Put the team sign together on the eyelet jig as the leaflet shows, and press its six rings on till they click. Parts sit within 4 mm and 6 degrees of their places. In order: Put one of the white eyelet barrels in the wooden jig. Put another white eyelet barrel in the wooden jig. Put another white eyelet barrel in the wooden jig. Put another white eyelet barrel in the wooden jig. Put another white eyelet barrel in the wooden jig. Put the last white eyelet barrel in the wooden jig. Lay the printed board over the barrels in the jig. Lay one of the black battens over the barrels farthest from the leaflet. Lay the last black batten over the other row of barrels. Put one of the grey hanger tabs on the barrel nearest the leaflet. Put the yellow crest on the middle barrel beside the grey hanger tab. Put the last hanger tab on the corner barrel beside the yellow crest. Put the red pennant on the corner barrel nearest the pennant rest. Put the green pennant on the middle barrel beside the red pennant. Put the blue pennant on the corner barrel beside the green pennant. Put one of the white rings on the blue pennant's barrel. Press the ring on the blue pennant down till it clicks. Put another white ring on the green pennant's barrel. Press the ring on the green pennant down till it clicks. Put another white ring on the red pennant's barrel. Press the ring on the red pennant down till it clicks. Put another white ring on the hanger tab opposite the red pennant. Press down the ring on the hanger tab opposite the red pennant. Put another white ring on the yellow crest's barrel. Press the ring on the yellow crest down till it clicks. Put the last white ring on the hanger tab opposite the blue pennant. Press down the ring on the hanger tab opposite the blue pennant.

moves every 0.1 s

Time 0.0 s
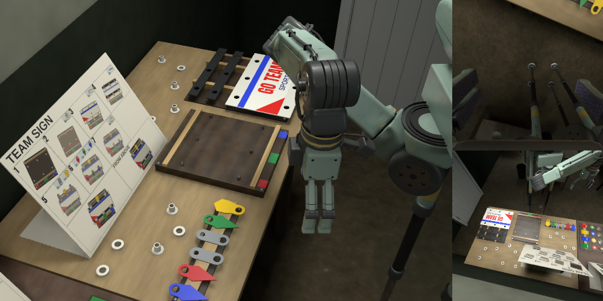C543 R536664398500600500501500600120e535638481

hold
B501498499
B502494495
B505489491
B507483486
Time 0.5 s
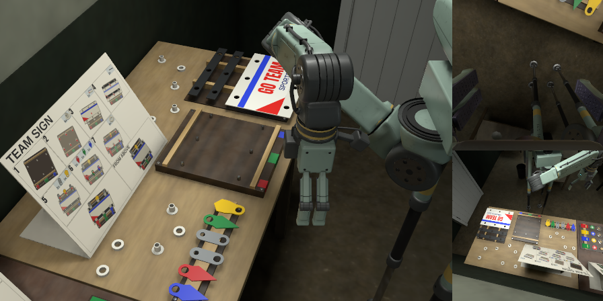C543 R535664402500600500502500600120e534638486

B510477482
B512471478
B513468475
B514464471
B515462469
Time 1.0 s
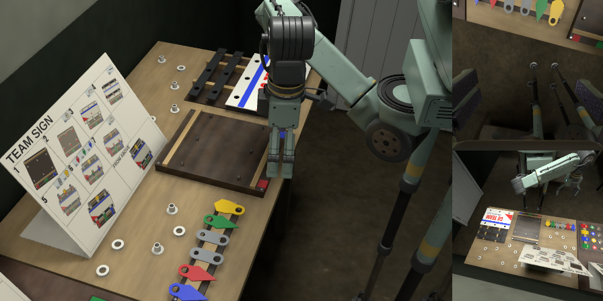C543 R525664433500600500512500599120e533638513

B516460469
B516459468
B516459467
B516459467
B516460468
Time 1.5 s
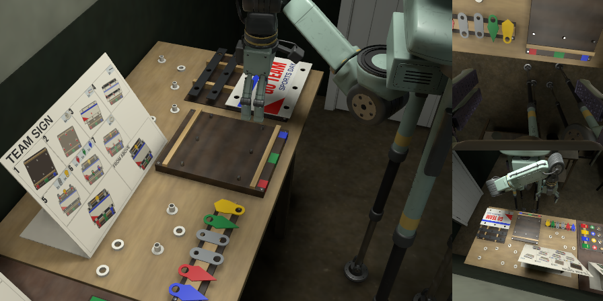C543 R517664473501600500524500597120e534638551

B515462470
B514465472
B513469475
B511474479
B509478482
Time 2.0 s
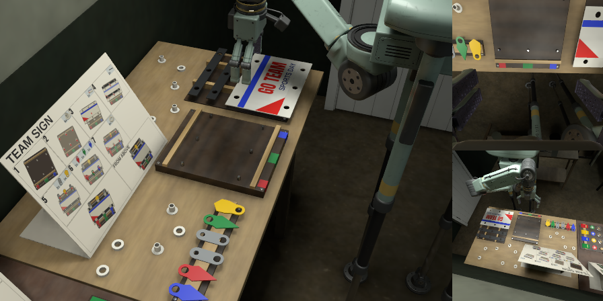C543 R514664504501600500534500594120e539638581

B507483486
B505489491
B503495496
hold
hold
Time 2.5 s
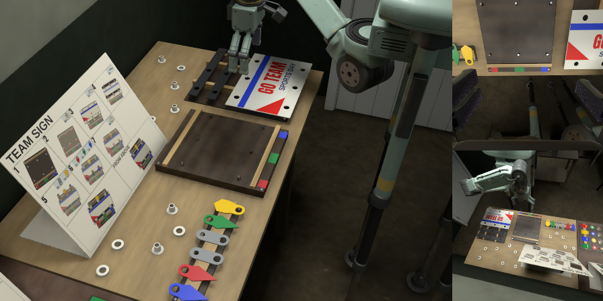C543 R514664511500600500536500593120e541638590

hold
hold
R493507506500500500460
R485515512500500500460
R476523519500500500460
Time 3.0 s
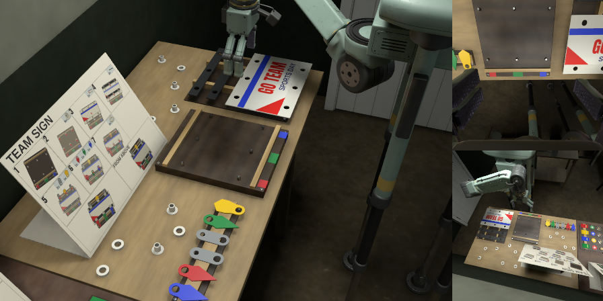C543 R509668515501600500536500593114e541641591

R470529523500500500460
R467532525500500500460e501523514
R466533527500500501460e509511513
R466533527500500501460e509509511
R466532527500500501460e503516509
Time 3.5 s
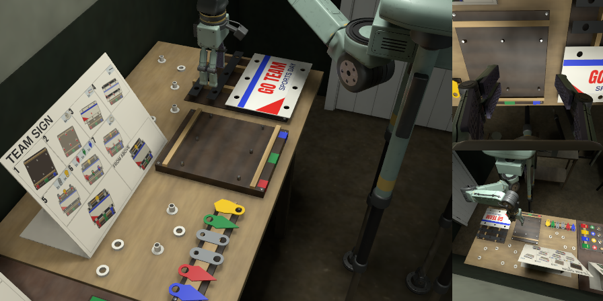C543 R492686529501600500536500593070e543651598

R464533527500500501465e498521507
R465533527e498518506
R466533526e501506503
R466533527e500505502
R466531527e496511501
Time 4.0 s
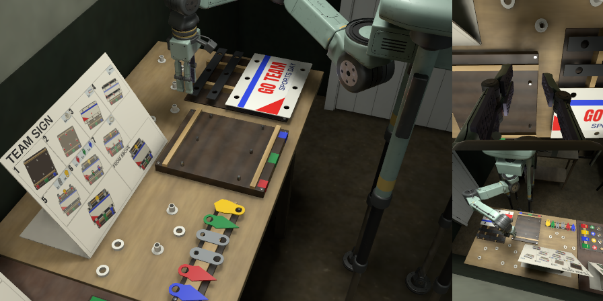C543 R473705545501600500536500593040e542658601

R469529524e493515500
R476523518501499501500
R483515512
R491508506
R497502502
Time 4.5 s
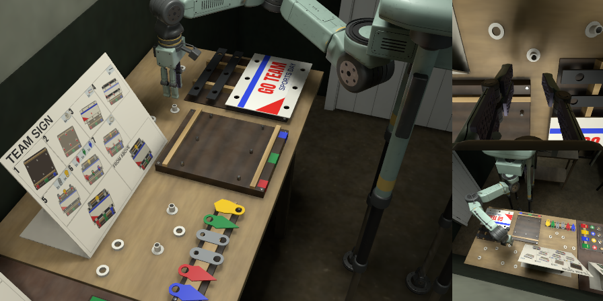C543 R463714552501600500535500594040e539664600

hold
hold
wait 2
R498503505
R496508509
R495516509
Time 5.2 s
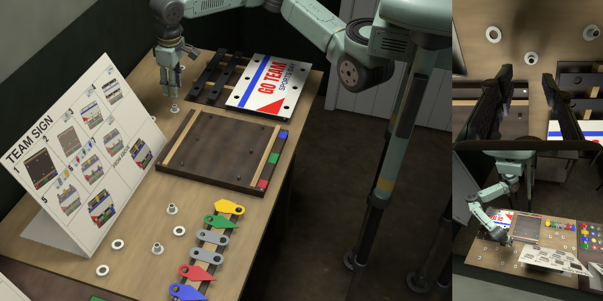C543 R463715554500600500535500594040e539665601

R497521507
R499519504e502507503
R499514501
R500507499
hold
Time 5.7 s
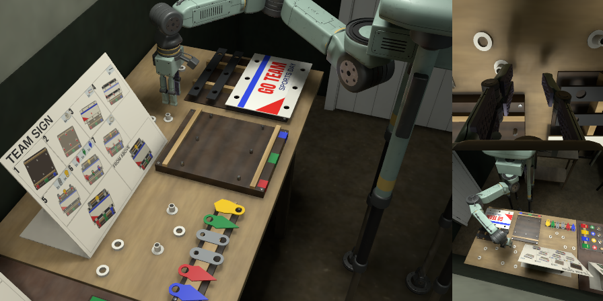C543 R462724556500600500535500594040e539669602

hold
hold
R498490497
R496482490
R491487477
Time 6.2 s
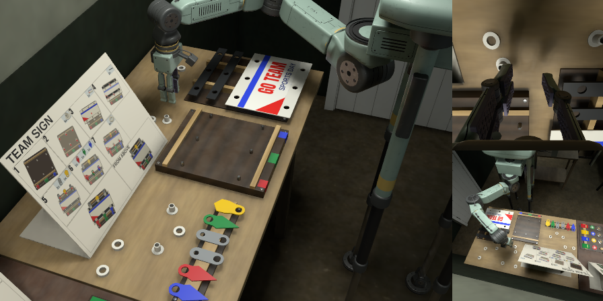C543 R460719553500600500535500594040e538668601

R487498467e480496482
R490510473
R496516488
R499512497
R499504499499500501500
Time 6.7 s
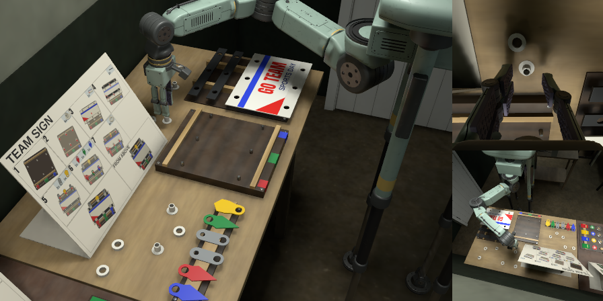C543 R457724544500600500535500594040e530669595

hold
hold
R500510500500500500488
R500520500
R500523500
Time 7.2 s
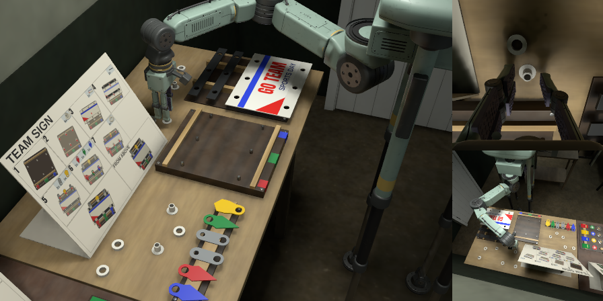C543 R457729544500600500535500594030e531671595

R501520500e501507502
R500511500
R500503500
hold
R500500500500500500472
hold
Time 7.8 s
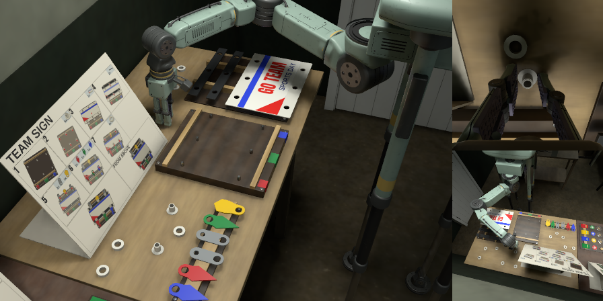C543 R457733543500600500535500594027e531674596

hold
hold
hold
hold
hold
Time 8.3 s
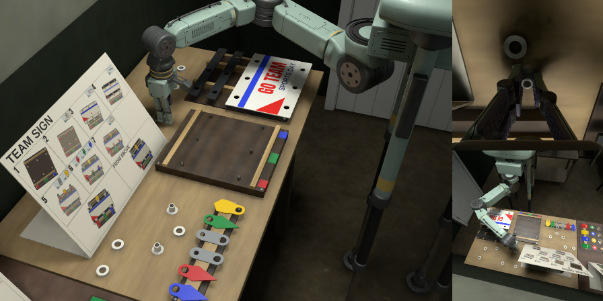C543 R457733543500600500535500594012e531673596

hold
R500490500
R501478499
R507468496
R514464490e505479500
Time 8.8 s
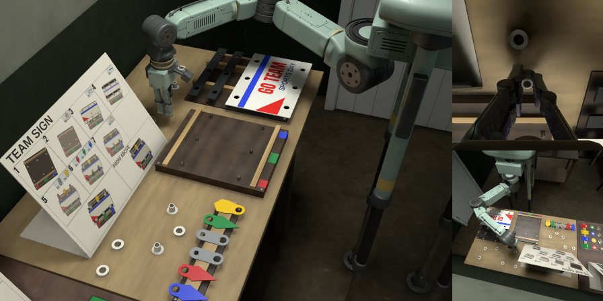C543 R459723542499600500535500594012e531670596

R526473482
R537488475
R542496471
R542499471e506495504
R543500470e505494503
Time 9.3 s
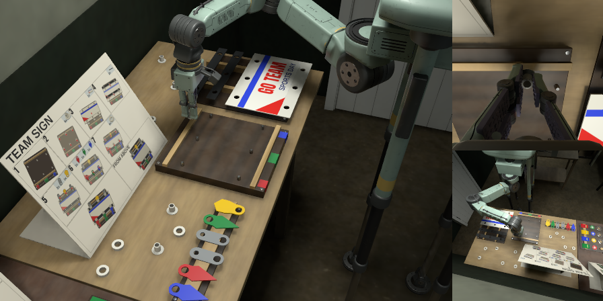C543 R479717528499600500535500594012e535664598

R544501470e502494500
R543501471e500494498
R543501470e497494496
R543501470e494494493
R543500470e492493491
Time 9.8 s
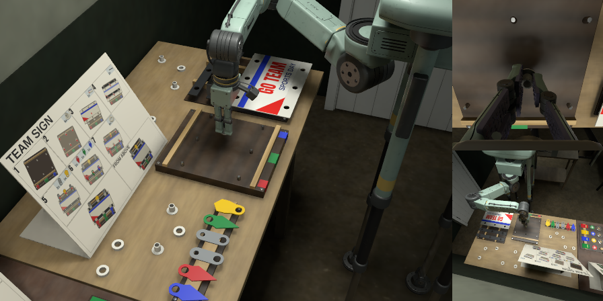C543 R502717511499600501535500594012e535660596

R540502472e491492490
R536505475
R525508482
R515511489
R507508495
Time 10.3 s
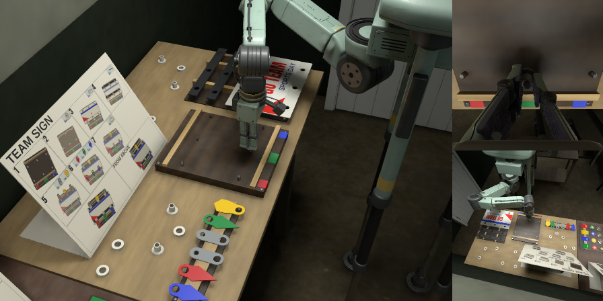C543 R516721501500600501535500594012e529657590

hold
hold
hold
R501505501
R503509502
R502509501
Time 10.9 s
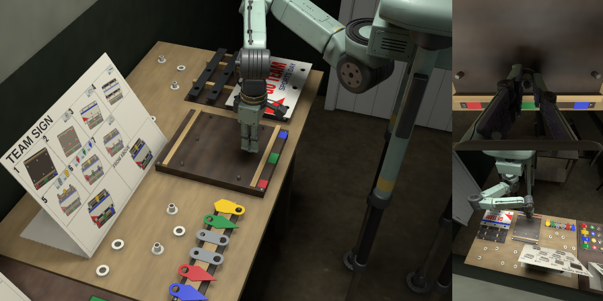C543 R517723501500600500535500594012e529659591

R500508500
R500508500
R500507500
R500504500
hold
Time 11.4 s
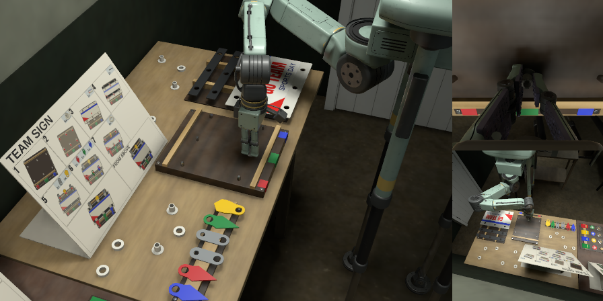C543 R517727501500600500535500594012e529660591

hold
R500501500500500500517
hold
hold
hold
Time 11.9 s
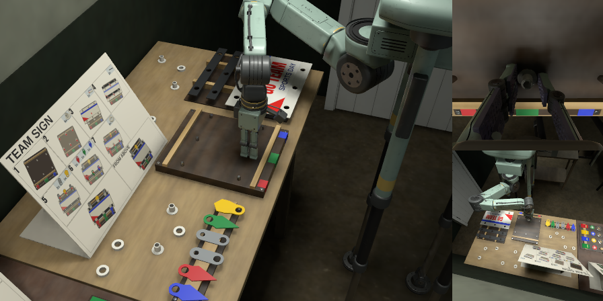C543 R517727501500600500535500594029e529661591

hold
hold
R499494499
R498484498
R491479492500500500510
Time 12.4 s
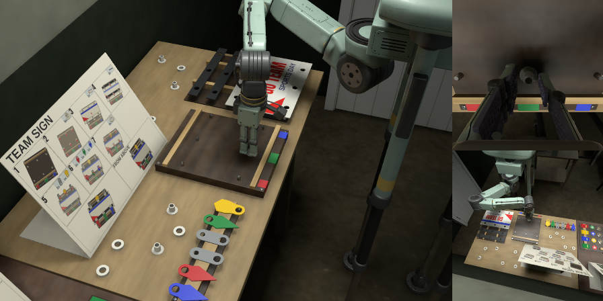C543 R516722501500600500535500594029e529659590

R479479481e487488480
R470485471e479490470
R465494467e475497466
R462499466e475501464
R461500465e477502463
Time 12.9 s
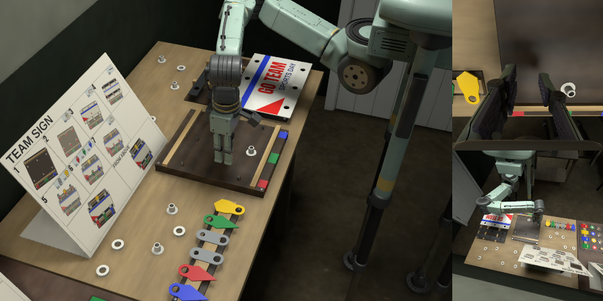C543 R498717485501600500535499594033e518656575

R461500464e479503462
R462500464e481504462
R462501465499499501500e484504462
R462501466
R463503467
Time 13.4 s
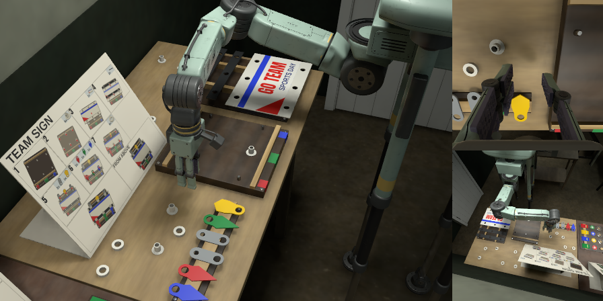C543 R477717466501600500534500594039e507658553

R466507468
R473511475
R484516487e496507484
R493514495
R498507499
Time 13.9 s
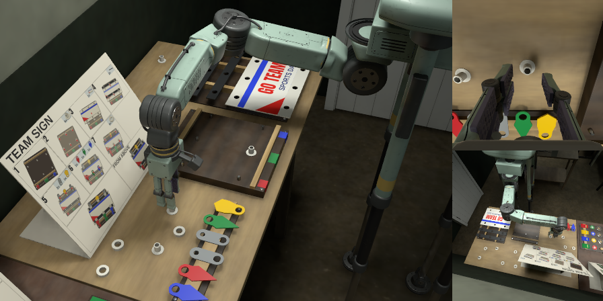C543 R467723457500600500534500594039e503663539

hold
hold
R500510500500500500488
R499520500
R499524501
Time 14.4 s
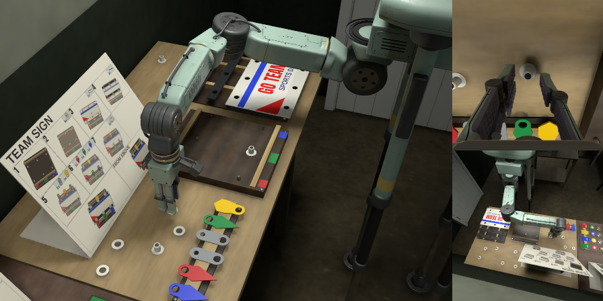C543 R467729457500600500534500594030e503666540

R500521501
R500511500
hold
R500500500
R500500500500500500472
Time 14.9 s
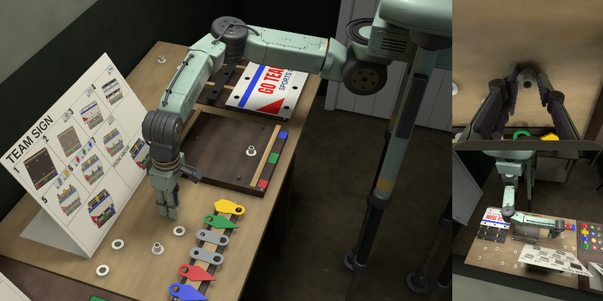C543 R467733457500600500534500594027e502669540

hold
hold
hold
hold
hold
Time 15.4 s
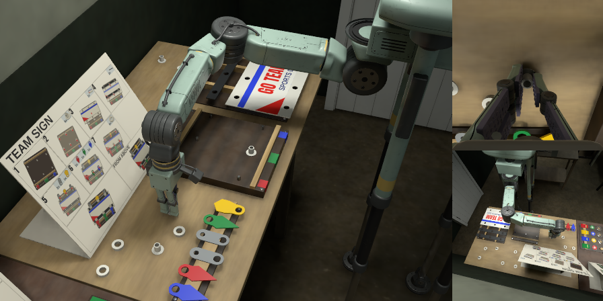C543 R467733457500600500534500594013e502669540

hold
hold
R500491500e501492499
R500481501
R501470505
R502466512
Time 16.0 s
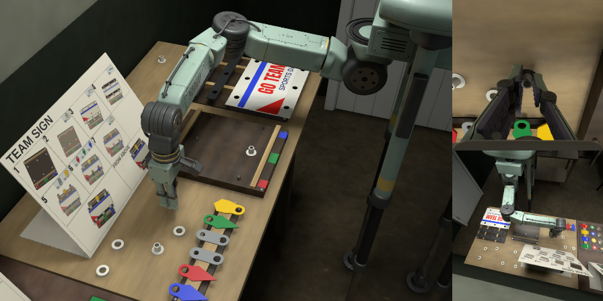C543 R467726458500600500534500594012e503665541

R503472525e507484522
R506484538e510488535
R506494544e512494542
R506499546e513498542
R506502544e514500539
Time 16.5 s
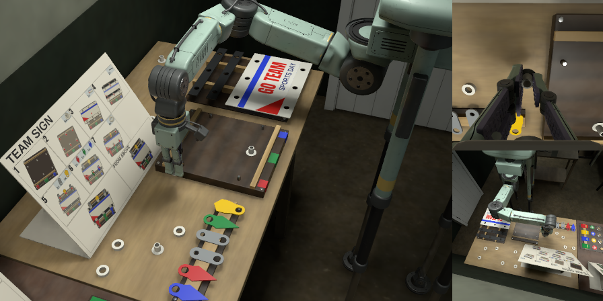C543 R470717477499600499534501594012e509659559

R505505539e513502533
R503509527
R502511514
R501508505
hold
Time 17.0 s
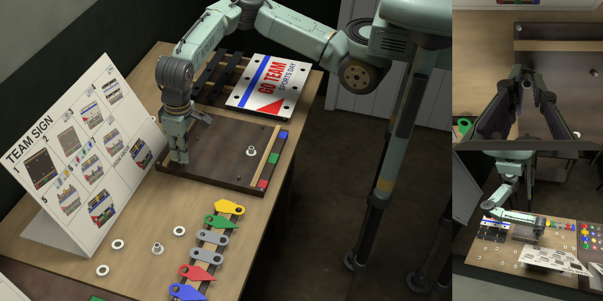C543 R472721490500600500534500594012e513661570

R500500500
hold
R500501500
R500504501
R500508501
R500509501
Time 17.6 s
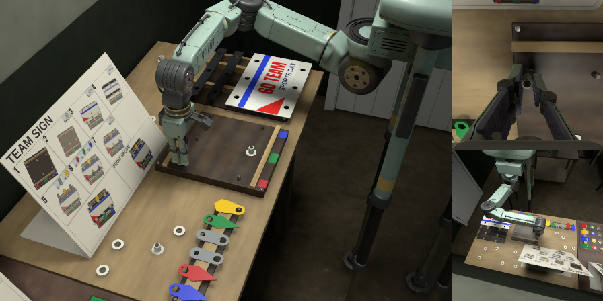C543 R472724490500600500534500594012e513662571

R500508500
R500508500
R500508500
hold
hold
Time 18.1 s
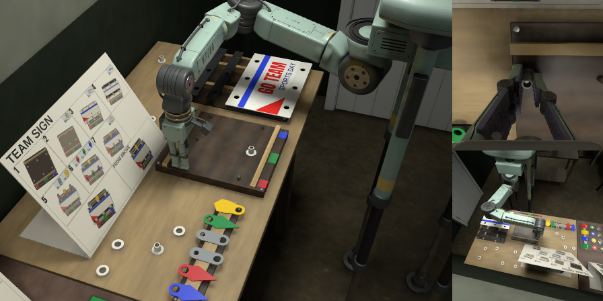C543 R472727490500600500534500594012e513664571

R500500500500500500517
hold
hold
hold
hold
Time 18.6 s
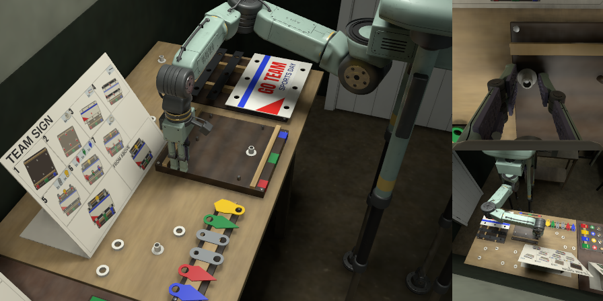C543 R472727490500600500534500594030e513664571

hold
R500499500
R500491498
R499482494500500500510e500489494
R497479482e495487482
R495480468e489490470
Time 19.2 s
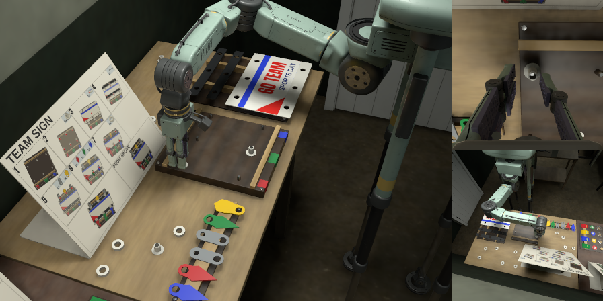C543 R471721486500600500534500594037e512661567

R494488458e486495462
R493496453e485500456
R492500451e487502454
R492501450e489502451
R492501450e492503451
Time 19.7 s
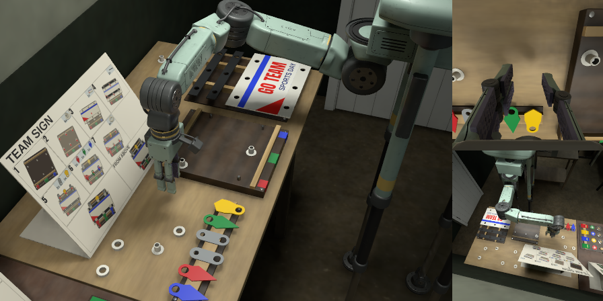C543 R467717461501600500534500594040e504660543

R492500452e495504451
R492500451e498505449
R493501451e501506448
R493505455e504507452
R493510461e506508458
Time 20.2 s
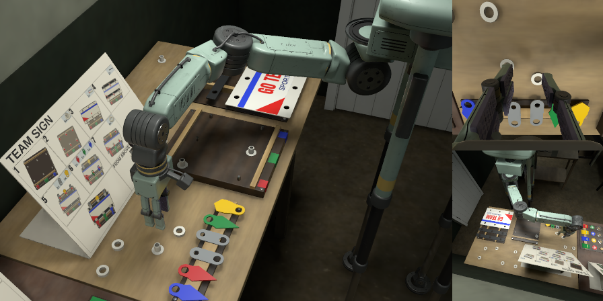C543 R463717437501600500534500594040e503663515

R495515475e504510474
R497516488
R498510497
R499503499
hold
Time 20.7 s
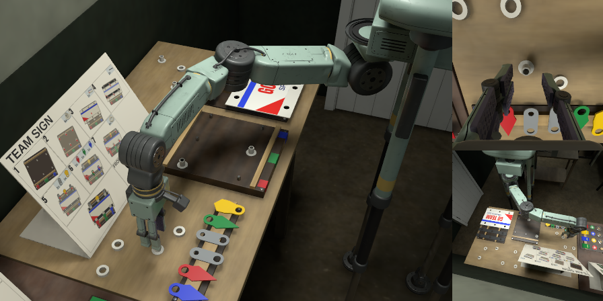C543 R461723428500600500534500594040e504667507

hold
R499511500500499500488
R499521499
R499524499500500500500
R500519499
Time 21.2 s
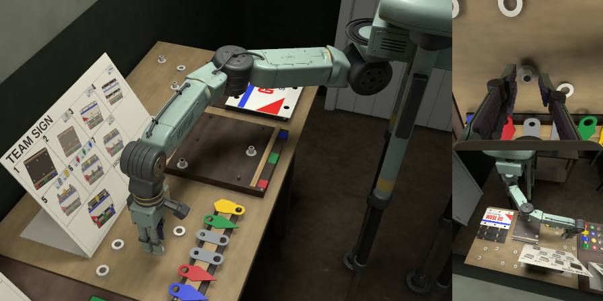C543 R460729428500600500533500594030e504671507

R500511500
R500504500
hold
R500500500500500500472
hold
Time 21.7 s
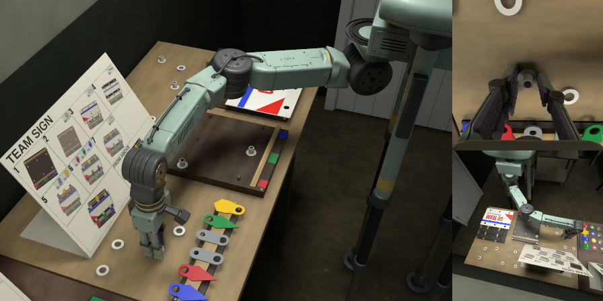C543 R460734427500600500534500594026e503672507

hold
hold
hold
hold
hold
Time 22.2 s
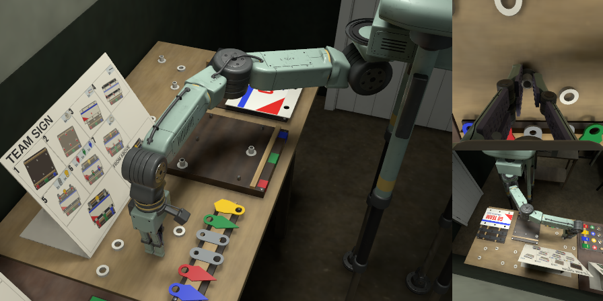C543 R460733427500600500534500594013e503672507

hold
R500488500
R501476502e502485502
R507466508e501478511
R515463516e499477523
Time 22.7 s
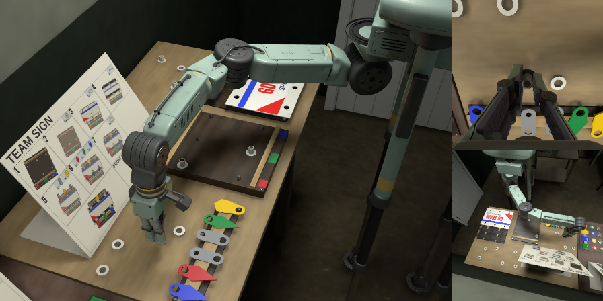C543 R462724429500600500534500594013e504667509

R526475527e497481539
R534490537e497486551
R538498541
R539500542
R539500541e505493548
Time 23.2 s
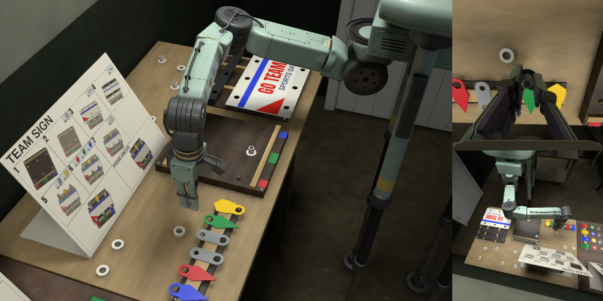C543 R480718448499600499534501594013e504659535

R538500540e508492545
R539501541e510493544
R538501540e512494542
R537502540
R534504537
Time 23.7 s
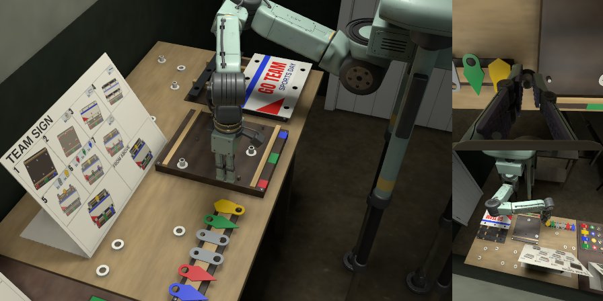C543 R503718471499600499534501594012e510655560

R524509526
R515513516
R506509506
R502503501
hold
hold
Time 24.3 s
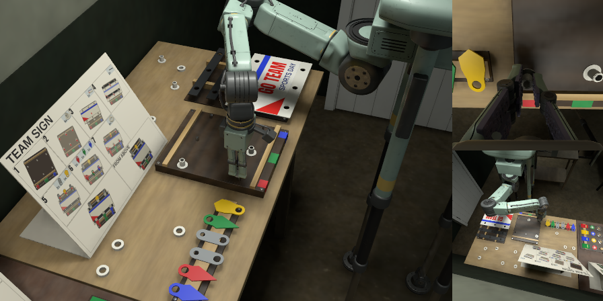C543 R508722477500600500534500594012e513657567

R500506500
R500512499
R501513499
R500510500e500500501
R500506501e500500499
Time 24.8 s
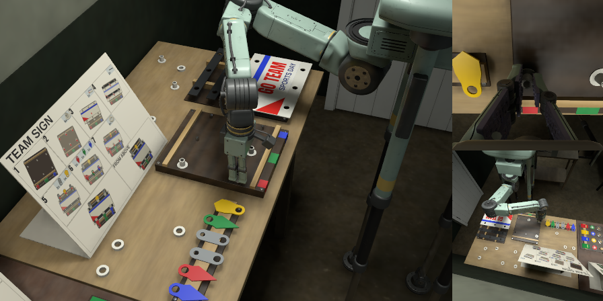C543 R508727477500600500534500594012e512659567

hold
hold
hold
R500500500500500500517
hold
hold
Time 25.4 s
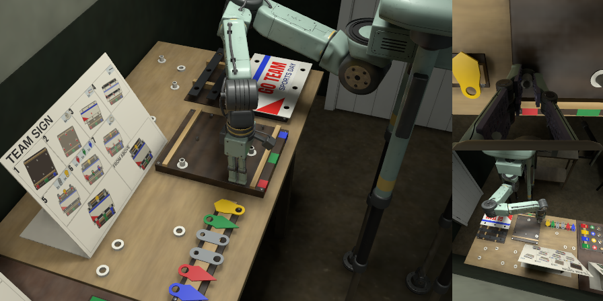C543 R508727477500600500534500594014e512659567

hold
hold
hold
R500495501
R499485503
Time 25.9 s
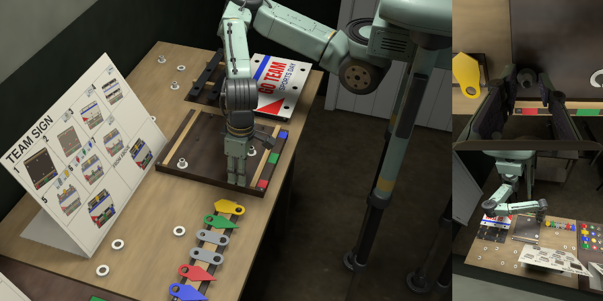C543 R508727477500600500534500594030e512659567

R494479512500500500510
R488479526
R483486538
R480494545e524502537
R479499548
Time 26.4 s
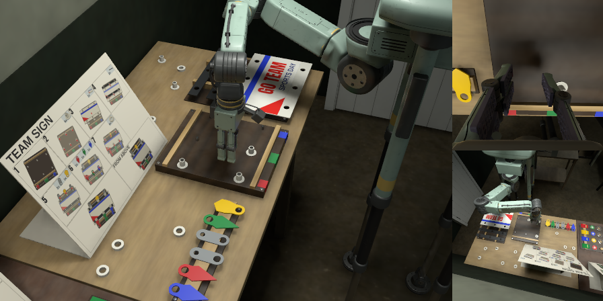C543 R503718490500600499534501594040e521658581

R479500547
R478500549
R479500547
R478500549e525505524
R479501547e523503520
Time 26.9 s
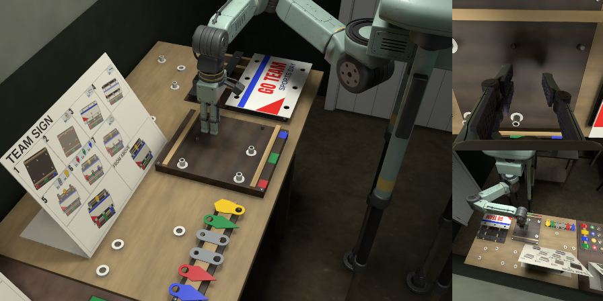C543 R490717519500600499534501594040e536663598

R479501546
R478500548
R479500548
R479500547
R478500548e513502508
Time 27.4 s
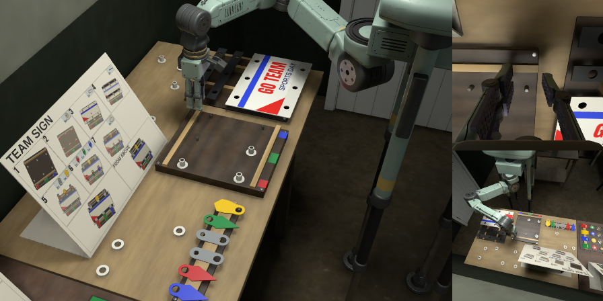C543 R479718545500600499534501594040e546667606

R479500548e511500506
R479500546e508502505
R479500547e504503503
R478500548e503502502
R479500547
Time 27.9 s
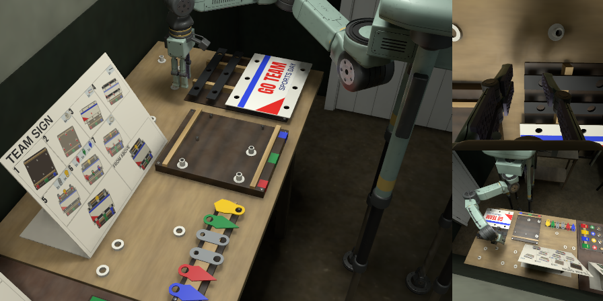C543 R468718572500600499534501594040e550668608

R478500548
R478500547
R478500546
R478500547e489499493
R478500547e485497490
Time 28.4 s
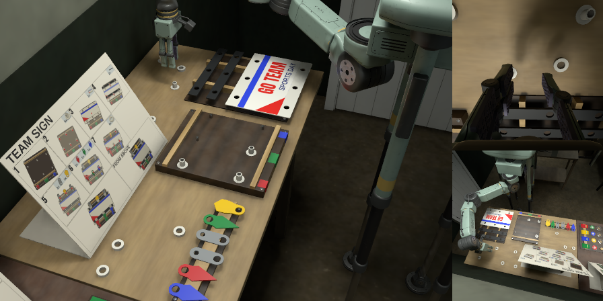C543 R457718599501600498534501594040e546670606

R478499547502500501500e479497487
R478502546
R480506542
R483511533
R490515518
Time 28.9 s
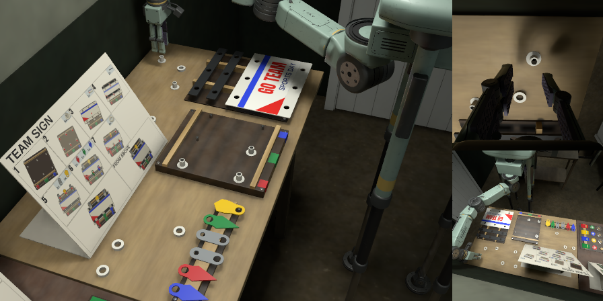C543 R447720622500600499534501594040e533671597

R495514507
R497507502
hold
hold
hold
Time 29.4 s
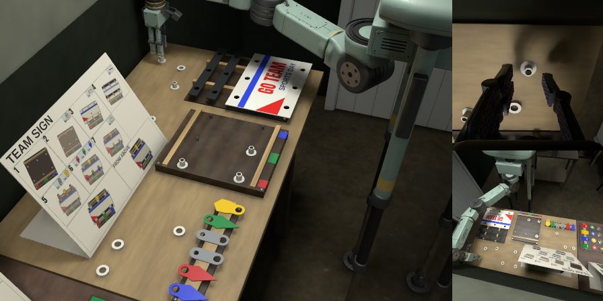C543 R446724624500600500534500594040e531673596

hold
hold
R500499499
hold
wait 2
R500511501500500500488
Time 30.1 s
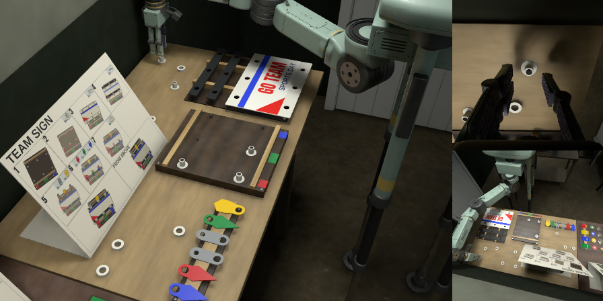C543 R446724624499600500534500594040e532673597

R500521502
R500524502
R500519500
R500511499
hold
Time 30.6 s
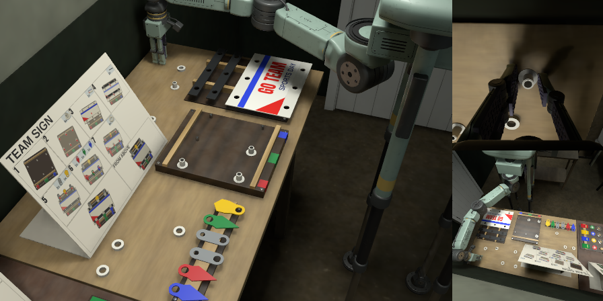C543 R446734624500600500534500594028e532678598

hold
R500499500500501500472
hold
hold
hold
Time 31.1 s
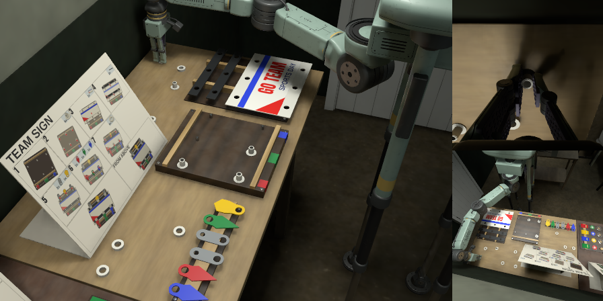C543 R446734624500600500534500594013e532678598

hold
hold
hold
hold
R500490500e500491499
R501478499
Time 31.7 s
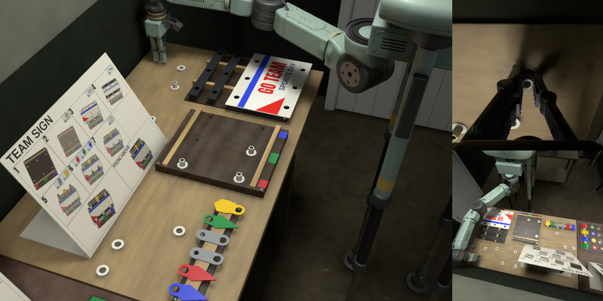C543 R446733624500600500534500594012e532677598

R504467493
R508464485
R514474473
R521487461e528492519
R524496456e528495518
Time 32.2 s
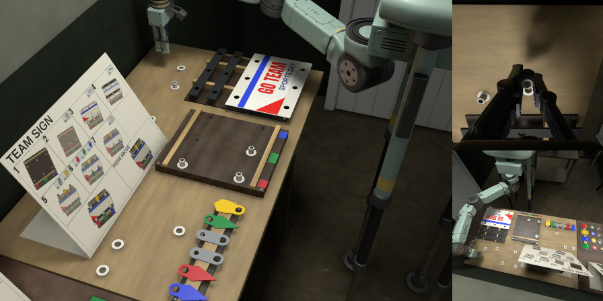C543 R452718613499600501534499594012e541670603

R525499455e523498514
R525501453e518500511
R524501454e514500508
R524501454e511500506
R525501454e510500505
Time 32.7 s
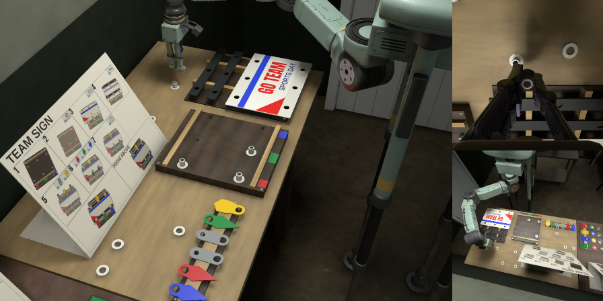C543 R464717588499600501534499594012e552669609

R525500454e507498503
R524500454e503498501
R524500453e501498500
R524501453e497497498
R524501453e496498498
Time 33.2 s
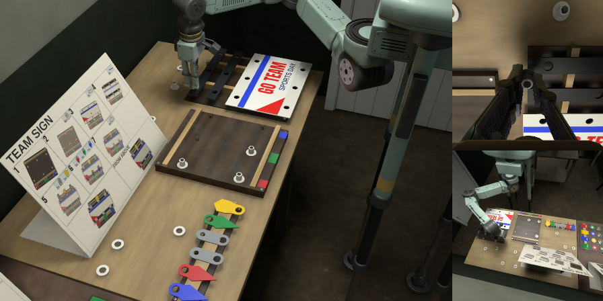C543 R477718562499600501534499594012e554667610

R524500454e493497496
R523502456e491497495
R521504460e490499495
R515508471e492500496
R507511484
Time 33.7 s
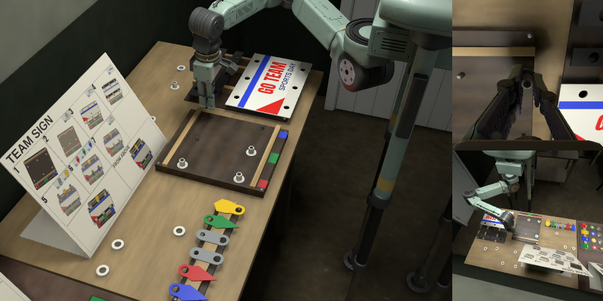C543 R488719542499600501534499594012e549665607

R503508493
R501503498499499500500
hold
hold
R500504501
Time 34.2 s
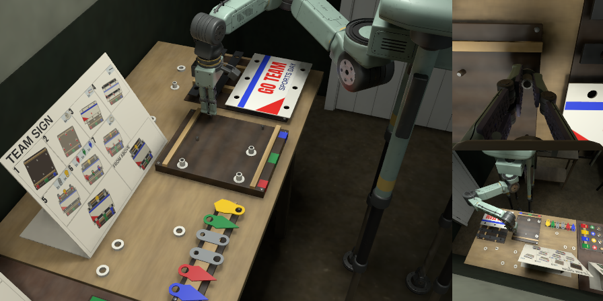C543 R489721539500600500534500594012e549667607

R501509501
R501510500
R500508500
R500507500
R500506500
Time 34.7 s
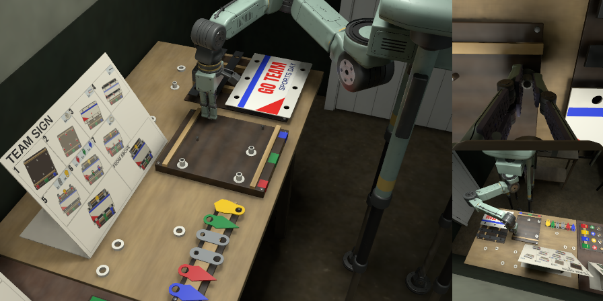C543 R490726539500600500534500594012e549669608

R500504500
hold
hold
R500500500500500500517
hold
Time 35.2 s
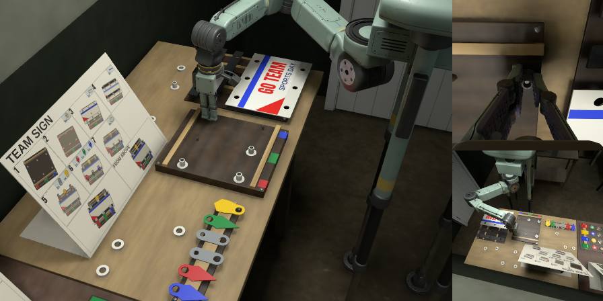C543 R490727539500600500534500594013e549670608

hold
hold
hold
hold
R500499500
R500490500
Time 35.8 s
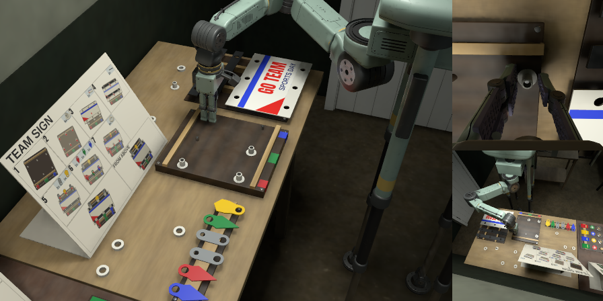C543 R490727539500600500534500594029e549670608

R500481500
R500478500
R500481500e501488498
R500489500
hold
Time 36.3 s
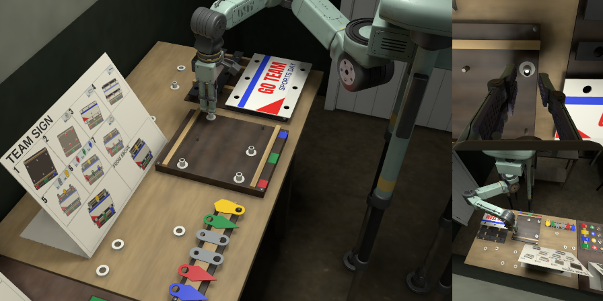C543 R490717539500600500534500594029e549665607

hold
hold
hold
B495500501
B483500503
B468499506
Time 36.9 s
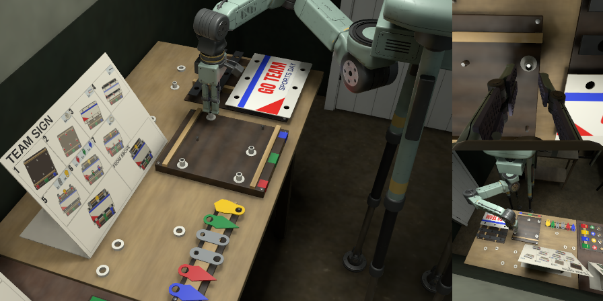C543 R493718537500600500533500594029e551665606

B460498508
B462498507
B476499504
hold
hold
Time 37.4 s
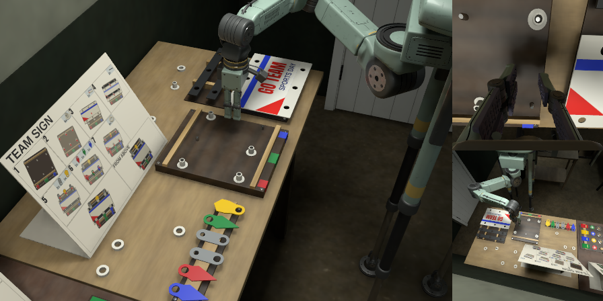C543 R506717530499600500532500595029e564665599

hold
hold
hold
hold
R493500508500500500510
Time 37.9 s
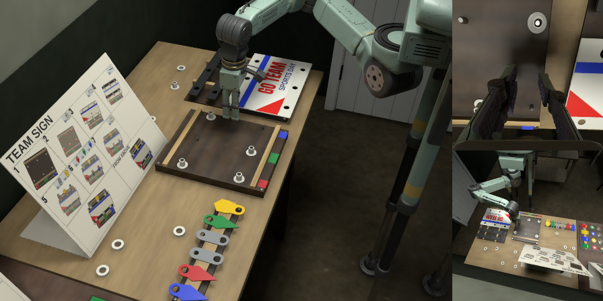C543 R505718531500600500531500595030e564665599

R486500517
R478500526
R472500532
R468500537501501500500e501501501
R467500539e498500499
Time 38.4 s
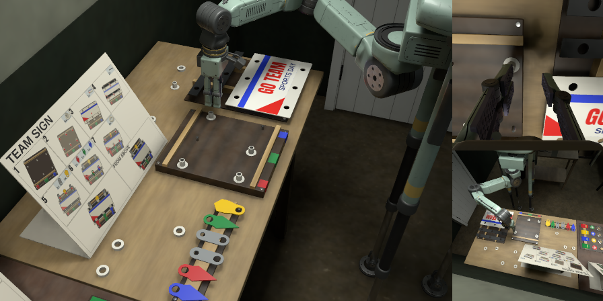C543 R493718545500600500532500595039e564667600

R467500538e494502497
R466500539e493501496
R466500539
R467500538501501501500
R467500538
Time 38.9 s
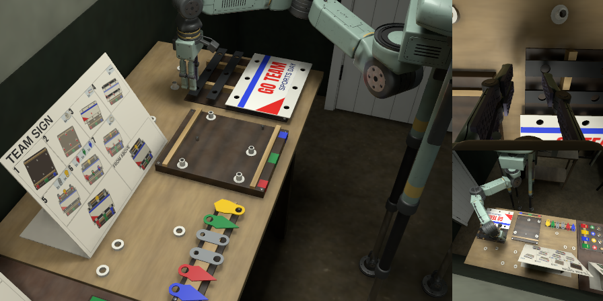C543 R474717569501600500533500594039e559668598

R467501539e482499488
R468505536
R472508531501501501500
R482513520
R490515510
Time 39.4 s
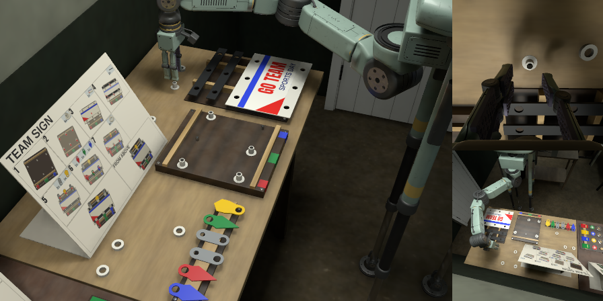C543 R460722585501600500534500594039e550671591

R496510503
hold
hold
hold
R500510501500500500488
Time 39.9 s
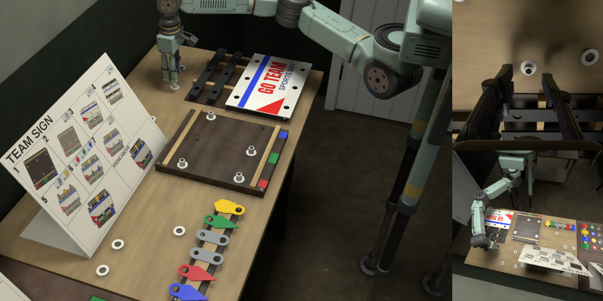C543 R460724585500600500534500594039e549672591

R499520501
R499523501e502510502
R500519500e502508502
R500511501e501504501
hold
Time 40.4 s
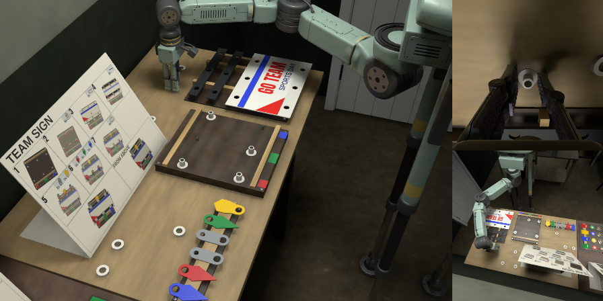C543 R460733586500600500534500594027e550677592

R500500500
R500500500500500500472
R500500500
hold
hold
hold
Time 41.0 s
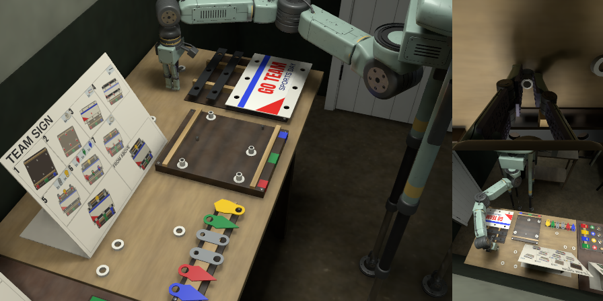C543 R460733586500600500534500594013e550677592

hold
hold
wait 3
R500500501
hold
hold
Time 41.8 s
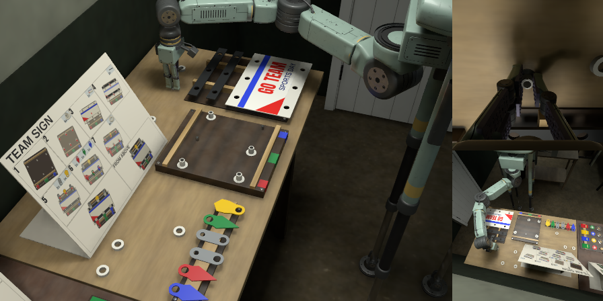C543 R460733586500600500534500594013e550677592

hold
R500489500
R501477499
R507466494
R515463486e512480506
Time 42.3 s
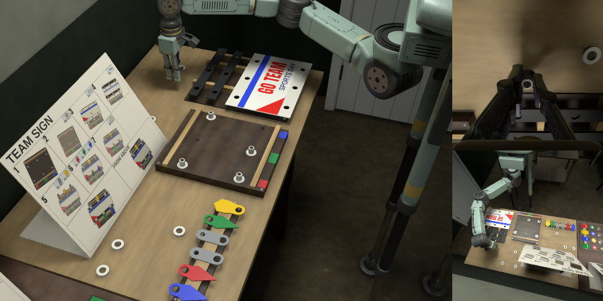C543 R462722584500600500534500594013e550673592

R527474477e521484513
R536489469e526493517
R541497465e526497517
R542500464e523498514
R541501465e521500512
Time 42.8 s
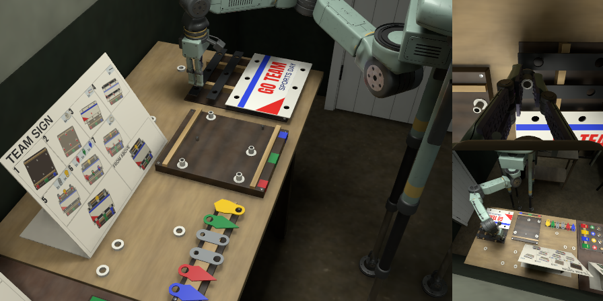C543 R481717567499600501534499594013e563668600

R541501464e519499510
R541501463e516498508
R542501464499500499500e515498507
R541500464e512497505
R540500464e509498504
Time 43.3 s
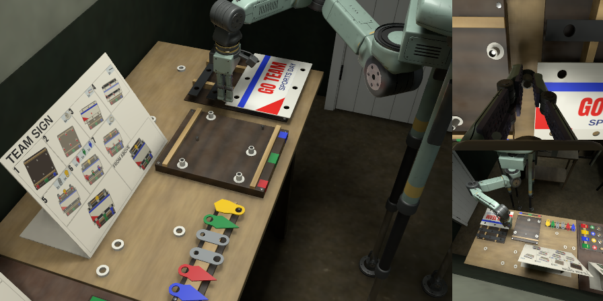C543 R503717547499600501534500594013e572666604

R542501463e506497502
R541501464e503497501
R539502466e500495499
R535504469e498496499
R526508476e497500500
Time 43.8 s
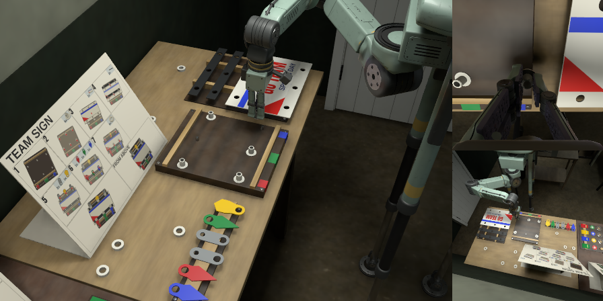C543 R524719529499600501534499594013e574664604

R515511486e496503499
R507509493
hold
hold
hold
R499504500
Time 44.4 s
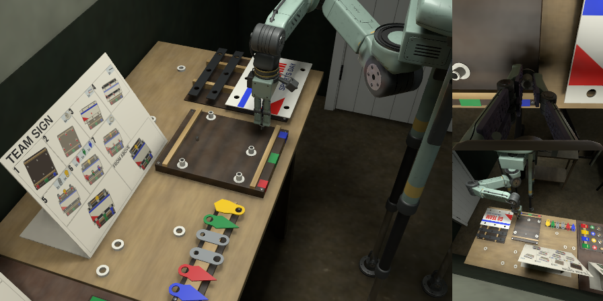C543 R526721526500600500534500594013e572664604

R499509500
R500510500
R500508500
R500507500
R500506500
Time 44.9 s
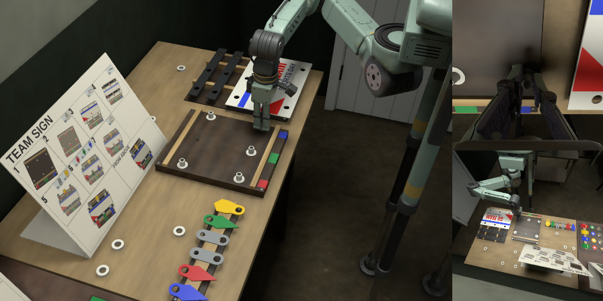C543 R526726526500600500534500594013e572667604

R500504500
hold
hold
R500501500500500500517
hold
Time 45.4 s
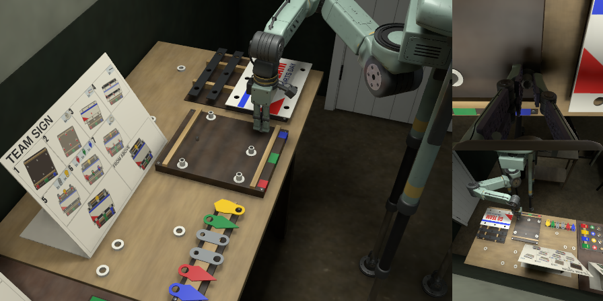C543 R526727526500600500534500594014e572667604

R500500500
hold
hold
hold
R500495500
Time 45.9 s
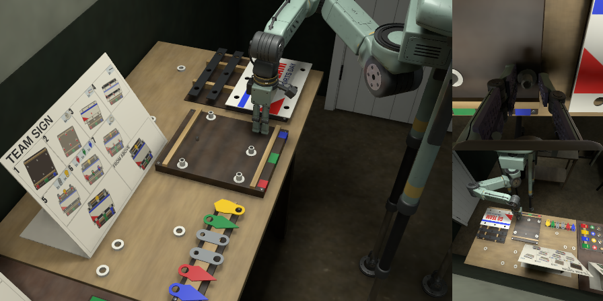C543 R526727526500600500534500594030e572667604

R500485500
R500479500
R500479500
R500485500
Re501493499
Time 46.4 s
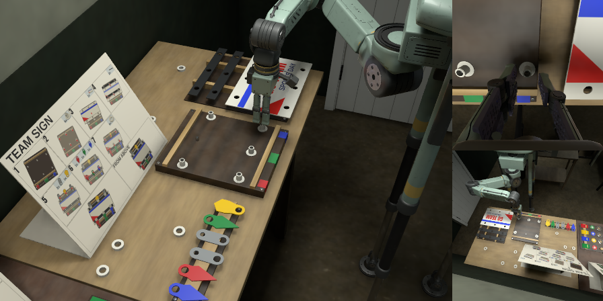C543 R526718526500600500534500594030e572664603

R500499500
hold
hold
B502502500
B505508500
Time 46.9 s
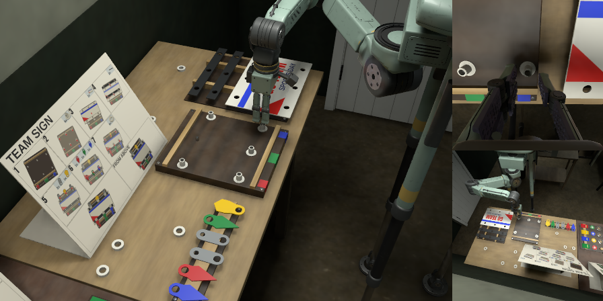C543 R526717526500600500534500594030e572662603

B509516500
B513525499
B516531499
B519535499
B520536499
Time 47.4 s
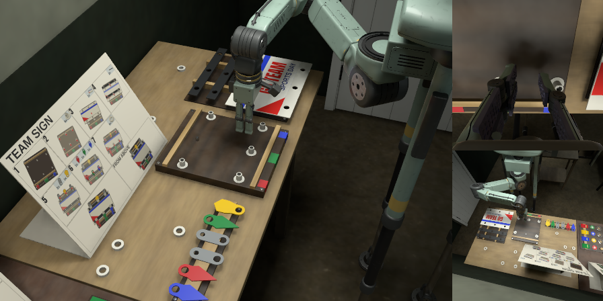C543 R513717514500600500534500594030e561662593

B520536499
B518534499
B516529499
B512522500
B507514500
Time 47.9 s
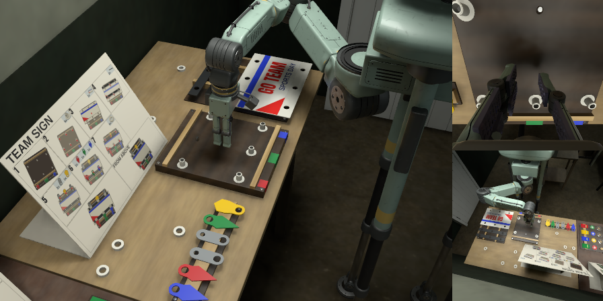C543 R499718503500600500535500594030e547662580

B503506500
hold
hold
hold
hold
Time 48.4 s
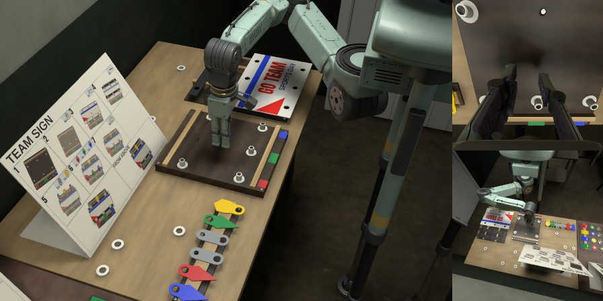C543 R499717502500600500535500594030e546662579

R495500504500496500510
R490500508500492501500
R486500511499488501500
R482500515499484501500
R479500517499482502500
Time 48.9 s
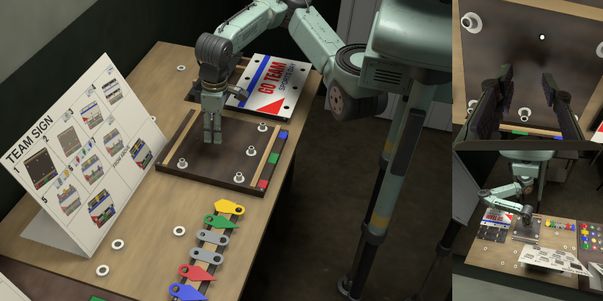C543 R492717508499600499514501599040e546667580

R478500517499481502500
R478500517499481502500
R478500516499482502500e500507501
R478500516500482502500
R479500517500481502500
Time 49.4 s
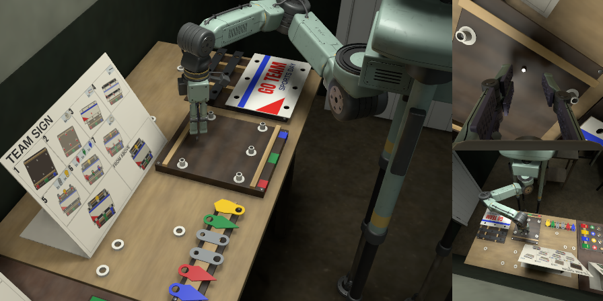C543 R480717517497600496478504598040e546672581

R479500517499482502500
R479500517499482502500
R479500516499482502500
R478500516499481503500
R478500517500481503500e495504498
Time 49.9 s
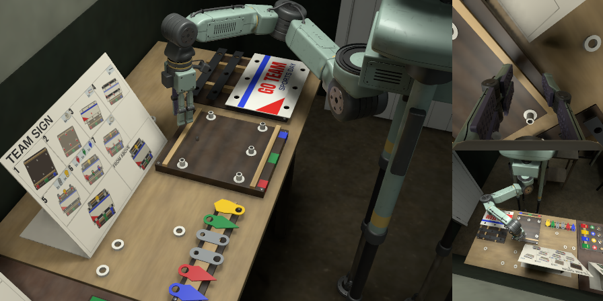C543 R468717527495600491446505584040e544678581

R479500517500482502500e495501498
R479500516499482502500e493503497
R479500516499482502500e491504496
R479500517499482502500e492502496
R478499517500481502500
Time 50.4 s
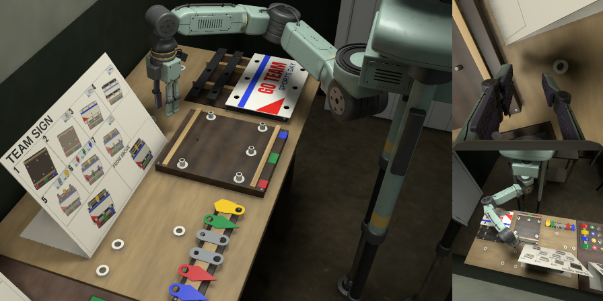C543 R457718536496599487420504560040e540679579

R479500517500481502500
R479500516499482503500
R479500517499482503500
R478500517499482502500
R478500516500482502500
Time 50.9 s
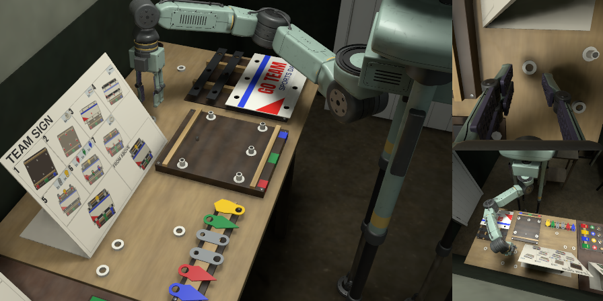C543 R445717546498599484404502529040e533680575

R476500515500482502500e483495488
R464499511500485502500e470491478
R453500505500490502500e460491467
R448504498500494501500e454491456
R453508494e458493453
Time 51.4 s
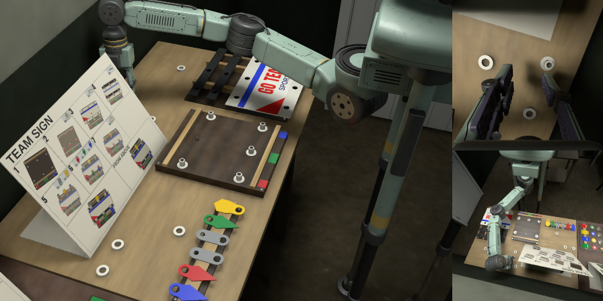C543 R423719549500598482400501508040e514676560

R468512493
R484515495
R493512498
hold
hold
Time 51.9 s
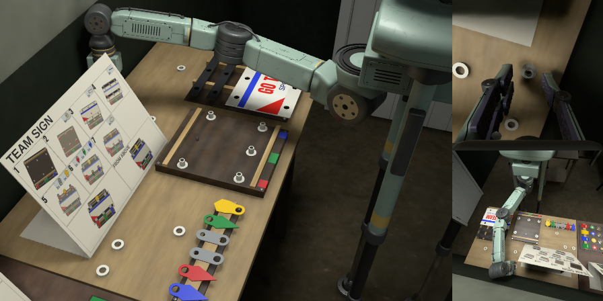C543 R416724548499598482400501508040e506677550

R500499500
hold
hold
R499510500500500500488
R498520500
R498523498
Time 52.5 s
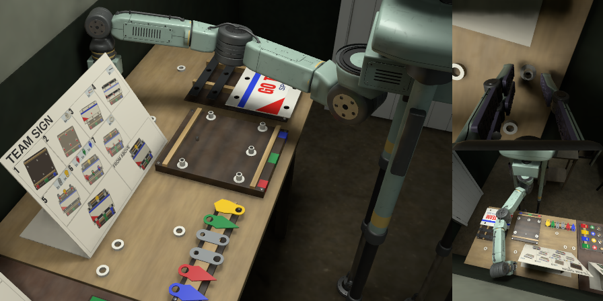C543 R416727548499598483400500508032e506679550

R499520497
R500511498
hold
hold
R500499500500500501472
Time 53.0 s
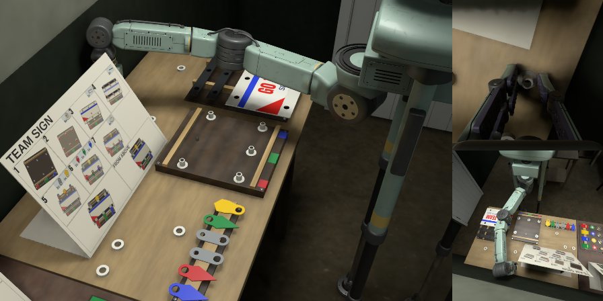C543 R415733547499598483400500509028e506683551

hold
R500500500500500500500
hold
hold
hold
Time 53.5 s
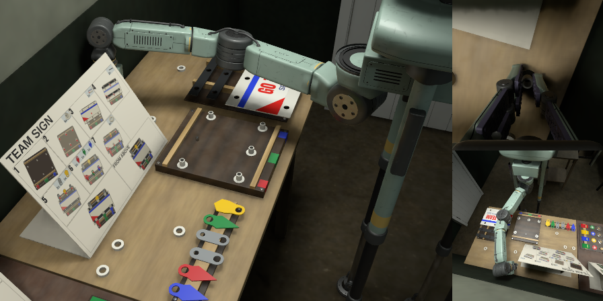C543 R415733547498598483400500509013e506683551

hold
hold
R500489502
R502477504
R511466504e510482511
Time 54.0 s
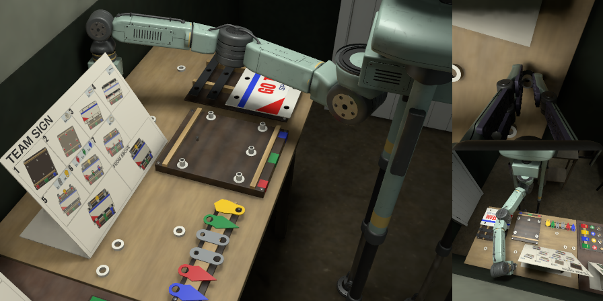C543 R416726548498598483400500509013e506680551

R523464503
R538475500
R550489496
R555499494e545510541
R556501493e543507534
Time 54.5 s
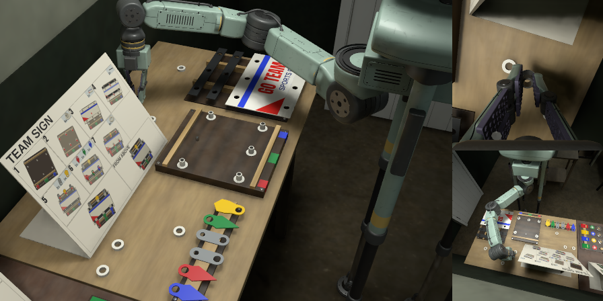C543 R440717546497599484400498509013e525679570

R556501492
R555500491
R553500485499502499500e540499520
R550501477499505499500e537489516
R542501466499509498500e524490509
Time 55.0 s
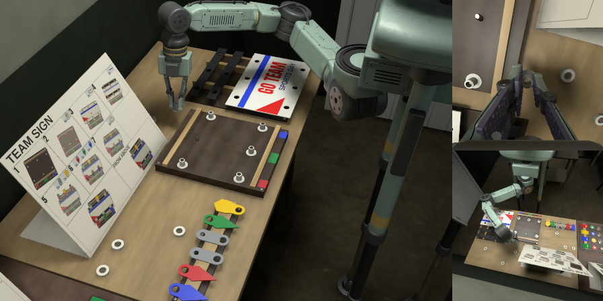C543 R468717537496599484401498514013e548680583

R534500458499511498500e511496504
R529502454499512499500e504496501
R524504458498512500500
R518508468499509499500
R510510480499505499500
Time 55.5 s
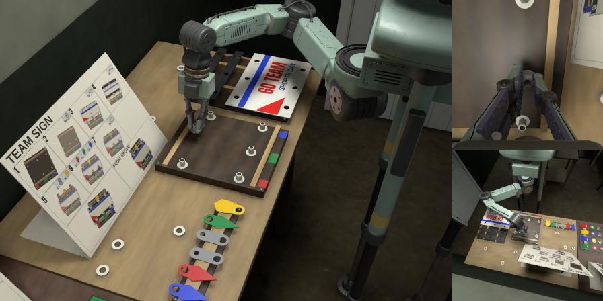C543 R480720516494599485406499533013e551678584

R504508490
R501503497
hold
hold
R499504499
R499508498
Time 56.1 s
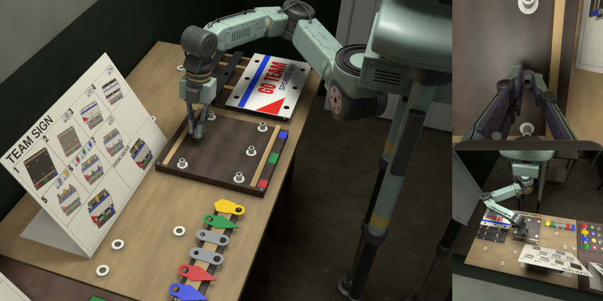C543 R481722514494599484406500534013e550679583

R499509499
R500508500
R500509501
R500512501
hold
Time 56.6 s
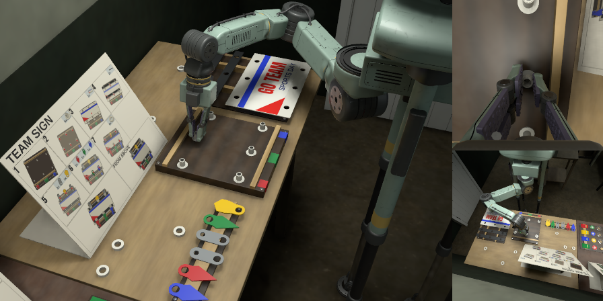C543 R481725514494599484406500534013e550681583

R499507499
hold
hold
R499500499500500500517
hold
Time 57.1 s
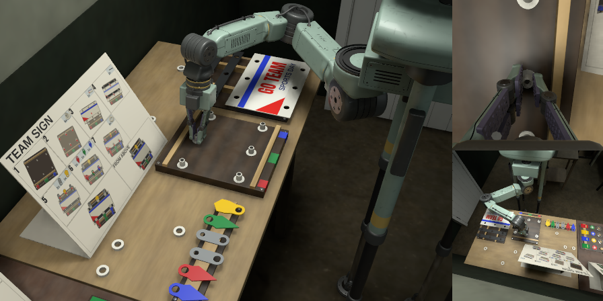C543 R480726515495599484406500534013e550682583

hold
hold
hold
hold
R500500499
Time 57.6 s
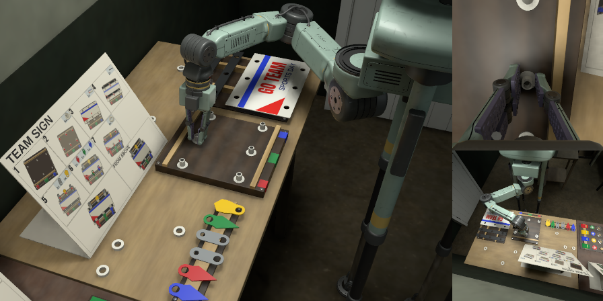C543 R480727514494599484406500534024e550682583

hold
hold
hold
R500495500
R500486500e500491500
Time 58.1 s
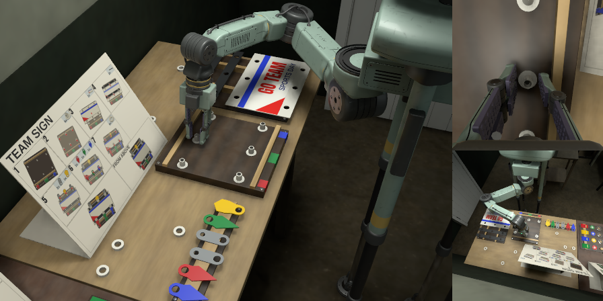C543 R480725514494599484406500534030e550681583

R500480500e500487500
R500480500e500488500
R500486500
R500494500
hold
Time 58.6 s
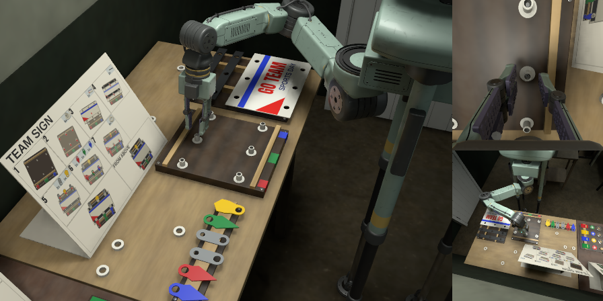C543 R480717514494599484406500534030e550676583

hold
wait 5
B498500500
B492500500
R501500500 B483501500
B474502500
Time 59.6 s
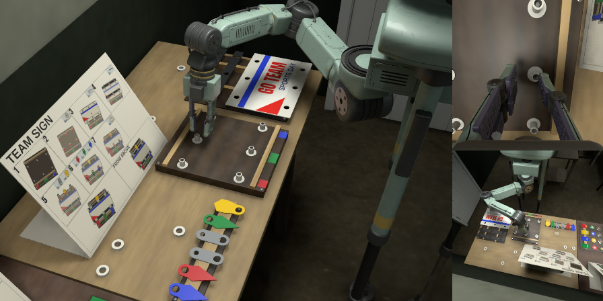C543 R484718513494599484406500534030e553676582

B465503500
B457504500
B451505500
B445505500
B441505500
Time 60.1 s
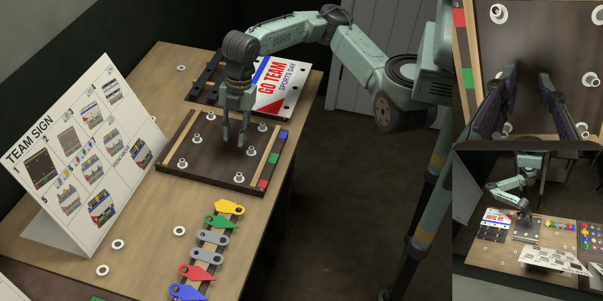C543 R509717501494599484406500534030e575676571

B437506499
B433506499
B431506500
B432506500
B433506500
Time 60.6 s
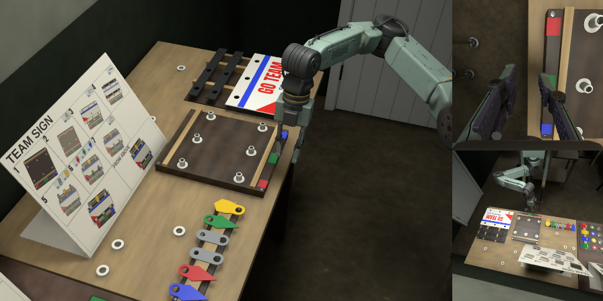C543 R543718486494599484406500534030e609676556

B435506500
B438506500
B442506500
B447505500
B452504500
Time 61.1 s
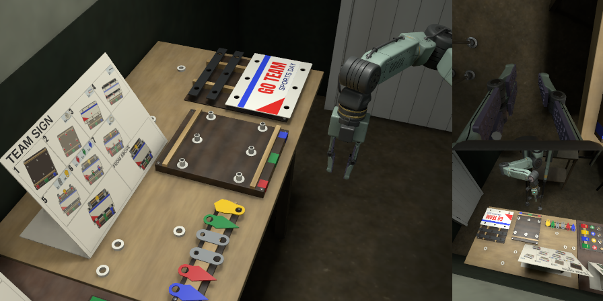C543 R572718472494599484406500534030e639676541

B459503500
B468503500
B476502500
B485501500
hold
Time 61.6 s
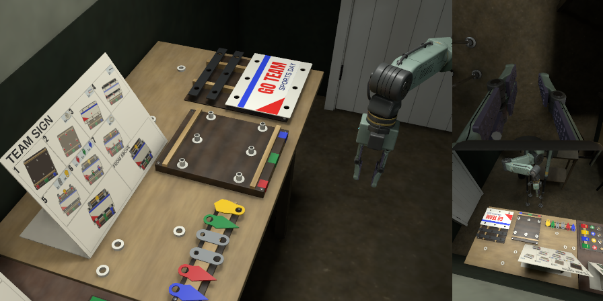C543 R585717466494599484406500534030e654676535

hold
hold
hold
hold
hold
hold
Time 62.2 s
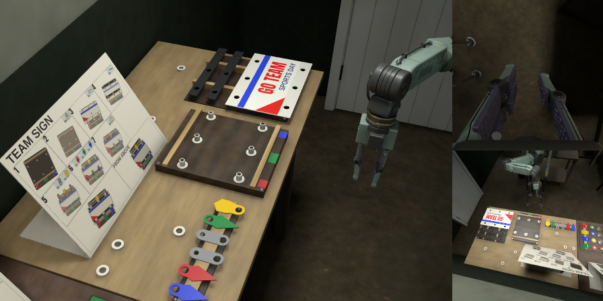C543 R584718466494599484406500534030e654676535

R498500507500505502482
R496499515501512503500
R494499524501518505500
R492498531502523507500
R491498535502526507500e525495506
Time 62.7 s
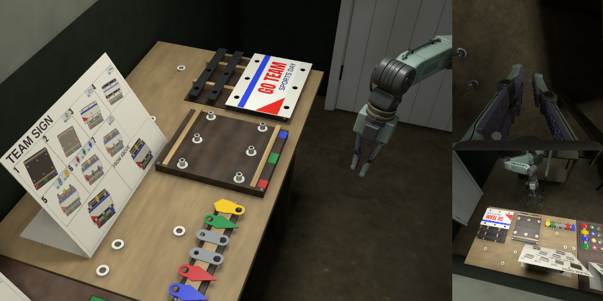C543 R582717476484598489418493557012e662676537

R490498536501528507500e524494505
R490499535501527508500e522497504
R491499533500526508500e521500504
R492500531497526509500e521504503
R493500530494526510500
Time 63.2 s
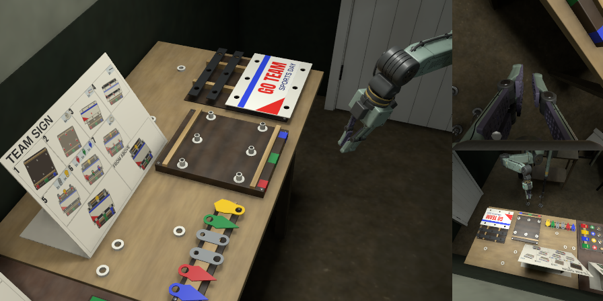C543 R577717495467594501459484590012e674676539

R493501526491524510500
R494502524489523511500
R495503520487521512500
R495502516485518513500e528532499
R496503513483517514500e529537496
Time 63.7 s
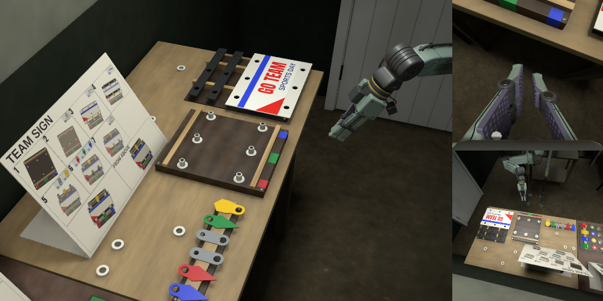C543 R575718506450587500498499600012e688689539

R497504512482516515500e528541492
R497504512481516515500e528544489
R497503512481516515500e525546485
R496503511482516515500e523544483
R496503511482515514500e518544480
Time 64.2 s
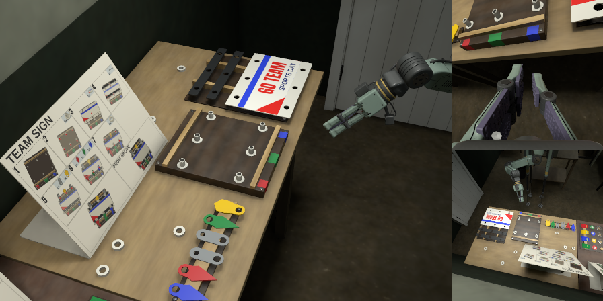C543 R572720513424565492525539588012e702712533

R497503512481515514500e516548475
R497504513482516514500e513548472
R497504512482516514500e510547469
R497503512482516515500e506547465
R497503512482516515500
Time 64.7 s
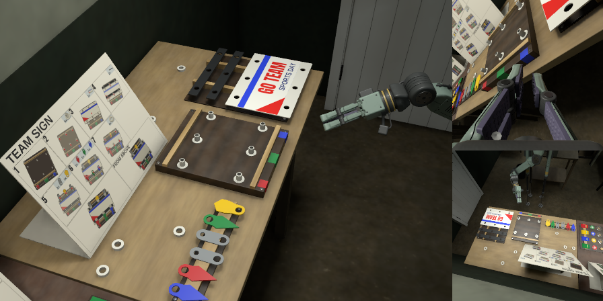C543 R571721520408540499531574559012e707738517

R497503513482516514500
R497503513482516514500
R498504513482516514500
R498504513482516514500
R496504513482516514500
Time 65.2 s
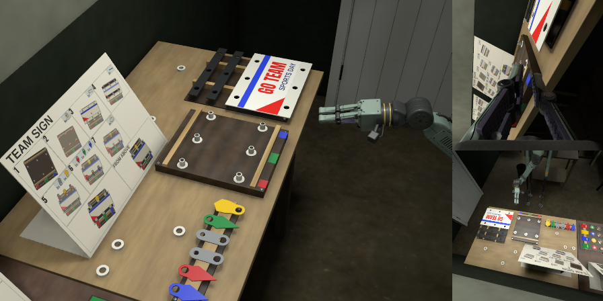C543 R569723527403516519520596521012e701762490

R488506515484514513500
R480508516486512511500e468515466
R478510512491508507500e477506486
R482508508
R490504505
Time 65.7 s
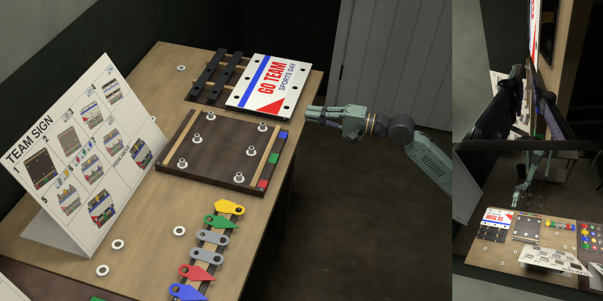C543 R560727534406505534505600498012e687769477

R497500501500501500500
hold
hold
R494506502
R488511504
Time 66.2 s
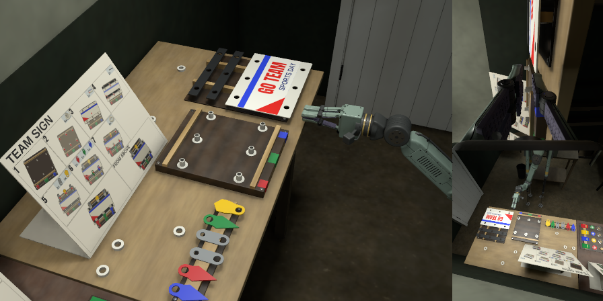C543 R559728535406505534505600498012e686769477

R484510505
R482507506
R481504506
R481501506
R483500506
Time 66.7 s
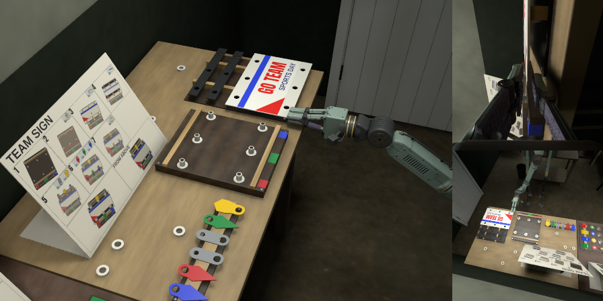C543 R549732538406505534505600498012e682766485

R486499505
R492499502
hold
R500500500
R500500500500500500488
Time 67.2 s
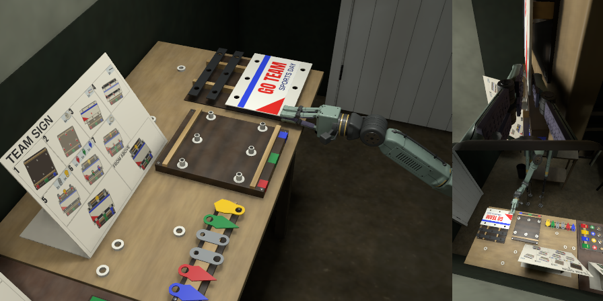C543 R545732540406505534505600498012e679765488

hold
hold
hold
hold
hold
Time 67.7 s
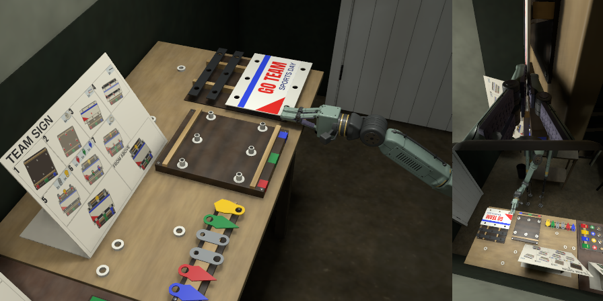C543 R545732540406505534504600498003e679765488

hold
hold
R500489500
R499477498e496492515
R494470487
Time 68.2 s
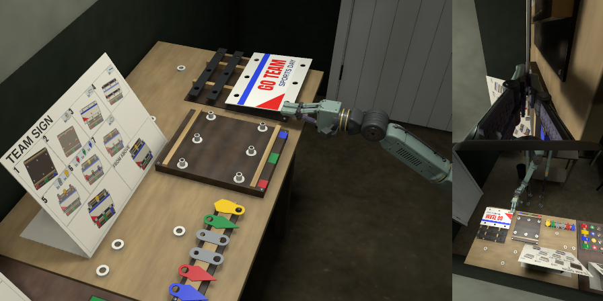C543 R545725539406506535505600497002e679763491

R488472475
R481481461502500501500
R477493454502499502500e480505485
R475500449e481505482
R475500448e480503484
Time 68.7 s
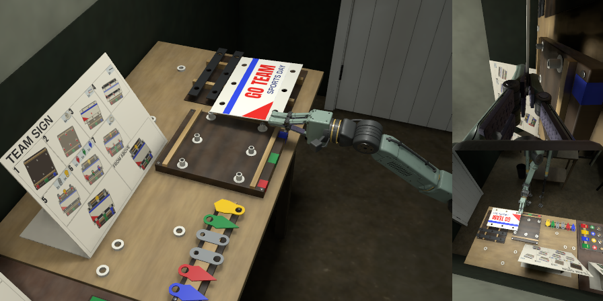C543 R534719519406505534504600498002e668764487

R476500449501500501500e479502486
R477500451e479500488
R476500450501499501500e478498490
R476499451e477496491
R476500450501500501500e475494492
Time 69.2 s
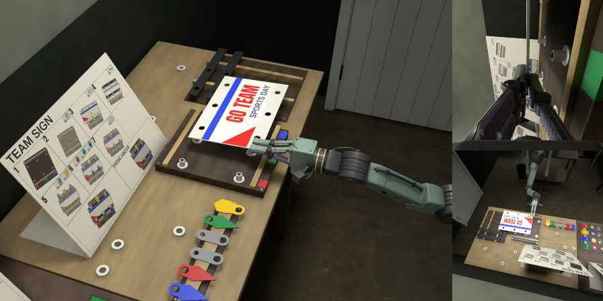C543 R519719489406504534504600499002e655763481

R477500451501500501500e475493492
R477502452501499501500e475492491
R480504458501499501500e478493491
R486510469e488497491
R493514484e497501493
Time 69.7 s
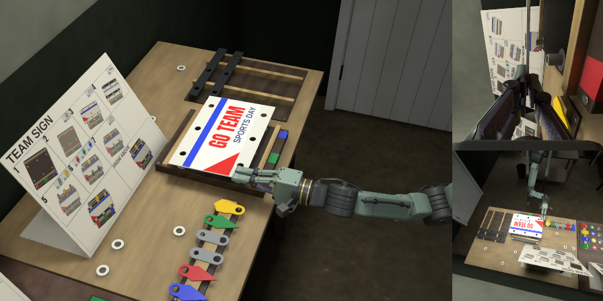C543 R508722468406502534502600500002e643759476

R497510493
hold
hold
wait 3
R499499501
hold
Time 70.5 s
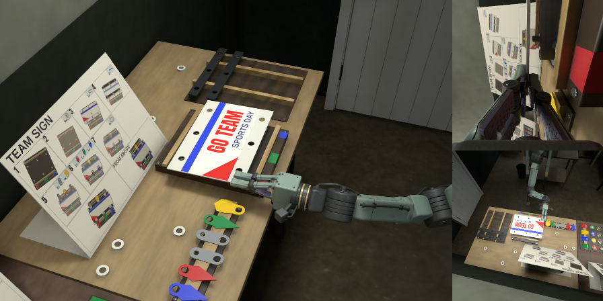C543 R508724467406502534502600500002e643760475

hold
hold
R500502499501501500500
R499504499
R499506499500501499500
R500507500500500498500
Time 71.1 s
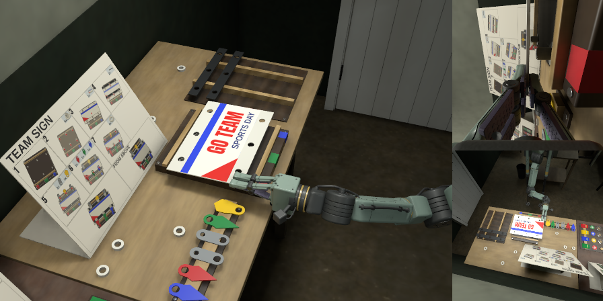C543 R507725467406502535503600500002e642760474

R500507500500500498500
R500507500499500498500
hold
hold
hold
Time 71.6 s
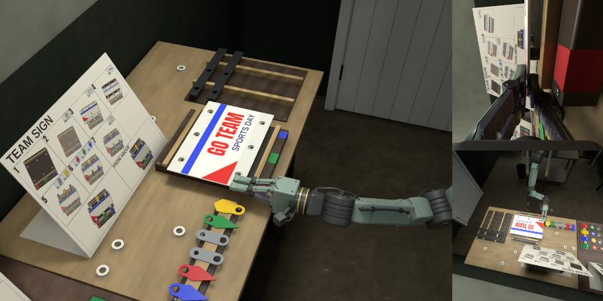C543 R508728467406504535504600500002e643760474

hold
R500498500500500499500
R500495501500500500500
R500496501
R500499501
R500502500501500499500
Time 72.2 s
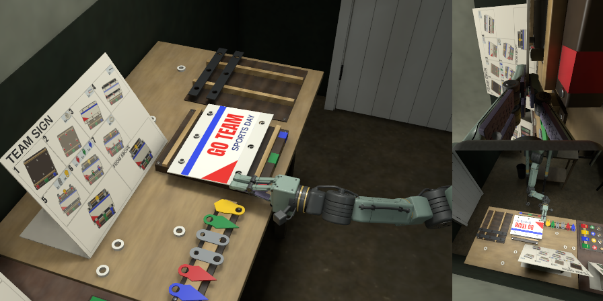C543 R508727467406504535504600499002e643760474

R500504500
R500503500500500499500
hold
hold
R500499500500500500510
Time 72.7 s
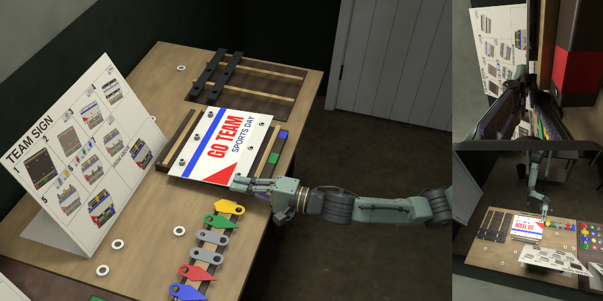C543 R508728467407506535506600498002e643760474

R500499500500500500506
hold
hold
R500501500501500500508
R500502500500500499500
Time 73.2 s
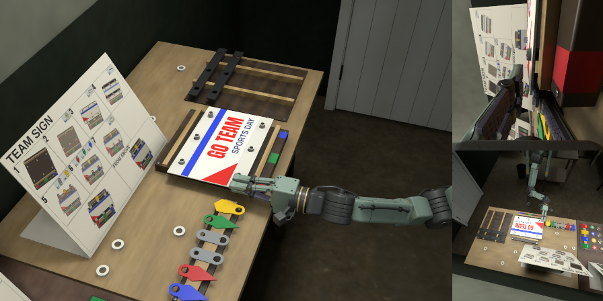C543 R508728467407506535506600499013e643760474

R500503500499500498500
R500502500499500498500
R500502500499500497500
R500503501499500497500
R500503501499500497500
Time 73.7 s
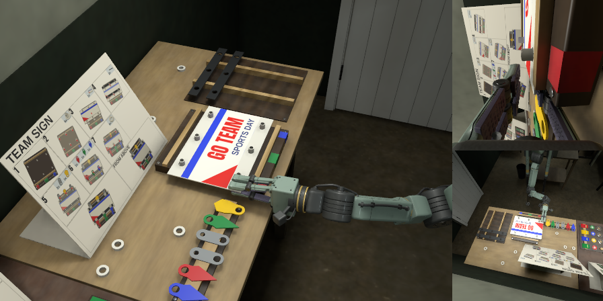C543 R508730467407511535511599497020e642760474

hold
hold
hold
hold
R510500496e507503499
R521500493e515509495
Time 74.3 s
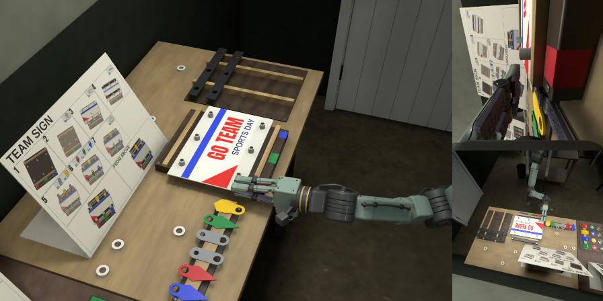C543 R511730466407513535512599497020e643760474

R527500491e521513490
R530500490e523514487
R535495491e526514484
R539490493500500500524e528514482
R544483498502500499500
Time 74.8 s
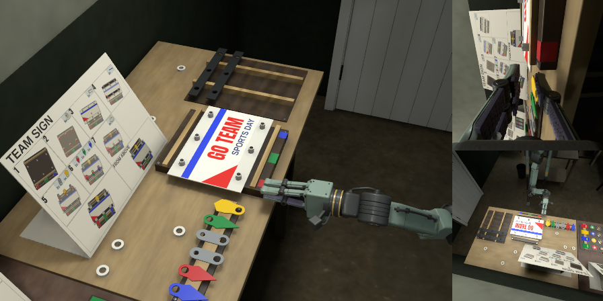C543 R529727461407513534512599497023e656768467

R545479505504499498500
R537482521511496493500
R529486537519493489500
R522490544522491487500
R520492546523491486500e503497523
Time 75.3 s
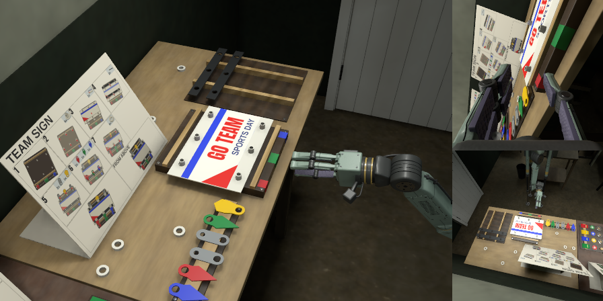C543 R547719476406520527528592527044e668771462

R518492546524491486500
R518492547524490485500
R518493546523490485500
R519493547523490486500
R518493547523490486500e507479551
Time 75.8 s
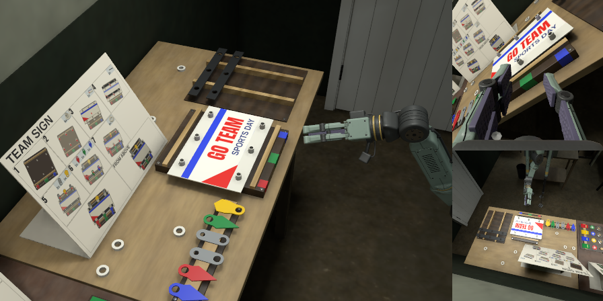C543 R557715502409535522540561569044e669766483

R518492547524491485500e510475553
R518493547524491485500e512473549
R518493546523490486500e514473544
R518493545522489486500e516472540
R518493544522489485500e517470537
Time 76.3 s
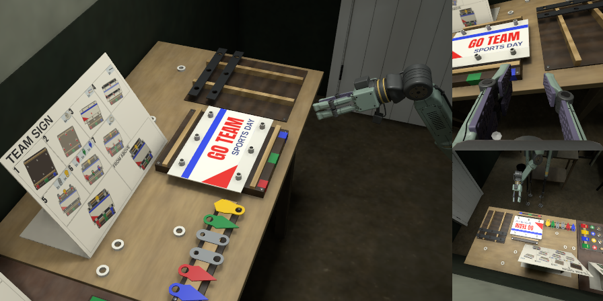C543 R568711527416549523534514593044e676752508

R517495543520487485500e517468534
R515498539518485485500e517468531
R514500536516482484500
R513501530513481484500
R512503526510479483500
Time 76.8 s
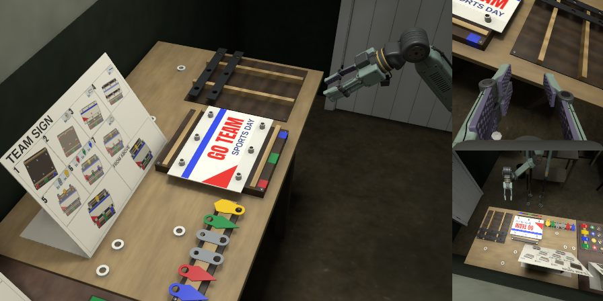C543 R576711546427567515500479598044e685734524

R511505524508478483500
R510505523508478483500
R509506520507479483500
R509506520507478482500
R510506521507478483500
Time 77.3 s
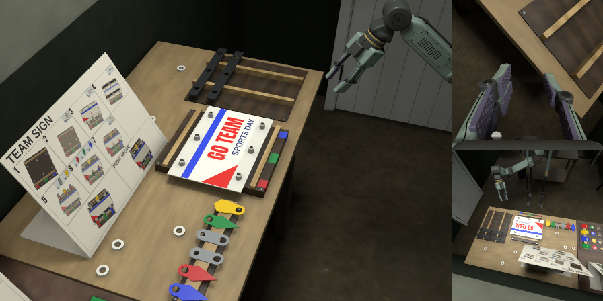C543 R582714558451587498452475584044e683714534

R510505522507478483500e488462511
R509505521507478482500e492452511
R510505521508478483500e492447510
R511505522508478483500e489449506
R510504522507479484500e484457502
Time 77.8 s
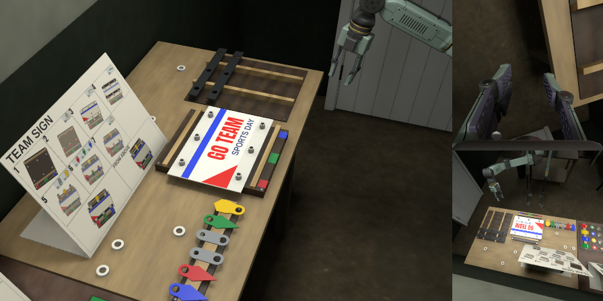C543 R587716569480598495419486557044e677690539

R510504521507481485500
R507503515505485488500
R504502510504490492500e491480498
R502501505503495496500e499483499
hold
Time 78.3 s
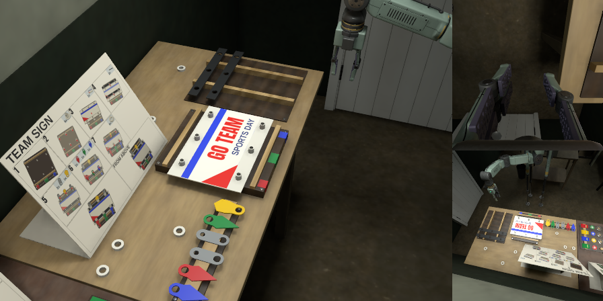C543 R591718576500600500406500534044e670677539

hold
R500500500500500500500
R500500500 B501500500
B506501500
B514502500
B525504500
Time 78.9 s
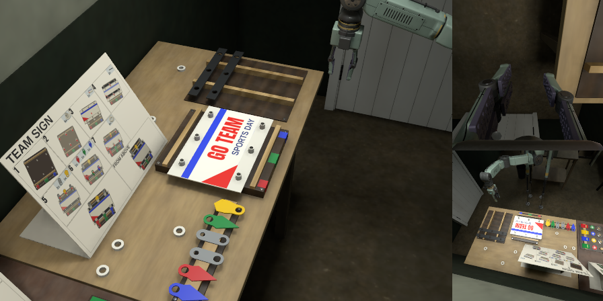C543 R587717577500600500406500534044e668677539

B535506500
B543507500
B551509501
B557510501
B561510500
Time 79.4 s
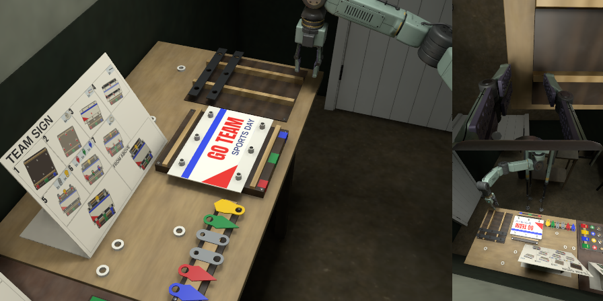C543 R560718581500600500406500534044e643677544

B564510500
B565511500
B566511501
B563511501
B559510500
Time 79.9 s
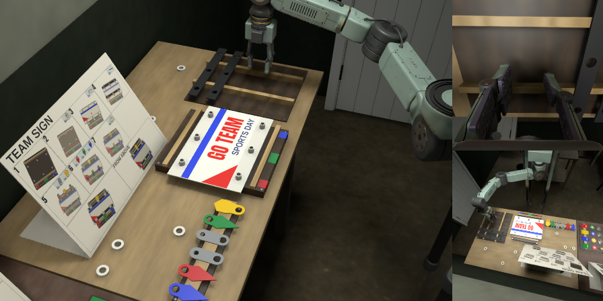C543 R524718588500600500406500534044e607677550

B553509500
B547508500
B541506500
B532505500
B521504501
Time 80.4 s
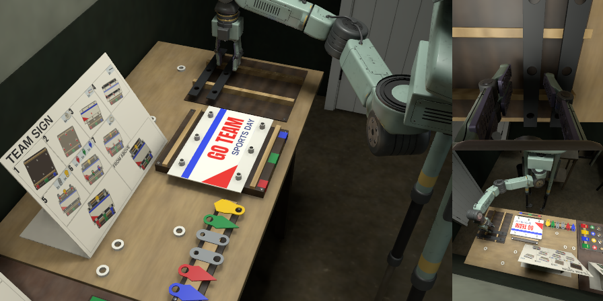C543 R501718592500600500406500534044e582677555

B511502500
hold
hold
hold
hold
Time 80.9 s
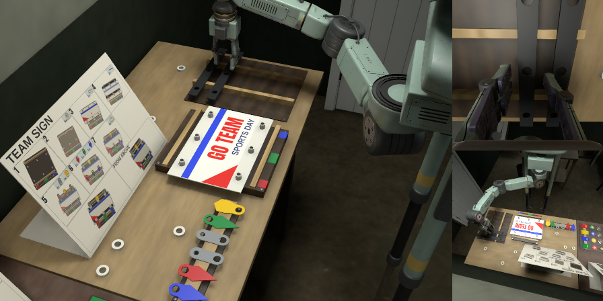C543 R500718592500600500406500534044e580677555

hold
hold
hold
R501510502500500500497
R503520503
R502524502
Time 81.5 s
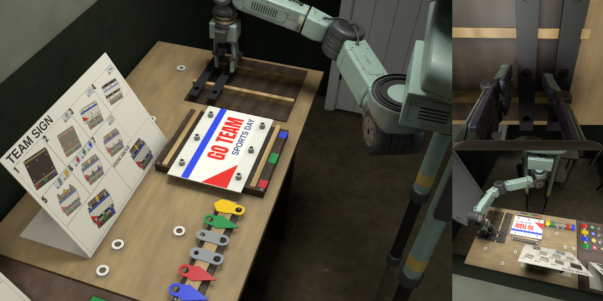C543 R500721593500600500406500534041e581679555

R501520501
R500511500
hold
R500500500
R500500500500500500460
hold
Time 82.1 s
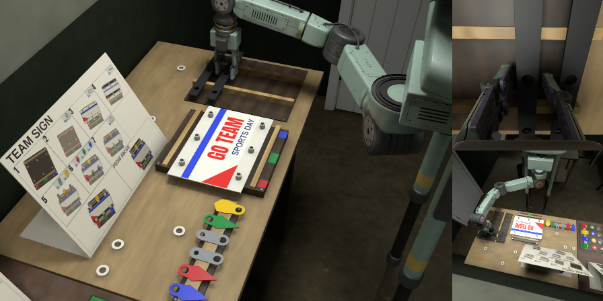C543 R501728593500600500406500534041e581683556

hold
hold
hold
hold
hold
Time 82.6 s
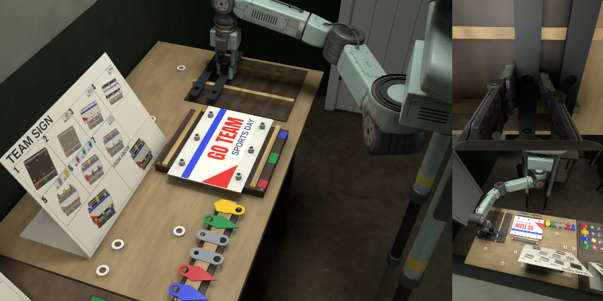C543 R501728593500600500406500534029e581683556

hold
hold
hold
R501500500
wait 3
R500490497
R501480493
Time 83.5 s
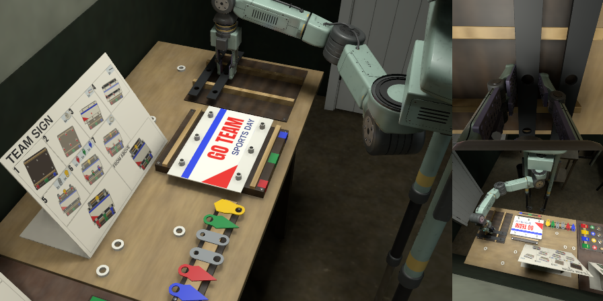C543 R501727593500600500406500534029e582682556

R504475480e509485501
R507478465e520479501
R509487455e523483501
R510496450e523485500
R510501447e522487499
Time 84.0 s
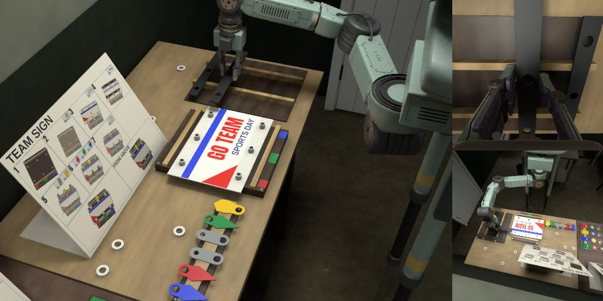C543 R504717574500600502406499534029e591673556

R510500447e518493499
R511501447e512500500
R510500448e508500500
R510500448e505500500
R510500448e503499500
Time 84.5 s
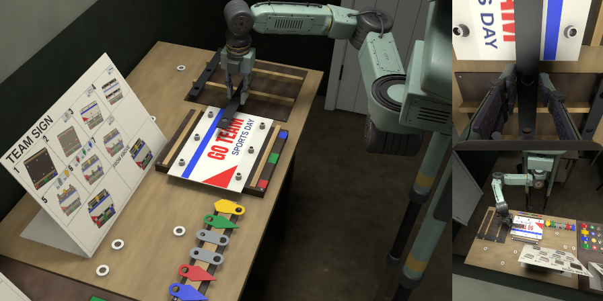C543 R509717548500600501406499534029e598671555

R510500447e500498500
R510500447e496497500
R510500446e492496500
R510500448e490494500
R510502449498500500500e487494499
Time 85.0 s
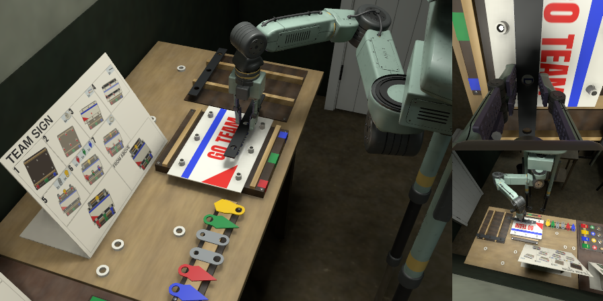C543 R515717516500600501406500534029e595669555

R509504454
R506507467
R503510481
R501507491
hold
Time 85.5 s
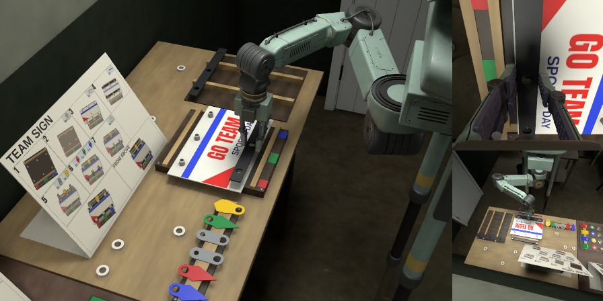C543 R517721501500600500406500534029e589669555

R500500500
hold
R500501500
R500504500
R500507500
R500508500
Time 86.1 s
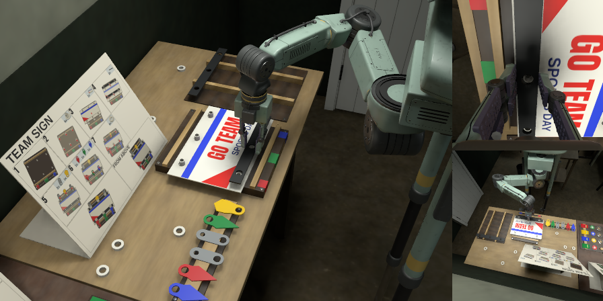C543 R517723501500600500406500534029e589670555

R500508500
R500507500
R500506500
R500504500
hold
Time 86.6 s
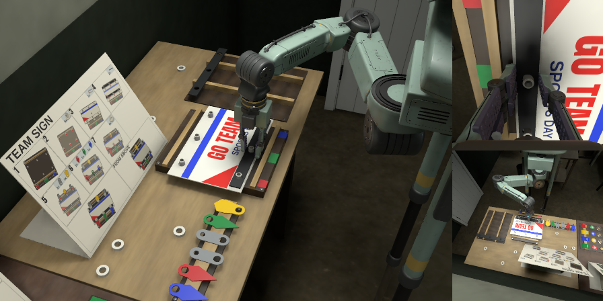C543 R517726501500600500406500534029e589671555

hold
R500501500500500500512
hold
hold
R500500500
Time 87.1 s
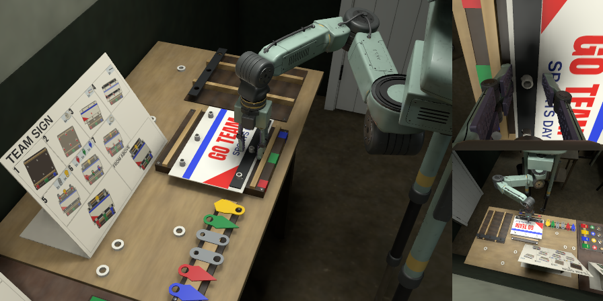C543 R517726501500600500406500534041e589672555

R500498500
R499490502
R498482507e504490499
R494480520e508491499
R489483533500500500503e510496500
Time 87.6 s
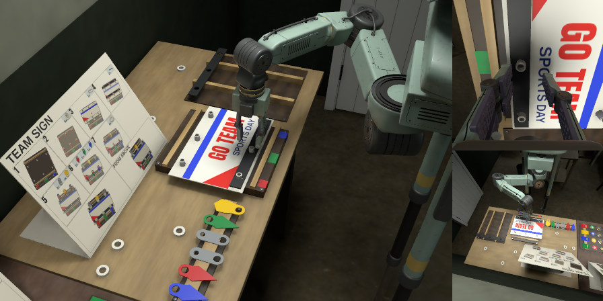C543 R515719507500600500406500534041e590669555

R485490543e510501501
R484497547e508504501
R484500549e505505501
R484501548e503504501
R484501549e498502500
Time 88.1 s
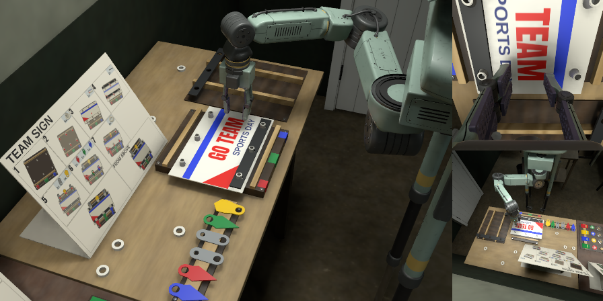C543 R507717533500600499406501534044e594670555

R484501549e494502500
R483500549e492501500
R484500548
R484500549
R483501549
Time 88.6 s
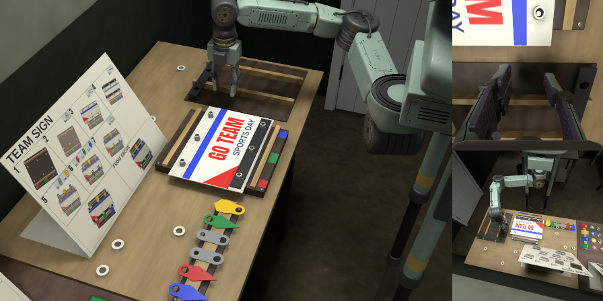C543 R500717557500600499406501534044e589672555

R483501548e481498498
R484500548e479496497
R483499549e474497496
R483500548e469500495
R484501546e467499493
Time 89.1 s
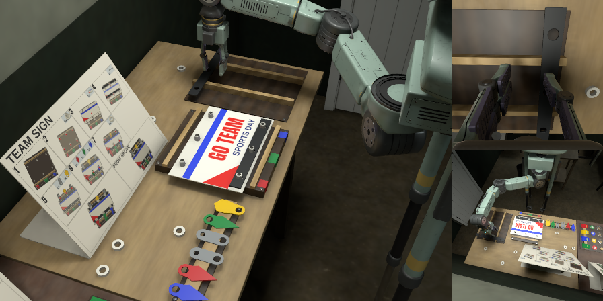C543 R491717586500600498406501534044e575671554

R486503542e467499491
R489505531
R492508519
R495506509
hold
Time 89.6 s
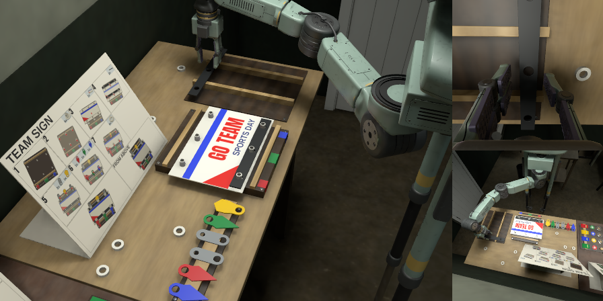C543 R487720598500600499406500534044e562672550

hold
hold
R499508501500500500497
R499516501
R499519500
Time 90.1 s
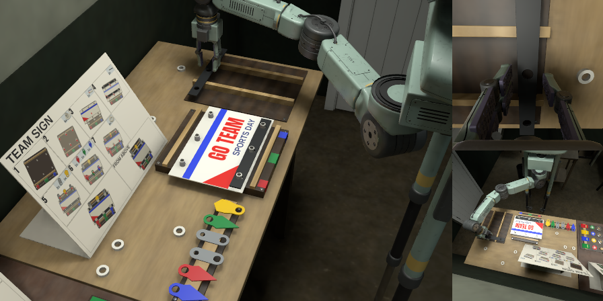C543 R487724599500600500406500534041e562674550

R500516500
R500509500
hold
hold
R500500500500500500460
R500500500500500500460
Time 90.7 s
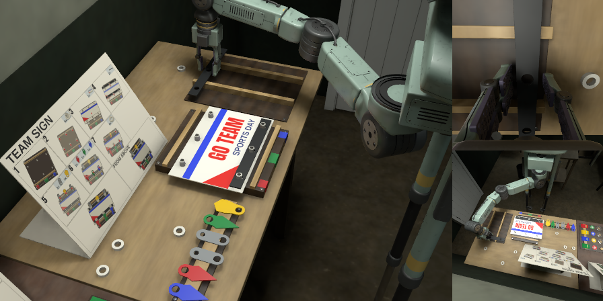C543 R487728599500600500406500534041e563676551

R500500500500500500460
hold
hold
hold
hold
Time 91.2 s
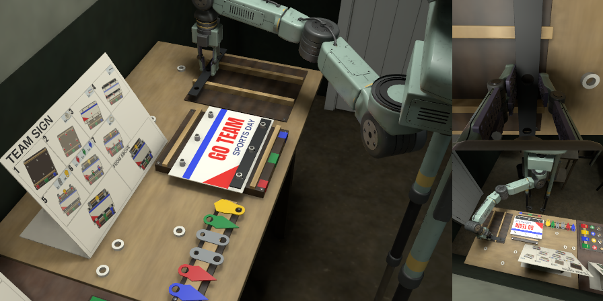C543 R487728599500600500406500534029e563676551

hold
R500489497
R500479493
R499475479e510486502
R498479463e517487504
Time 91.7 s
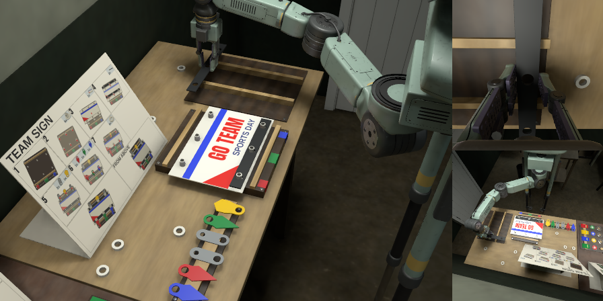C543 R486719592500600500406500534029e565672551

R498488452e518493505
R497496447e515499504
R497500445e511501503
R497501446e505502502
R497501445e503502501
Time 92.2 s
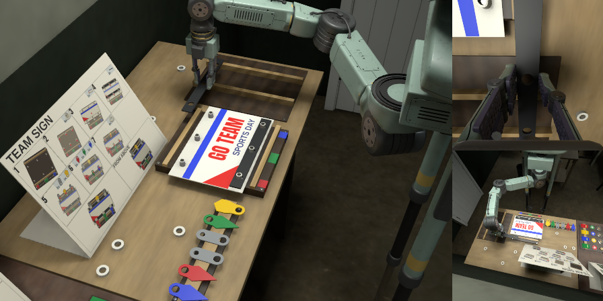C543 R484717563500600501406500534029e573671553

R497500446e500501500
R497500445e497500499
R496500445e491497497
R496500445e488497496
R497501446e487499496
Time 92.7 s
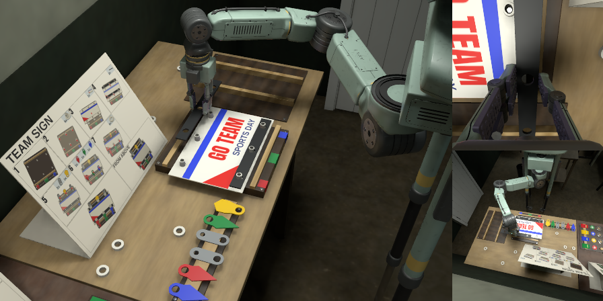C543 R482717533500600500406500534029e570670552

R497501447e484499495
R497503452e484500495
R497507464
R498510480
R500508491
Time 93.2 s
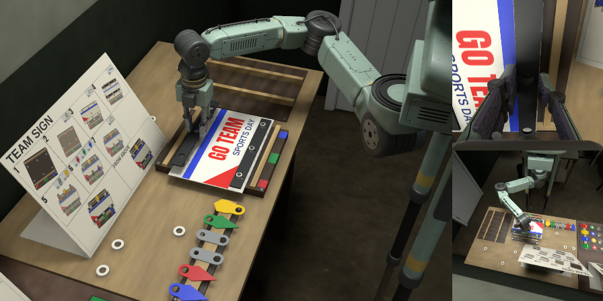C543 R481720515500600500406500534029e563671550

hold
hold
hold
R499504501
R499507501
R500508500
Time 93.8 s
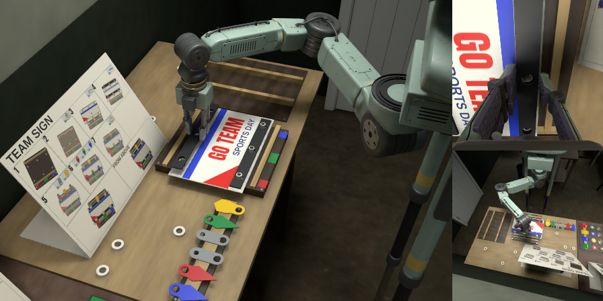C543 R480723514500600500406500534029e563672550

R500508500
R500507500
R500506500
R500504500
hold
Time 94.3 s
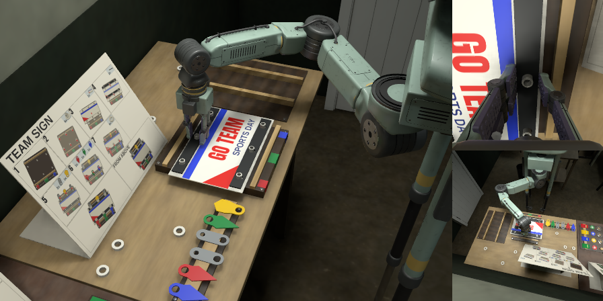C543 R480726514500600500406500534029e563674551

hold
hold
R500500500500500500512
hold
hold
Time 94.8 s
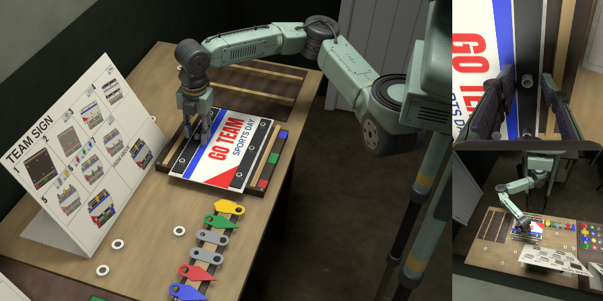C543 R480726514500600500406500534040e563674551

hold
hold
hold
R500494498
R501484496e499488498
R502479485500500500540
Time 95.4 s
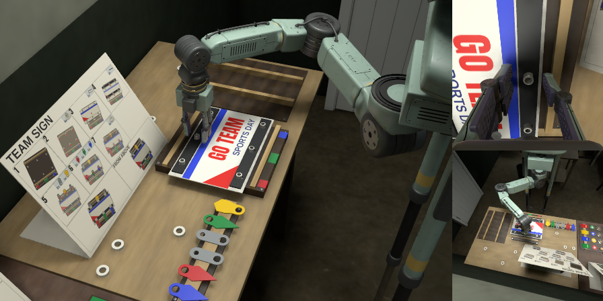C543 R481722513500600500406500534041e562672550

R503481468500501500540
R504488455500500500540
R505495449500500500540e480493490
R506499447500500500537e477491487
R506500446e474493485
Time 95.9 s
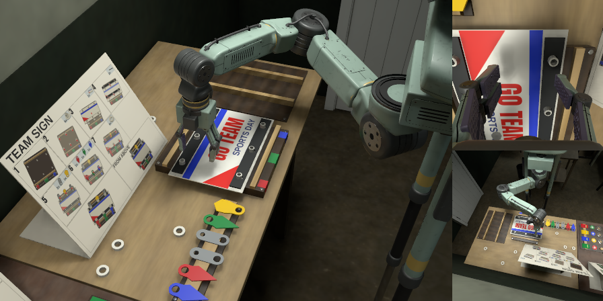C543 R483717487500600501406500534078e553667545

R506500446e473494483
R506500447e472495481
R506500446e470495478
R505500446e469496475
R505500446e470495473
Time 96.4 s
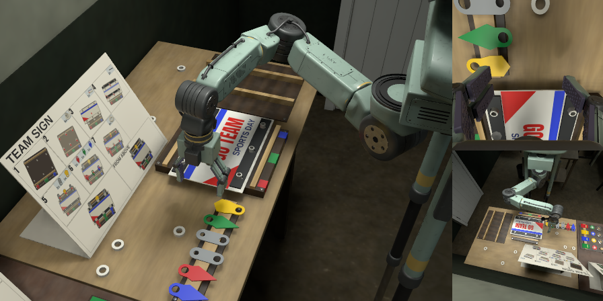C543 R485718458500600501406500534093e537664534

R506500446499500500500e470494469
R506500446e471494467
R506500447e472496465
R505502449e474497463
R505505451e476499462
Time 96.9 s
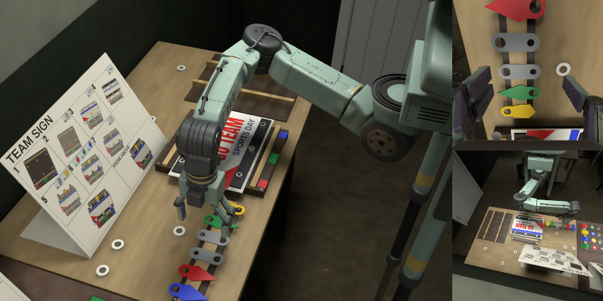C543 R488718429500600501406500534093e520661515

R504509462e482503471
R502514477e489506483
R501513490
R500507497
hold
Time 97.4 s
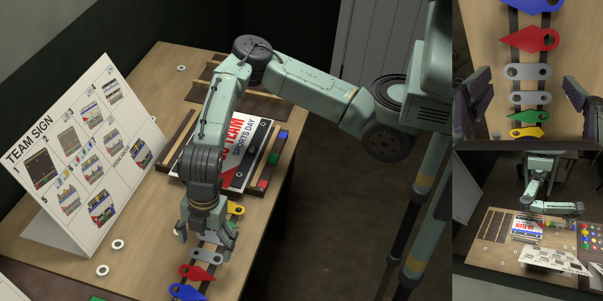C543 R489723420500600501406500535094e514662506

hold
R500508501500500500496
R500517501
R500520500
R500517500
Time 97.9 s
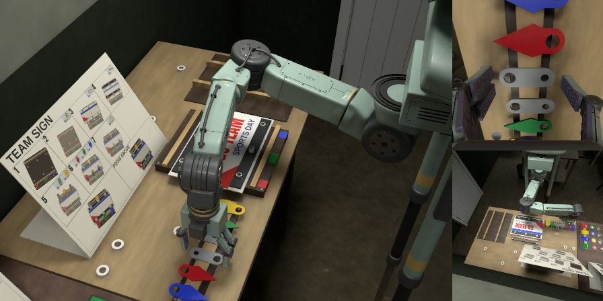C543 R489730420500600500406500535089e514666506

R500509500
hold
hold
R500500500499500500460
R500500500499500500460
R500500500500500500460
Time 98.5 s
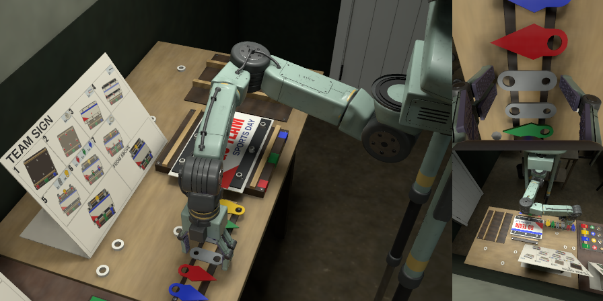C543 R489732420500600500406500534083e514668507

R500500500500500500460
R500500500500500500490
R500500500500500500490
R500500500500500500490
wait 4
R500490500e501492498
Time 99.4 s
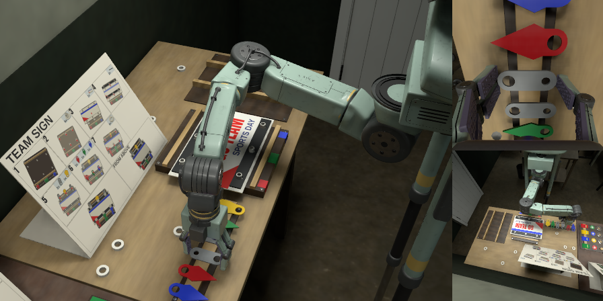C543 R489731420500600500406500534078e514667507

R499479502e503486500
R496471510e507484506
R493469519
R488478531
R484490541
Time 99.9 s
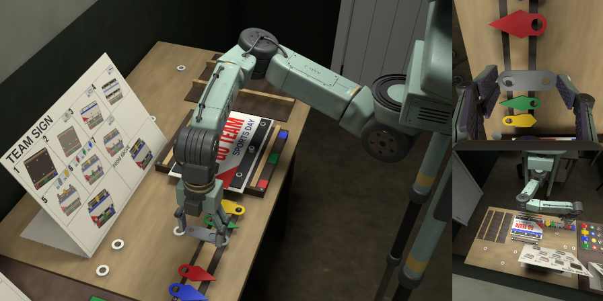C543 R486718428500600499406500534078e519661513

R482498545
R481500546501500500500e519502527
R482500545e518501523
R482500546e518503522
R482500547e517505520
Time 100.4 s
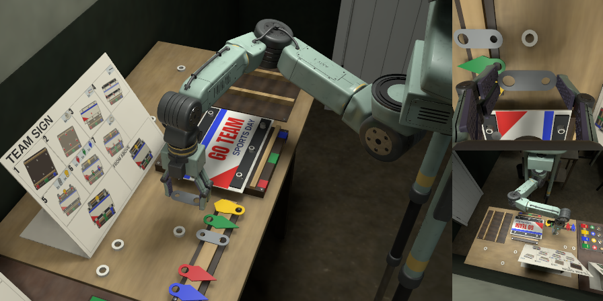C543 R476717453500600499406500534078e529663527

R482500546e516503517
R482500545e515503515
R482500545e513504513
R483502544e511504511
R485505539e509505509
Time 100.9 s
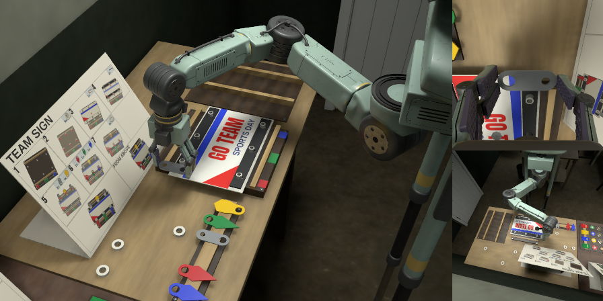C543 R467718478500600499406500534078e537666535

R489509527e506505506
R494511515
R497507506
R499502501
hold
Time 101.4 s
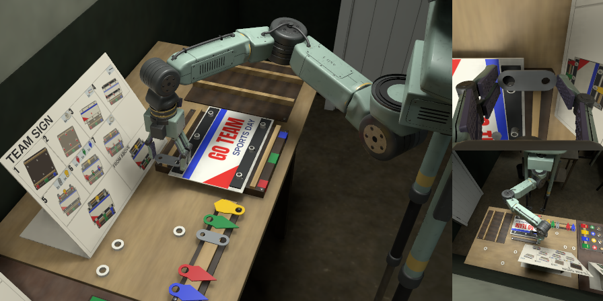C543 R464721487500600500406500534078e539668537

hold
R503502507
R505503514
R505506514
R503508509
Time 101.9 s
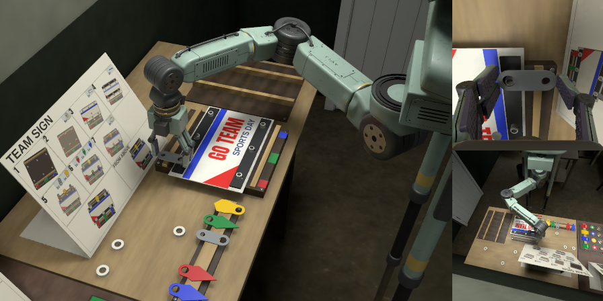C543 R465723491500600500406500534078e542670539

R501509505
R500509502
R500506500
hold
hold
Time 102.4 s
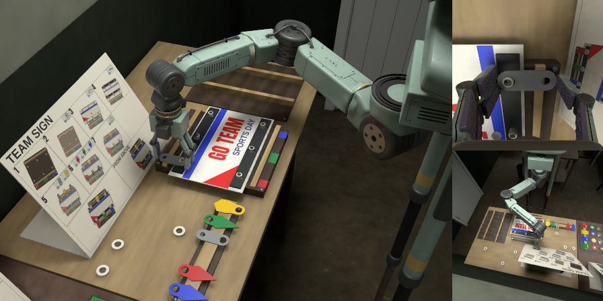C543 R466726492500600500406500534078e542671540

R500500500500500500510
hold
hold
hold
hold
hold
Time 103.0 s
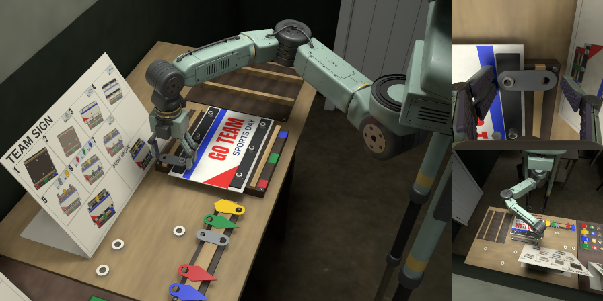C543 R466726492500600500406500534088e542671540

R501495499
R502487498
R509481492500500500505e502487499
R518480482e504485500
R527485473e505489501
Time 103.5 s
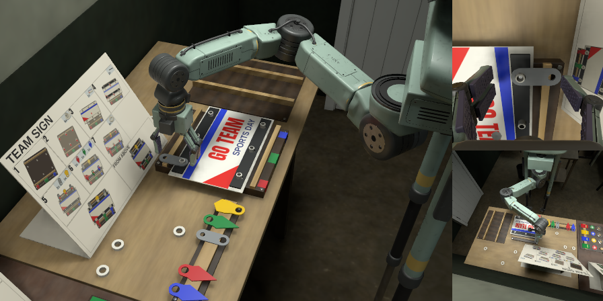C543 R470719488500600500406500534092e543667540

R532494468e504493501
R534499467e502495500
R535500465e500496499
R534500465e497496497
R535500465e495495495
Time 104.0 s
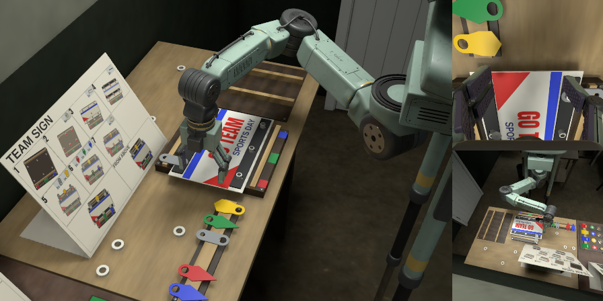C543 R488717469499600500406499534093e544664540

R533502467e493496494
R531507470e491498492
R523511477e492501494
R513514487
R505512494
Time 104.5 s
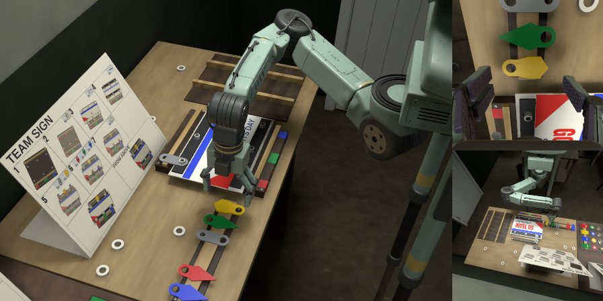C543 R501722455500600501406499535093e540663537

hold
R500501500
hold
hold
R500509500500500500496
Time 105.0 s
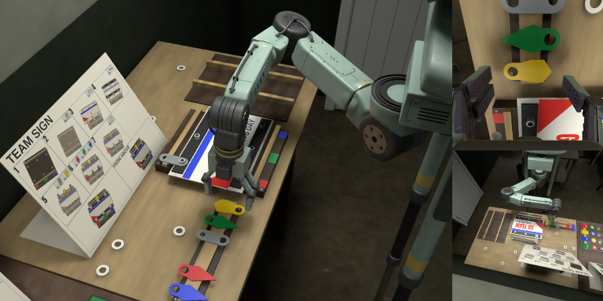C543 R502723455500600500406500534093e540664537

R500517500
R500519500
R500516500
R500510500
hold
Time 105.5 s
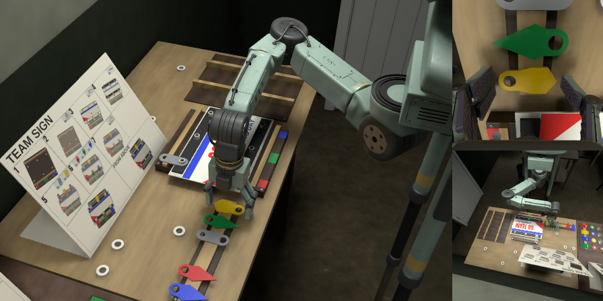C543 R502731455500600500406500534089e539668537

hold
R500500500500500500460
R500500501500500500460
R500500500500500500460
R500500500500500500460
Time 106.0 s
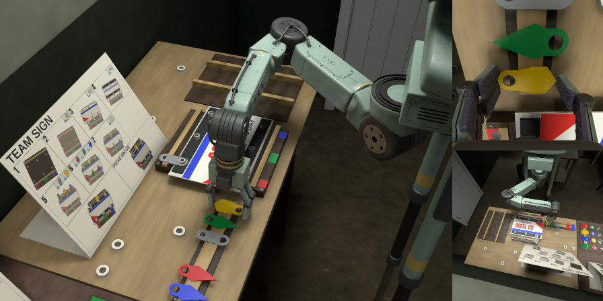C543 R502731455500600500406500534077e539668537

R500500500500500500490
R500500500500500500490
R500500500500500500490
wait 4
R500490500e502491500
R499479502
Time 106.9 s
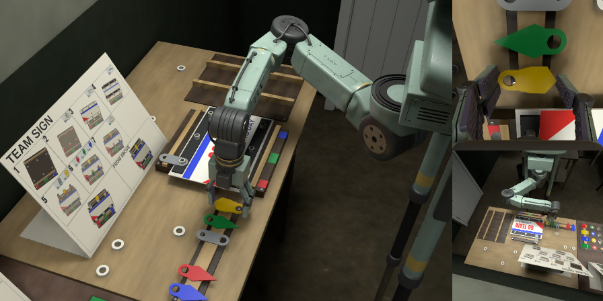C543 R502728455500600500406500534077e539667537

R495470510
R489468519
R483479531
R478492541e519500512
R475498546
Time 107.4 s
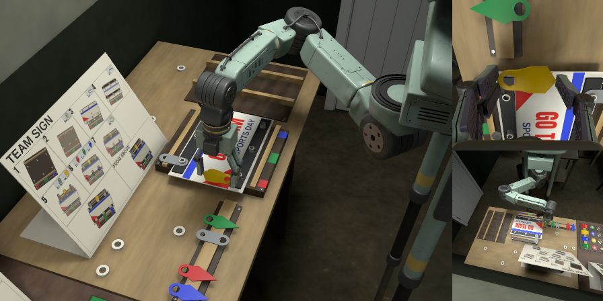C543 R494717471500600499406501534077e547664542

R475499545
R475500545
R475501546e511505507
R476501545e509502505
R476501544e505503503
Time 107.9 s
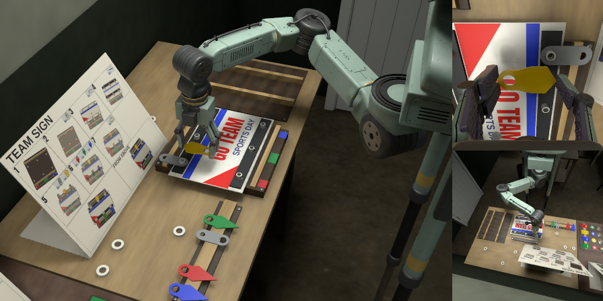C543 R481717495501600499406501534077e554667546

R477502543e503503502
R479504539
R485508527
R491511514
R496508506
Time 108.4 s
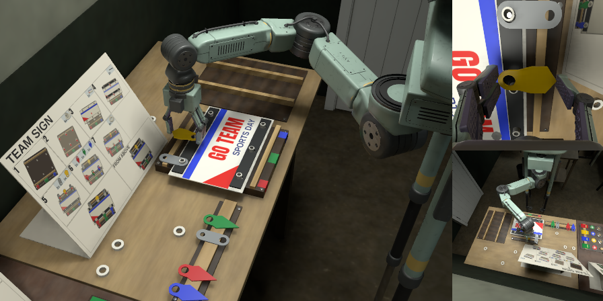C543 R473721511500600499406500534077e555670547

hold
hold
hold
R502502508
R504504515
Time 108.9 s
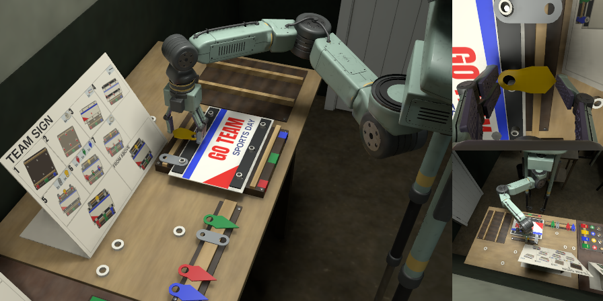C543 R473722513500600500406500534077e556671547

R505506514
R503507509
R502509505e504502502
R501509502e502501501
R500506500
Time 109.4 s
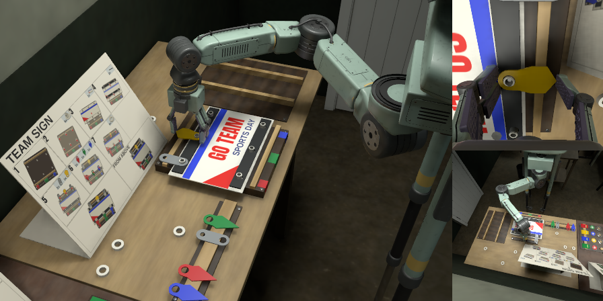C543 R475726517500600500406500534077e559673549

hold
hold
hold
R500500500500500500510
hold
hold
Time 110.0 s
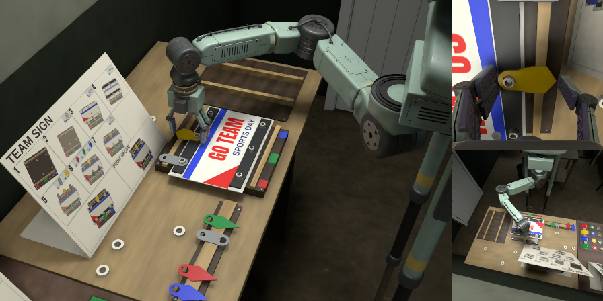C543 R475726516500600500406500534085e559673549

hold
R500495499
R501485496
R503479486500500500507
R507481469e493488495
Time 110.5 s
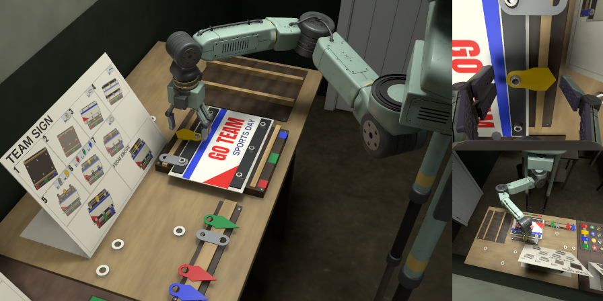C543 R476720512500600500406500534088e558671548

R510488456e491489494
R512494449e486493492
R512499447e482496490
R512500445e480494488
R511500446e478494486
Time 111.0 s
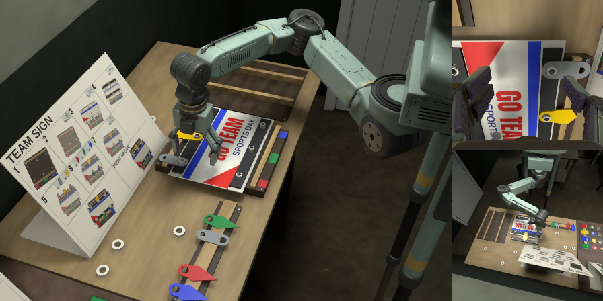C543 R481718487500600500406500534094e550666544

R512500445e475494483
R512500446e474495481
R512500447e474494479
R512500446e472494475
R512500447e471495472
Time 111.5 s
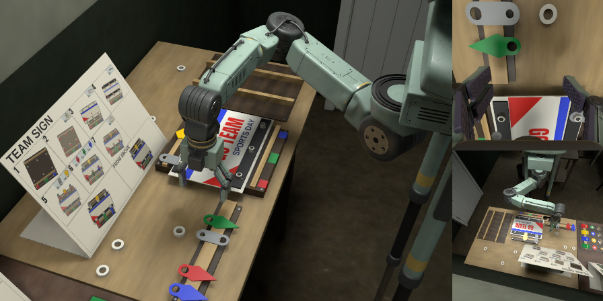C543 R488717454500600501406500534094e535662532

R512502448e472496471
R511505450e473497469
R509509460e479500474
R505514475
R502513489
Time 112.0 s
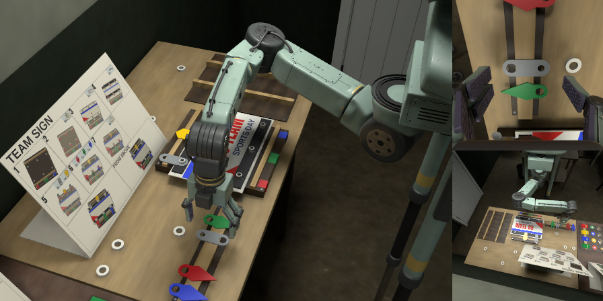C543 R492722433500600501406500534094e522661518

R501508496
hold
hold
hold
R500508501500500500496
R500517501
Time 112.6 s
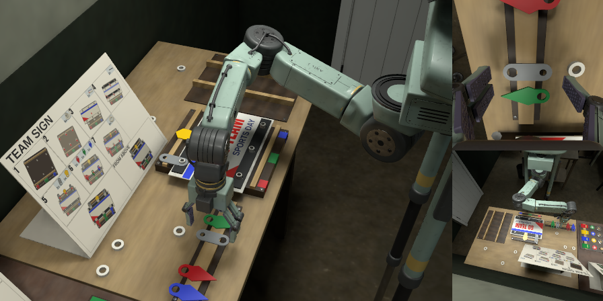C543 R492725432500600500406500534094e521663518

R500520500
R499516500
R500509500
hold
R500500500
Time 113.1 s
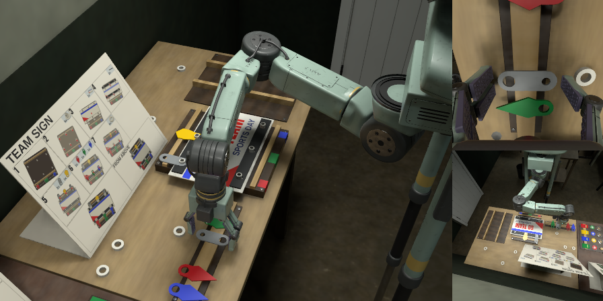C543 R492731432500600500406500534090e521667518

R500500500500500500460
R500500500500500500460e501496501
R500500500500500500460
R500500500500500500460
R500500500500500500460
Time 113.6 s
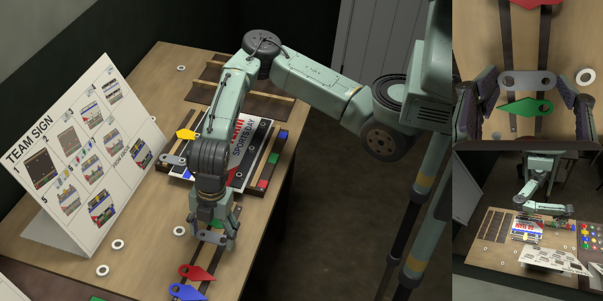C543 R492731432500600500406500534078e521666518

R500500500500500500490
R500500500500500500490
R500500500500500500490
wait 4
R500489500
R500478503
R498469513
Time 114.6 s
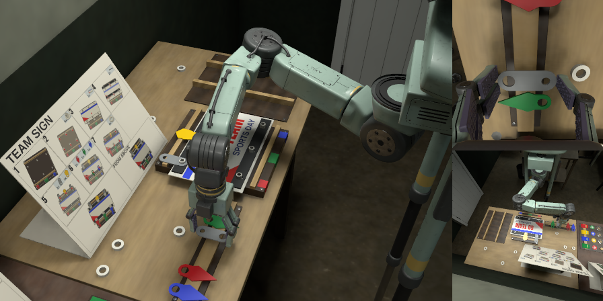C543 R492727433500600500406500534078e521664518

R497468526e518486518
R495479540e526492529
R494492550e530501533
R494500553e531506533
R494501553e531508530
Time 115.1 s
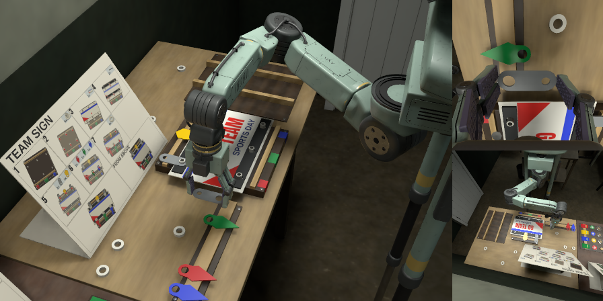C543 R490717455500600500406500534078e536662533

R494500554e532507527
R494500554e532506524
R493500554e531505521
R493500552e528505517
R494500554e528506516
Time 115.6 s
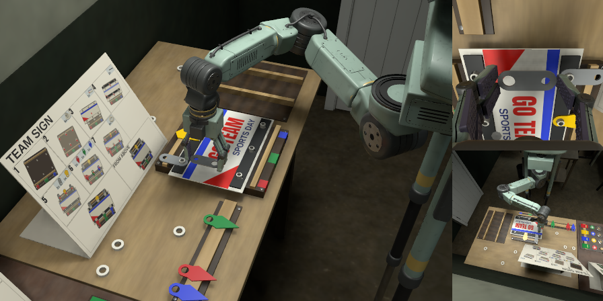C543 R487717484500600499406500534078e553666545

R494500555e527505514
R494500554e525505512
R494501553e521504509
R493500553e518503507
R494500553e514502505
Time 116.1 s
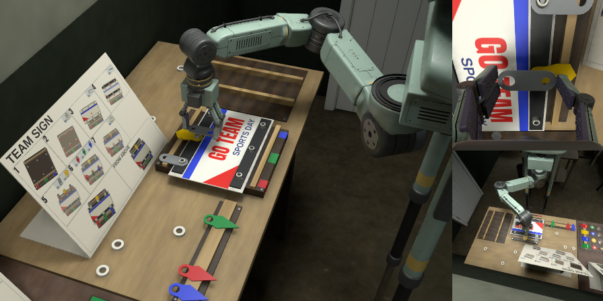C543 R484717514500600499406500534078e566669551

R494501551
R494504546
R496509533
R498511519
R499508508
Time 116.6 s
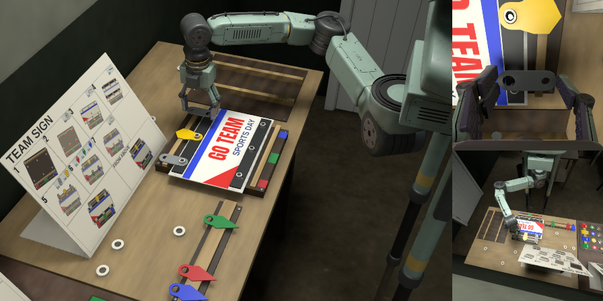C543 R482721535500600499406500534078e570673553

hold
hold
hold
R502501507
R504503514e508499502
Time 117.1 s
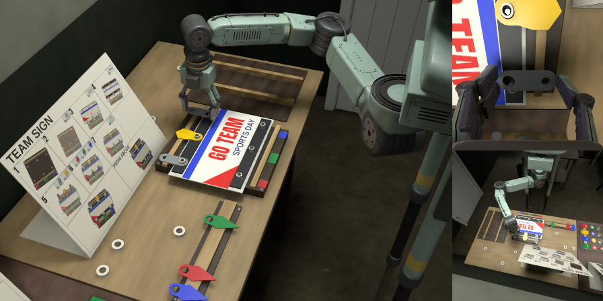C543 R482722537500600500406500534078e570673553

R504506514
R502507509
R501509504
R500509501
R500506500
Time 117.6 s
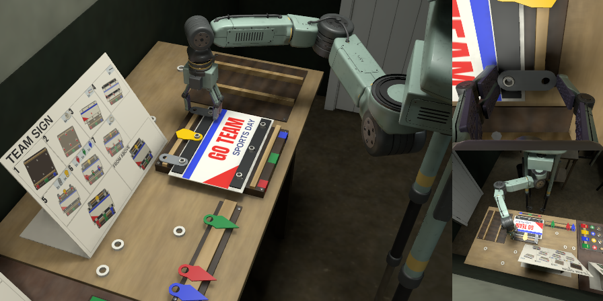C543 R483726541500600500406500534078e572675554

hold
hold
R500500500500500500510
hold
hold
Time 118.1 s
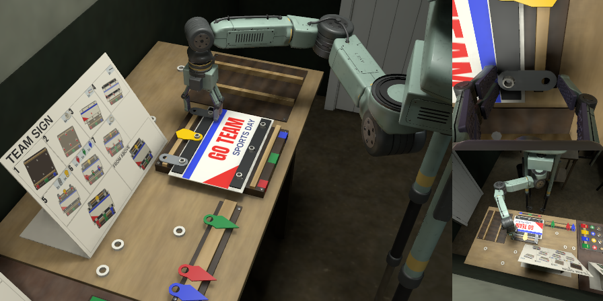C543 R483726541500600500406500534084e573675554

hold
R500498499
R500489497
R500480491500500500515
R501479475e495486497
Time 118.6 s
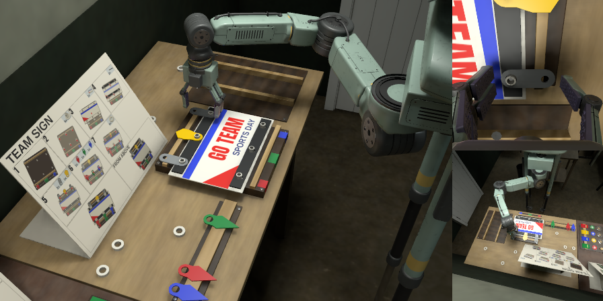C543 R483723540500600500406500534088e572673553

R501484459500501500500e491488496
R500492450e486493495
R500498445e482497494
R501500445e481496493
R501500444e478494491
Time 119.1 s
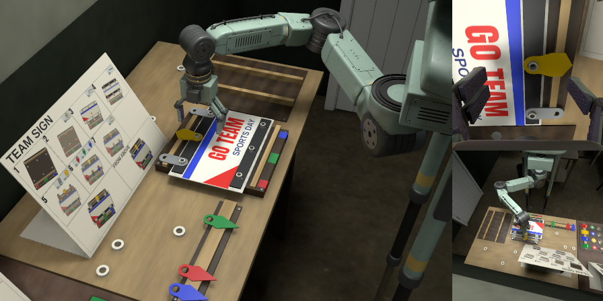C543 R483717513500600500406500535103e565669551

R501500444499501500500e477494490
R501500444
R501500445
R501500446e469495482
R501500446500501500500e469493480
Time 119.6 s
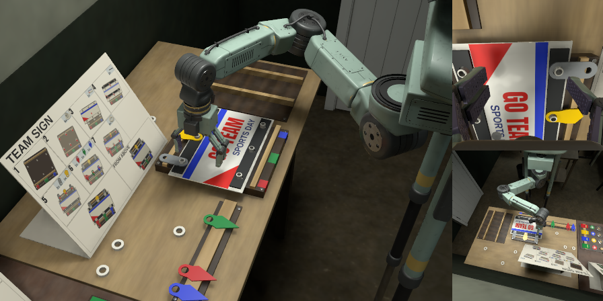C543 R483717482500600500407500536103e549666543

R501500444e467494477
R501500444e467494474
R500500445499500500500e467495471
R500500446499501500500e468494468
R501500446e469495466
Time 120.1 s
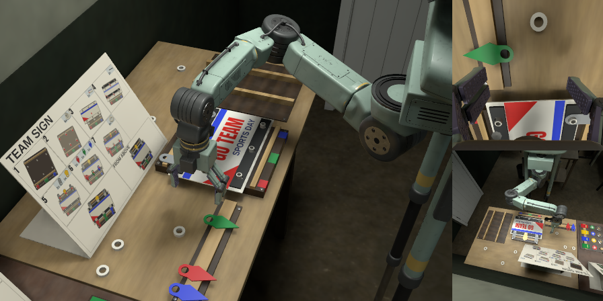C543 R483717452500600501408500538103e531662528

R502500445e470498464
R501500444e471498460
R501500444e474496458
R501500445499501500500e477496457
R501503449e480499458
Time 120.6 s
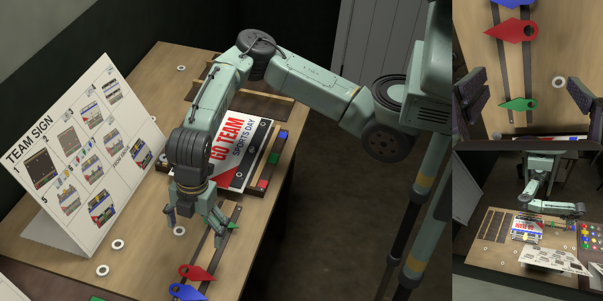C543 R483717422500600501408500539103e515660506

R501508452e482503459
R500514469
R500516485
R500511496
hold
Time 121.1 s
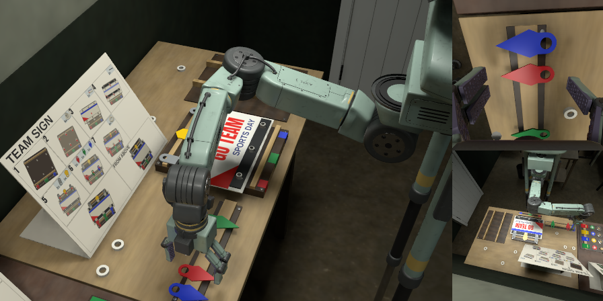C543 R483724406500600500408500539103e509663493

R500500500
hold
R500501500500500500496
R500509500
R500517500
R499519501
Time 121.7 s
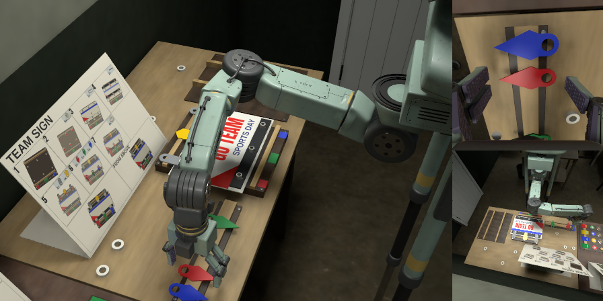C543 R483727406500600500408500539099e508665493

R500516501e499505500
R500509500
hold
hold
R500500500500500500460
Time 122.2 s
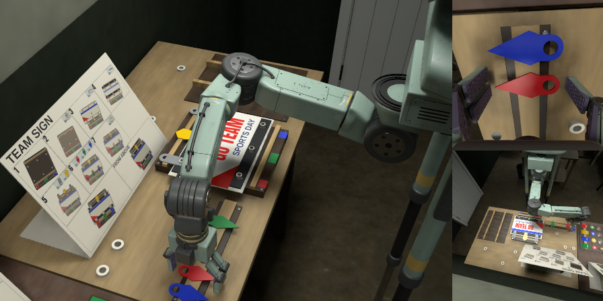C543 R483732407500600500408500539099e508667493

R500500500500500500460
R500500500500500500460
R500500500500500500460
R500500500500500500490
R500500500500500500490
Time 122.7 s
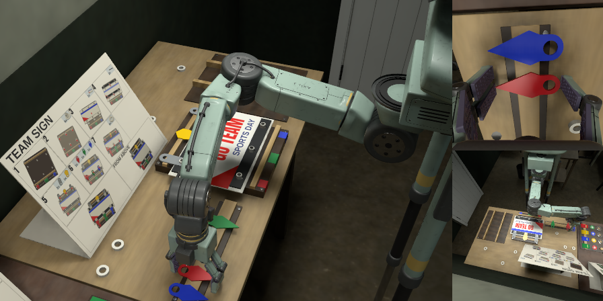C543 R483732407500600500408500539088e508667493

R500500500500500500490
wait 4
R500489500
R501477502
R505468511
R510467522e512481521
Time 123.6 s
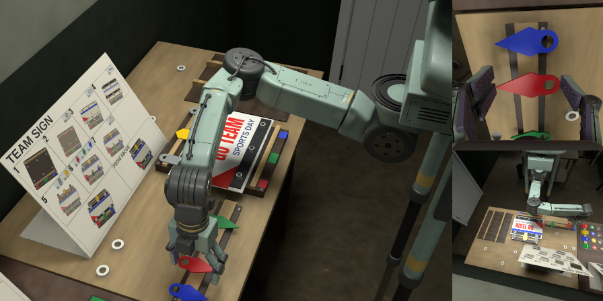C543 R484723408500600500408500539087e510663495

R516478536e518485535
R520492545e522494544
R522499548e525500546
R522500548e528502546
R523501548e531503544
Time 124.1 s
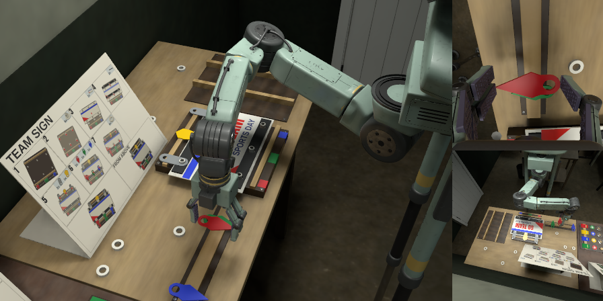C543 R495717432499600500408499539087e523659518

R523501549e535504543
R523501549e539506542
R522501549e542508540
R521503547e544509537
R519505542e541511530
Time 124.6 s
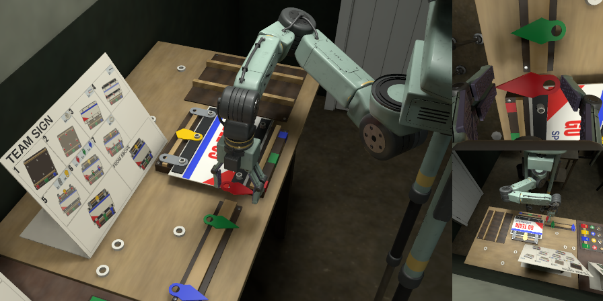C543 R508718458499600499408500539087e545663540

R514510531e531509520
R508513517e517509511
R503509507
R501504502
hold
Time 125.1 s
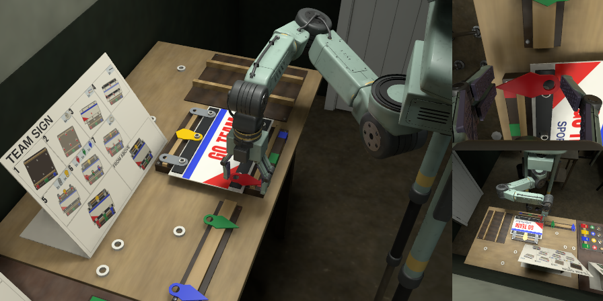C543 R512722467500600500408500539087e555667546

hold
R503501507
R505503514
R505505513
R504508508
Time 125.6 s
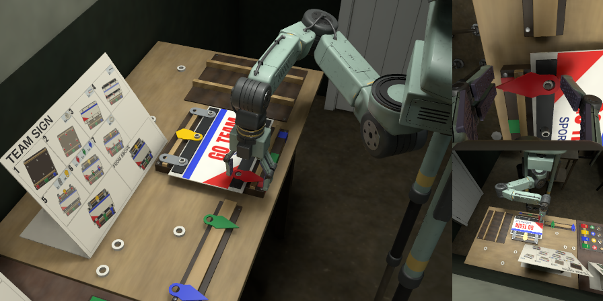C543 R514724471500600500408500539087e560669549

R502509504
R500509502
R500506500
hold
hold
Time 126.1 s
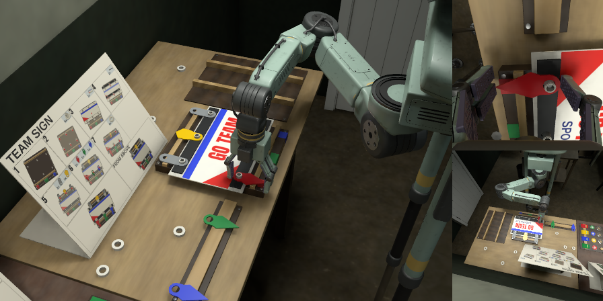C543 R515727472500600500408500539087e561671550

hold
R500500500500500500510
R500500500500500500509
hold
hold
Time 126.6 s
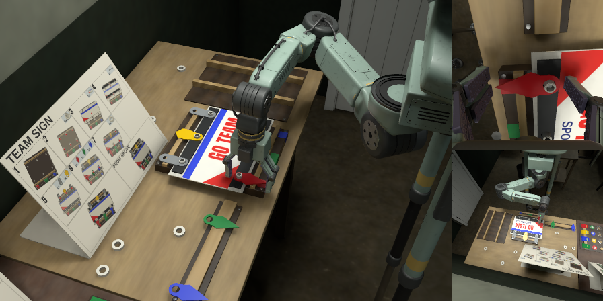C543 R515727472500600500408500539097e561671549

R499494499
R498484497
R493479488500500500506e486484491
R484480473e468481481
R478487462e456484472
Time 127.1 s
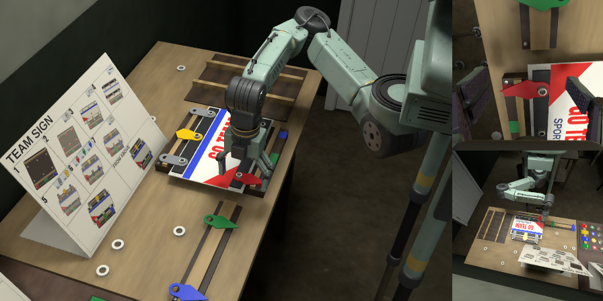C543 R510718464500600500408500539102e554665545

R475494455e452488467
R474501454e454493465
R475505456499501501500e459497464
R480511466e470502472
R489516481
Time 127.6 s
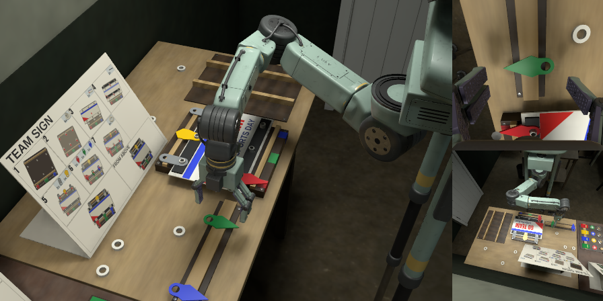C543 R497721443501600500408500540103e530662528

R496514492
R499507498
hold
hold
R500509500500500500496
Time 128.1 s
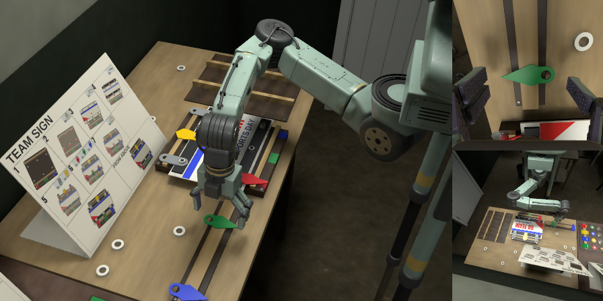C543 R496724442500600500408500540103e528664526

R499518500
R499520501
R500516501500499500500
R500510500
hold
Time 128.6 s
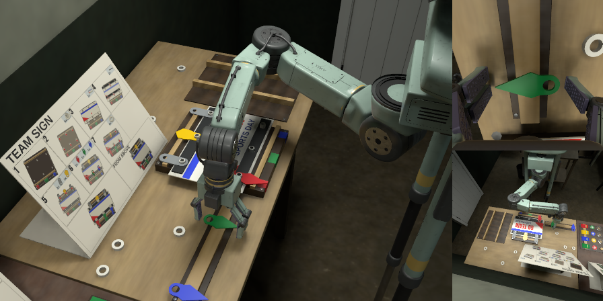C543 R496732442500600500408500539099e527668527

hold
R500500500500500500460
R500500500500500500460
R500500500500500500460
R501500500500500500460
R501500501500500500460
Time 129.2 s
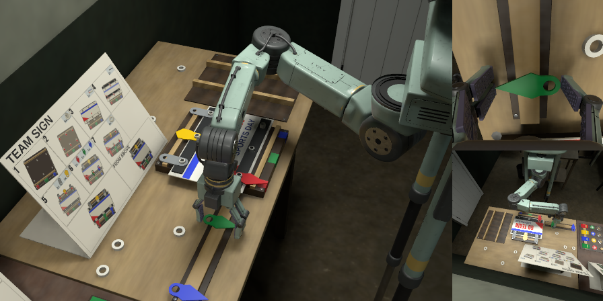C543 R496732442500600500408500539088e527668527

R500500501500500500490
R500500500500500500490
R500500499500500500490
Re500496499
hold
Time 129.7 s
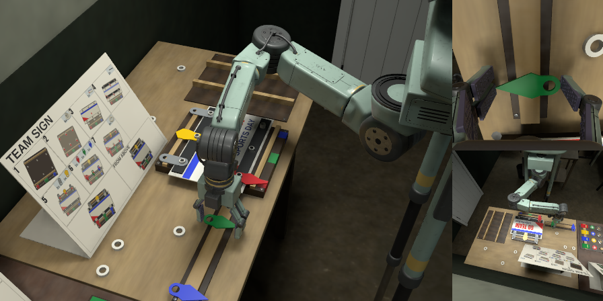C543 R496732442500600500408500539087e527668527

hold
hold
hold
R500489500
R501477502
R505469512
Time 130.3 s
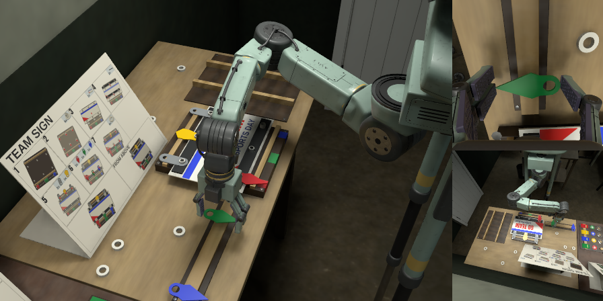C543 R497725443500600500408500539087e528665527

R510467523
R517478536e533491527
R522491545e542498533
R524499549e548507536
R524501549e551510533
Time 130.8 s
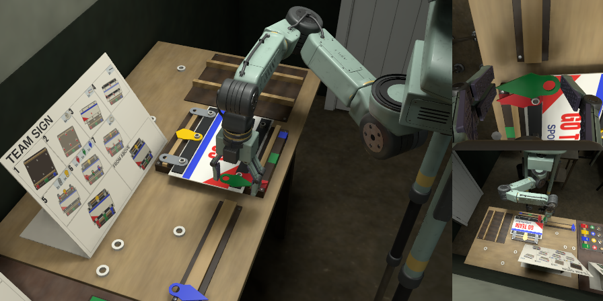C543 R507717464499600499408500539087e548663542

R524501550e554511529
R523501549e555513525
R522503547e555513520
R521505544e553513515
R516510531
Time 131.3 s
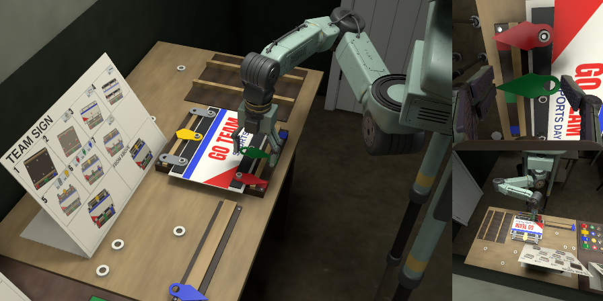C543 R520719489499600499408500539087e578671554

R509513518
R503509507
hold
hold
hold
R503502507
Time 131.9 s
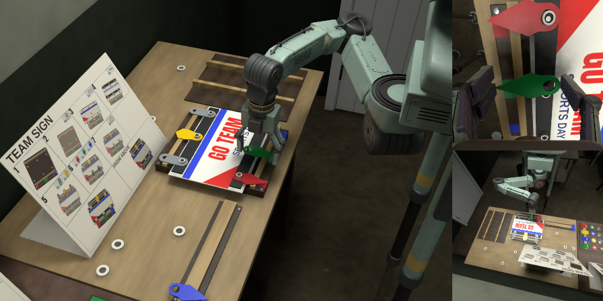C543 R521722491500600500408500539087e584674555

R506504514
R506506514500501500500
R504508508
R501509504
R500508501
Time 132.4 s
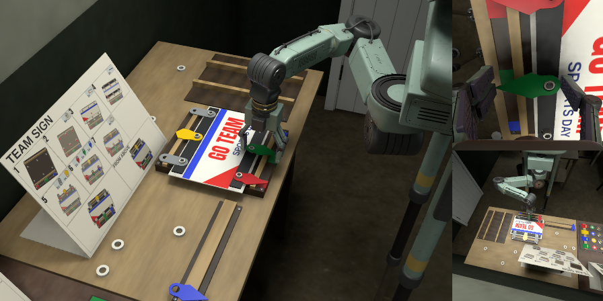C543 R524726497500600500408500540087e591677556

R500505500
R500502500
hold
hold
R500500500500500500510
R500500500500500500509
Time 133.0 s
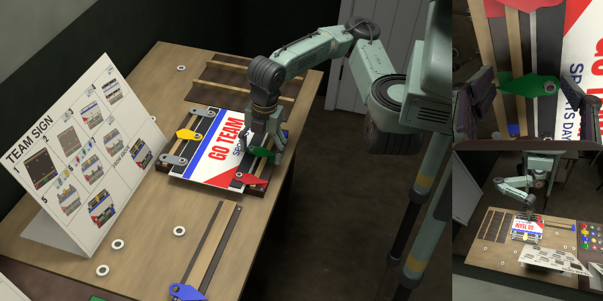C543 R524727497500600500408500540088e591678556

hold
hold
R500495499
R499485497
R495479488500500500506e485484498
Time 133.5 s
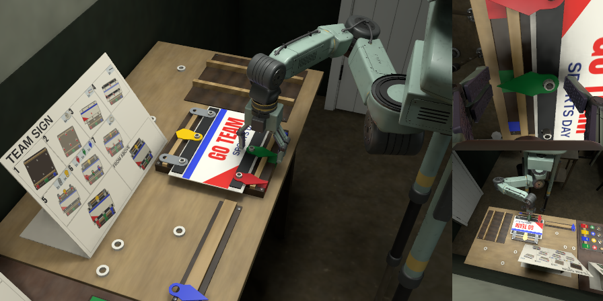C543 R523724496500600500408500540097e590677556

R489479474e468479495
R484486463e454481491
R481494455e446483487
R481499453e445484482
R481500453e447487479
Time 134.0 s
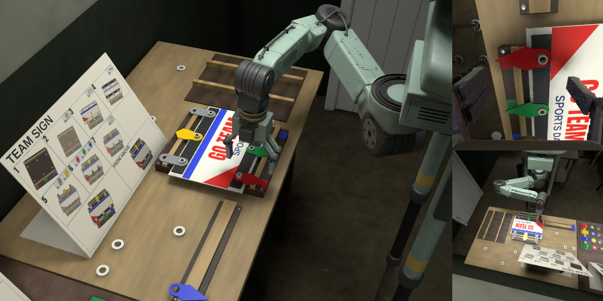C543 R515718476500600500408500540103e565666550

R481500453e448491475
R480500452e450489471
R480500452
R480500452
R480500453
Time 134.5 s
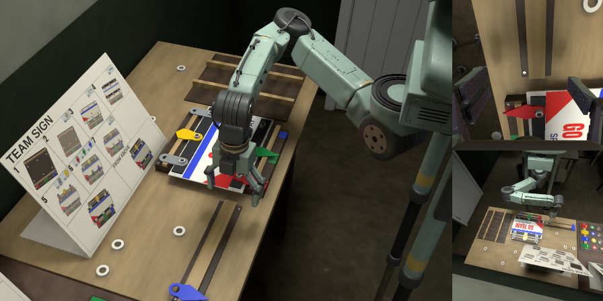C543 R503717450501600501408500540103e537661534

R480500453e464494463
R480500453e467493460
R480500453e470496460
R480500454e473499459
R480500453e475500456
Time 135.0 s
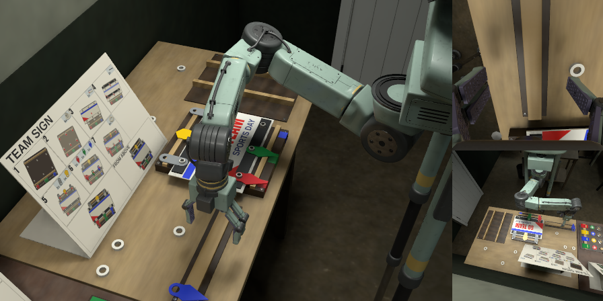C543 R493717427501600500408501540103e518658511

R480500453e478501455
R480500452e481501454
R481503455e484503456
R481507457e487506459
R485512468e491508469
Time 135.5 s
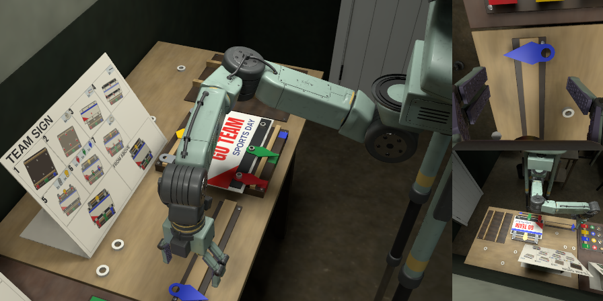C543 R482719399501600501408501540103e508660485

R491516483
R496514494
R499507499
hold
hold
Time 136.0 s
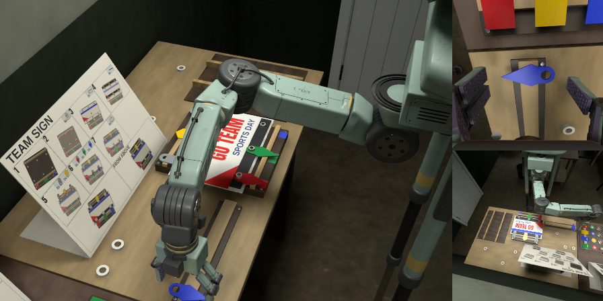C543 R479724395500600500408500540103e506663481

R499509501500500500496
R499517501
R500519500
R500516500
R500509500
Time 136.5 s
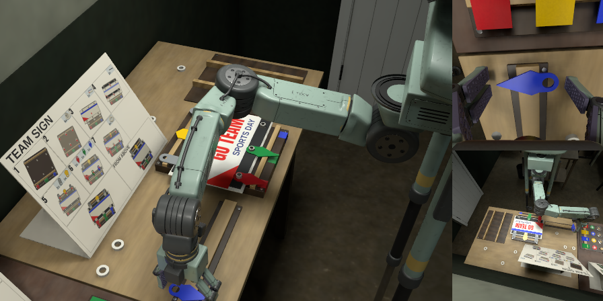C543 R479731395500600500408500540099e505667481

hold
hold
R500500500500499501460
R500500500500499501460
R500500501500500500460
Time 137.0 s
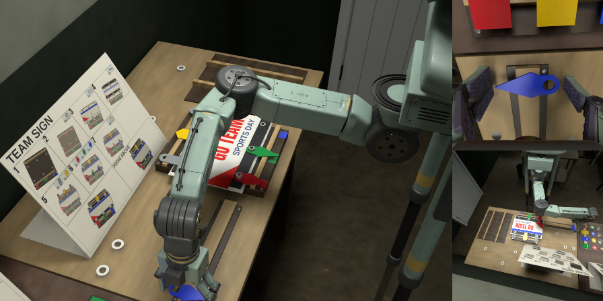C543 R479732395499600500408499539090e505667481

R500500500500500500460
R500500500500500500460e501496501
R500501500500500500490
R500501500500500500490
R500501500500500500490
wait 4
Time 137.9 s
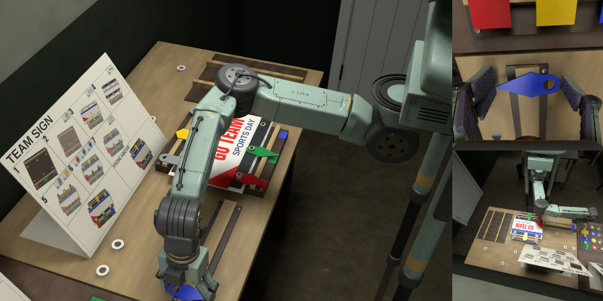C543 R479732395499600500408499539087e505666481

R500490500
R501479502
R504469510
R508467520e508482519
R513477532e511485532
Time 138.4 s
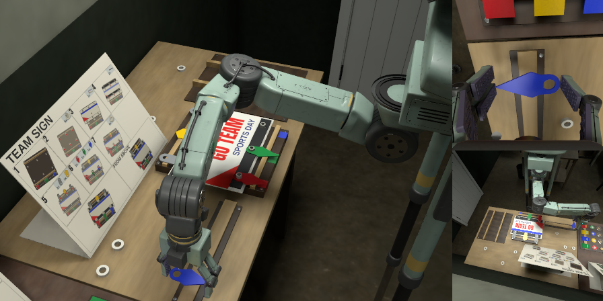C543 R481720399499600500408499539087e508661486

R517490543500500499500e514493542
R519498548e518497548
R519500548e520499546
R519500548e523499544
R519501548e526501544
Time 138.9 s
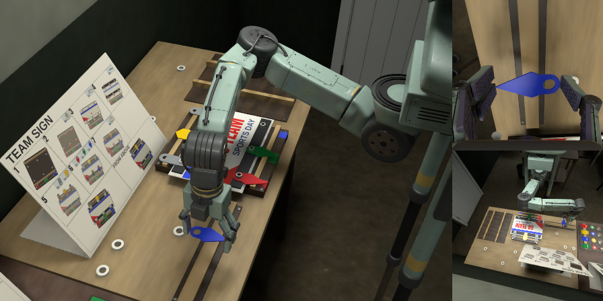C543 R491717424499600499408499539087e518658511

R520501549e529502543
R520501547e532503542
R520501548e536504541
R519500549e539506539
R519500549e542508537
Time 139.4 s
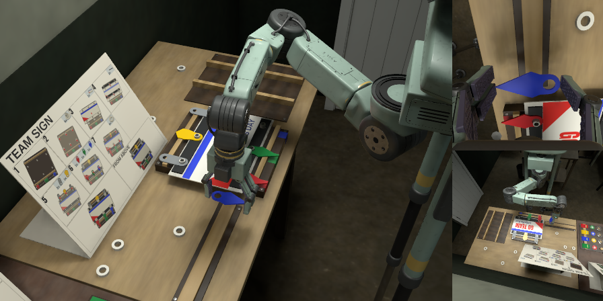C543 R502717451499600499408499539087e538660534

R519501547e544508533
R519501547e547509530
R519501548e550511528
R519500548e552512524
R520500549e555511520
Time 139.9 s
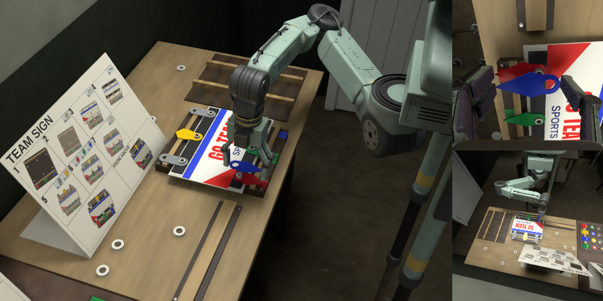C543 R513717477499600499408500539087e566666550

R520500549
R519500548
R518501547e554510507
R518501547e557494501
R518502546e553494497
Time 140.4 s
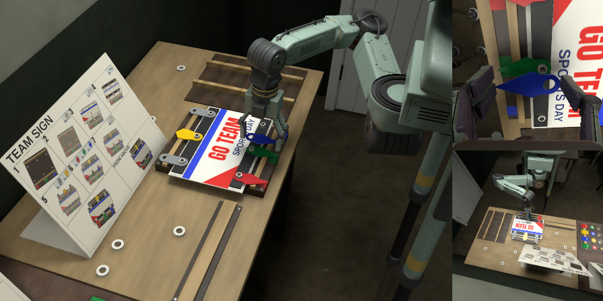C543 R523718500499600499408500539087e597671555

R517505542e544505496
R512510529
R506512515
R502508506
R500503502501500500500
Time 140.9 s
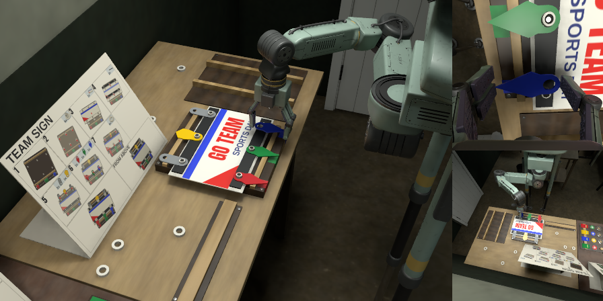C543 R530722516500600499408500539087e611675554

hold
hold
R503501507
R506503514
R506506513
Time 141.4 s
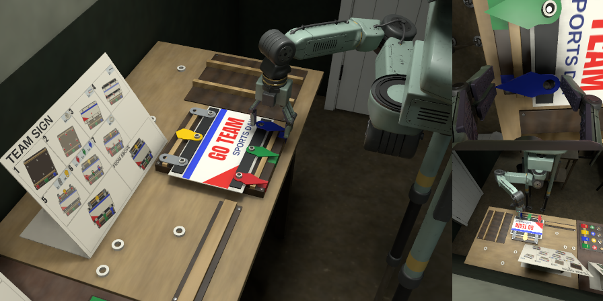C543 R531723519499600500408500539087e614676553

R504508509
R501509504
R500509501
R500506500
hold
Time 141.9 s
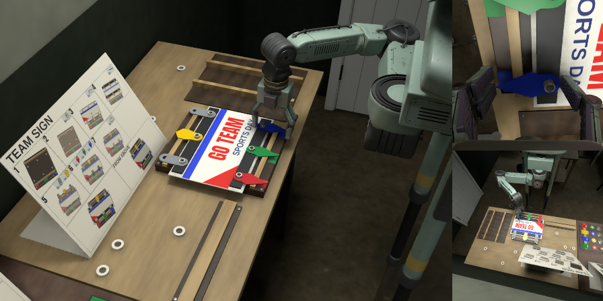C543 R532727521499600500408499539087e616679553

hold
R500501500500500500510
R500501500500500500509
hold
hold
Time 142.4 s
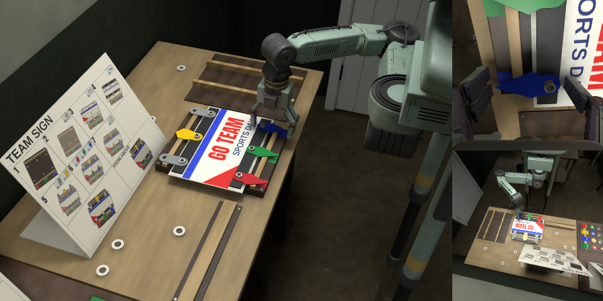C543 R532727521499600500408499539096e616679553

R499494500
R497484501e496488500
R487479504500500500460e486485502
R472480507500499500460e470485504
R458486510500499500460e458488505
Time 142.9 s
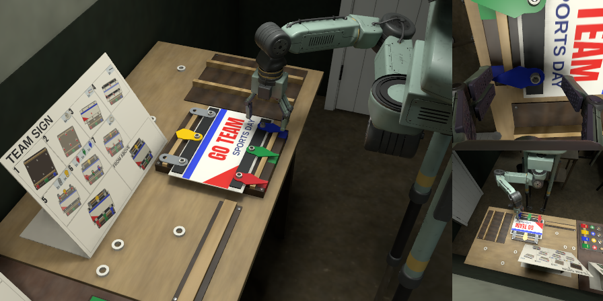C543 R526719523499600500408499538087e610674554

R452494512500499500460e455492504
R450498513500499500461e455495502
R449500513e456497500
R449501513e455498497
R448500514501499501500e456498495
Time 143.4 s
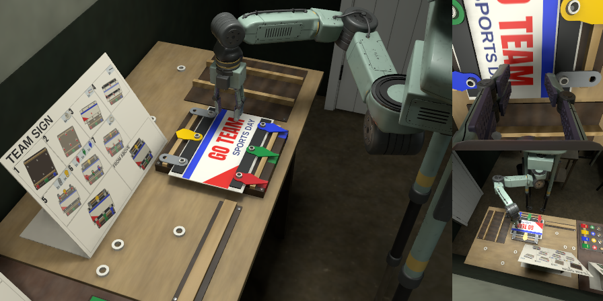C543 R499717530500600499407501537042e585671555

R448500514e455498492
R448500513e457500490
R450501513501499501500e456499487
R450501513e456497484
R449500513
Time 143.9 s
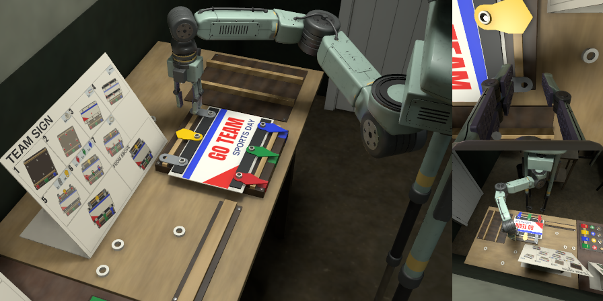C543 R471717538501600499406501535040e559670549

R449500513501499501500
R451504513
R454511512
R465516510e468505476
R481519506e485506488
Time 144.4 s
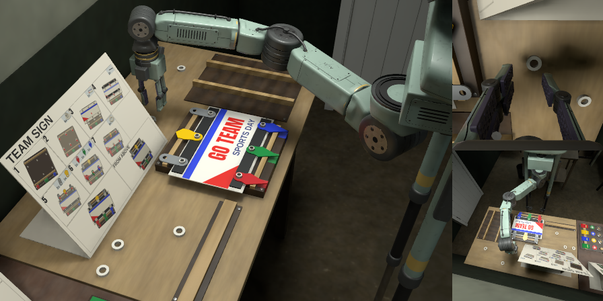C543 R447721544501600499406501534040e535672535

R493515503e498507498
Re503502502
R500502501
hold
hold
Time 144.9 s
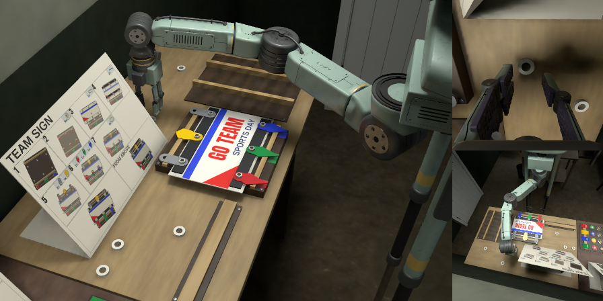C543 R445725545500600500406500535040e534673534

hold
R500509497500499500495
R500518494
R500521495
R500518498
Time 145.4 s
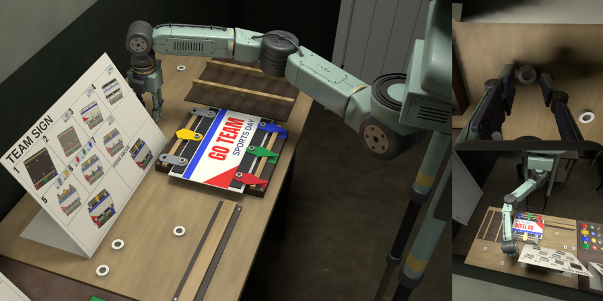C543 R445731544500600500406500534035e535677535

R500510500
hold
hold
R500500500500500500465
R500500500
hold
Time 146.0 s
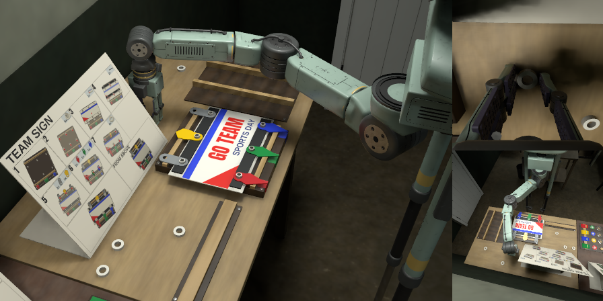C543 R445734544500600500406500534029e535678535

hold
hold
hold
hold
hold
R500490500
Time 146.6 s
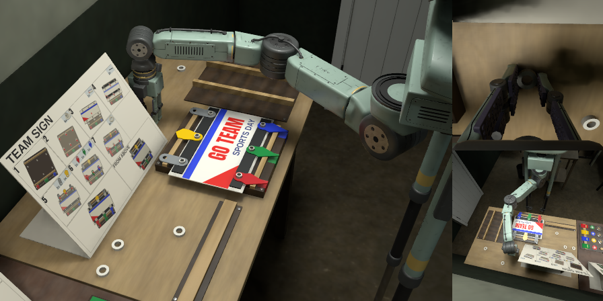C543 R445734544500600500406500534025e535678535

R501479500
R507467498
R515463496e513480508
R528473493e528483518
R541487490
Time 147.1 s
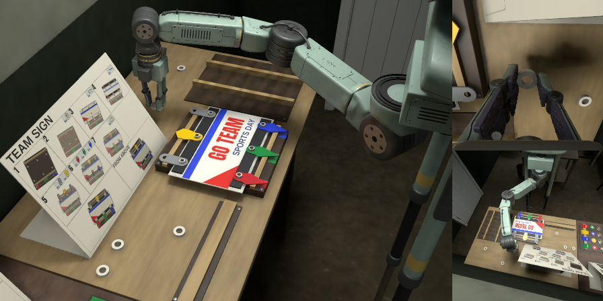C543 R452719542499600501406499534025e542670539

R547496488
R549499487
R550501486e544501520
R549501486e542499516
R550501486e542501514
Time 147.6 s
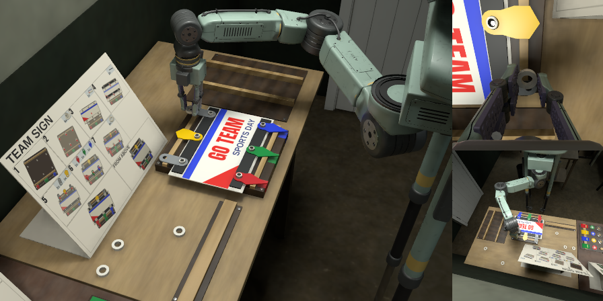C543 R478717534499600501406499534025e566670551

R548501487e540502511
R549501487e541503509
R549501487e542503507
R549501486e542503505
R549501487e543503503
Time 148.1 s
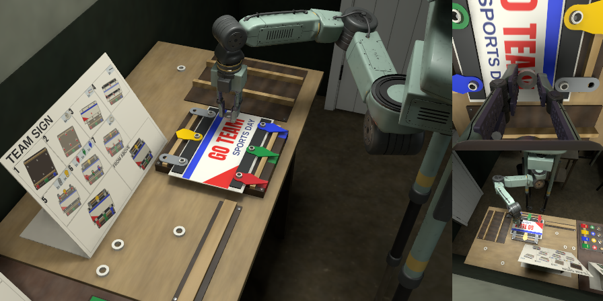C543 R505717526499600501406499534025e590671555

R546502488e538503500
R542503488e535505499
R531506491e527507499
R519508494e519507500
R509507497e509504500
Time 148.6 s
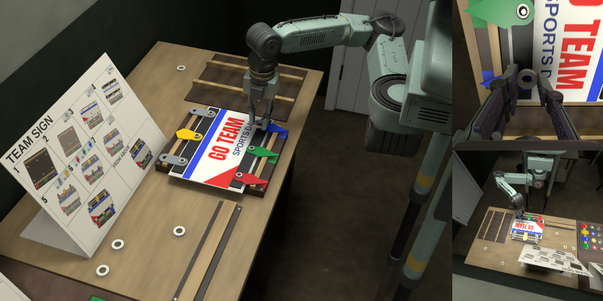C543 R524720521499600500406499534025e606674555

hold
hold
hold
R502501506
R504502512
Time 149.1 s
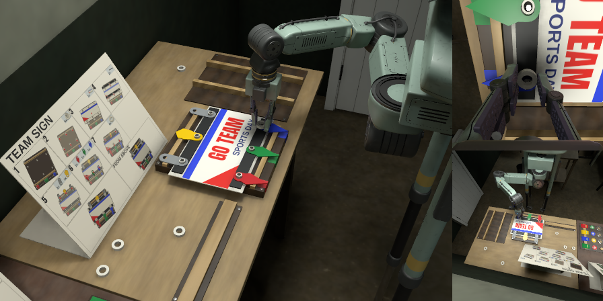C543 R525721522500600500406500534025e607674555

R504503513
R503505510
R501507505
R500507501
R500504500
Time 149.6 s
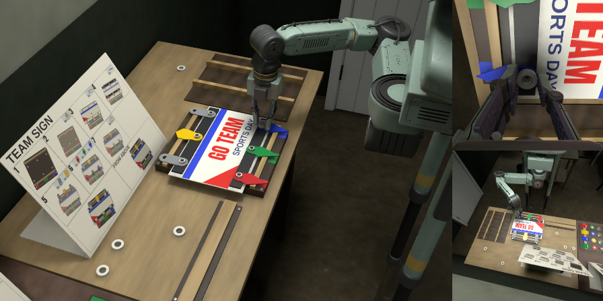C543 R526724526500600500406500534025e610677554

hold
hold
R500501500500500500510
hold
hold
hold
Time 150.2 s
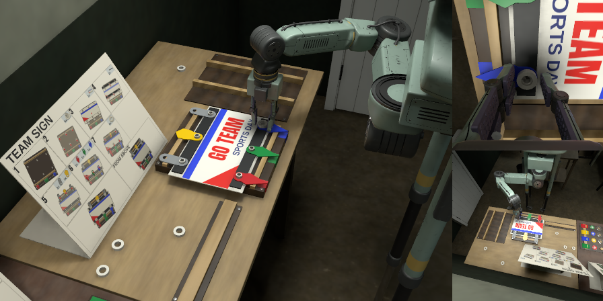C543 R526724526500600500406500534035e611677554

R500497500
R500493500
R501492500500500500477
hold
hold
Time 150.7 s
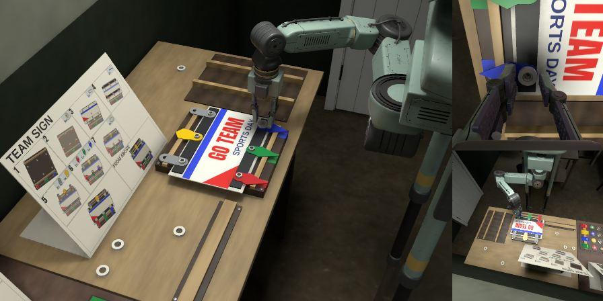C543 R526721526500600500406500534031e611676554

hold
hold
hold
R500502500
R499505500
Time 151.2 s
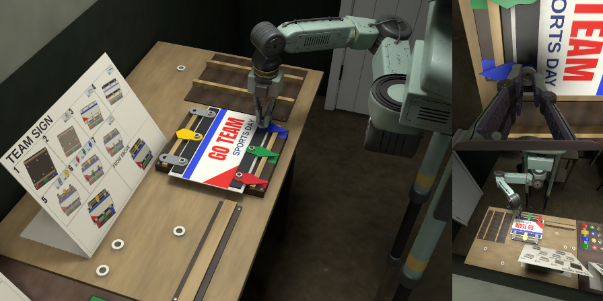C543 R526722526500600500406500534012e611676554

R500507500
R500509500
R500512500
R500514500e502504500
R500515499e502504500
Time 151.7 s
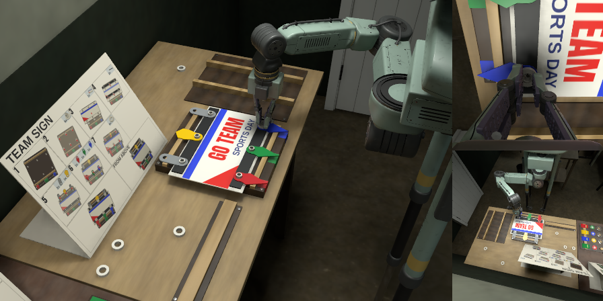C543 R526723526499600500406499534012e611677554

hold
R500516500
hold
hold
R498505497
R496496493499500499527
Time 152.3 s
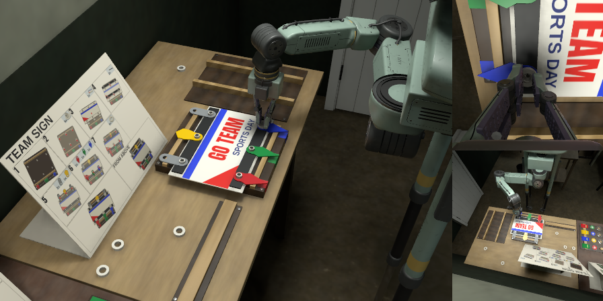C543 R526723526499600501406499534012e610676554

R488488480
R481483468e467484503
R476489460e457481501
R474497457e452486499
R473500456e450491497
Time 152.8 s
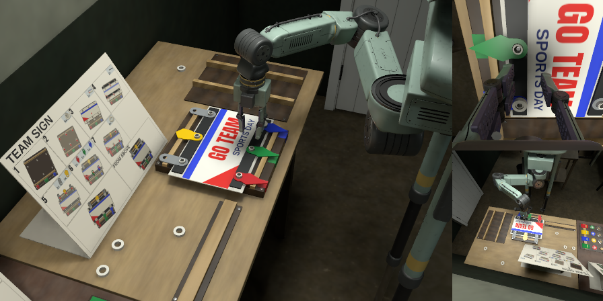C543 R515717508500600500406500534039e591669555

R473500456e449491493
R473500456e450490490
R473500456e450491486
R474500456e451493483
R473500455e451495480
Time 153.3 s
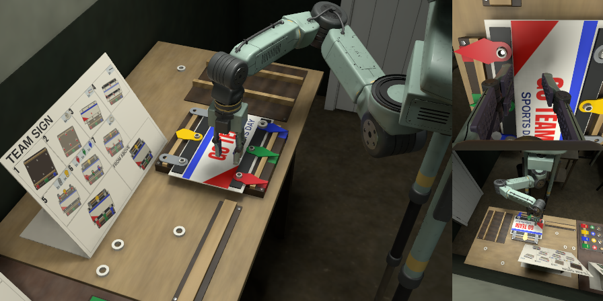C543 R500717484501600500406501534039e562664549

R473500455e452495476
R473500456e456494474
R473500456e458495471
R473500456e460497469
R473500456e462498466
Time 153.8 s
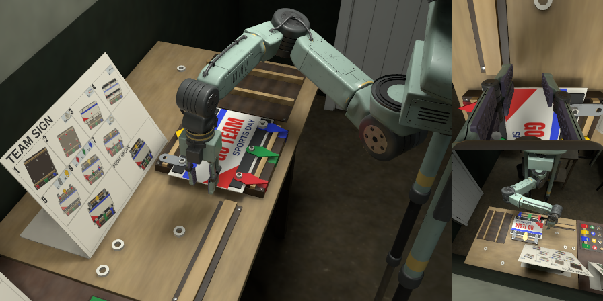C543 R486717462501600500406501534039e536661533

R474501457e466499466
R476506460e470502467
R478512465e475505471
R485517477
R494517491
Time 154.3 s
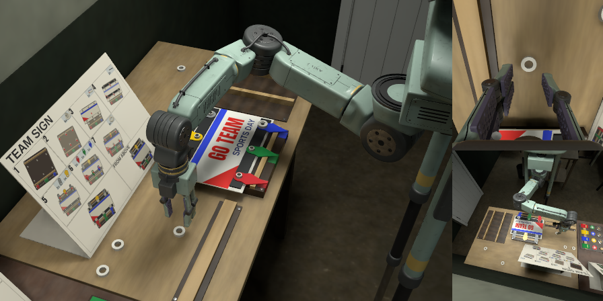C543 R473722440501600501406501534039e520663516

R498511499
R500504500499500501500
hold
hold
R499509501500500500495
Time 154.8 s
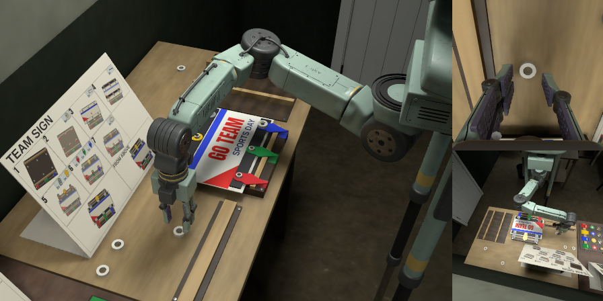C543 R472725439500600500406500534039e520664516

R499518501
R500521500
R500518500e499506500
R500510500
hold
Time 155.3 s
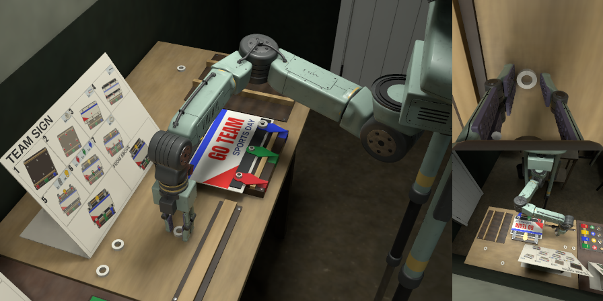C543 R472734440500600500406500534034e519668517

hold
R500500500500500500465
hold
hold
hold
hold
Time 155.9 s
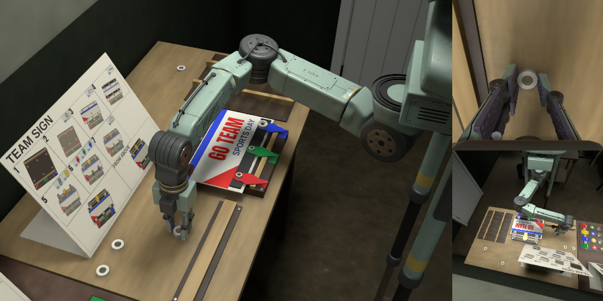C543 R472733440500600500406500534025e519668517

hold
hold
hold
R500490500
R501479501
R504468505
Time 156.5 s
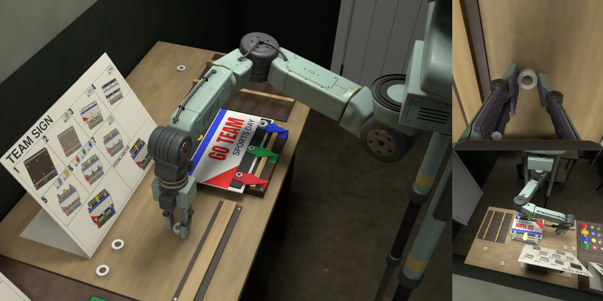C543 R472729440500600500406500534025e520667517

R509464512e512481510
R518474524500500500500e520485521
R525486534e528492531
R529495540e533498535
R530499541e536501535
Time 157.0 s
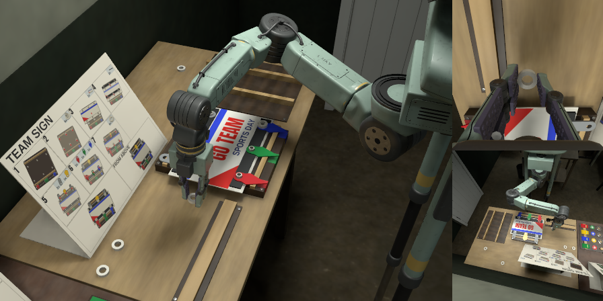C543 R483717454499600500406499534025e533660529

R531501541e539503534
R530501541e540504530
R530501541e544504529
R530501540e545506526
R530501540e548507524
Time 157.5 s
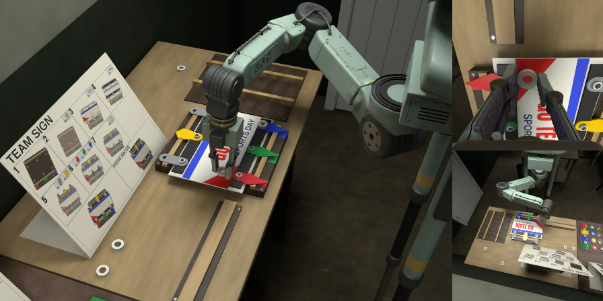C543 R500717476499600499406499534025e557663546

R529501540e549507520
R528501539
R526503535
R519506526
R511508515
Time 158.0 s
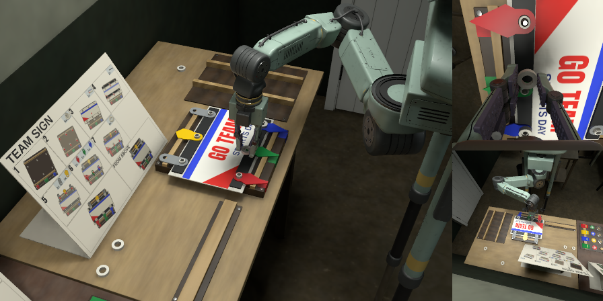C543 R514719494499600499406499534025e582669554

R505506507
hold
hold
hold
R501501505
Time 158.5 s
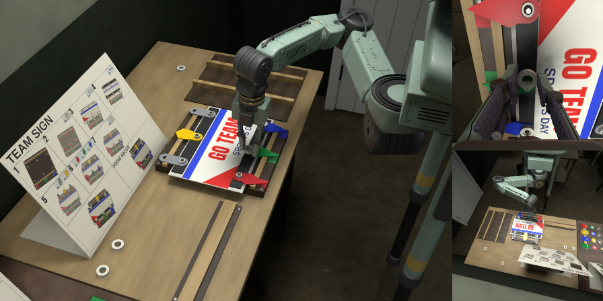C543 R516720496500600500406500534025e584670555

R503503511e512499501
R504504512e513501501
R504505509
R502507504
R500507502
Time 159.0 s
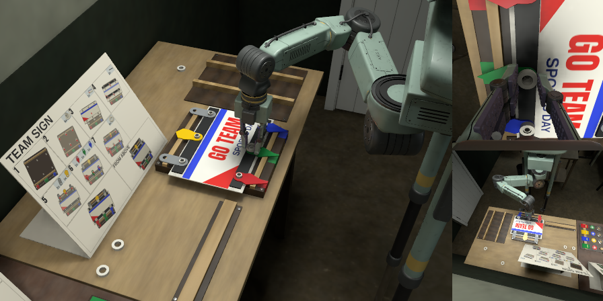C543 R517723501500600499406500534025e589671555

R500504500
R500502500
hold
hold
R500502500500500500511
hold
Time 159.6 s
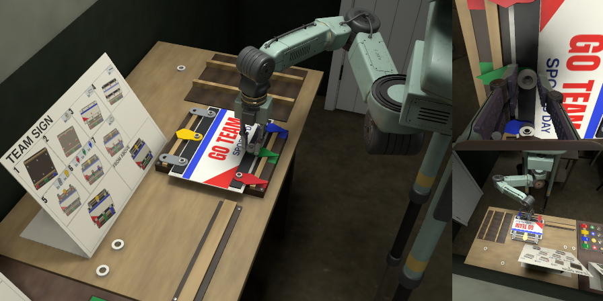C543 R517723501500600500406500534026e589672555

hold
hold
R500497500
R500493500
R500492500500500500477
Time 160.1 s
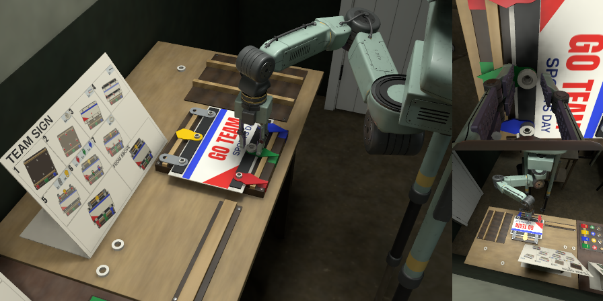C543 R517722501500600499406500534036e589671555

hold
hold
hold
hold
hold
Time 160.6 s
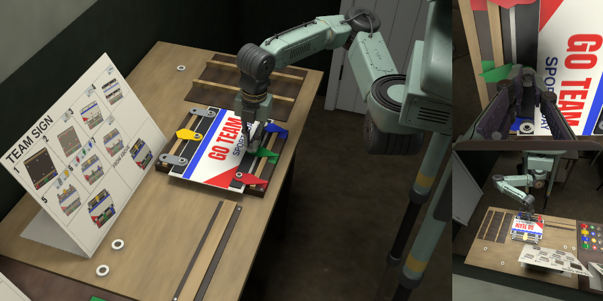C543 R517721501500600499406500534013e589671555

R500502500
R500505500
R500507500
R500509500
R500512501
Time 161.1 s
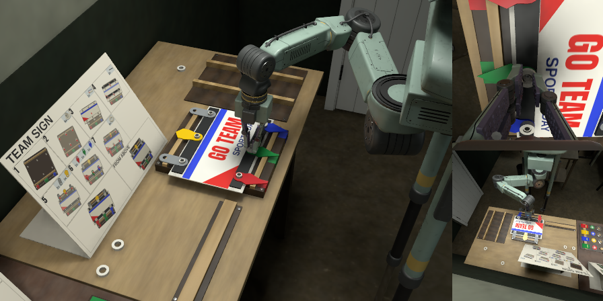C543 R517723501499600500406499534013e589672555

R500514501
R500516501
hold
hold
hold
R498506499
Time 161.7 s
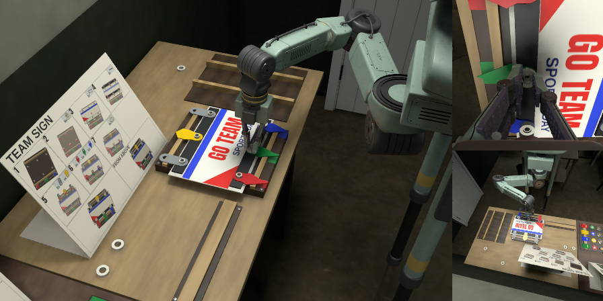C543 R517723501499600500406499534013e589672556

R495496495500500499527e491492498
R485489484
R475484473
R469489467
R465496463e447487484
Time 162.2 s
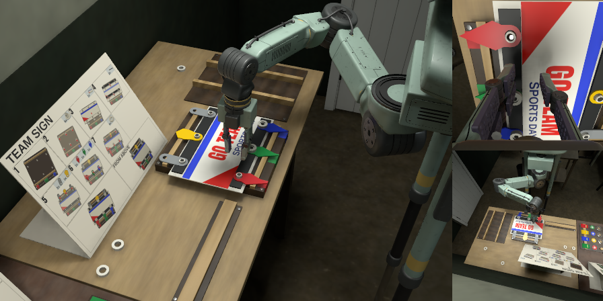C543 R505717489500600500406500534038e572667552

R465500462e448489480
R465500462e450492477
R464500462e452496475
R464500462e455497473
R465500462e457498470
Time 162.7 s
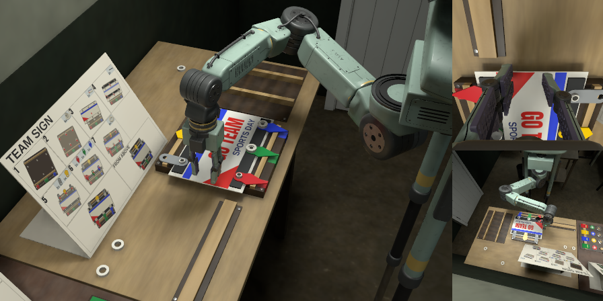C543 R486717468501600500406501534040e545662540

R464500462e460498468
R464500463e463500467
R465500463e465500464
R464500462e467500462
R464500462e470502461
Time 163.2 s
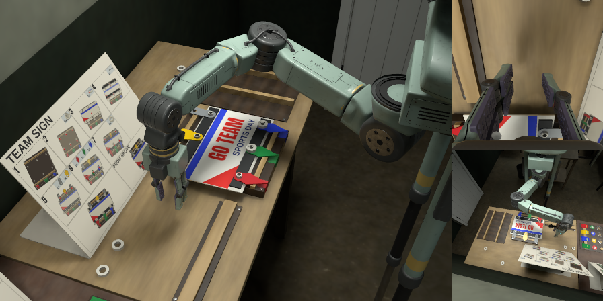C543 R466717448501600500406501534040e524662520

R464500462e472502458
R464500462e474502455
R464500463e477503454
R465500464e480504453
R464500463e482505448
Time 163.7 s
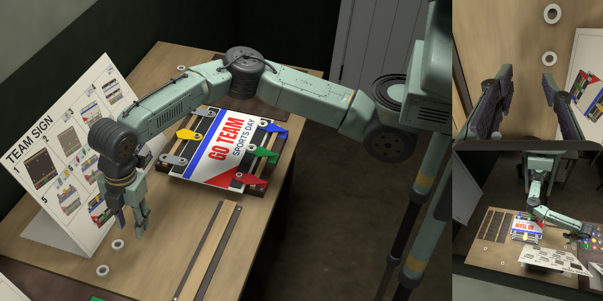C543 R446717428501600500406501534040e509663495

R465502464e486506447
R467507466e489508446
R472513471
R482517482
R491518492
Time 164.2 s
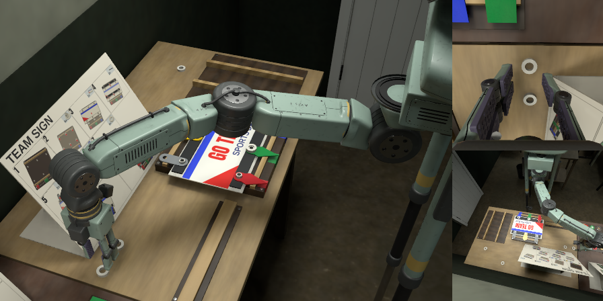C543 R432723413501600500406501534040e504669468

R496511499
hold
hold
hold
R500509501500500500495
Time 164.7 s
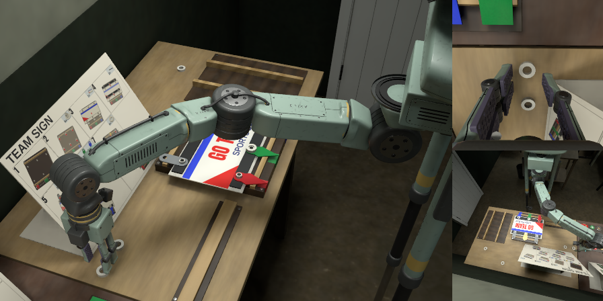C543 R431725413500600500406500534040e503670468

R500518501
R500522500
R500518499
R500511500
hold
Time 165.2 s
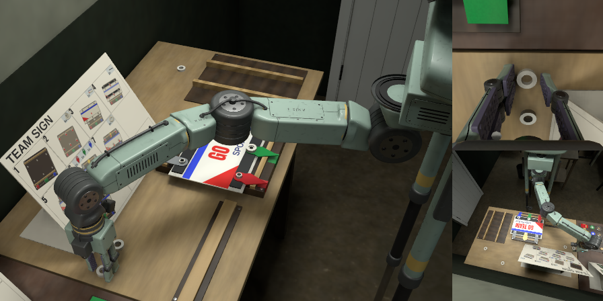C543 R431734413500600500406500534035e503675469

hold
R500500499500500500465
hold
hold
hold
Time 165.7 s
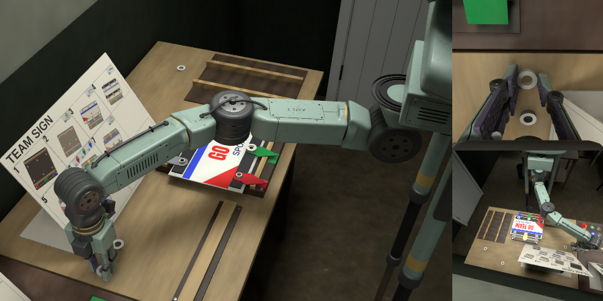C543 R431734413500600500406500534026e503675469

hold
hold
hold
hold
R500490500
R501478501e503486502
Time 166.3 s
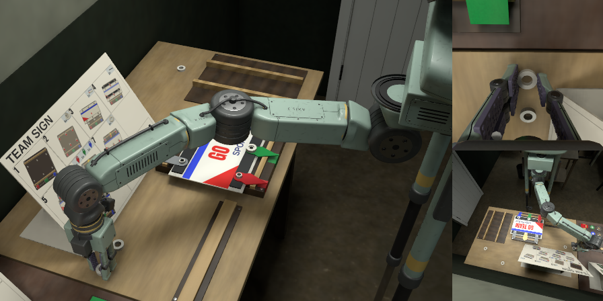C543 R431731413500600500406500534025e503674468

R506467505e503480508
R512463510e504478517
R523473519
R534487527
R538496532
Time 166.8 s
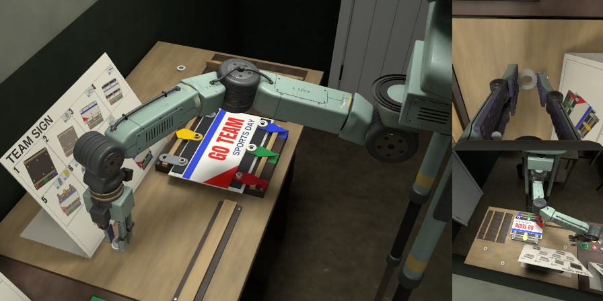C543 R442718421499600500406499534025e506665484

R539499532e516493552
R540500532e518493548
R541501533e521496547
R540501533e523497544
R540501533e525497541
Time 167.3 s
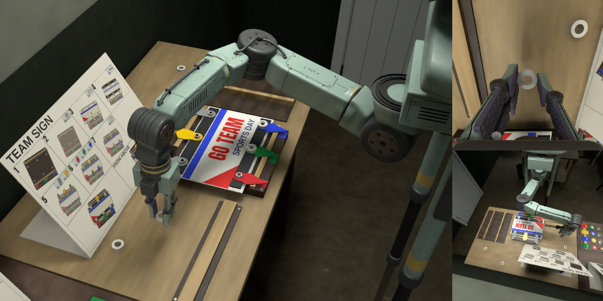C543 R463717438499600500406499534025e517662511

R540500532e527498539
R540500532e529499538
R540501533e531500536
R540501533e533501534
R540500532e536501533
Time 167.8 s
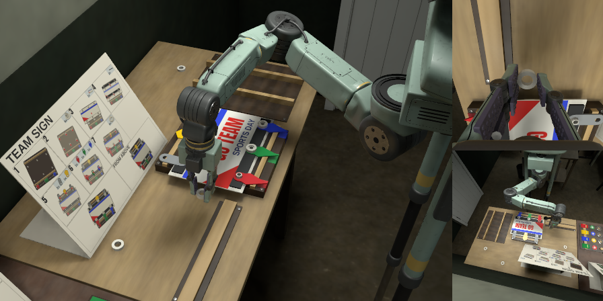C543 R486718455499600500406499534025e535661531

R540500532e539500531
R537502530
R534503529
R525506520
R515509512
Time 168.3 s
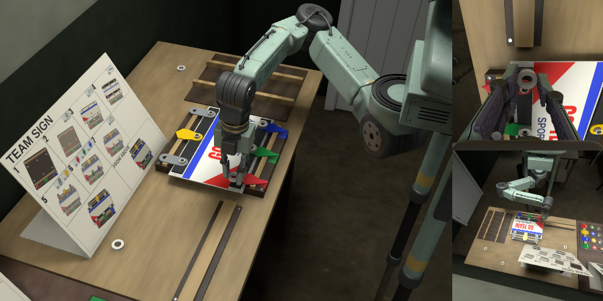C543 R506719470499600500406500534025e555663545

R507506506
hold
R500500500
hold
R500500501
R502501505
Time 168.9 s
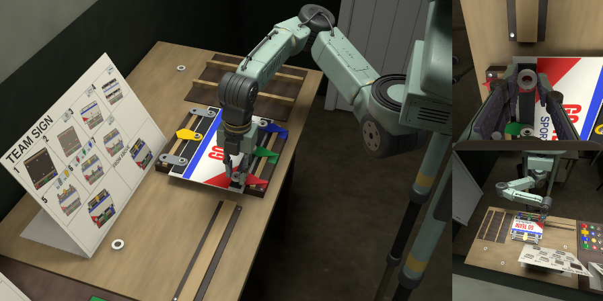C543 R507720472500600500406500534025e557664547

R503502510
R503504512
R502506510
R501507505e505500502
R500507501
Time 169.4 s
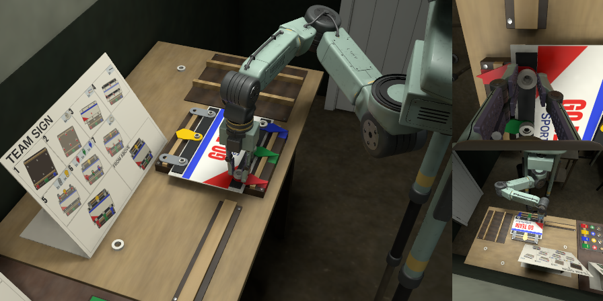C543 R508723476500600500406500534025e561666549

R500504500
hold
hold
R500502500500500500511
hold
hold
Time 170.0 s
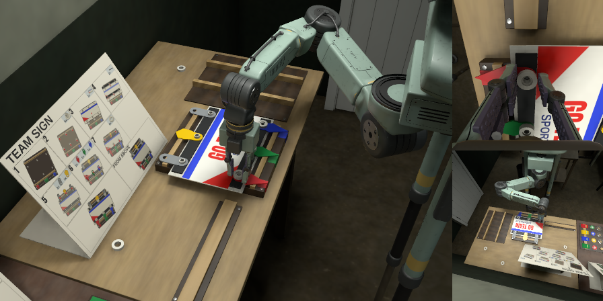C543 R508724476500600500406500534032e562667549

hold
R501497500
R501493500
R501492500500500500477
hold
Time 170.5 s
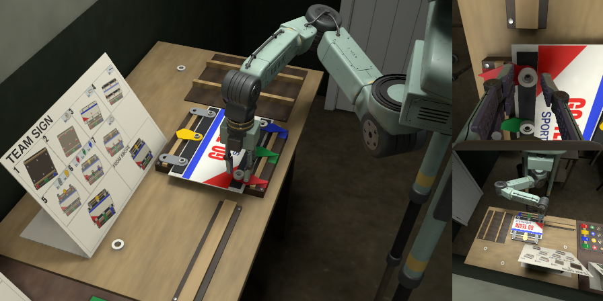C543 R508722476500600500406500534034e562666549

hold
hold
hold
hold
R500502500
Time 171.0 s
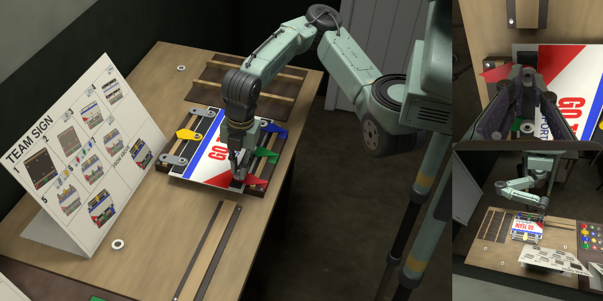C543 R508721476500600500406500534013e562666549

R500505500
R500507500
R500509500
R500512500
R499515500
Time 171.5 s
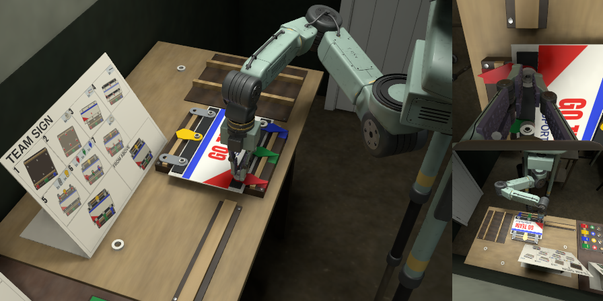C543 R508723476499600500406499534013e562666549

R499516500
hold
hold
hold
R498506499500501499500
R494496496500503499527
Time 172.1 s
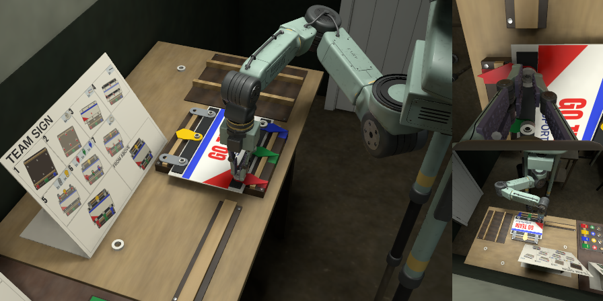C543 R508722476500600500406500535013e561666549

R482489488500507500500e482488490
R471484480500512501500e471481482
R464489475500516501500
R460496473499517500500
R459500472499517500500
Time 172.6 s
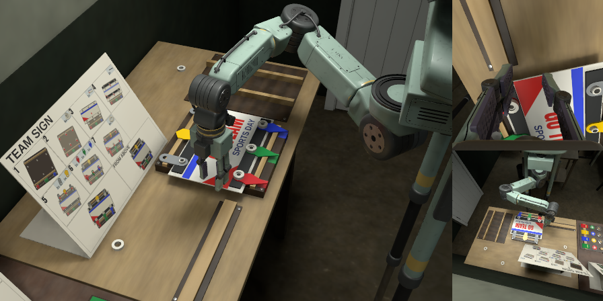C543 R490718464501600500418501558040e545660539

R460500473500517501500e465493470
R459499472500518501500e466494468
R459500472500518501500e469496468
R459500473500517501500e471498467
R459500473500517501500e473498465
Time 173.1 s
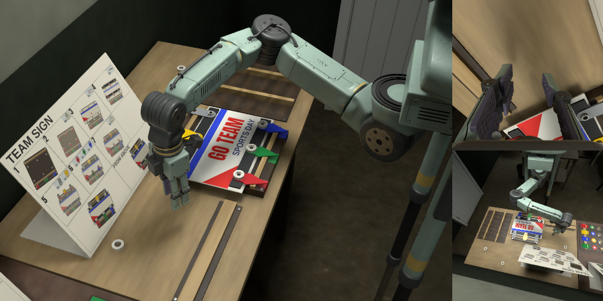C543 R467717450501600500442500581040e526658521

R460500473499518501500
R459500473499518501500
R459500472500518501500
R460501473500517501500
R463506475500516502500e482506459
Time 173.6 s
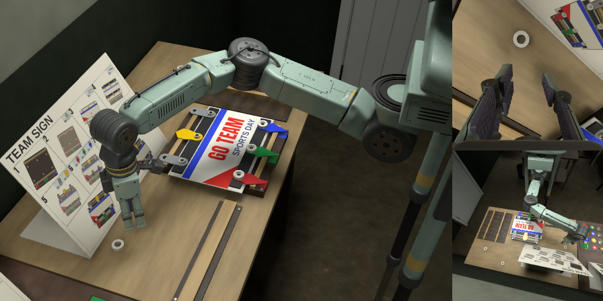C543 R445718435501600500471500596040e512660499

R467513478500514502500e485508462
R478518486500509501500e490511475
R490518494500504501500e496509491
R497511499
hold
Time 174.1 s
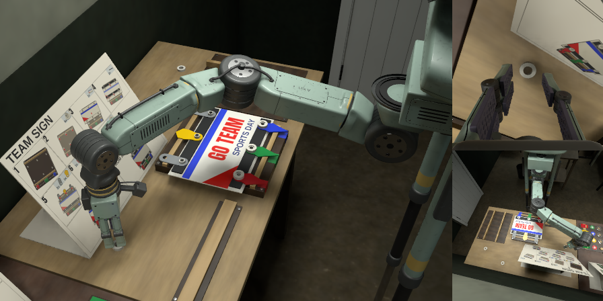C543 R437725430500600500483500598040e507665488

hold
hold
R500509501500500500495
R500518501
R499522500
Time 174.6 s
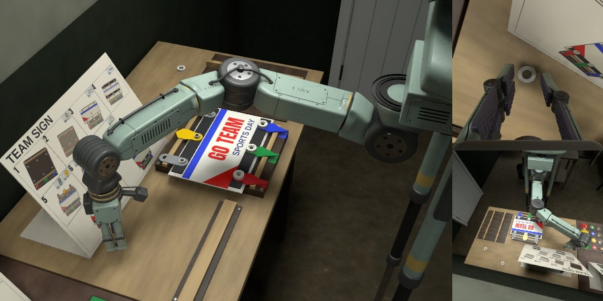C543 R437730430500600500483500598035e507667488

R499517500
R500510500
hold
hold
R500500500500500500465
hold
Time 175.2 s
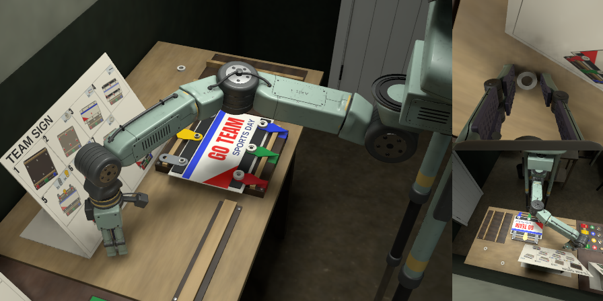C543 R437734430500600500483500598035e506669489

hold
hold
hold
hold
hold
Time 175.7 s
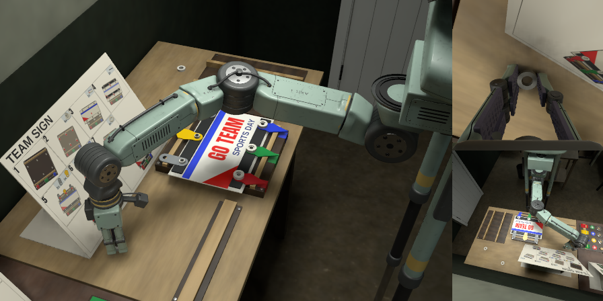C543 R437734430500600500483500598025e506669489

hold
R500489500
R501477501e502488500
R504466508e505479505
R508463517
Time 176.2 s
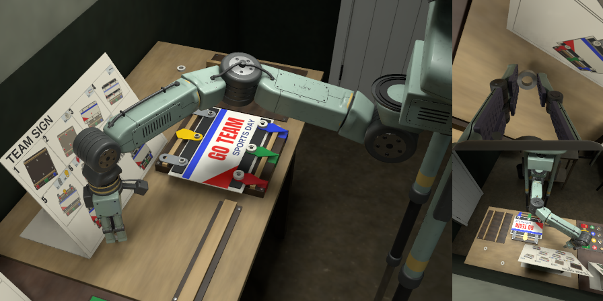C543 R438722433499600500483500598025e507664490

R515474531
R520488542
R523497548e522493547
R524500549e525493545
R523501548e527495542
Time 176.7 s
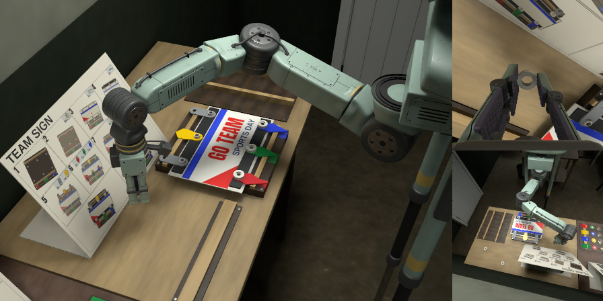C543 R450717456499600500483500598025e519658512

R523501548e528498539
R523501548e530498537
R523501548e532499535
R522501548e532500532
R520502542e529500526
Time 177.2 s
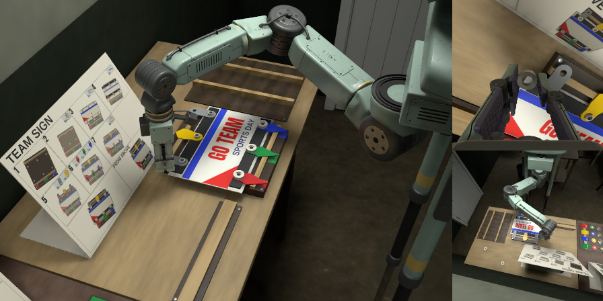C543 R463718482499600500483500598025e536657532

R515506531
R509509519
R504507509
hold
hold
hold
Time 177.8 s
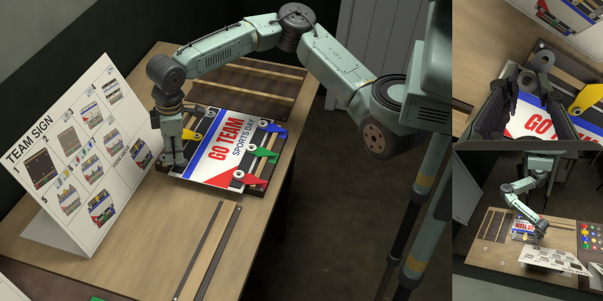C543 R467720489500600500483500598025e543659537

R505501501
R511502502
R511504502
R508506502
R505507501
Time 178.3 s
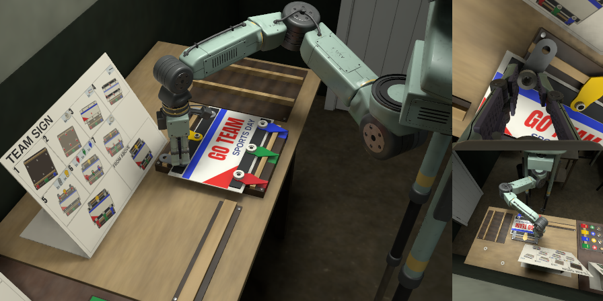C543 R471722490499600500483500598025e546659540

R502506500
R500505500
hold
hold
R500501500500500500511
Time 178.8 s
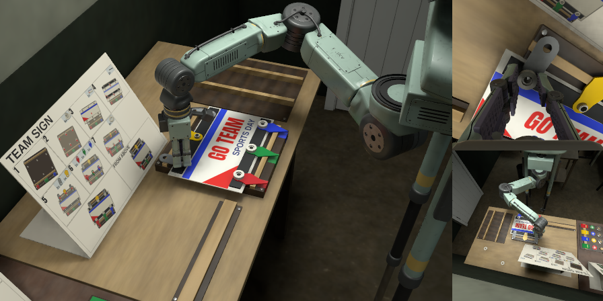C543 R471723490500600500483500598025e546660540

hold
hold
hold
R500497500
R501493500
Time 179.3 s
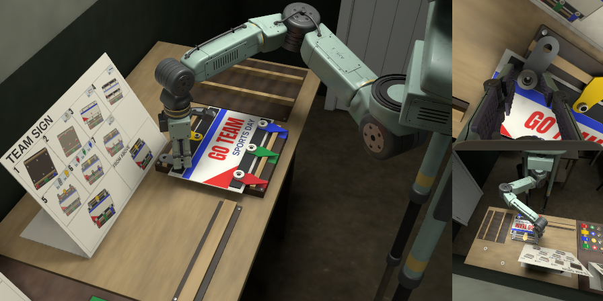C543 R471723490500600500483500598036e546660540

R501493500500500500477
R501496500
hold
hold
hold
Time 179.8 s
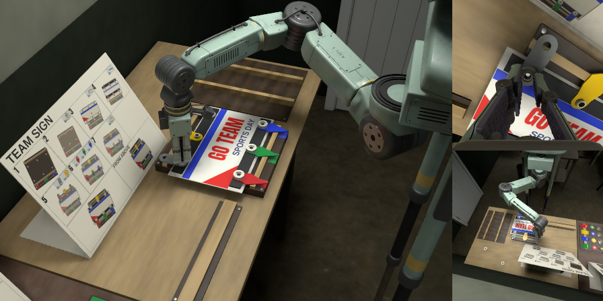C543 R472721490500600500483500598013e547659540

hold
R499502500e500497499
R499505500
R500508500
R500509500
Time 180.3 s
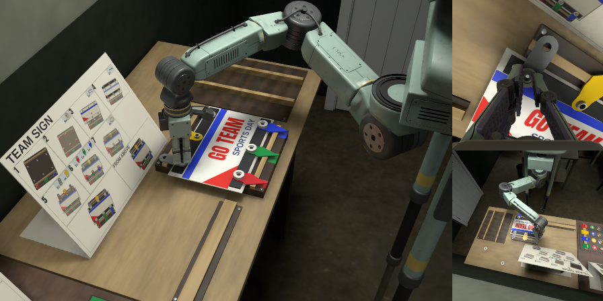C543 R471722490499600500483500598013e547659540

R500512500
R500514500
R500515500
hold
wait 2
R500506500
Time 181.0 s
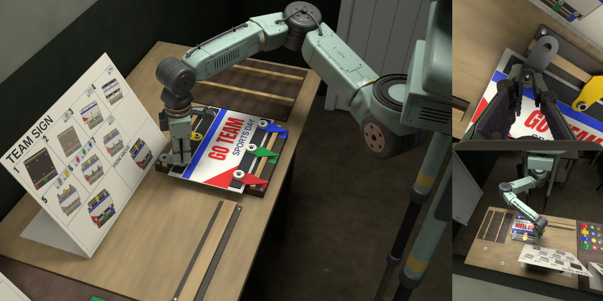C543 R471723490499600500483499598013e547660540

R500497500
R500489500
R501483500e502490498
R501487500
hold
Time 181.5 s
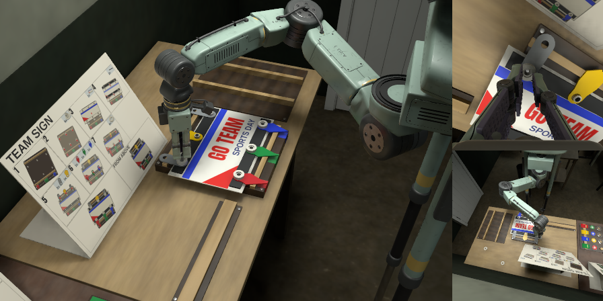C543 R472717490500600500483500598013e547657539

hold
hold
R509500497
R519501493
R531500489e517496509
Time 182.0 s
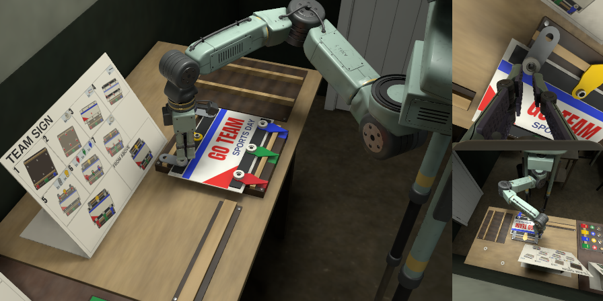C543 R476718488500600500483500598013e549657541

R539500487e521492509
R545500485e523492509
R545500484e522493508
R545500484499500499500e521495507
R540500486e518496506
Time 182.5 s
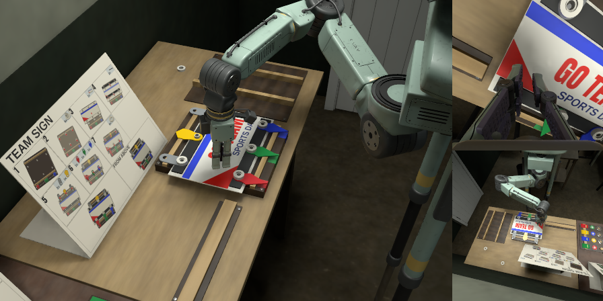C543 R499717480499600500483500598013e562653545

R531501490
R520501493
R510500496
hold
R500500500
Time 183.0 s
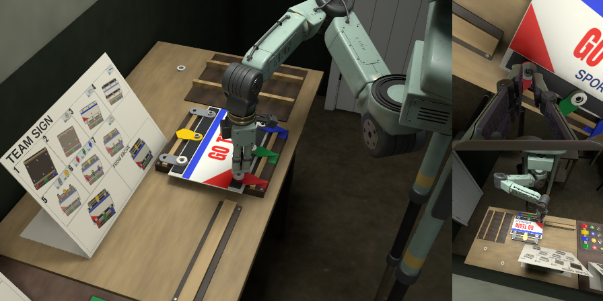C543 R509717476499600500483500598013e566652546

hold
hold
B503495500
B509488500
B515479500
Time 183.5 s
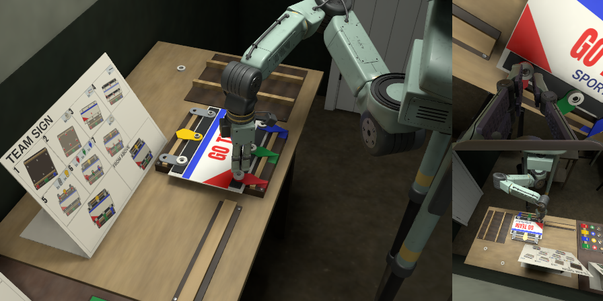C543 R508717478500600500483500598013e565652549

B521472500
B525467500
B527464500
B527464500
B526465500
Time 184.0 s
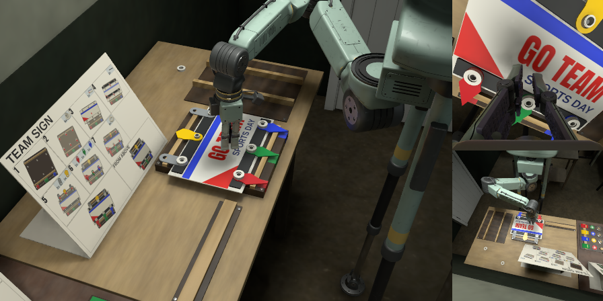C543 R502718498500600500483500598013e558652570

B523469500
B519475500
B514482500
B507491499
hold
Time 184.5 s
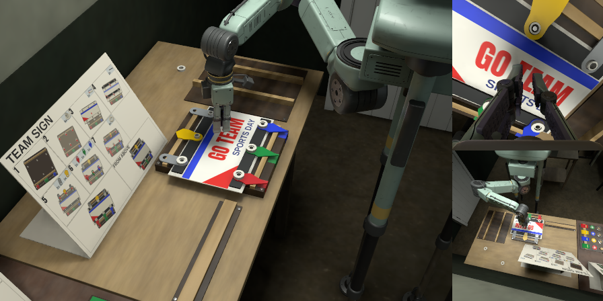C543 R497718515500600499483501599013e554652585

hold
hold
hold
hold
R492500506500497500527
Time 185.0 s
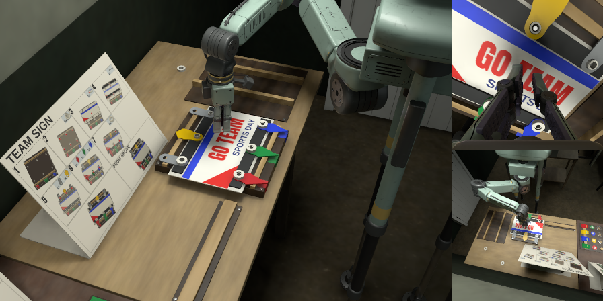C543 R497718515500600500482500598013e554652585

R483500513500493500500
R474500521500489500500
R467500527500486500500e493511501
R463500529500484500500e491510500
R461500530501484501500e488510498
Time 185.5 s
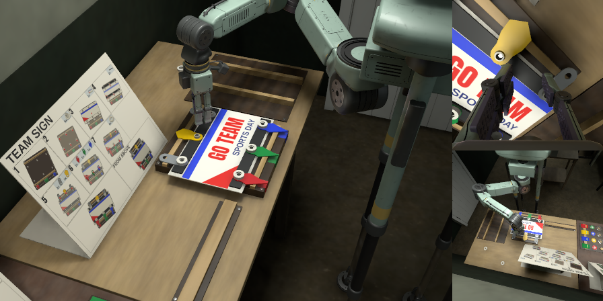C543 R480717528500600499459501591040e551658586

R460501530501484501500e486510497
R461500531501483500500e484510496
R460500531501483500500e483509495
R460500531501483501500e482507493
R460500531501483501500e480507491
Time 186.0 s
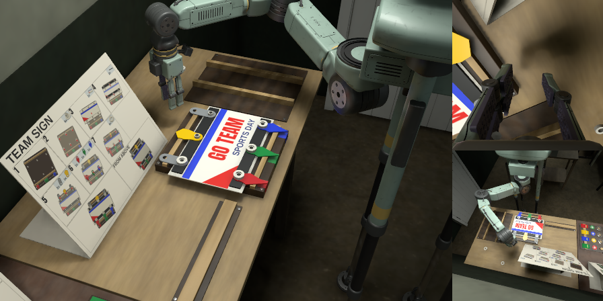C543 R459718546501600499433501574040e542663583

R460500531501484501500e480507490
R459500531501483501500e476506487
R459499531501483501500e474505484
R460500531501483501500e472504481
R460501531501483501500e472506478
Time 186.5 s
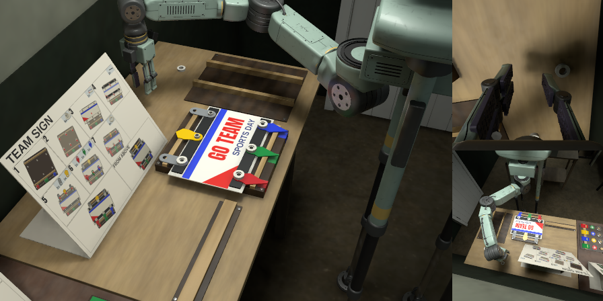C543 R437718563501600499413501549040e527666575

R463506528501485501500e472507476
R469513523501488501500
R480517515501492501500
R491517506501496501500
R497510502
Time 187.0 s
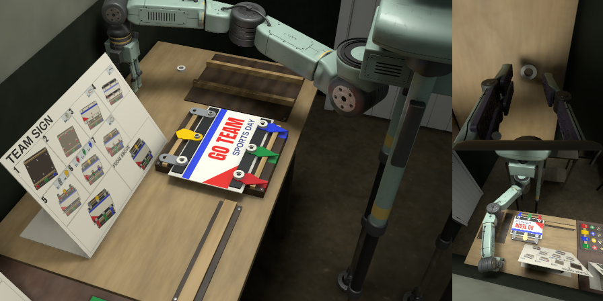C543 R426725572501600499406501534040e515672565

hold
hold
hold
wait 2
R499500499
hold
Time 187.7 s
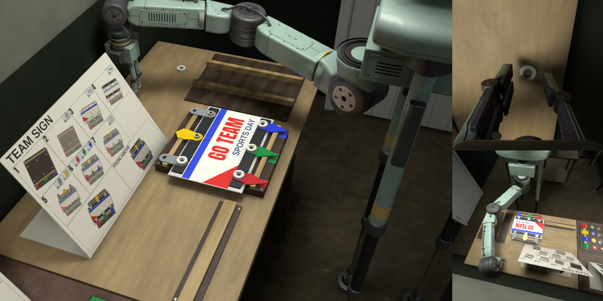C543 R426725572500600500406500534040e515672566

hold
hold
R501509503500500500495
R501517504
R501521503
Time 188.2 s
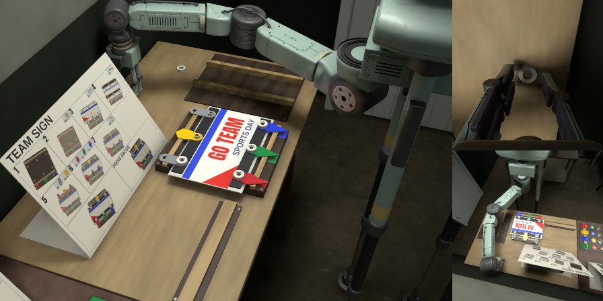C543 R426730573501600500406501534035e516674566

R500518501
R500511500
hold
hold
R500500500500500501465
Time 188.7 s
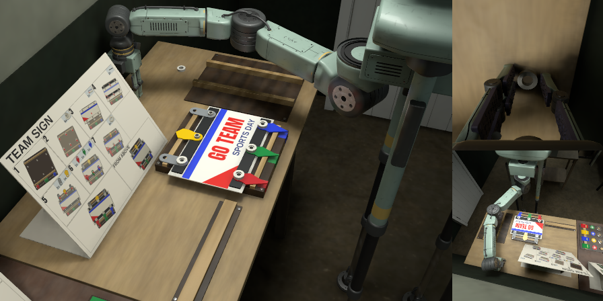C543 R426734573500600500406500534035e516677567

hold
R500500501500500500500
hold
R500500500
hold
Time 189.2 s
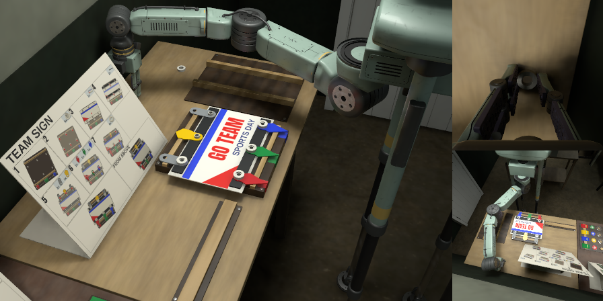C543 R426734573500600500406500534025e516677567

hold
hold
R500489500e501491499
R501477499
R506466495
R514463490
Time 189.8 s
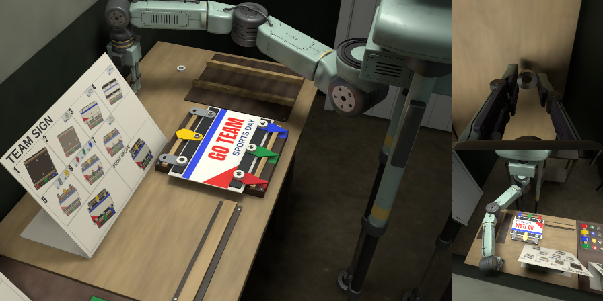C543 R427725572500600500406500534025e517672568

R525473481e522483518
R536487472e529487524
R541497468e533494525
R542500467e530496521
R542501467
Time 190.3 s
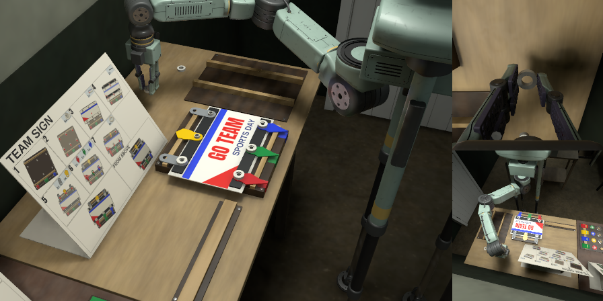C543 R443717560499600501406498534025e533665579

R542500466
R541500467e522498512
R541501467e520497510
R541501465e518496508
R538501463e511496504
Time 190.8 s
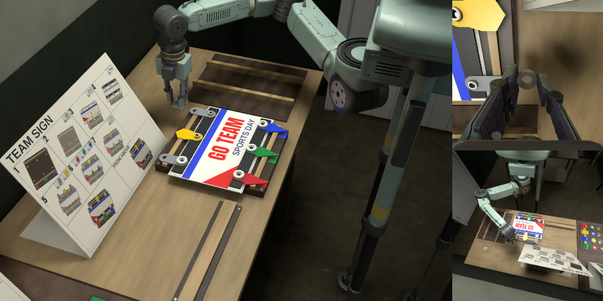C543 R468717539499600501406499534025e545664585

R530500459e500496499
R522500453e489495494
R514501451e480495489
R508503454e476496486
R504506465e481498489
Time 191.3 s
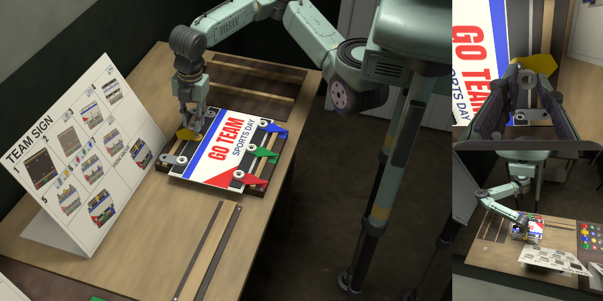C543 R478718515500600501406500534025e539661581

R503508479
R502506490
hold
hold
hold
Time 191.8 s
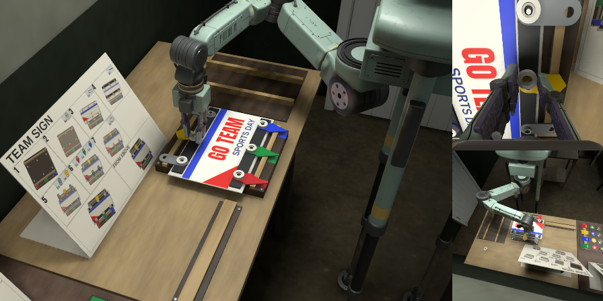C543 R479720509500600500406500534025e536661579

R501501506
R502502512
R503504512
R503505509
R502507505
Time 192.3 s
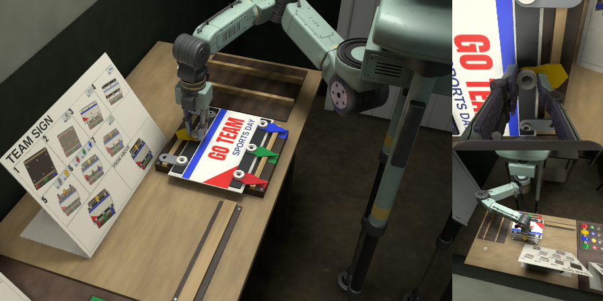C543 R480722514500600500406500534025e539663582

R501507502
R500504500
hold
hold
hold
R500500500500500500511
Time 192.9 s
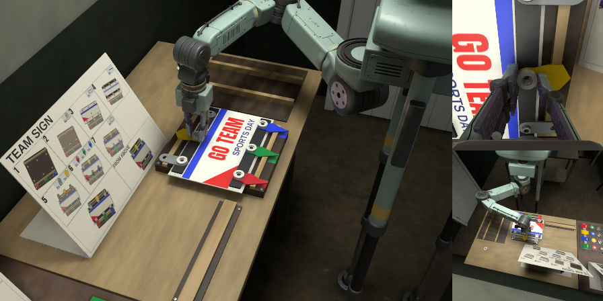C543 R480723514500600500406500534025e540664582

hold
hold
hold
hold
hold
R500498501
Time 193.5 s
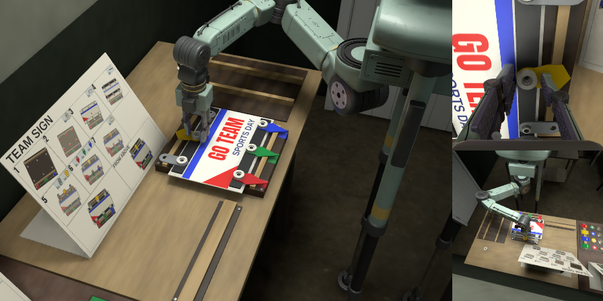C543 R480723514500600500406500534036e540664582

R500494501
R501493500500500500476
R501496500
R500499500
hold
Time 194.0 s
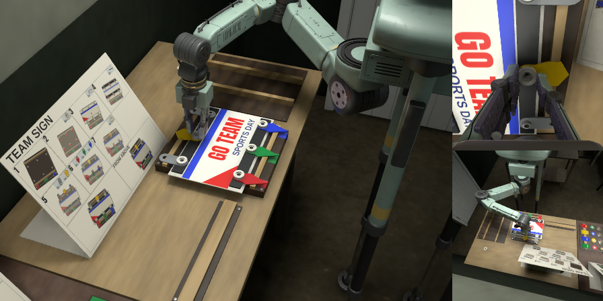C543 R480721515500600500406500534019e540663582

hold
hold
R500502500
R500505500
R500507500
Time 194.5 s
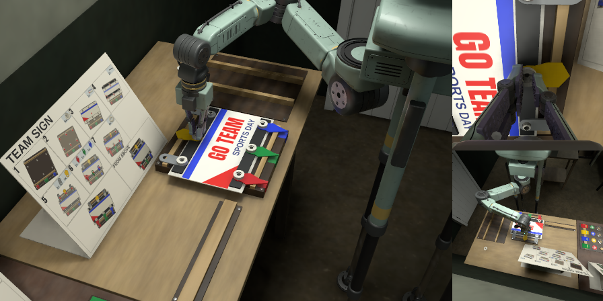C543 R480722515500600500406500534012e540664582

R500508500e500500500
R500512500
R500514500
R500515500
hold
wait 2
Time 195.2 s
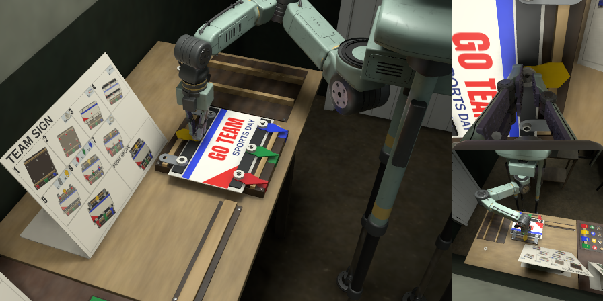C543 R480723514499600500406499534012e540663582

R499504503
R498494509500500499527
R495487526
R492484540e523496511
R490490550e524500511
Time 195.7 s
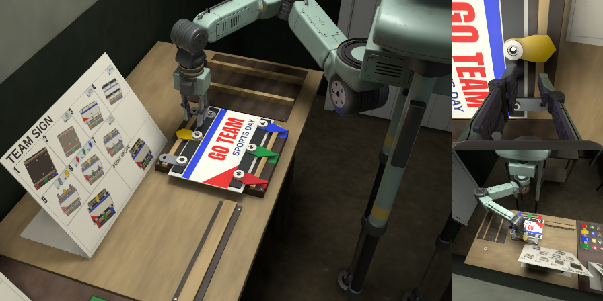C543 R478718528500600500406500534033e546663585

R489497554e523505511
R489500554e520505509
R489500556e518506508
R490501555e514506506
R489501554e510504504
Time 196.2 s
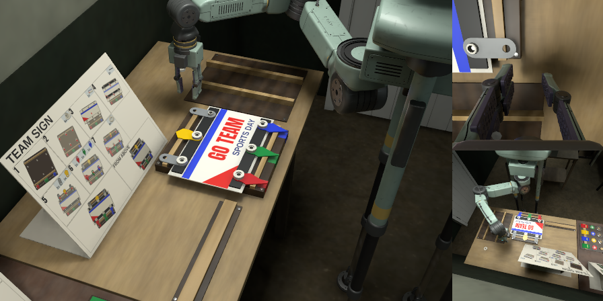C543 R473717558500600499406501534039e556666590

R489500555e508503503
R489500555e505503502
R489500554e501504501
R489500554e496502499
R489501555e493502498
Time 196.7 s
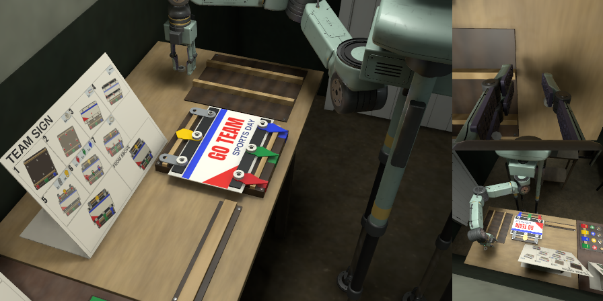C543 R467717588500600499406501534039e557668590

R489501553e490502497
R489505550e487503496
R490511545e486507496
R493517530e490510498
R496519513e496509500
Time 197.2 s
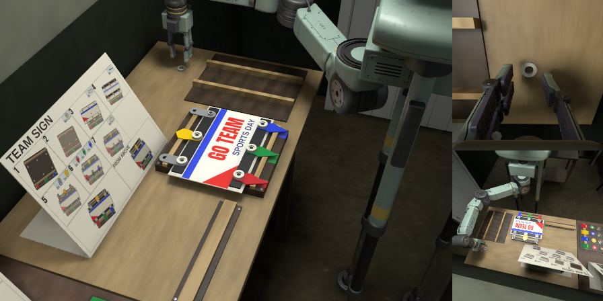C543 R464723610500600499406501534039e551671589

R498513503
hold
R500500500
hold
R499501500500500500496
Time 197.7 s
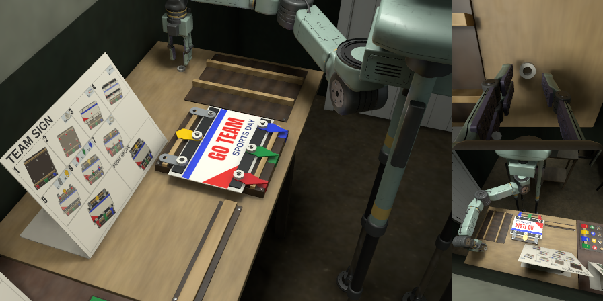C543 R463725611500600500406500534039e551672589

R499509500
R500517500
R501520501
R500518500
R500510500
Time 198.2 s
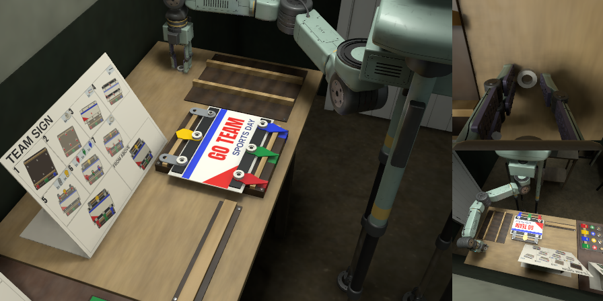C543 R463733611500600500406500534035e551677589

hold
hold
R500500500500500500465
hold
hold
hold
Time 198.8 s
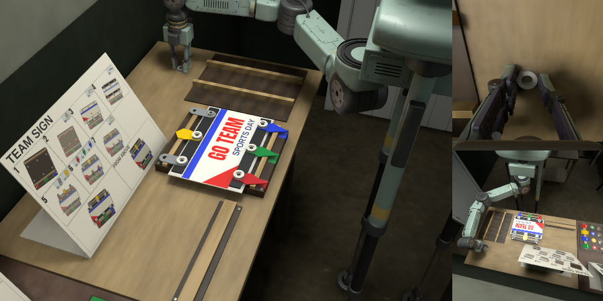C543 R463734611500600500406500534026e551677589

hold
hold
hold
hold
R500489500
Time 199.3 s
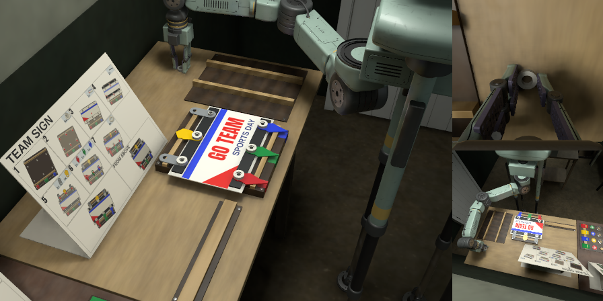C543 R463733611500600500406500534025e551677589

R500476498e500484498
R503465490
R507462480
R512473466
R516489454e519491505
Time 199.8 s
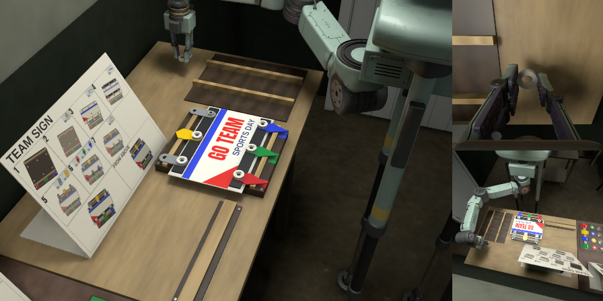C543 R467718600499600501406499534025e555669590

R517498448
R518500447
R518501447
R518501447e509497502
R517501447e504494500
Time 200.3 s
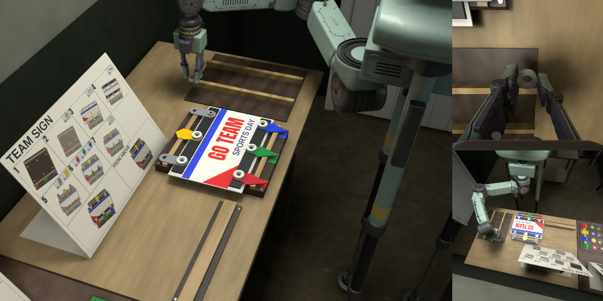C543 R476717571500600501406499534025e563667592

R517500448e502496500
R518501446e499497499
R518500447e495496498
R517501449e491496497
R515502452e489496497
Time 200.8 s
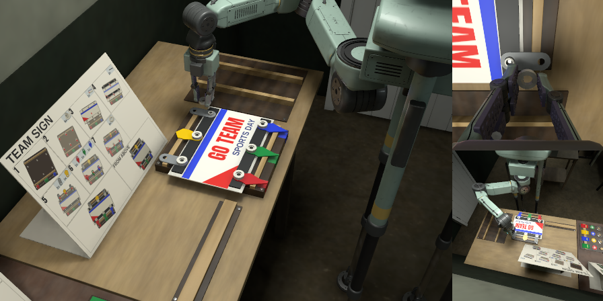C543 R484717545500600501406500534025e562664591

R511506464e490498497
R507509478
R503507490
R501502496
hold
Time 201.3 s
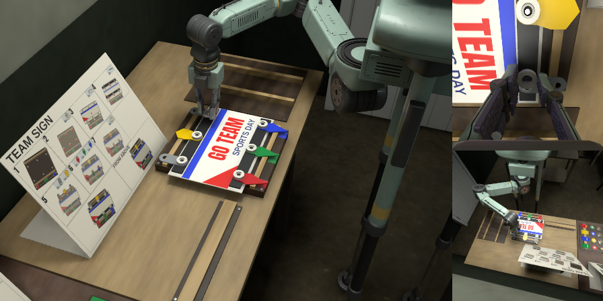C543 R488720534500600500406500534025e558664590

R500500500
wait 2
R502501506
R503502511
R503504512
R503506510
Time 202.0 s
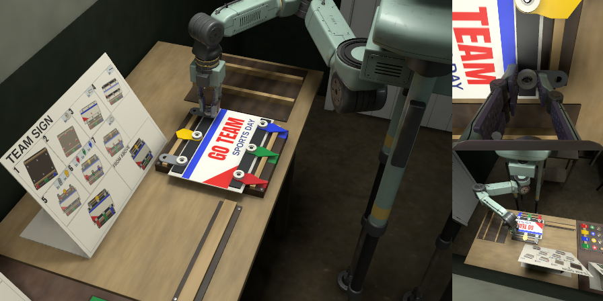C543 R489721538500600500406500534025e561665591

R502507505
R500506502
R500504501
R500502500
hold
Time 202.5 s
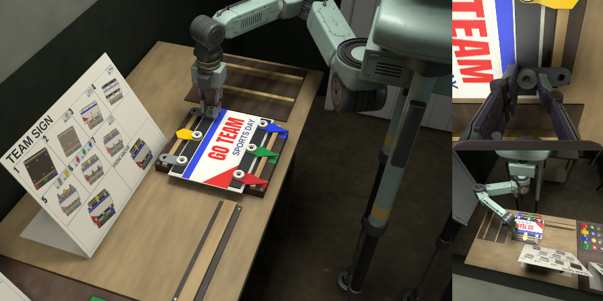C543 R489723539500600500406500534025e563667591

hold
R500501500500500500511
hold
hold
hold
hold
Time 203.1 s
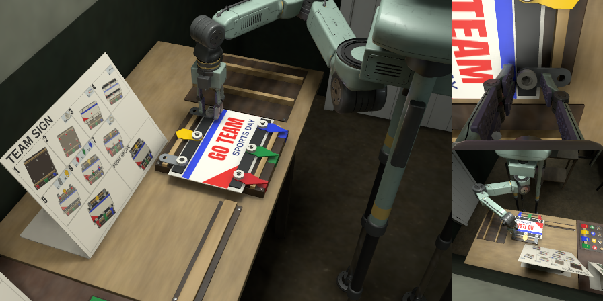C543 R489724539500600500406500534036e563667591

hold
R500498500
R500493500
R501492500500500500476
hold
hold
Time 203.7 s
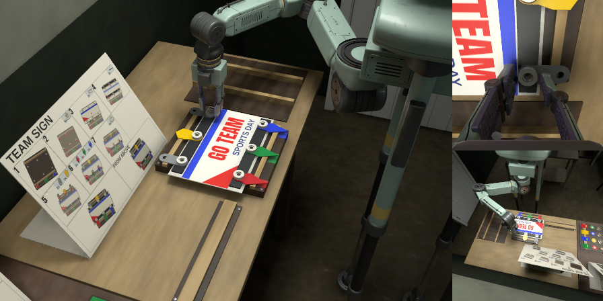C543 R489721539500600500406500534032e563666591

hold
hold
hold
R500502500
R500505500
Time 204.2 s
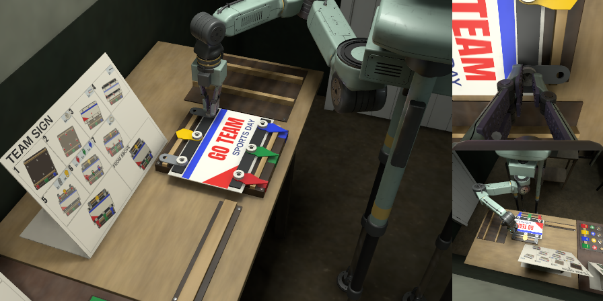C543 R489722539500600500406500534012e563666591

R500507500
R500509500
R499512500e499502500
R499514500
R499515500
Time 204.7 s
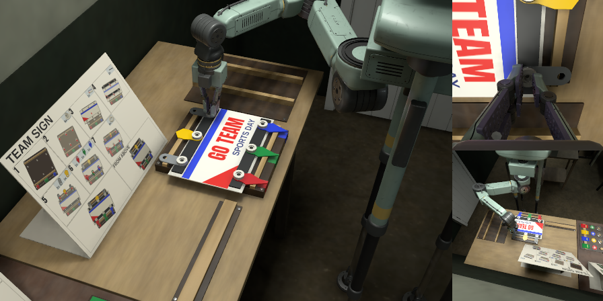C543 R489723539500600500406500534012e563666591

hold
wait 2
R499510500
R499504500
R500499500
R500495500500500500524
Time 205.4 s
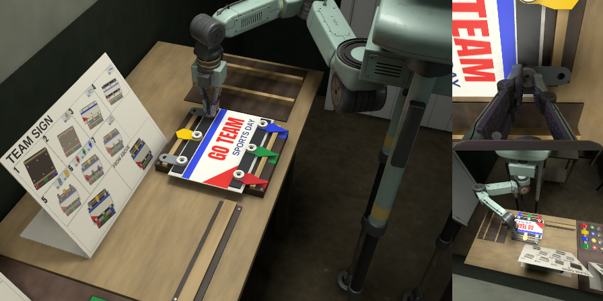C543 R489722539500600500406500534012e563666591

R500495500
hold
hold
hold
R500500500
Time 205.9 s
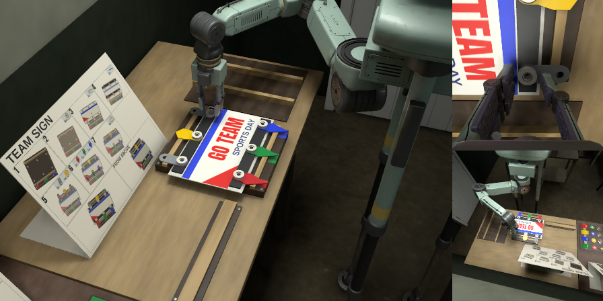C543 R489721539500600500406500534036e563666591

hold
R500506500
R500510500500500500464
R500508500
hold
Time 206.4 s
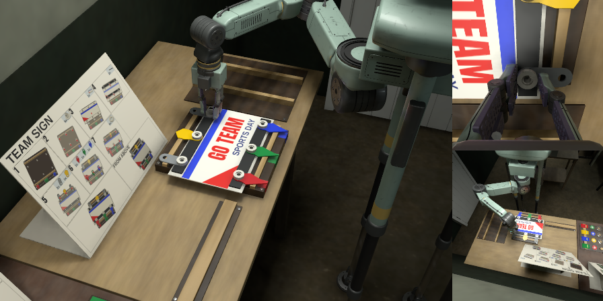C543 R489724539500600500406500534026e563667591

hold
hold
hold
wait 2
R500499500
R500498500
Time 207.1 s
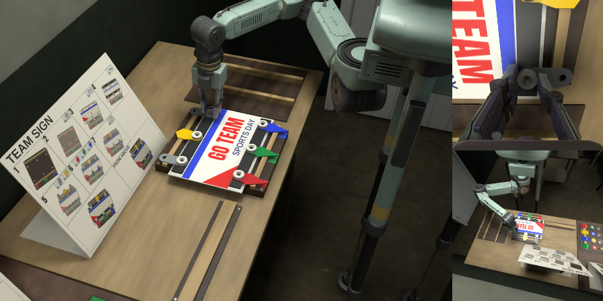C543 R489724539500600500406500534025e563667591

R499498500
hold
R500499500
hold
hold
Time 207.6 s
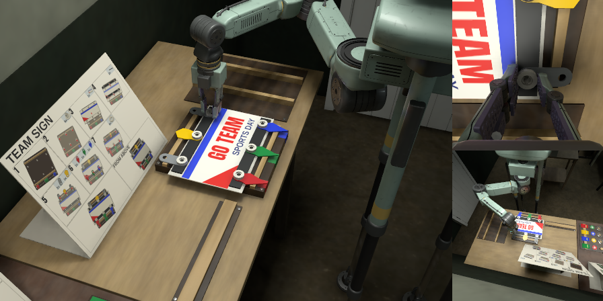C543 R489723539500600500406500534025e563667591

R500501500
R500503500
hold
hold
R500500500500500500510
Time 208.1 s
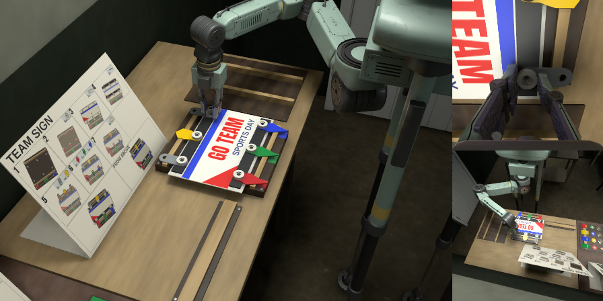C543 R489724539500600500406500534025e563667591

hold
hold
hold
R500499500
R501491500e502492499
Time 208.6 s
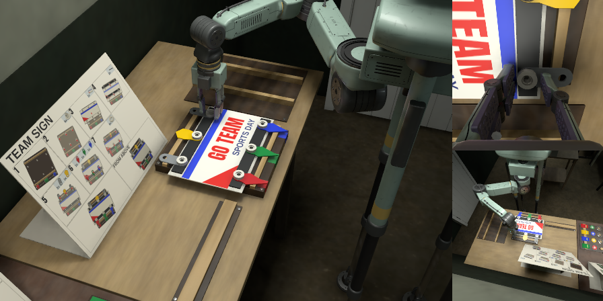C543 R489724539500600500406500534035e563667591

R503482500500500500540e505488499
R508472501500500500540e510487500
R515466502500500500540e515486500
R524466502500500500540e522485500
R532468502e530487501
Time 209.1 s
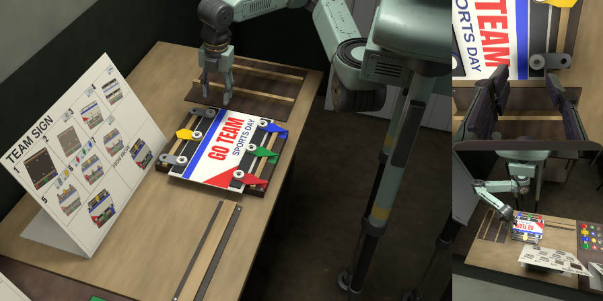C543 R496709540499600500406499534055e569660591

R533471502
R531475503
R524482502
R515489501
R508494501
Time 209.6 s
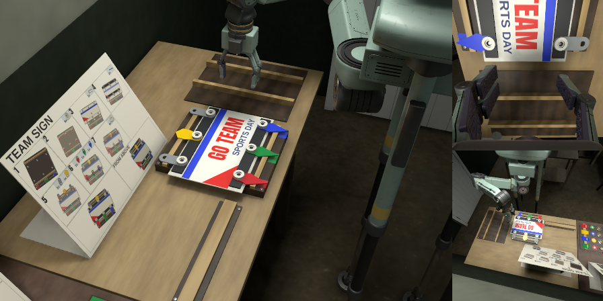C543 R510697540499600500406499534079e582657591

hold
hold
hold
hold
hold
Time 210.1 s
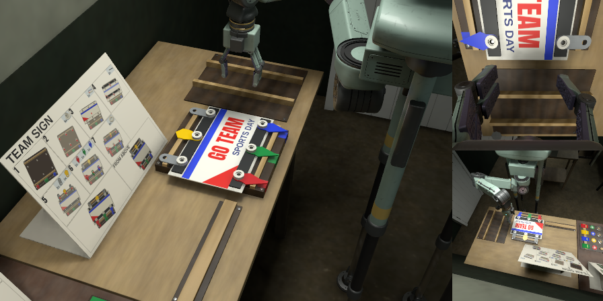C543 R511696541500600500406500534079e583657591

hold
hold
hold
hold
hold
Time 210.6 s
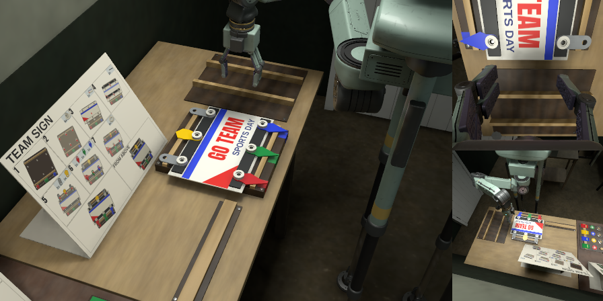C543 R511696541500600500406500534079e583657591

done
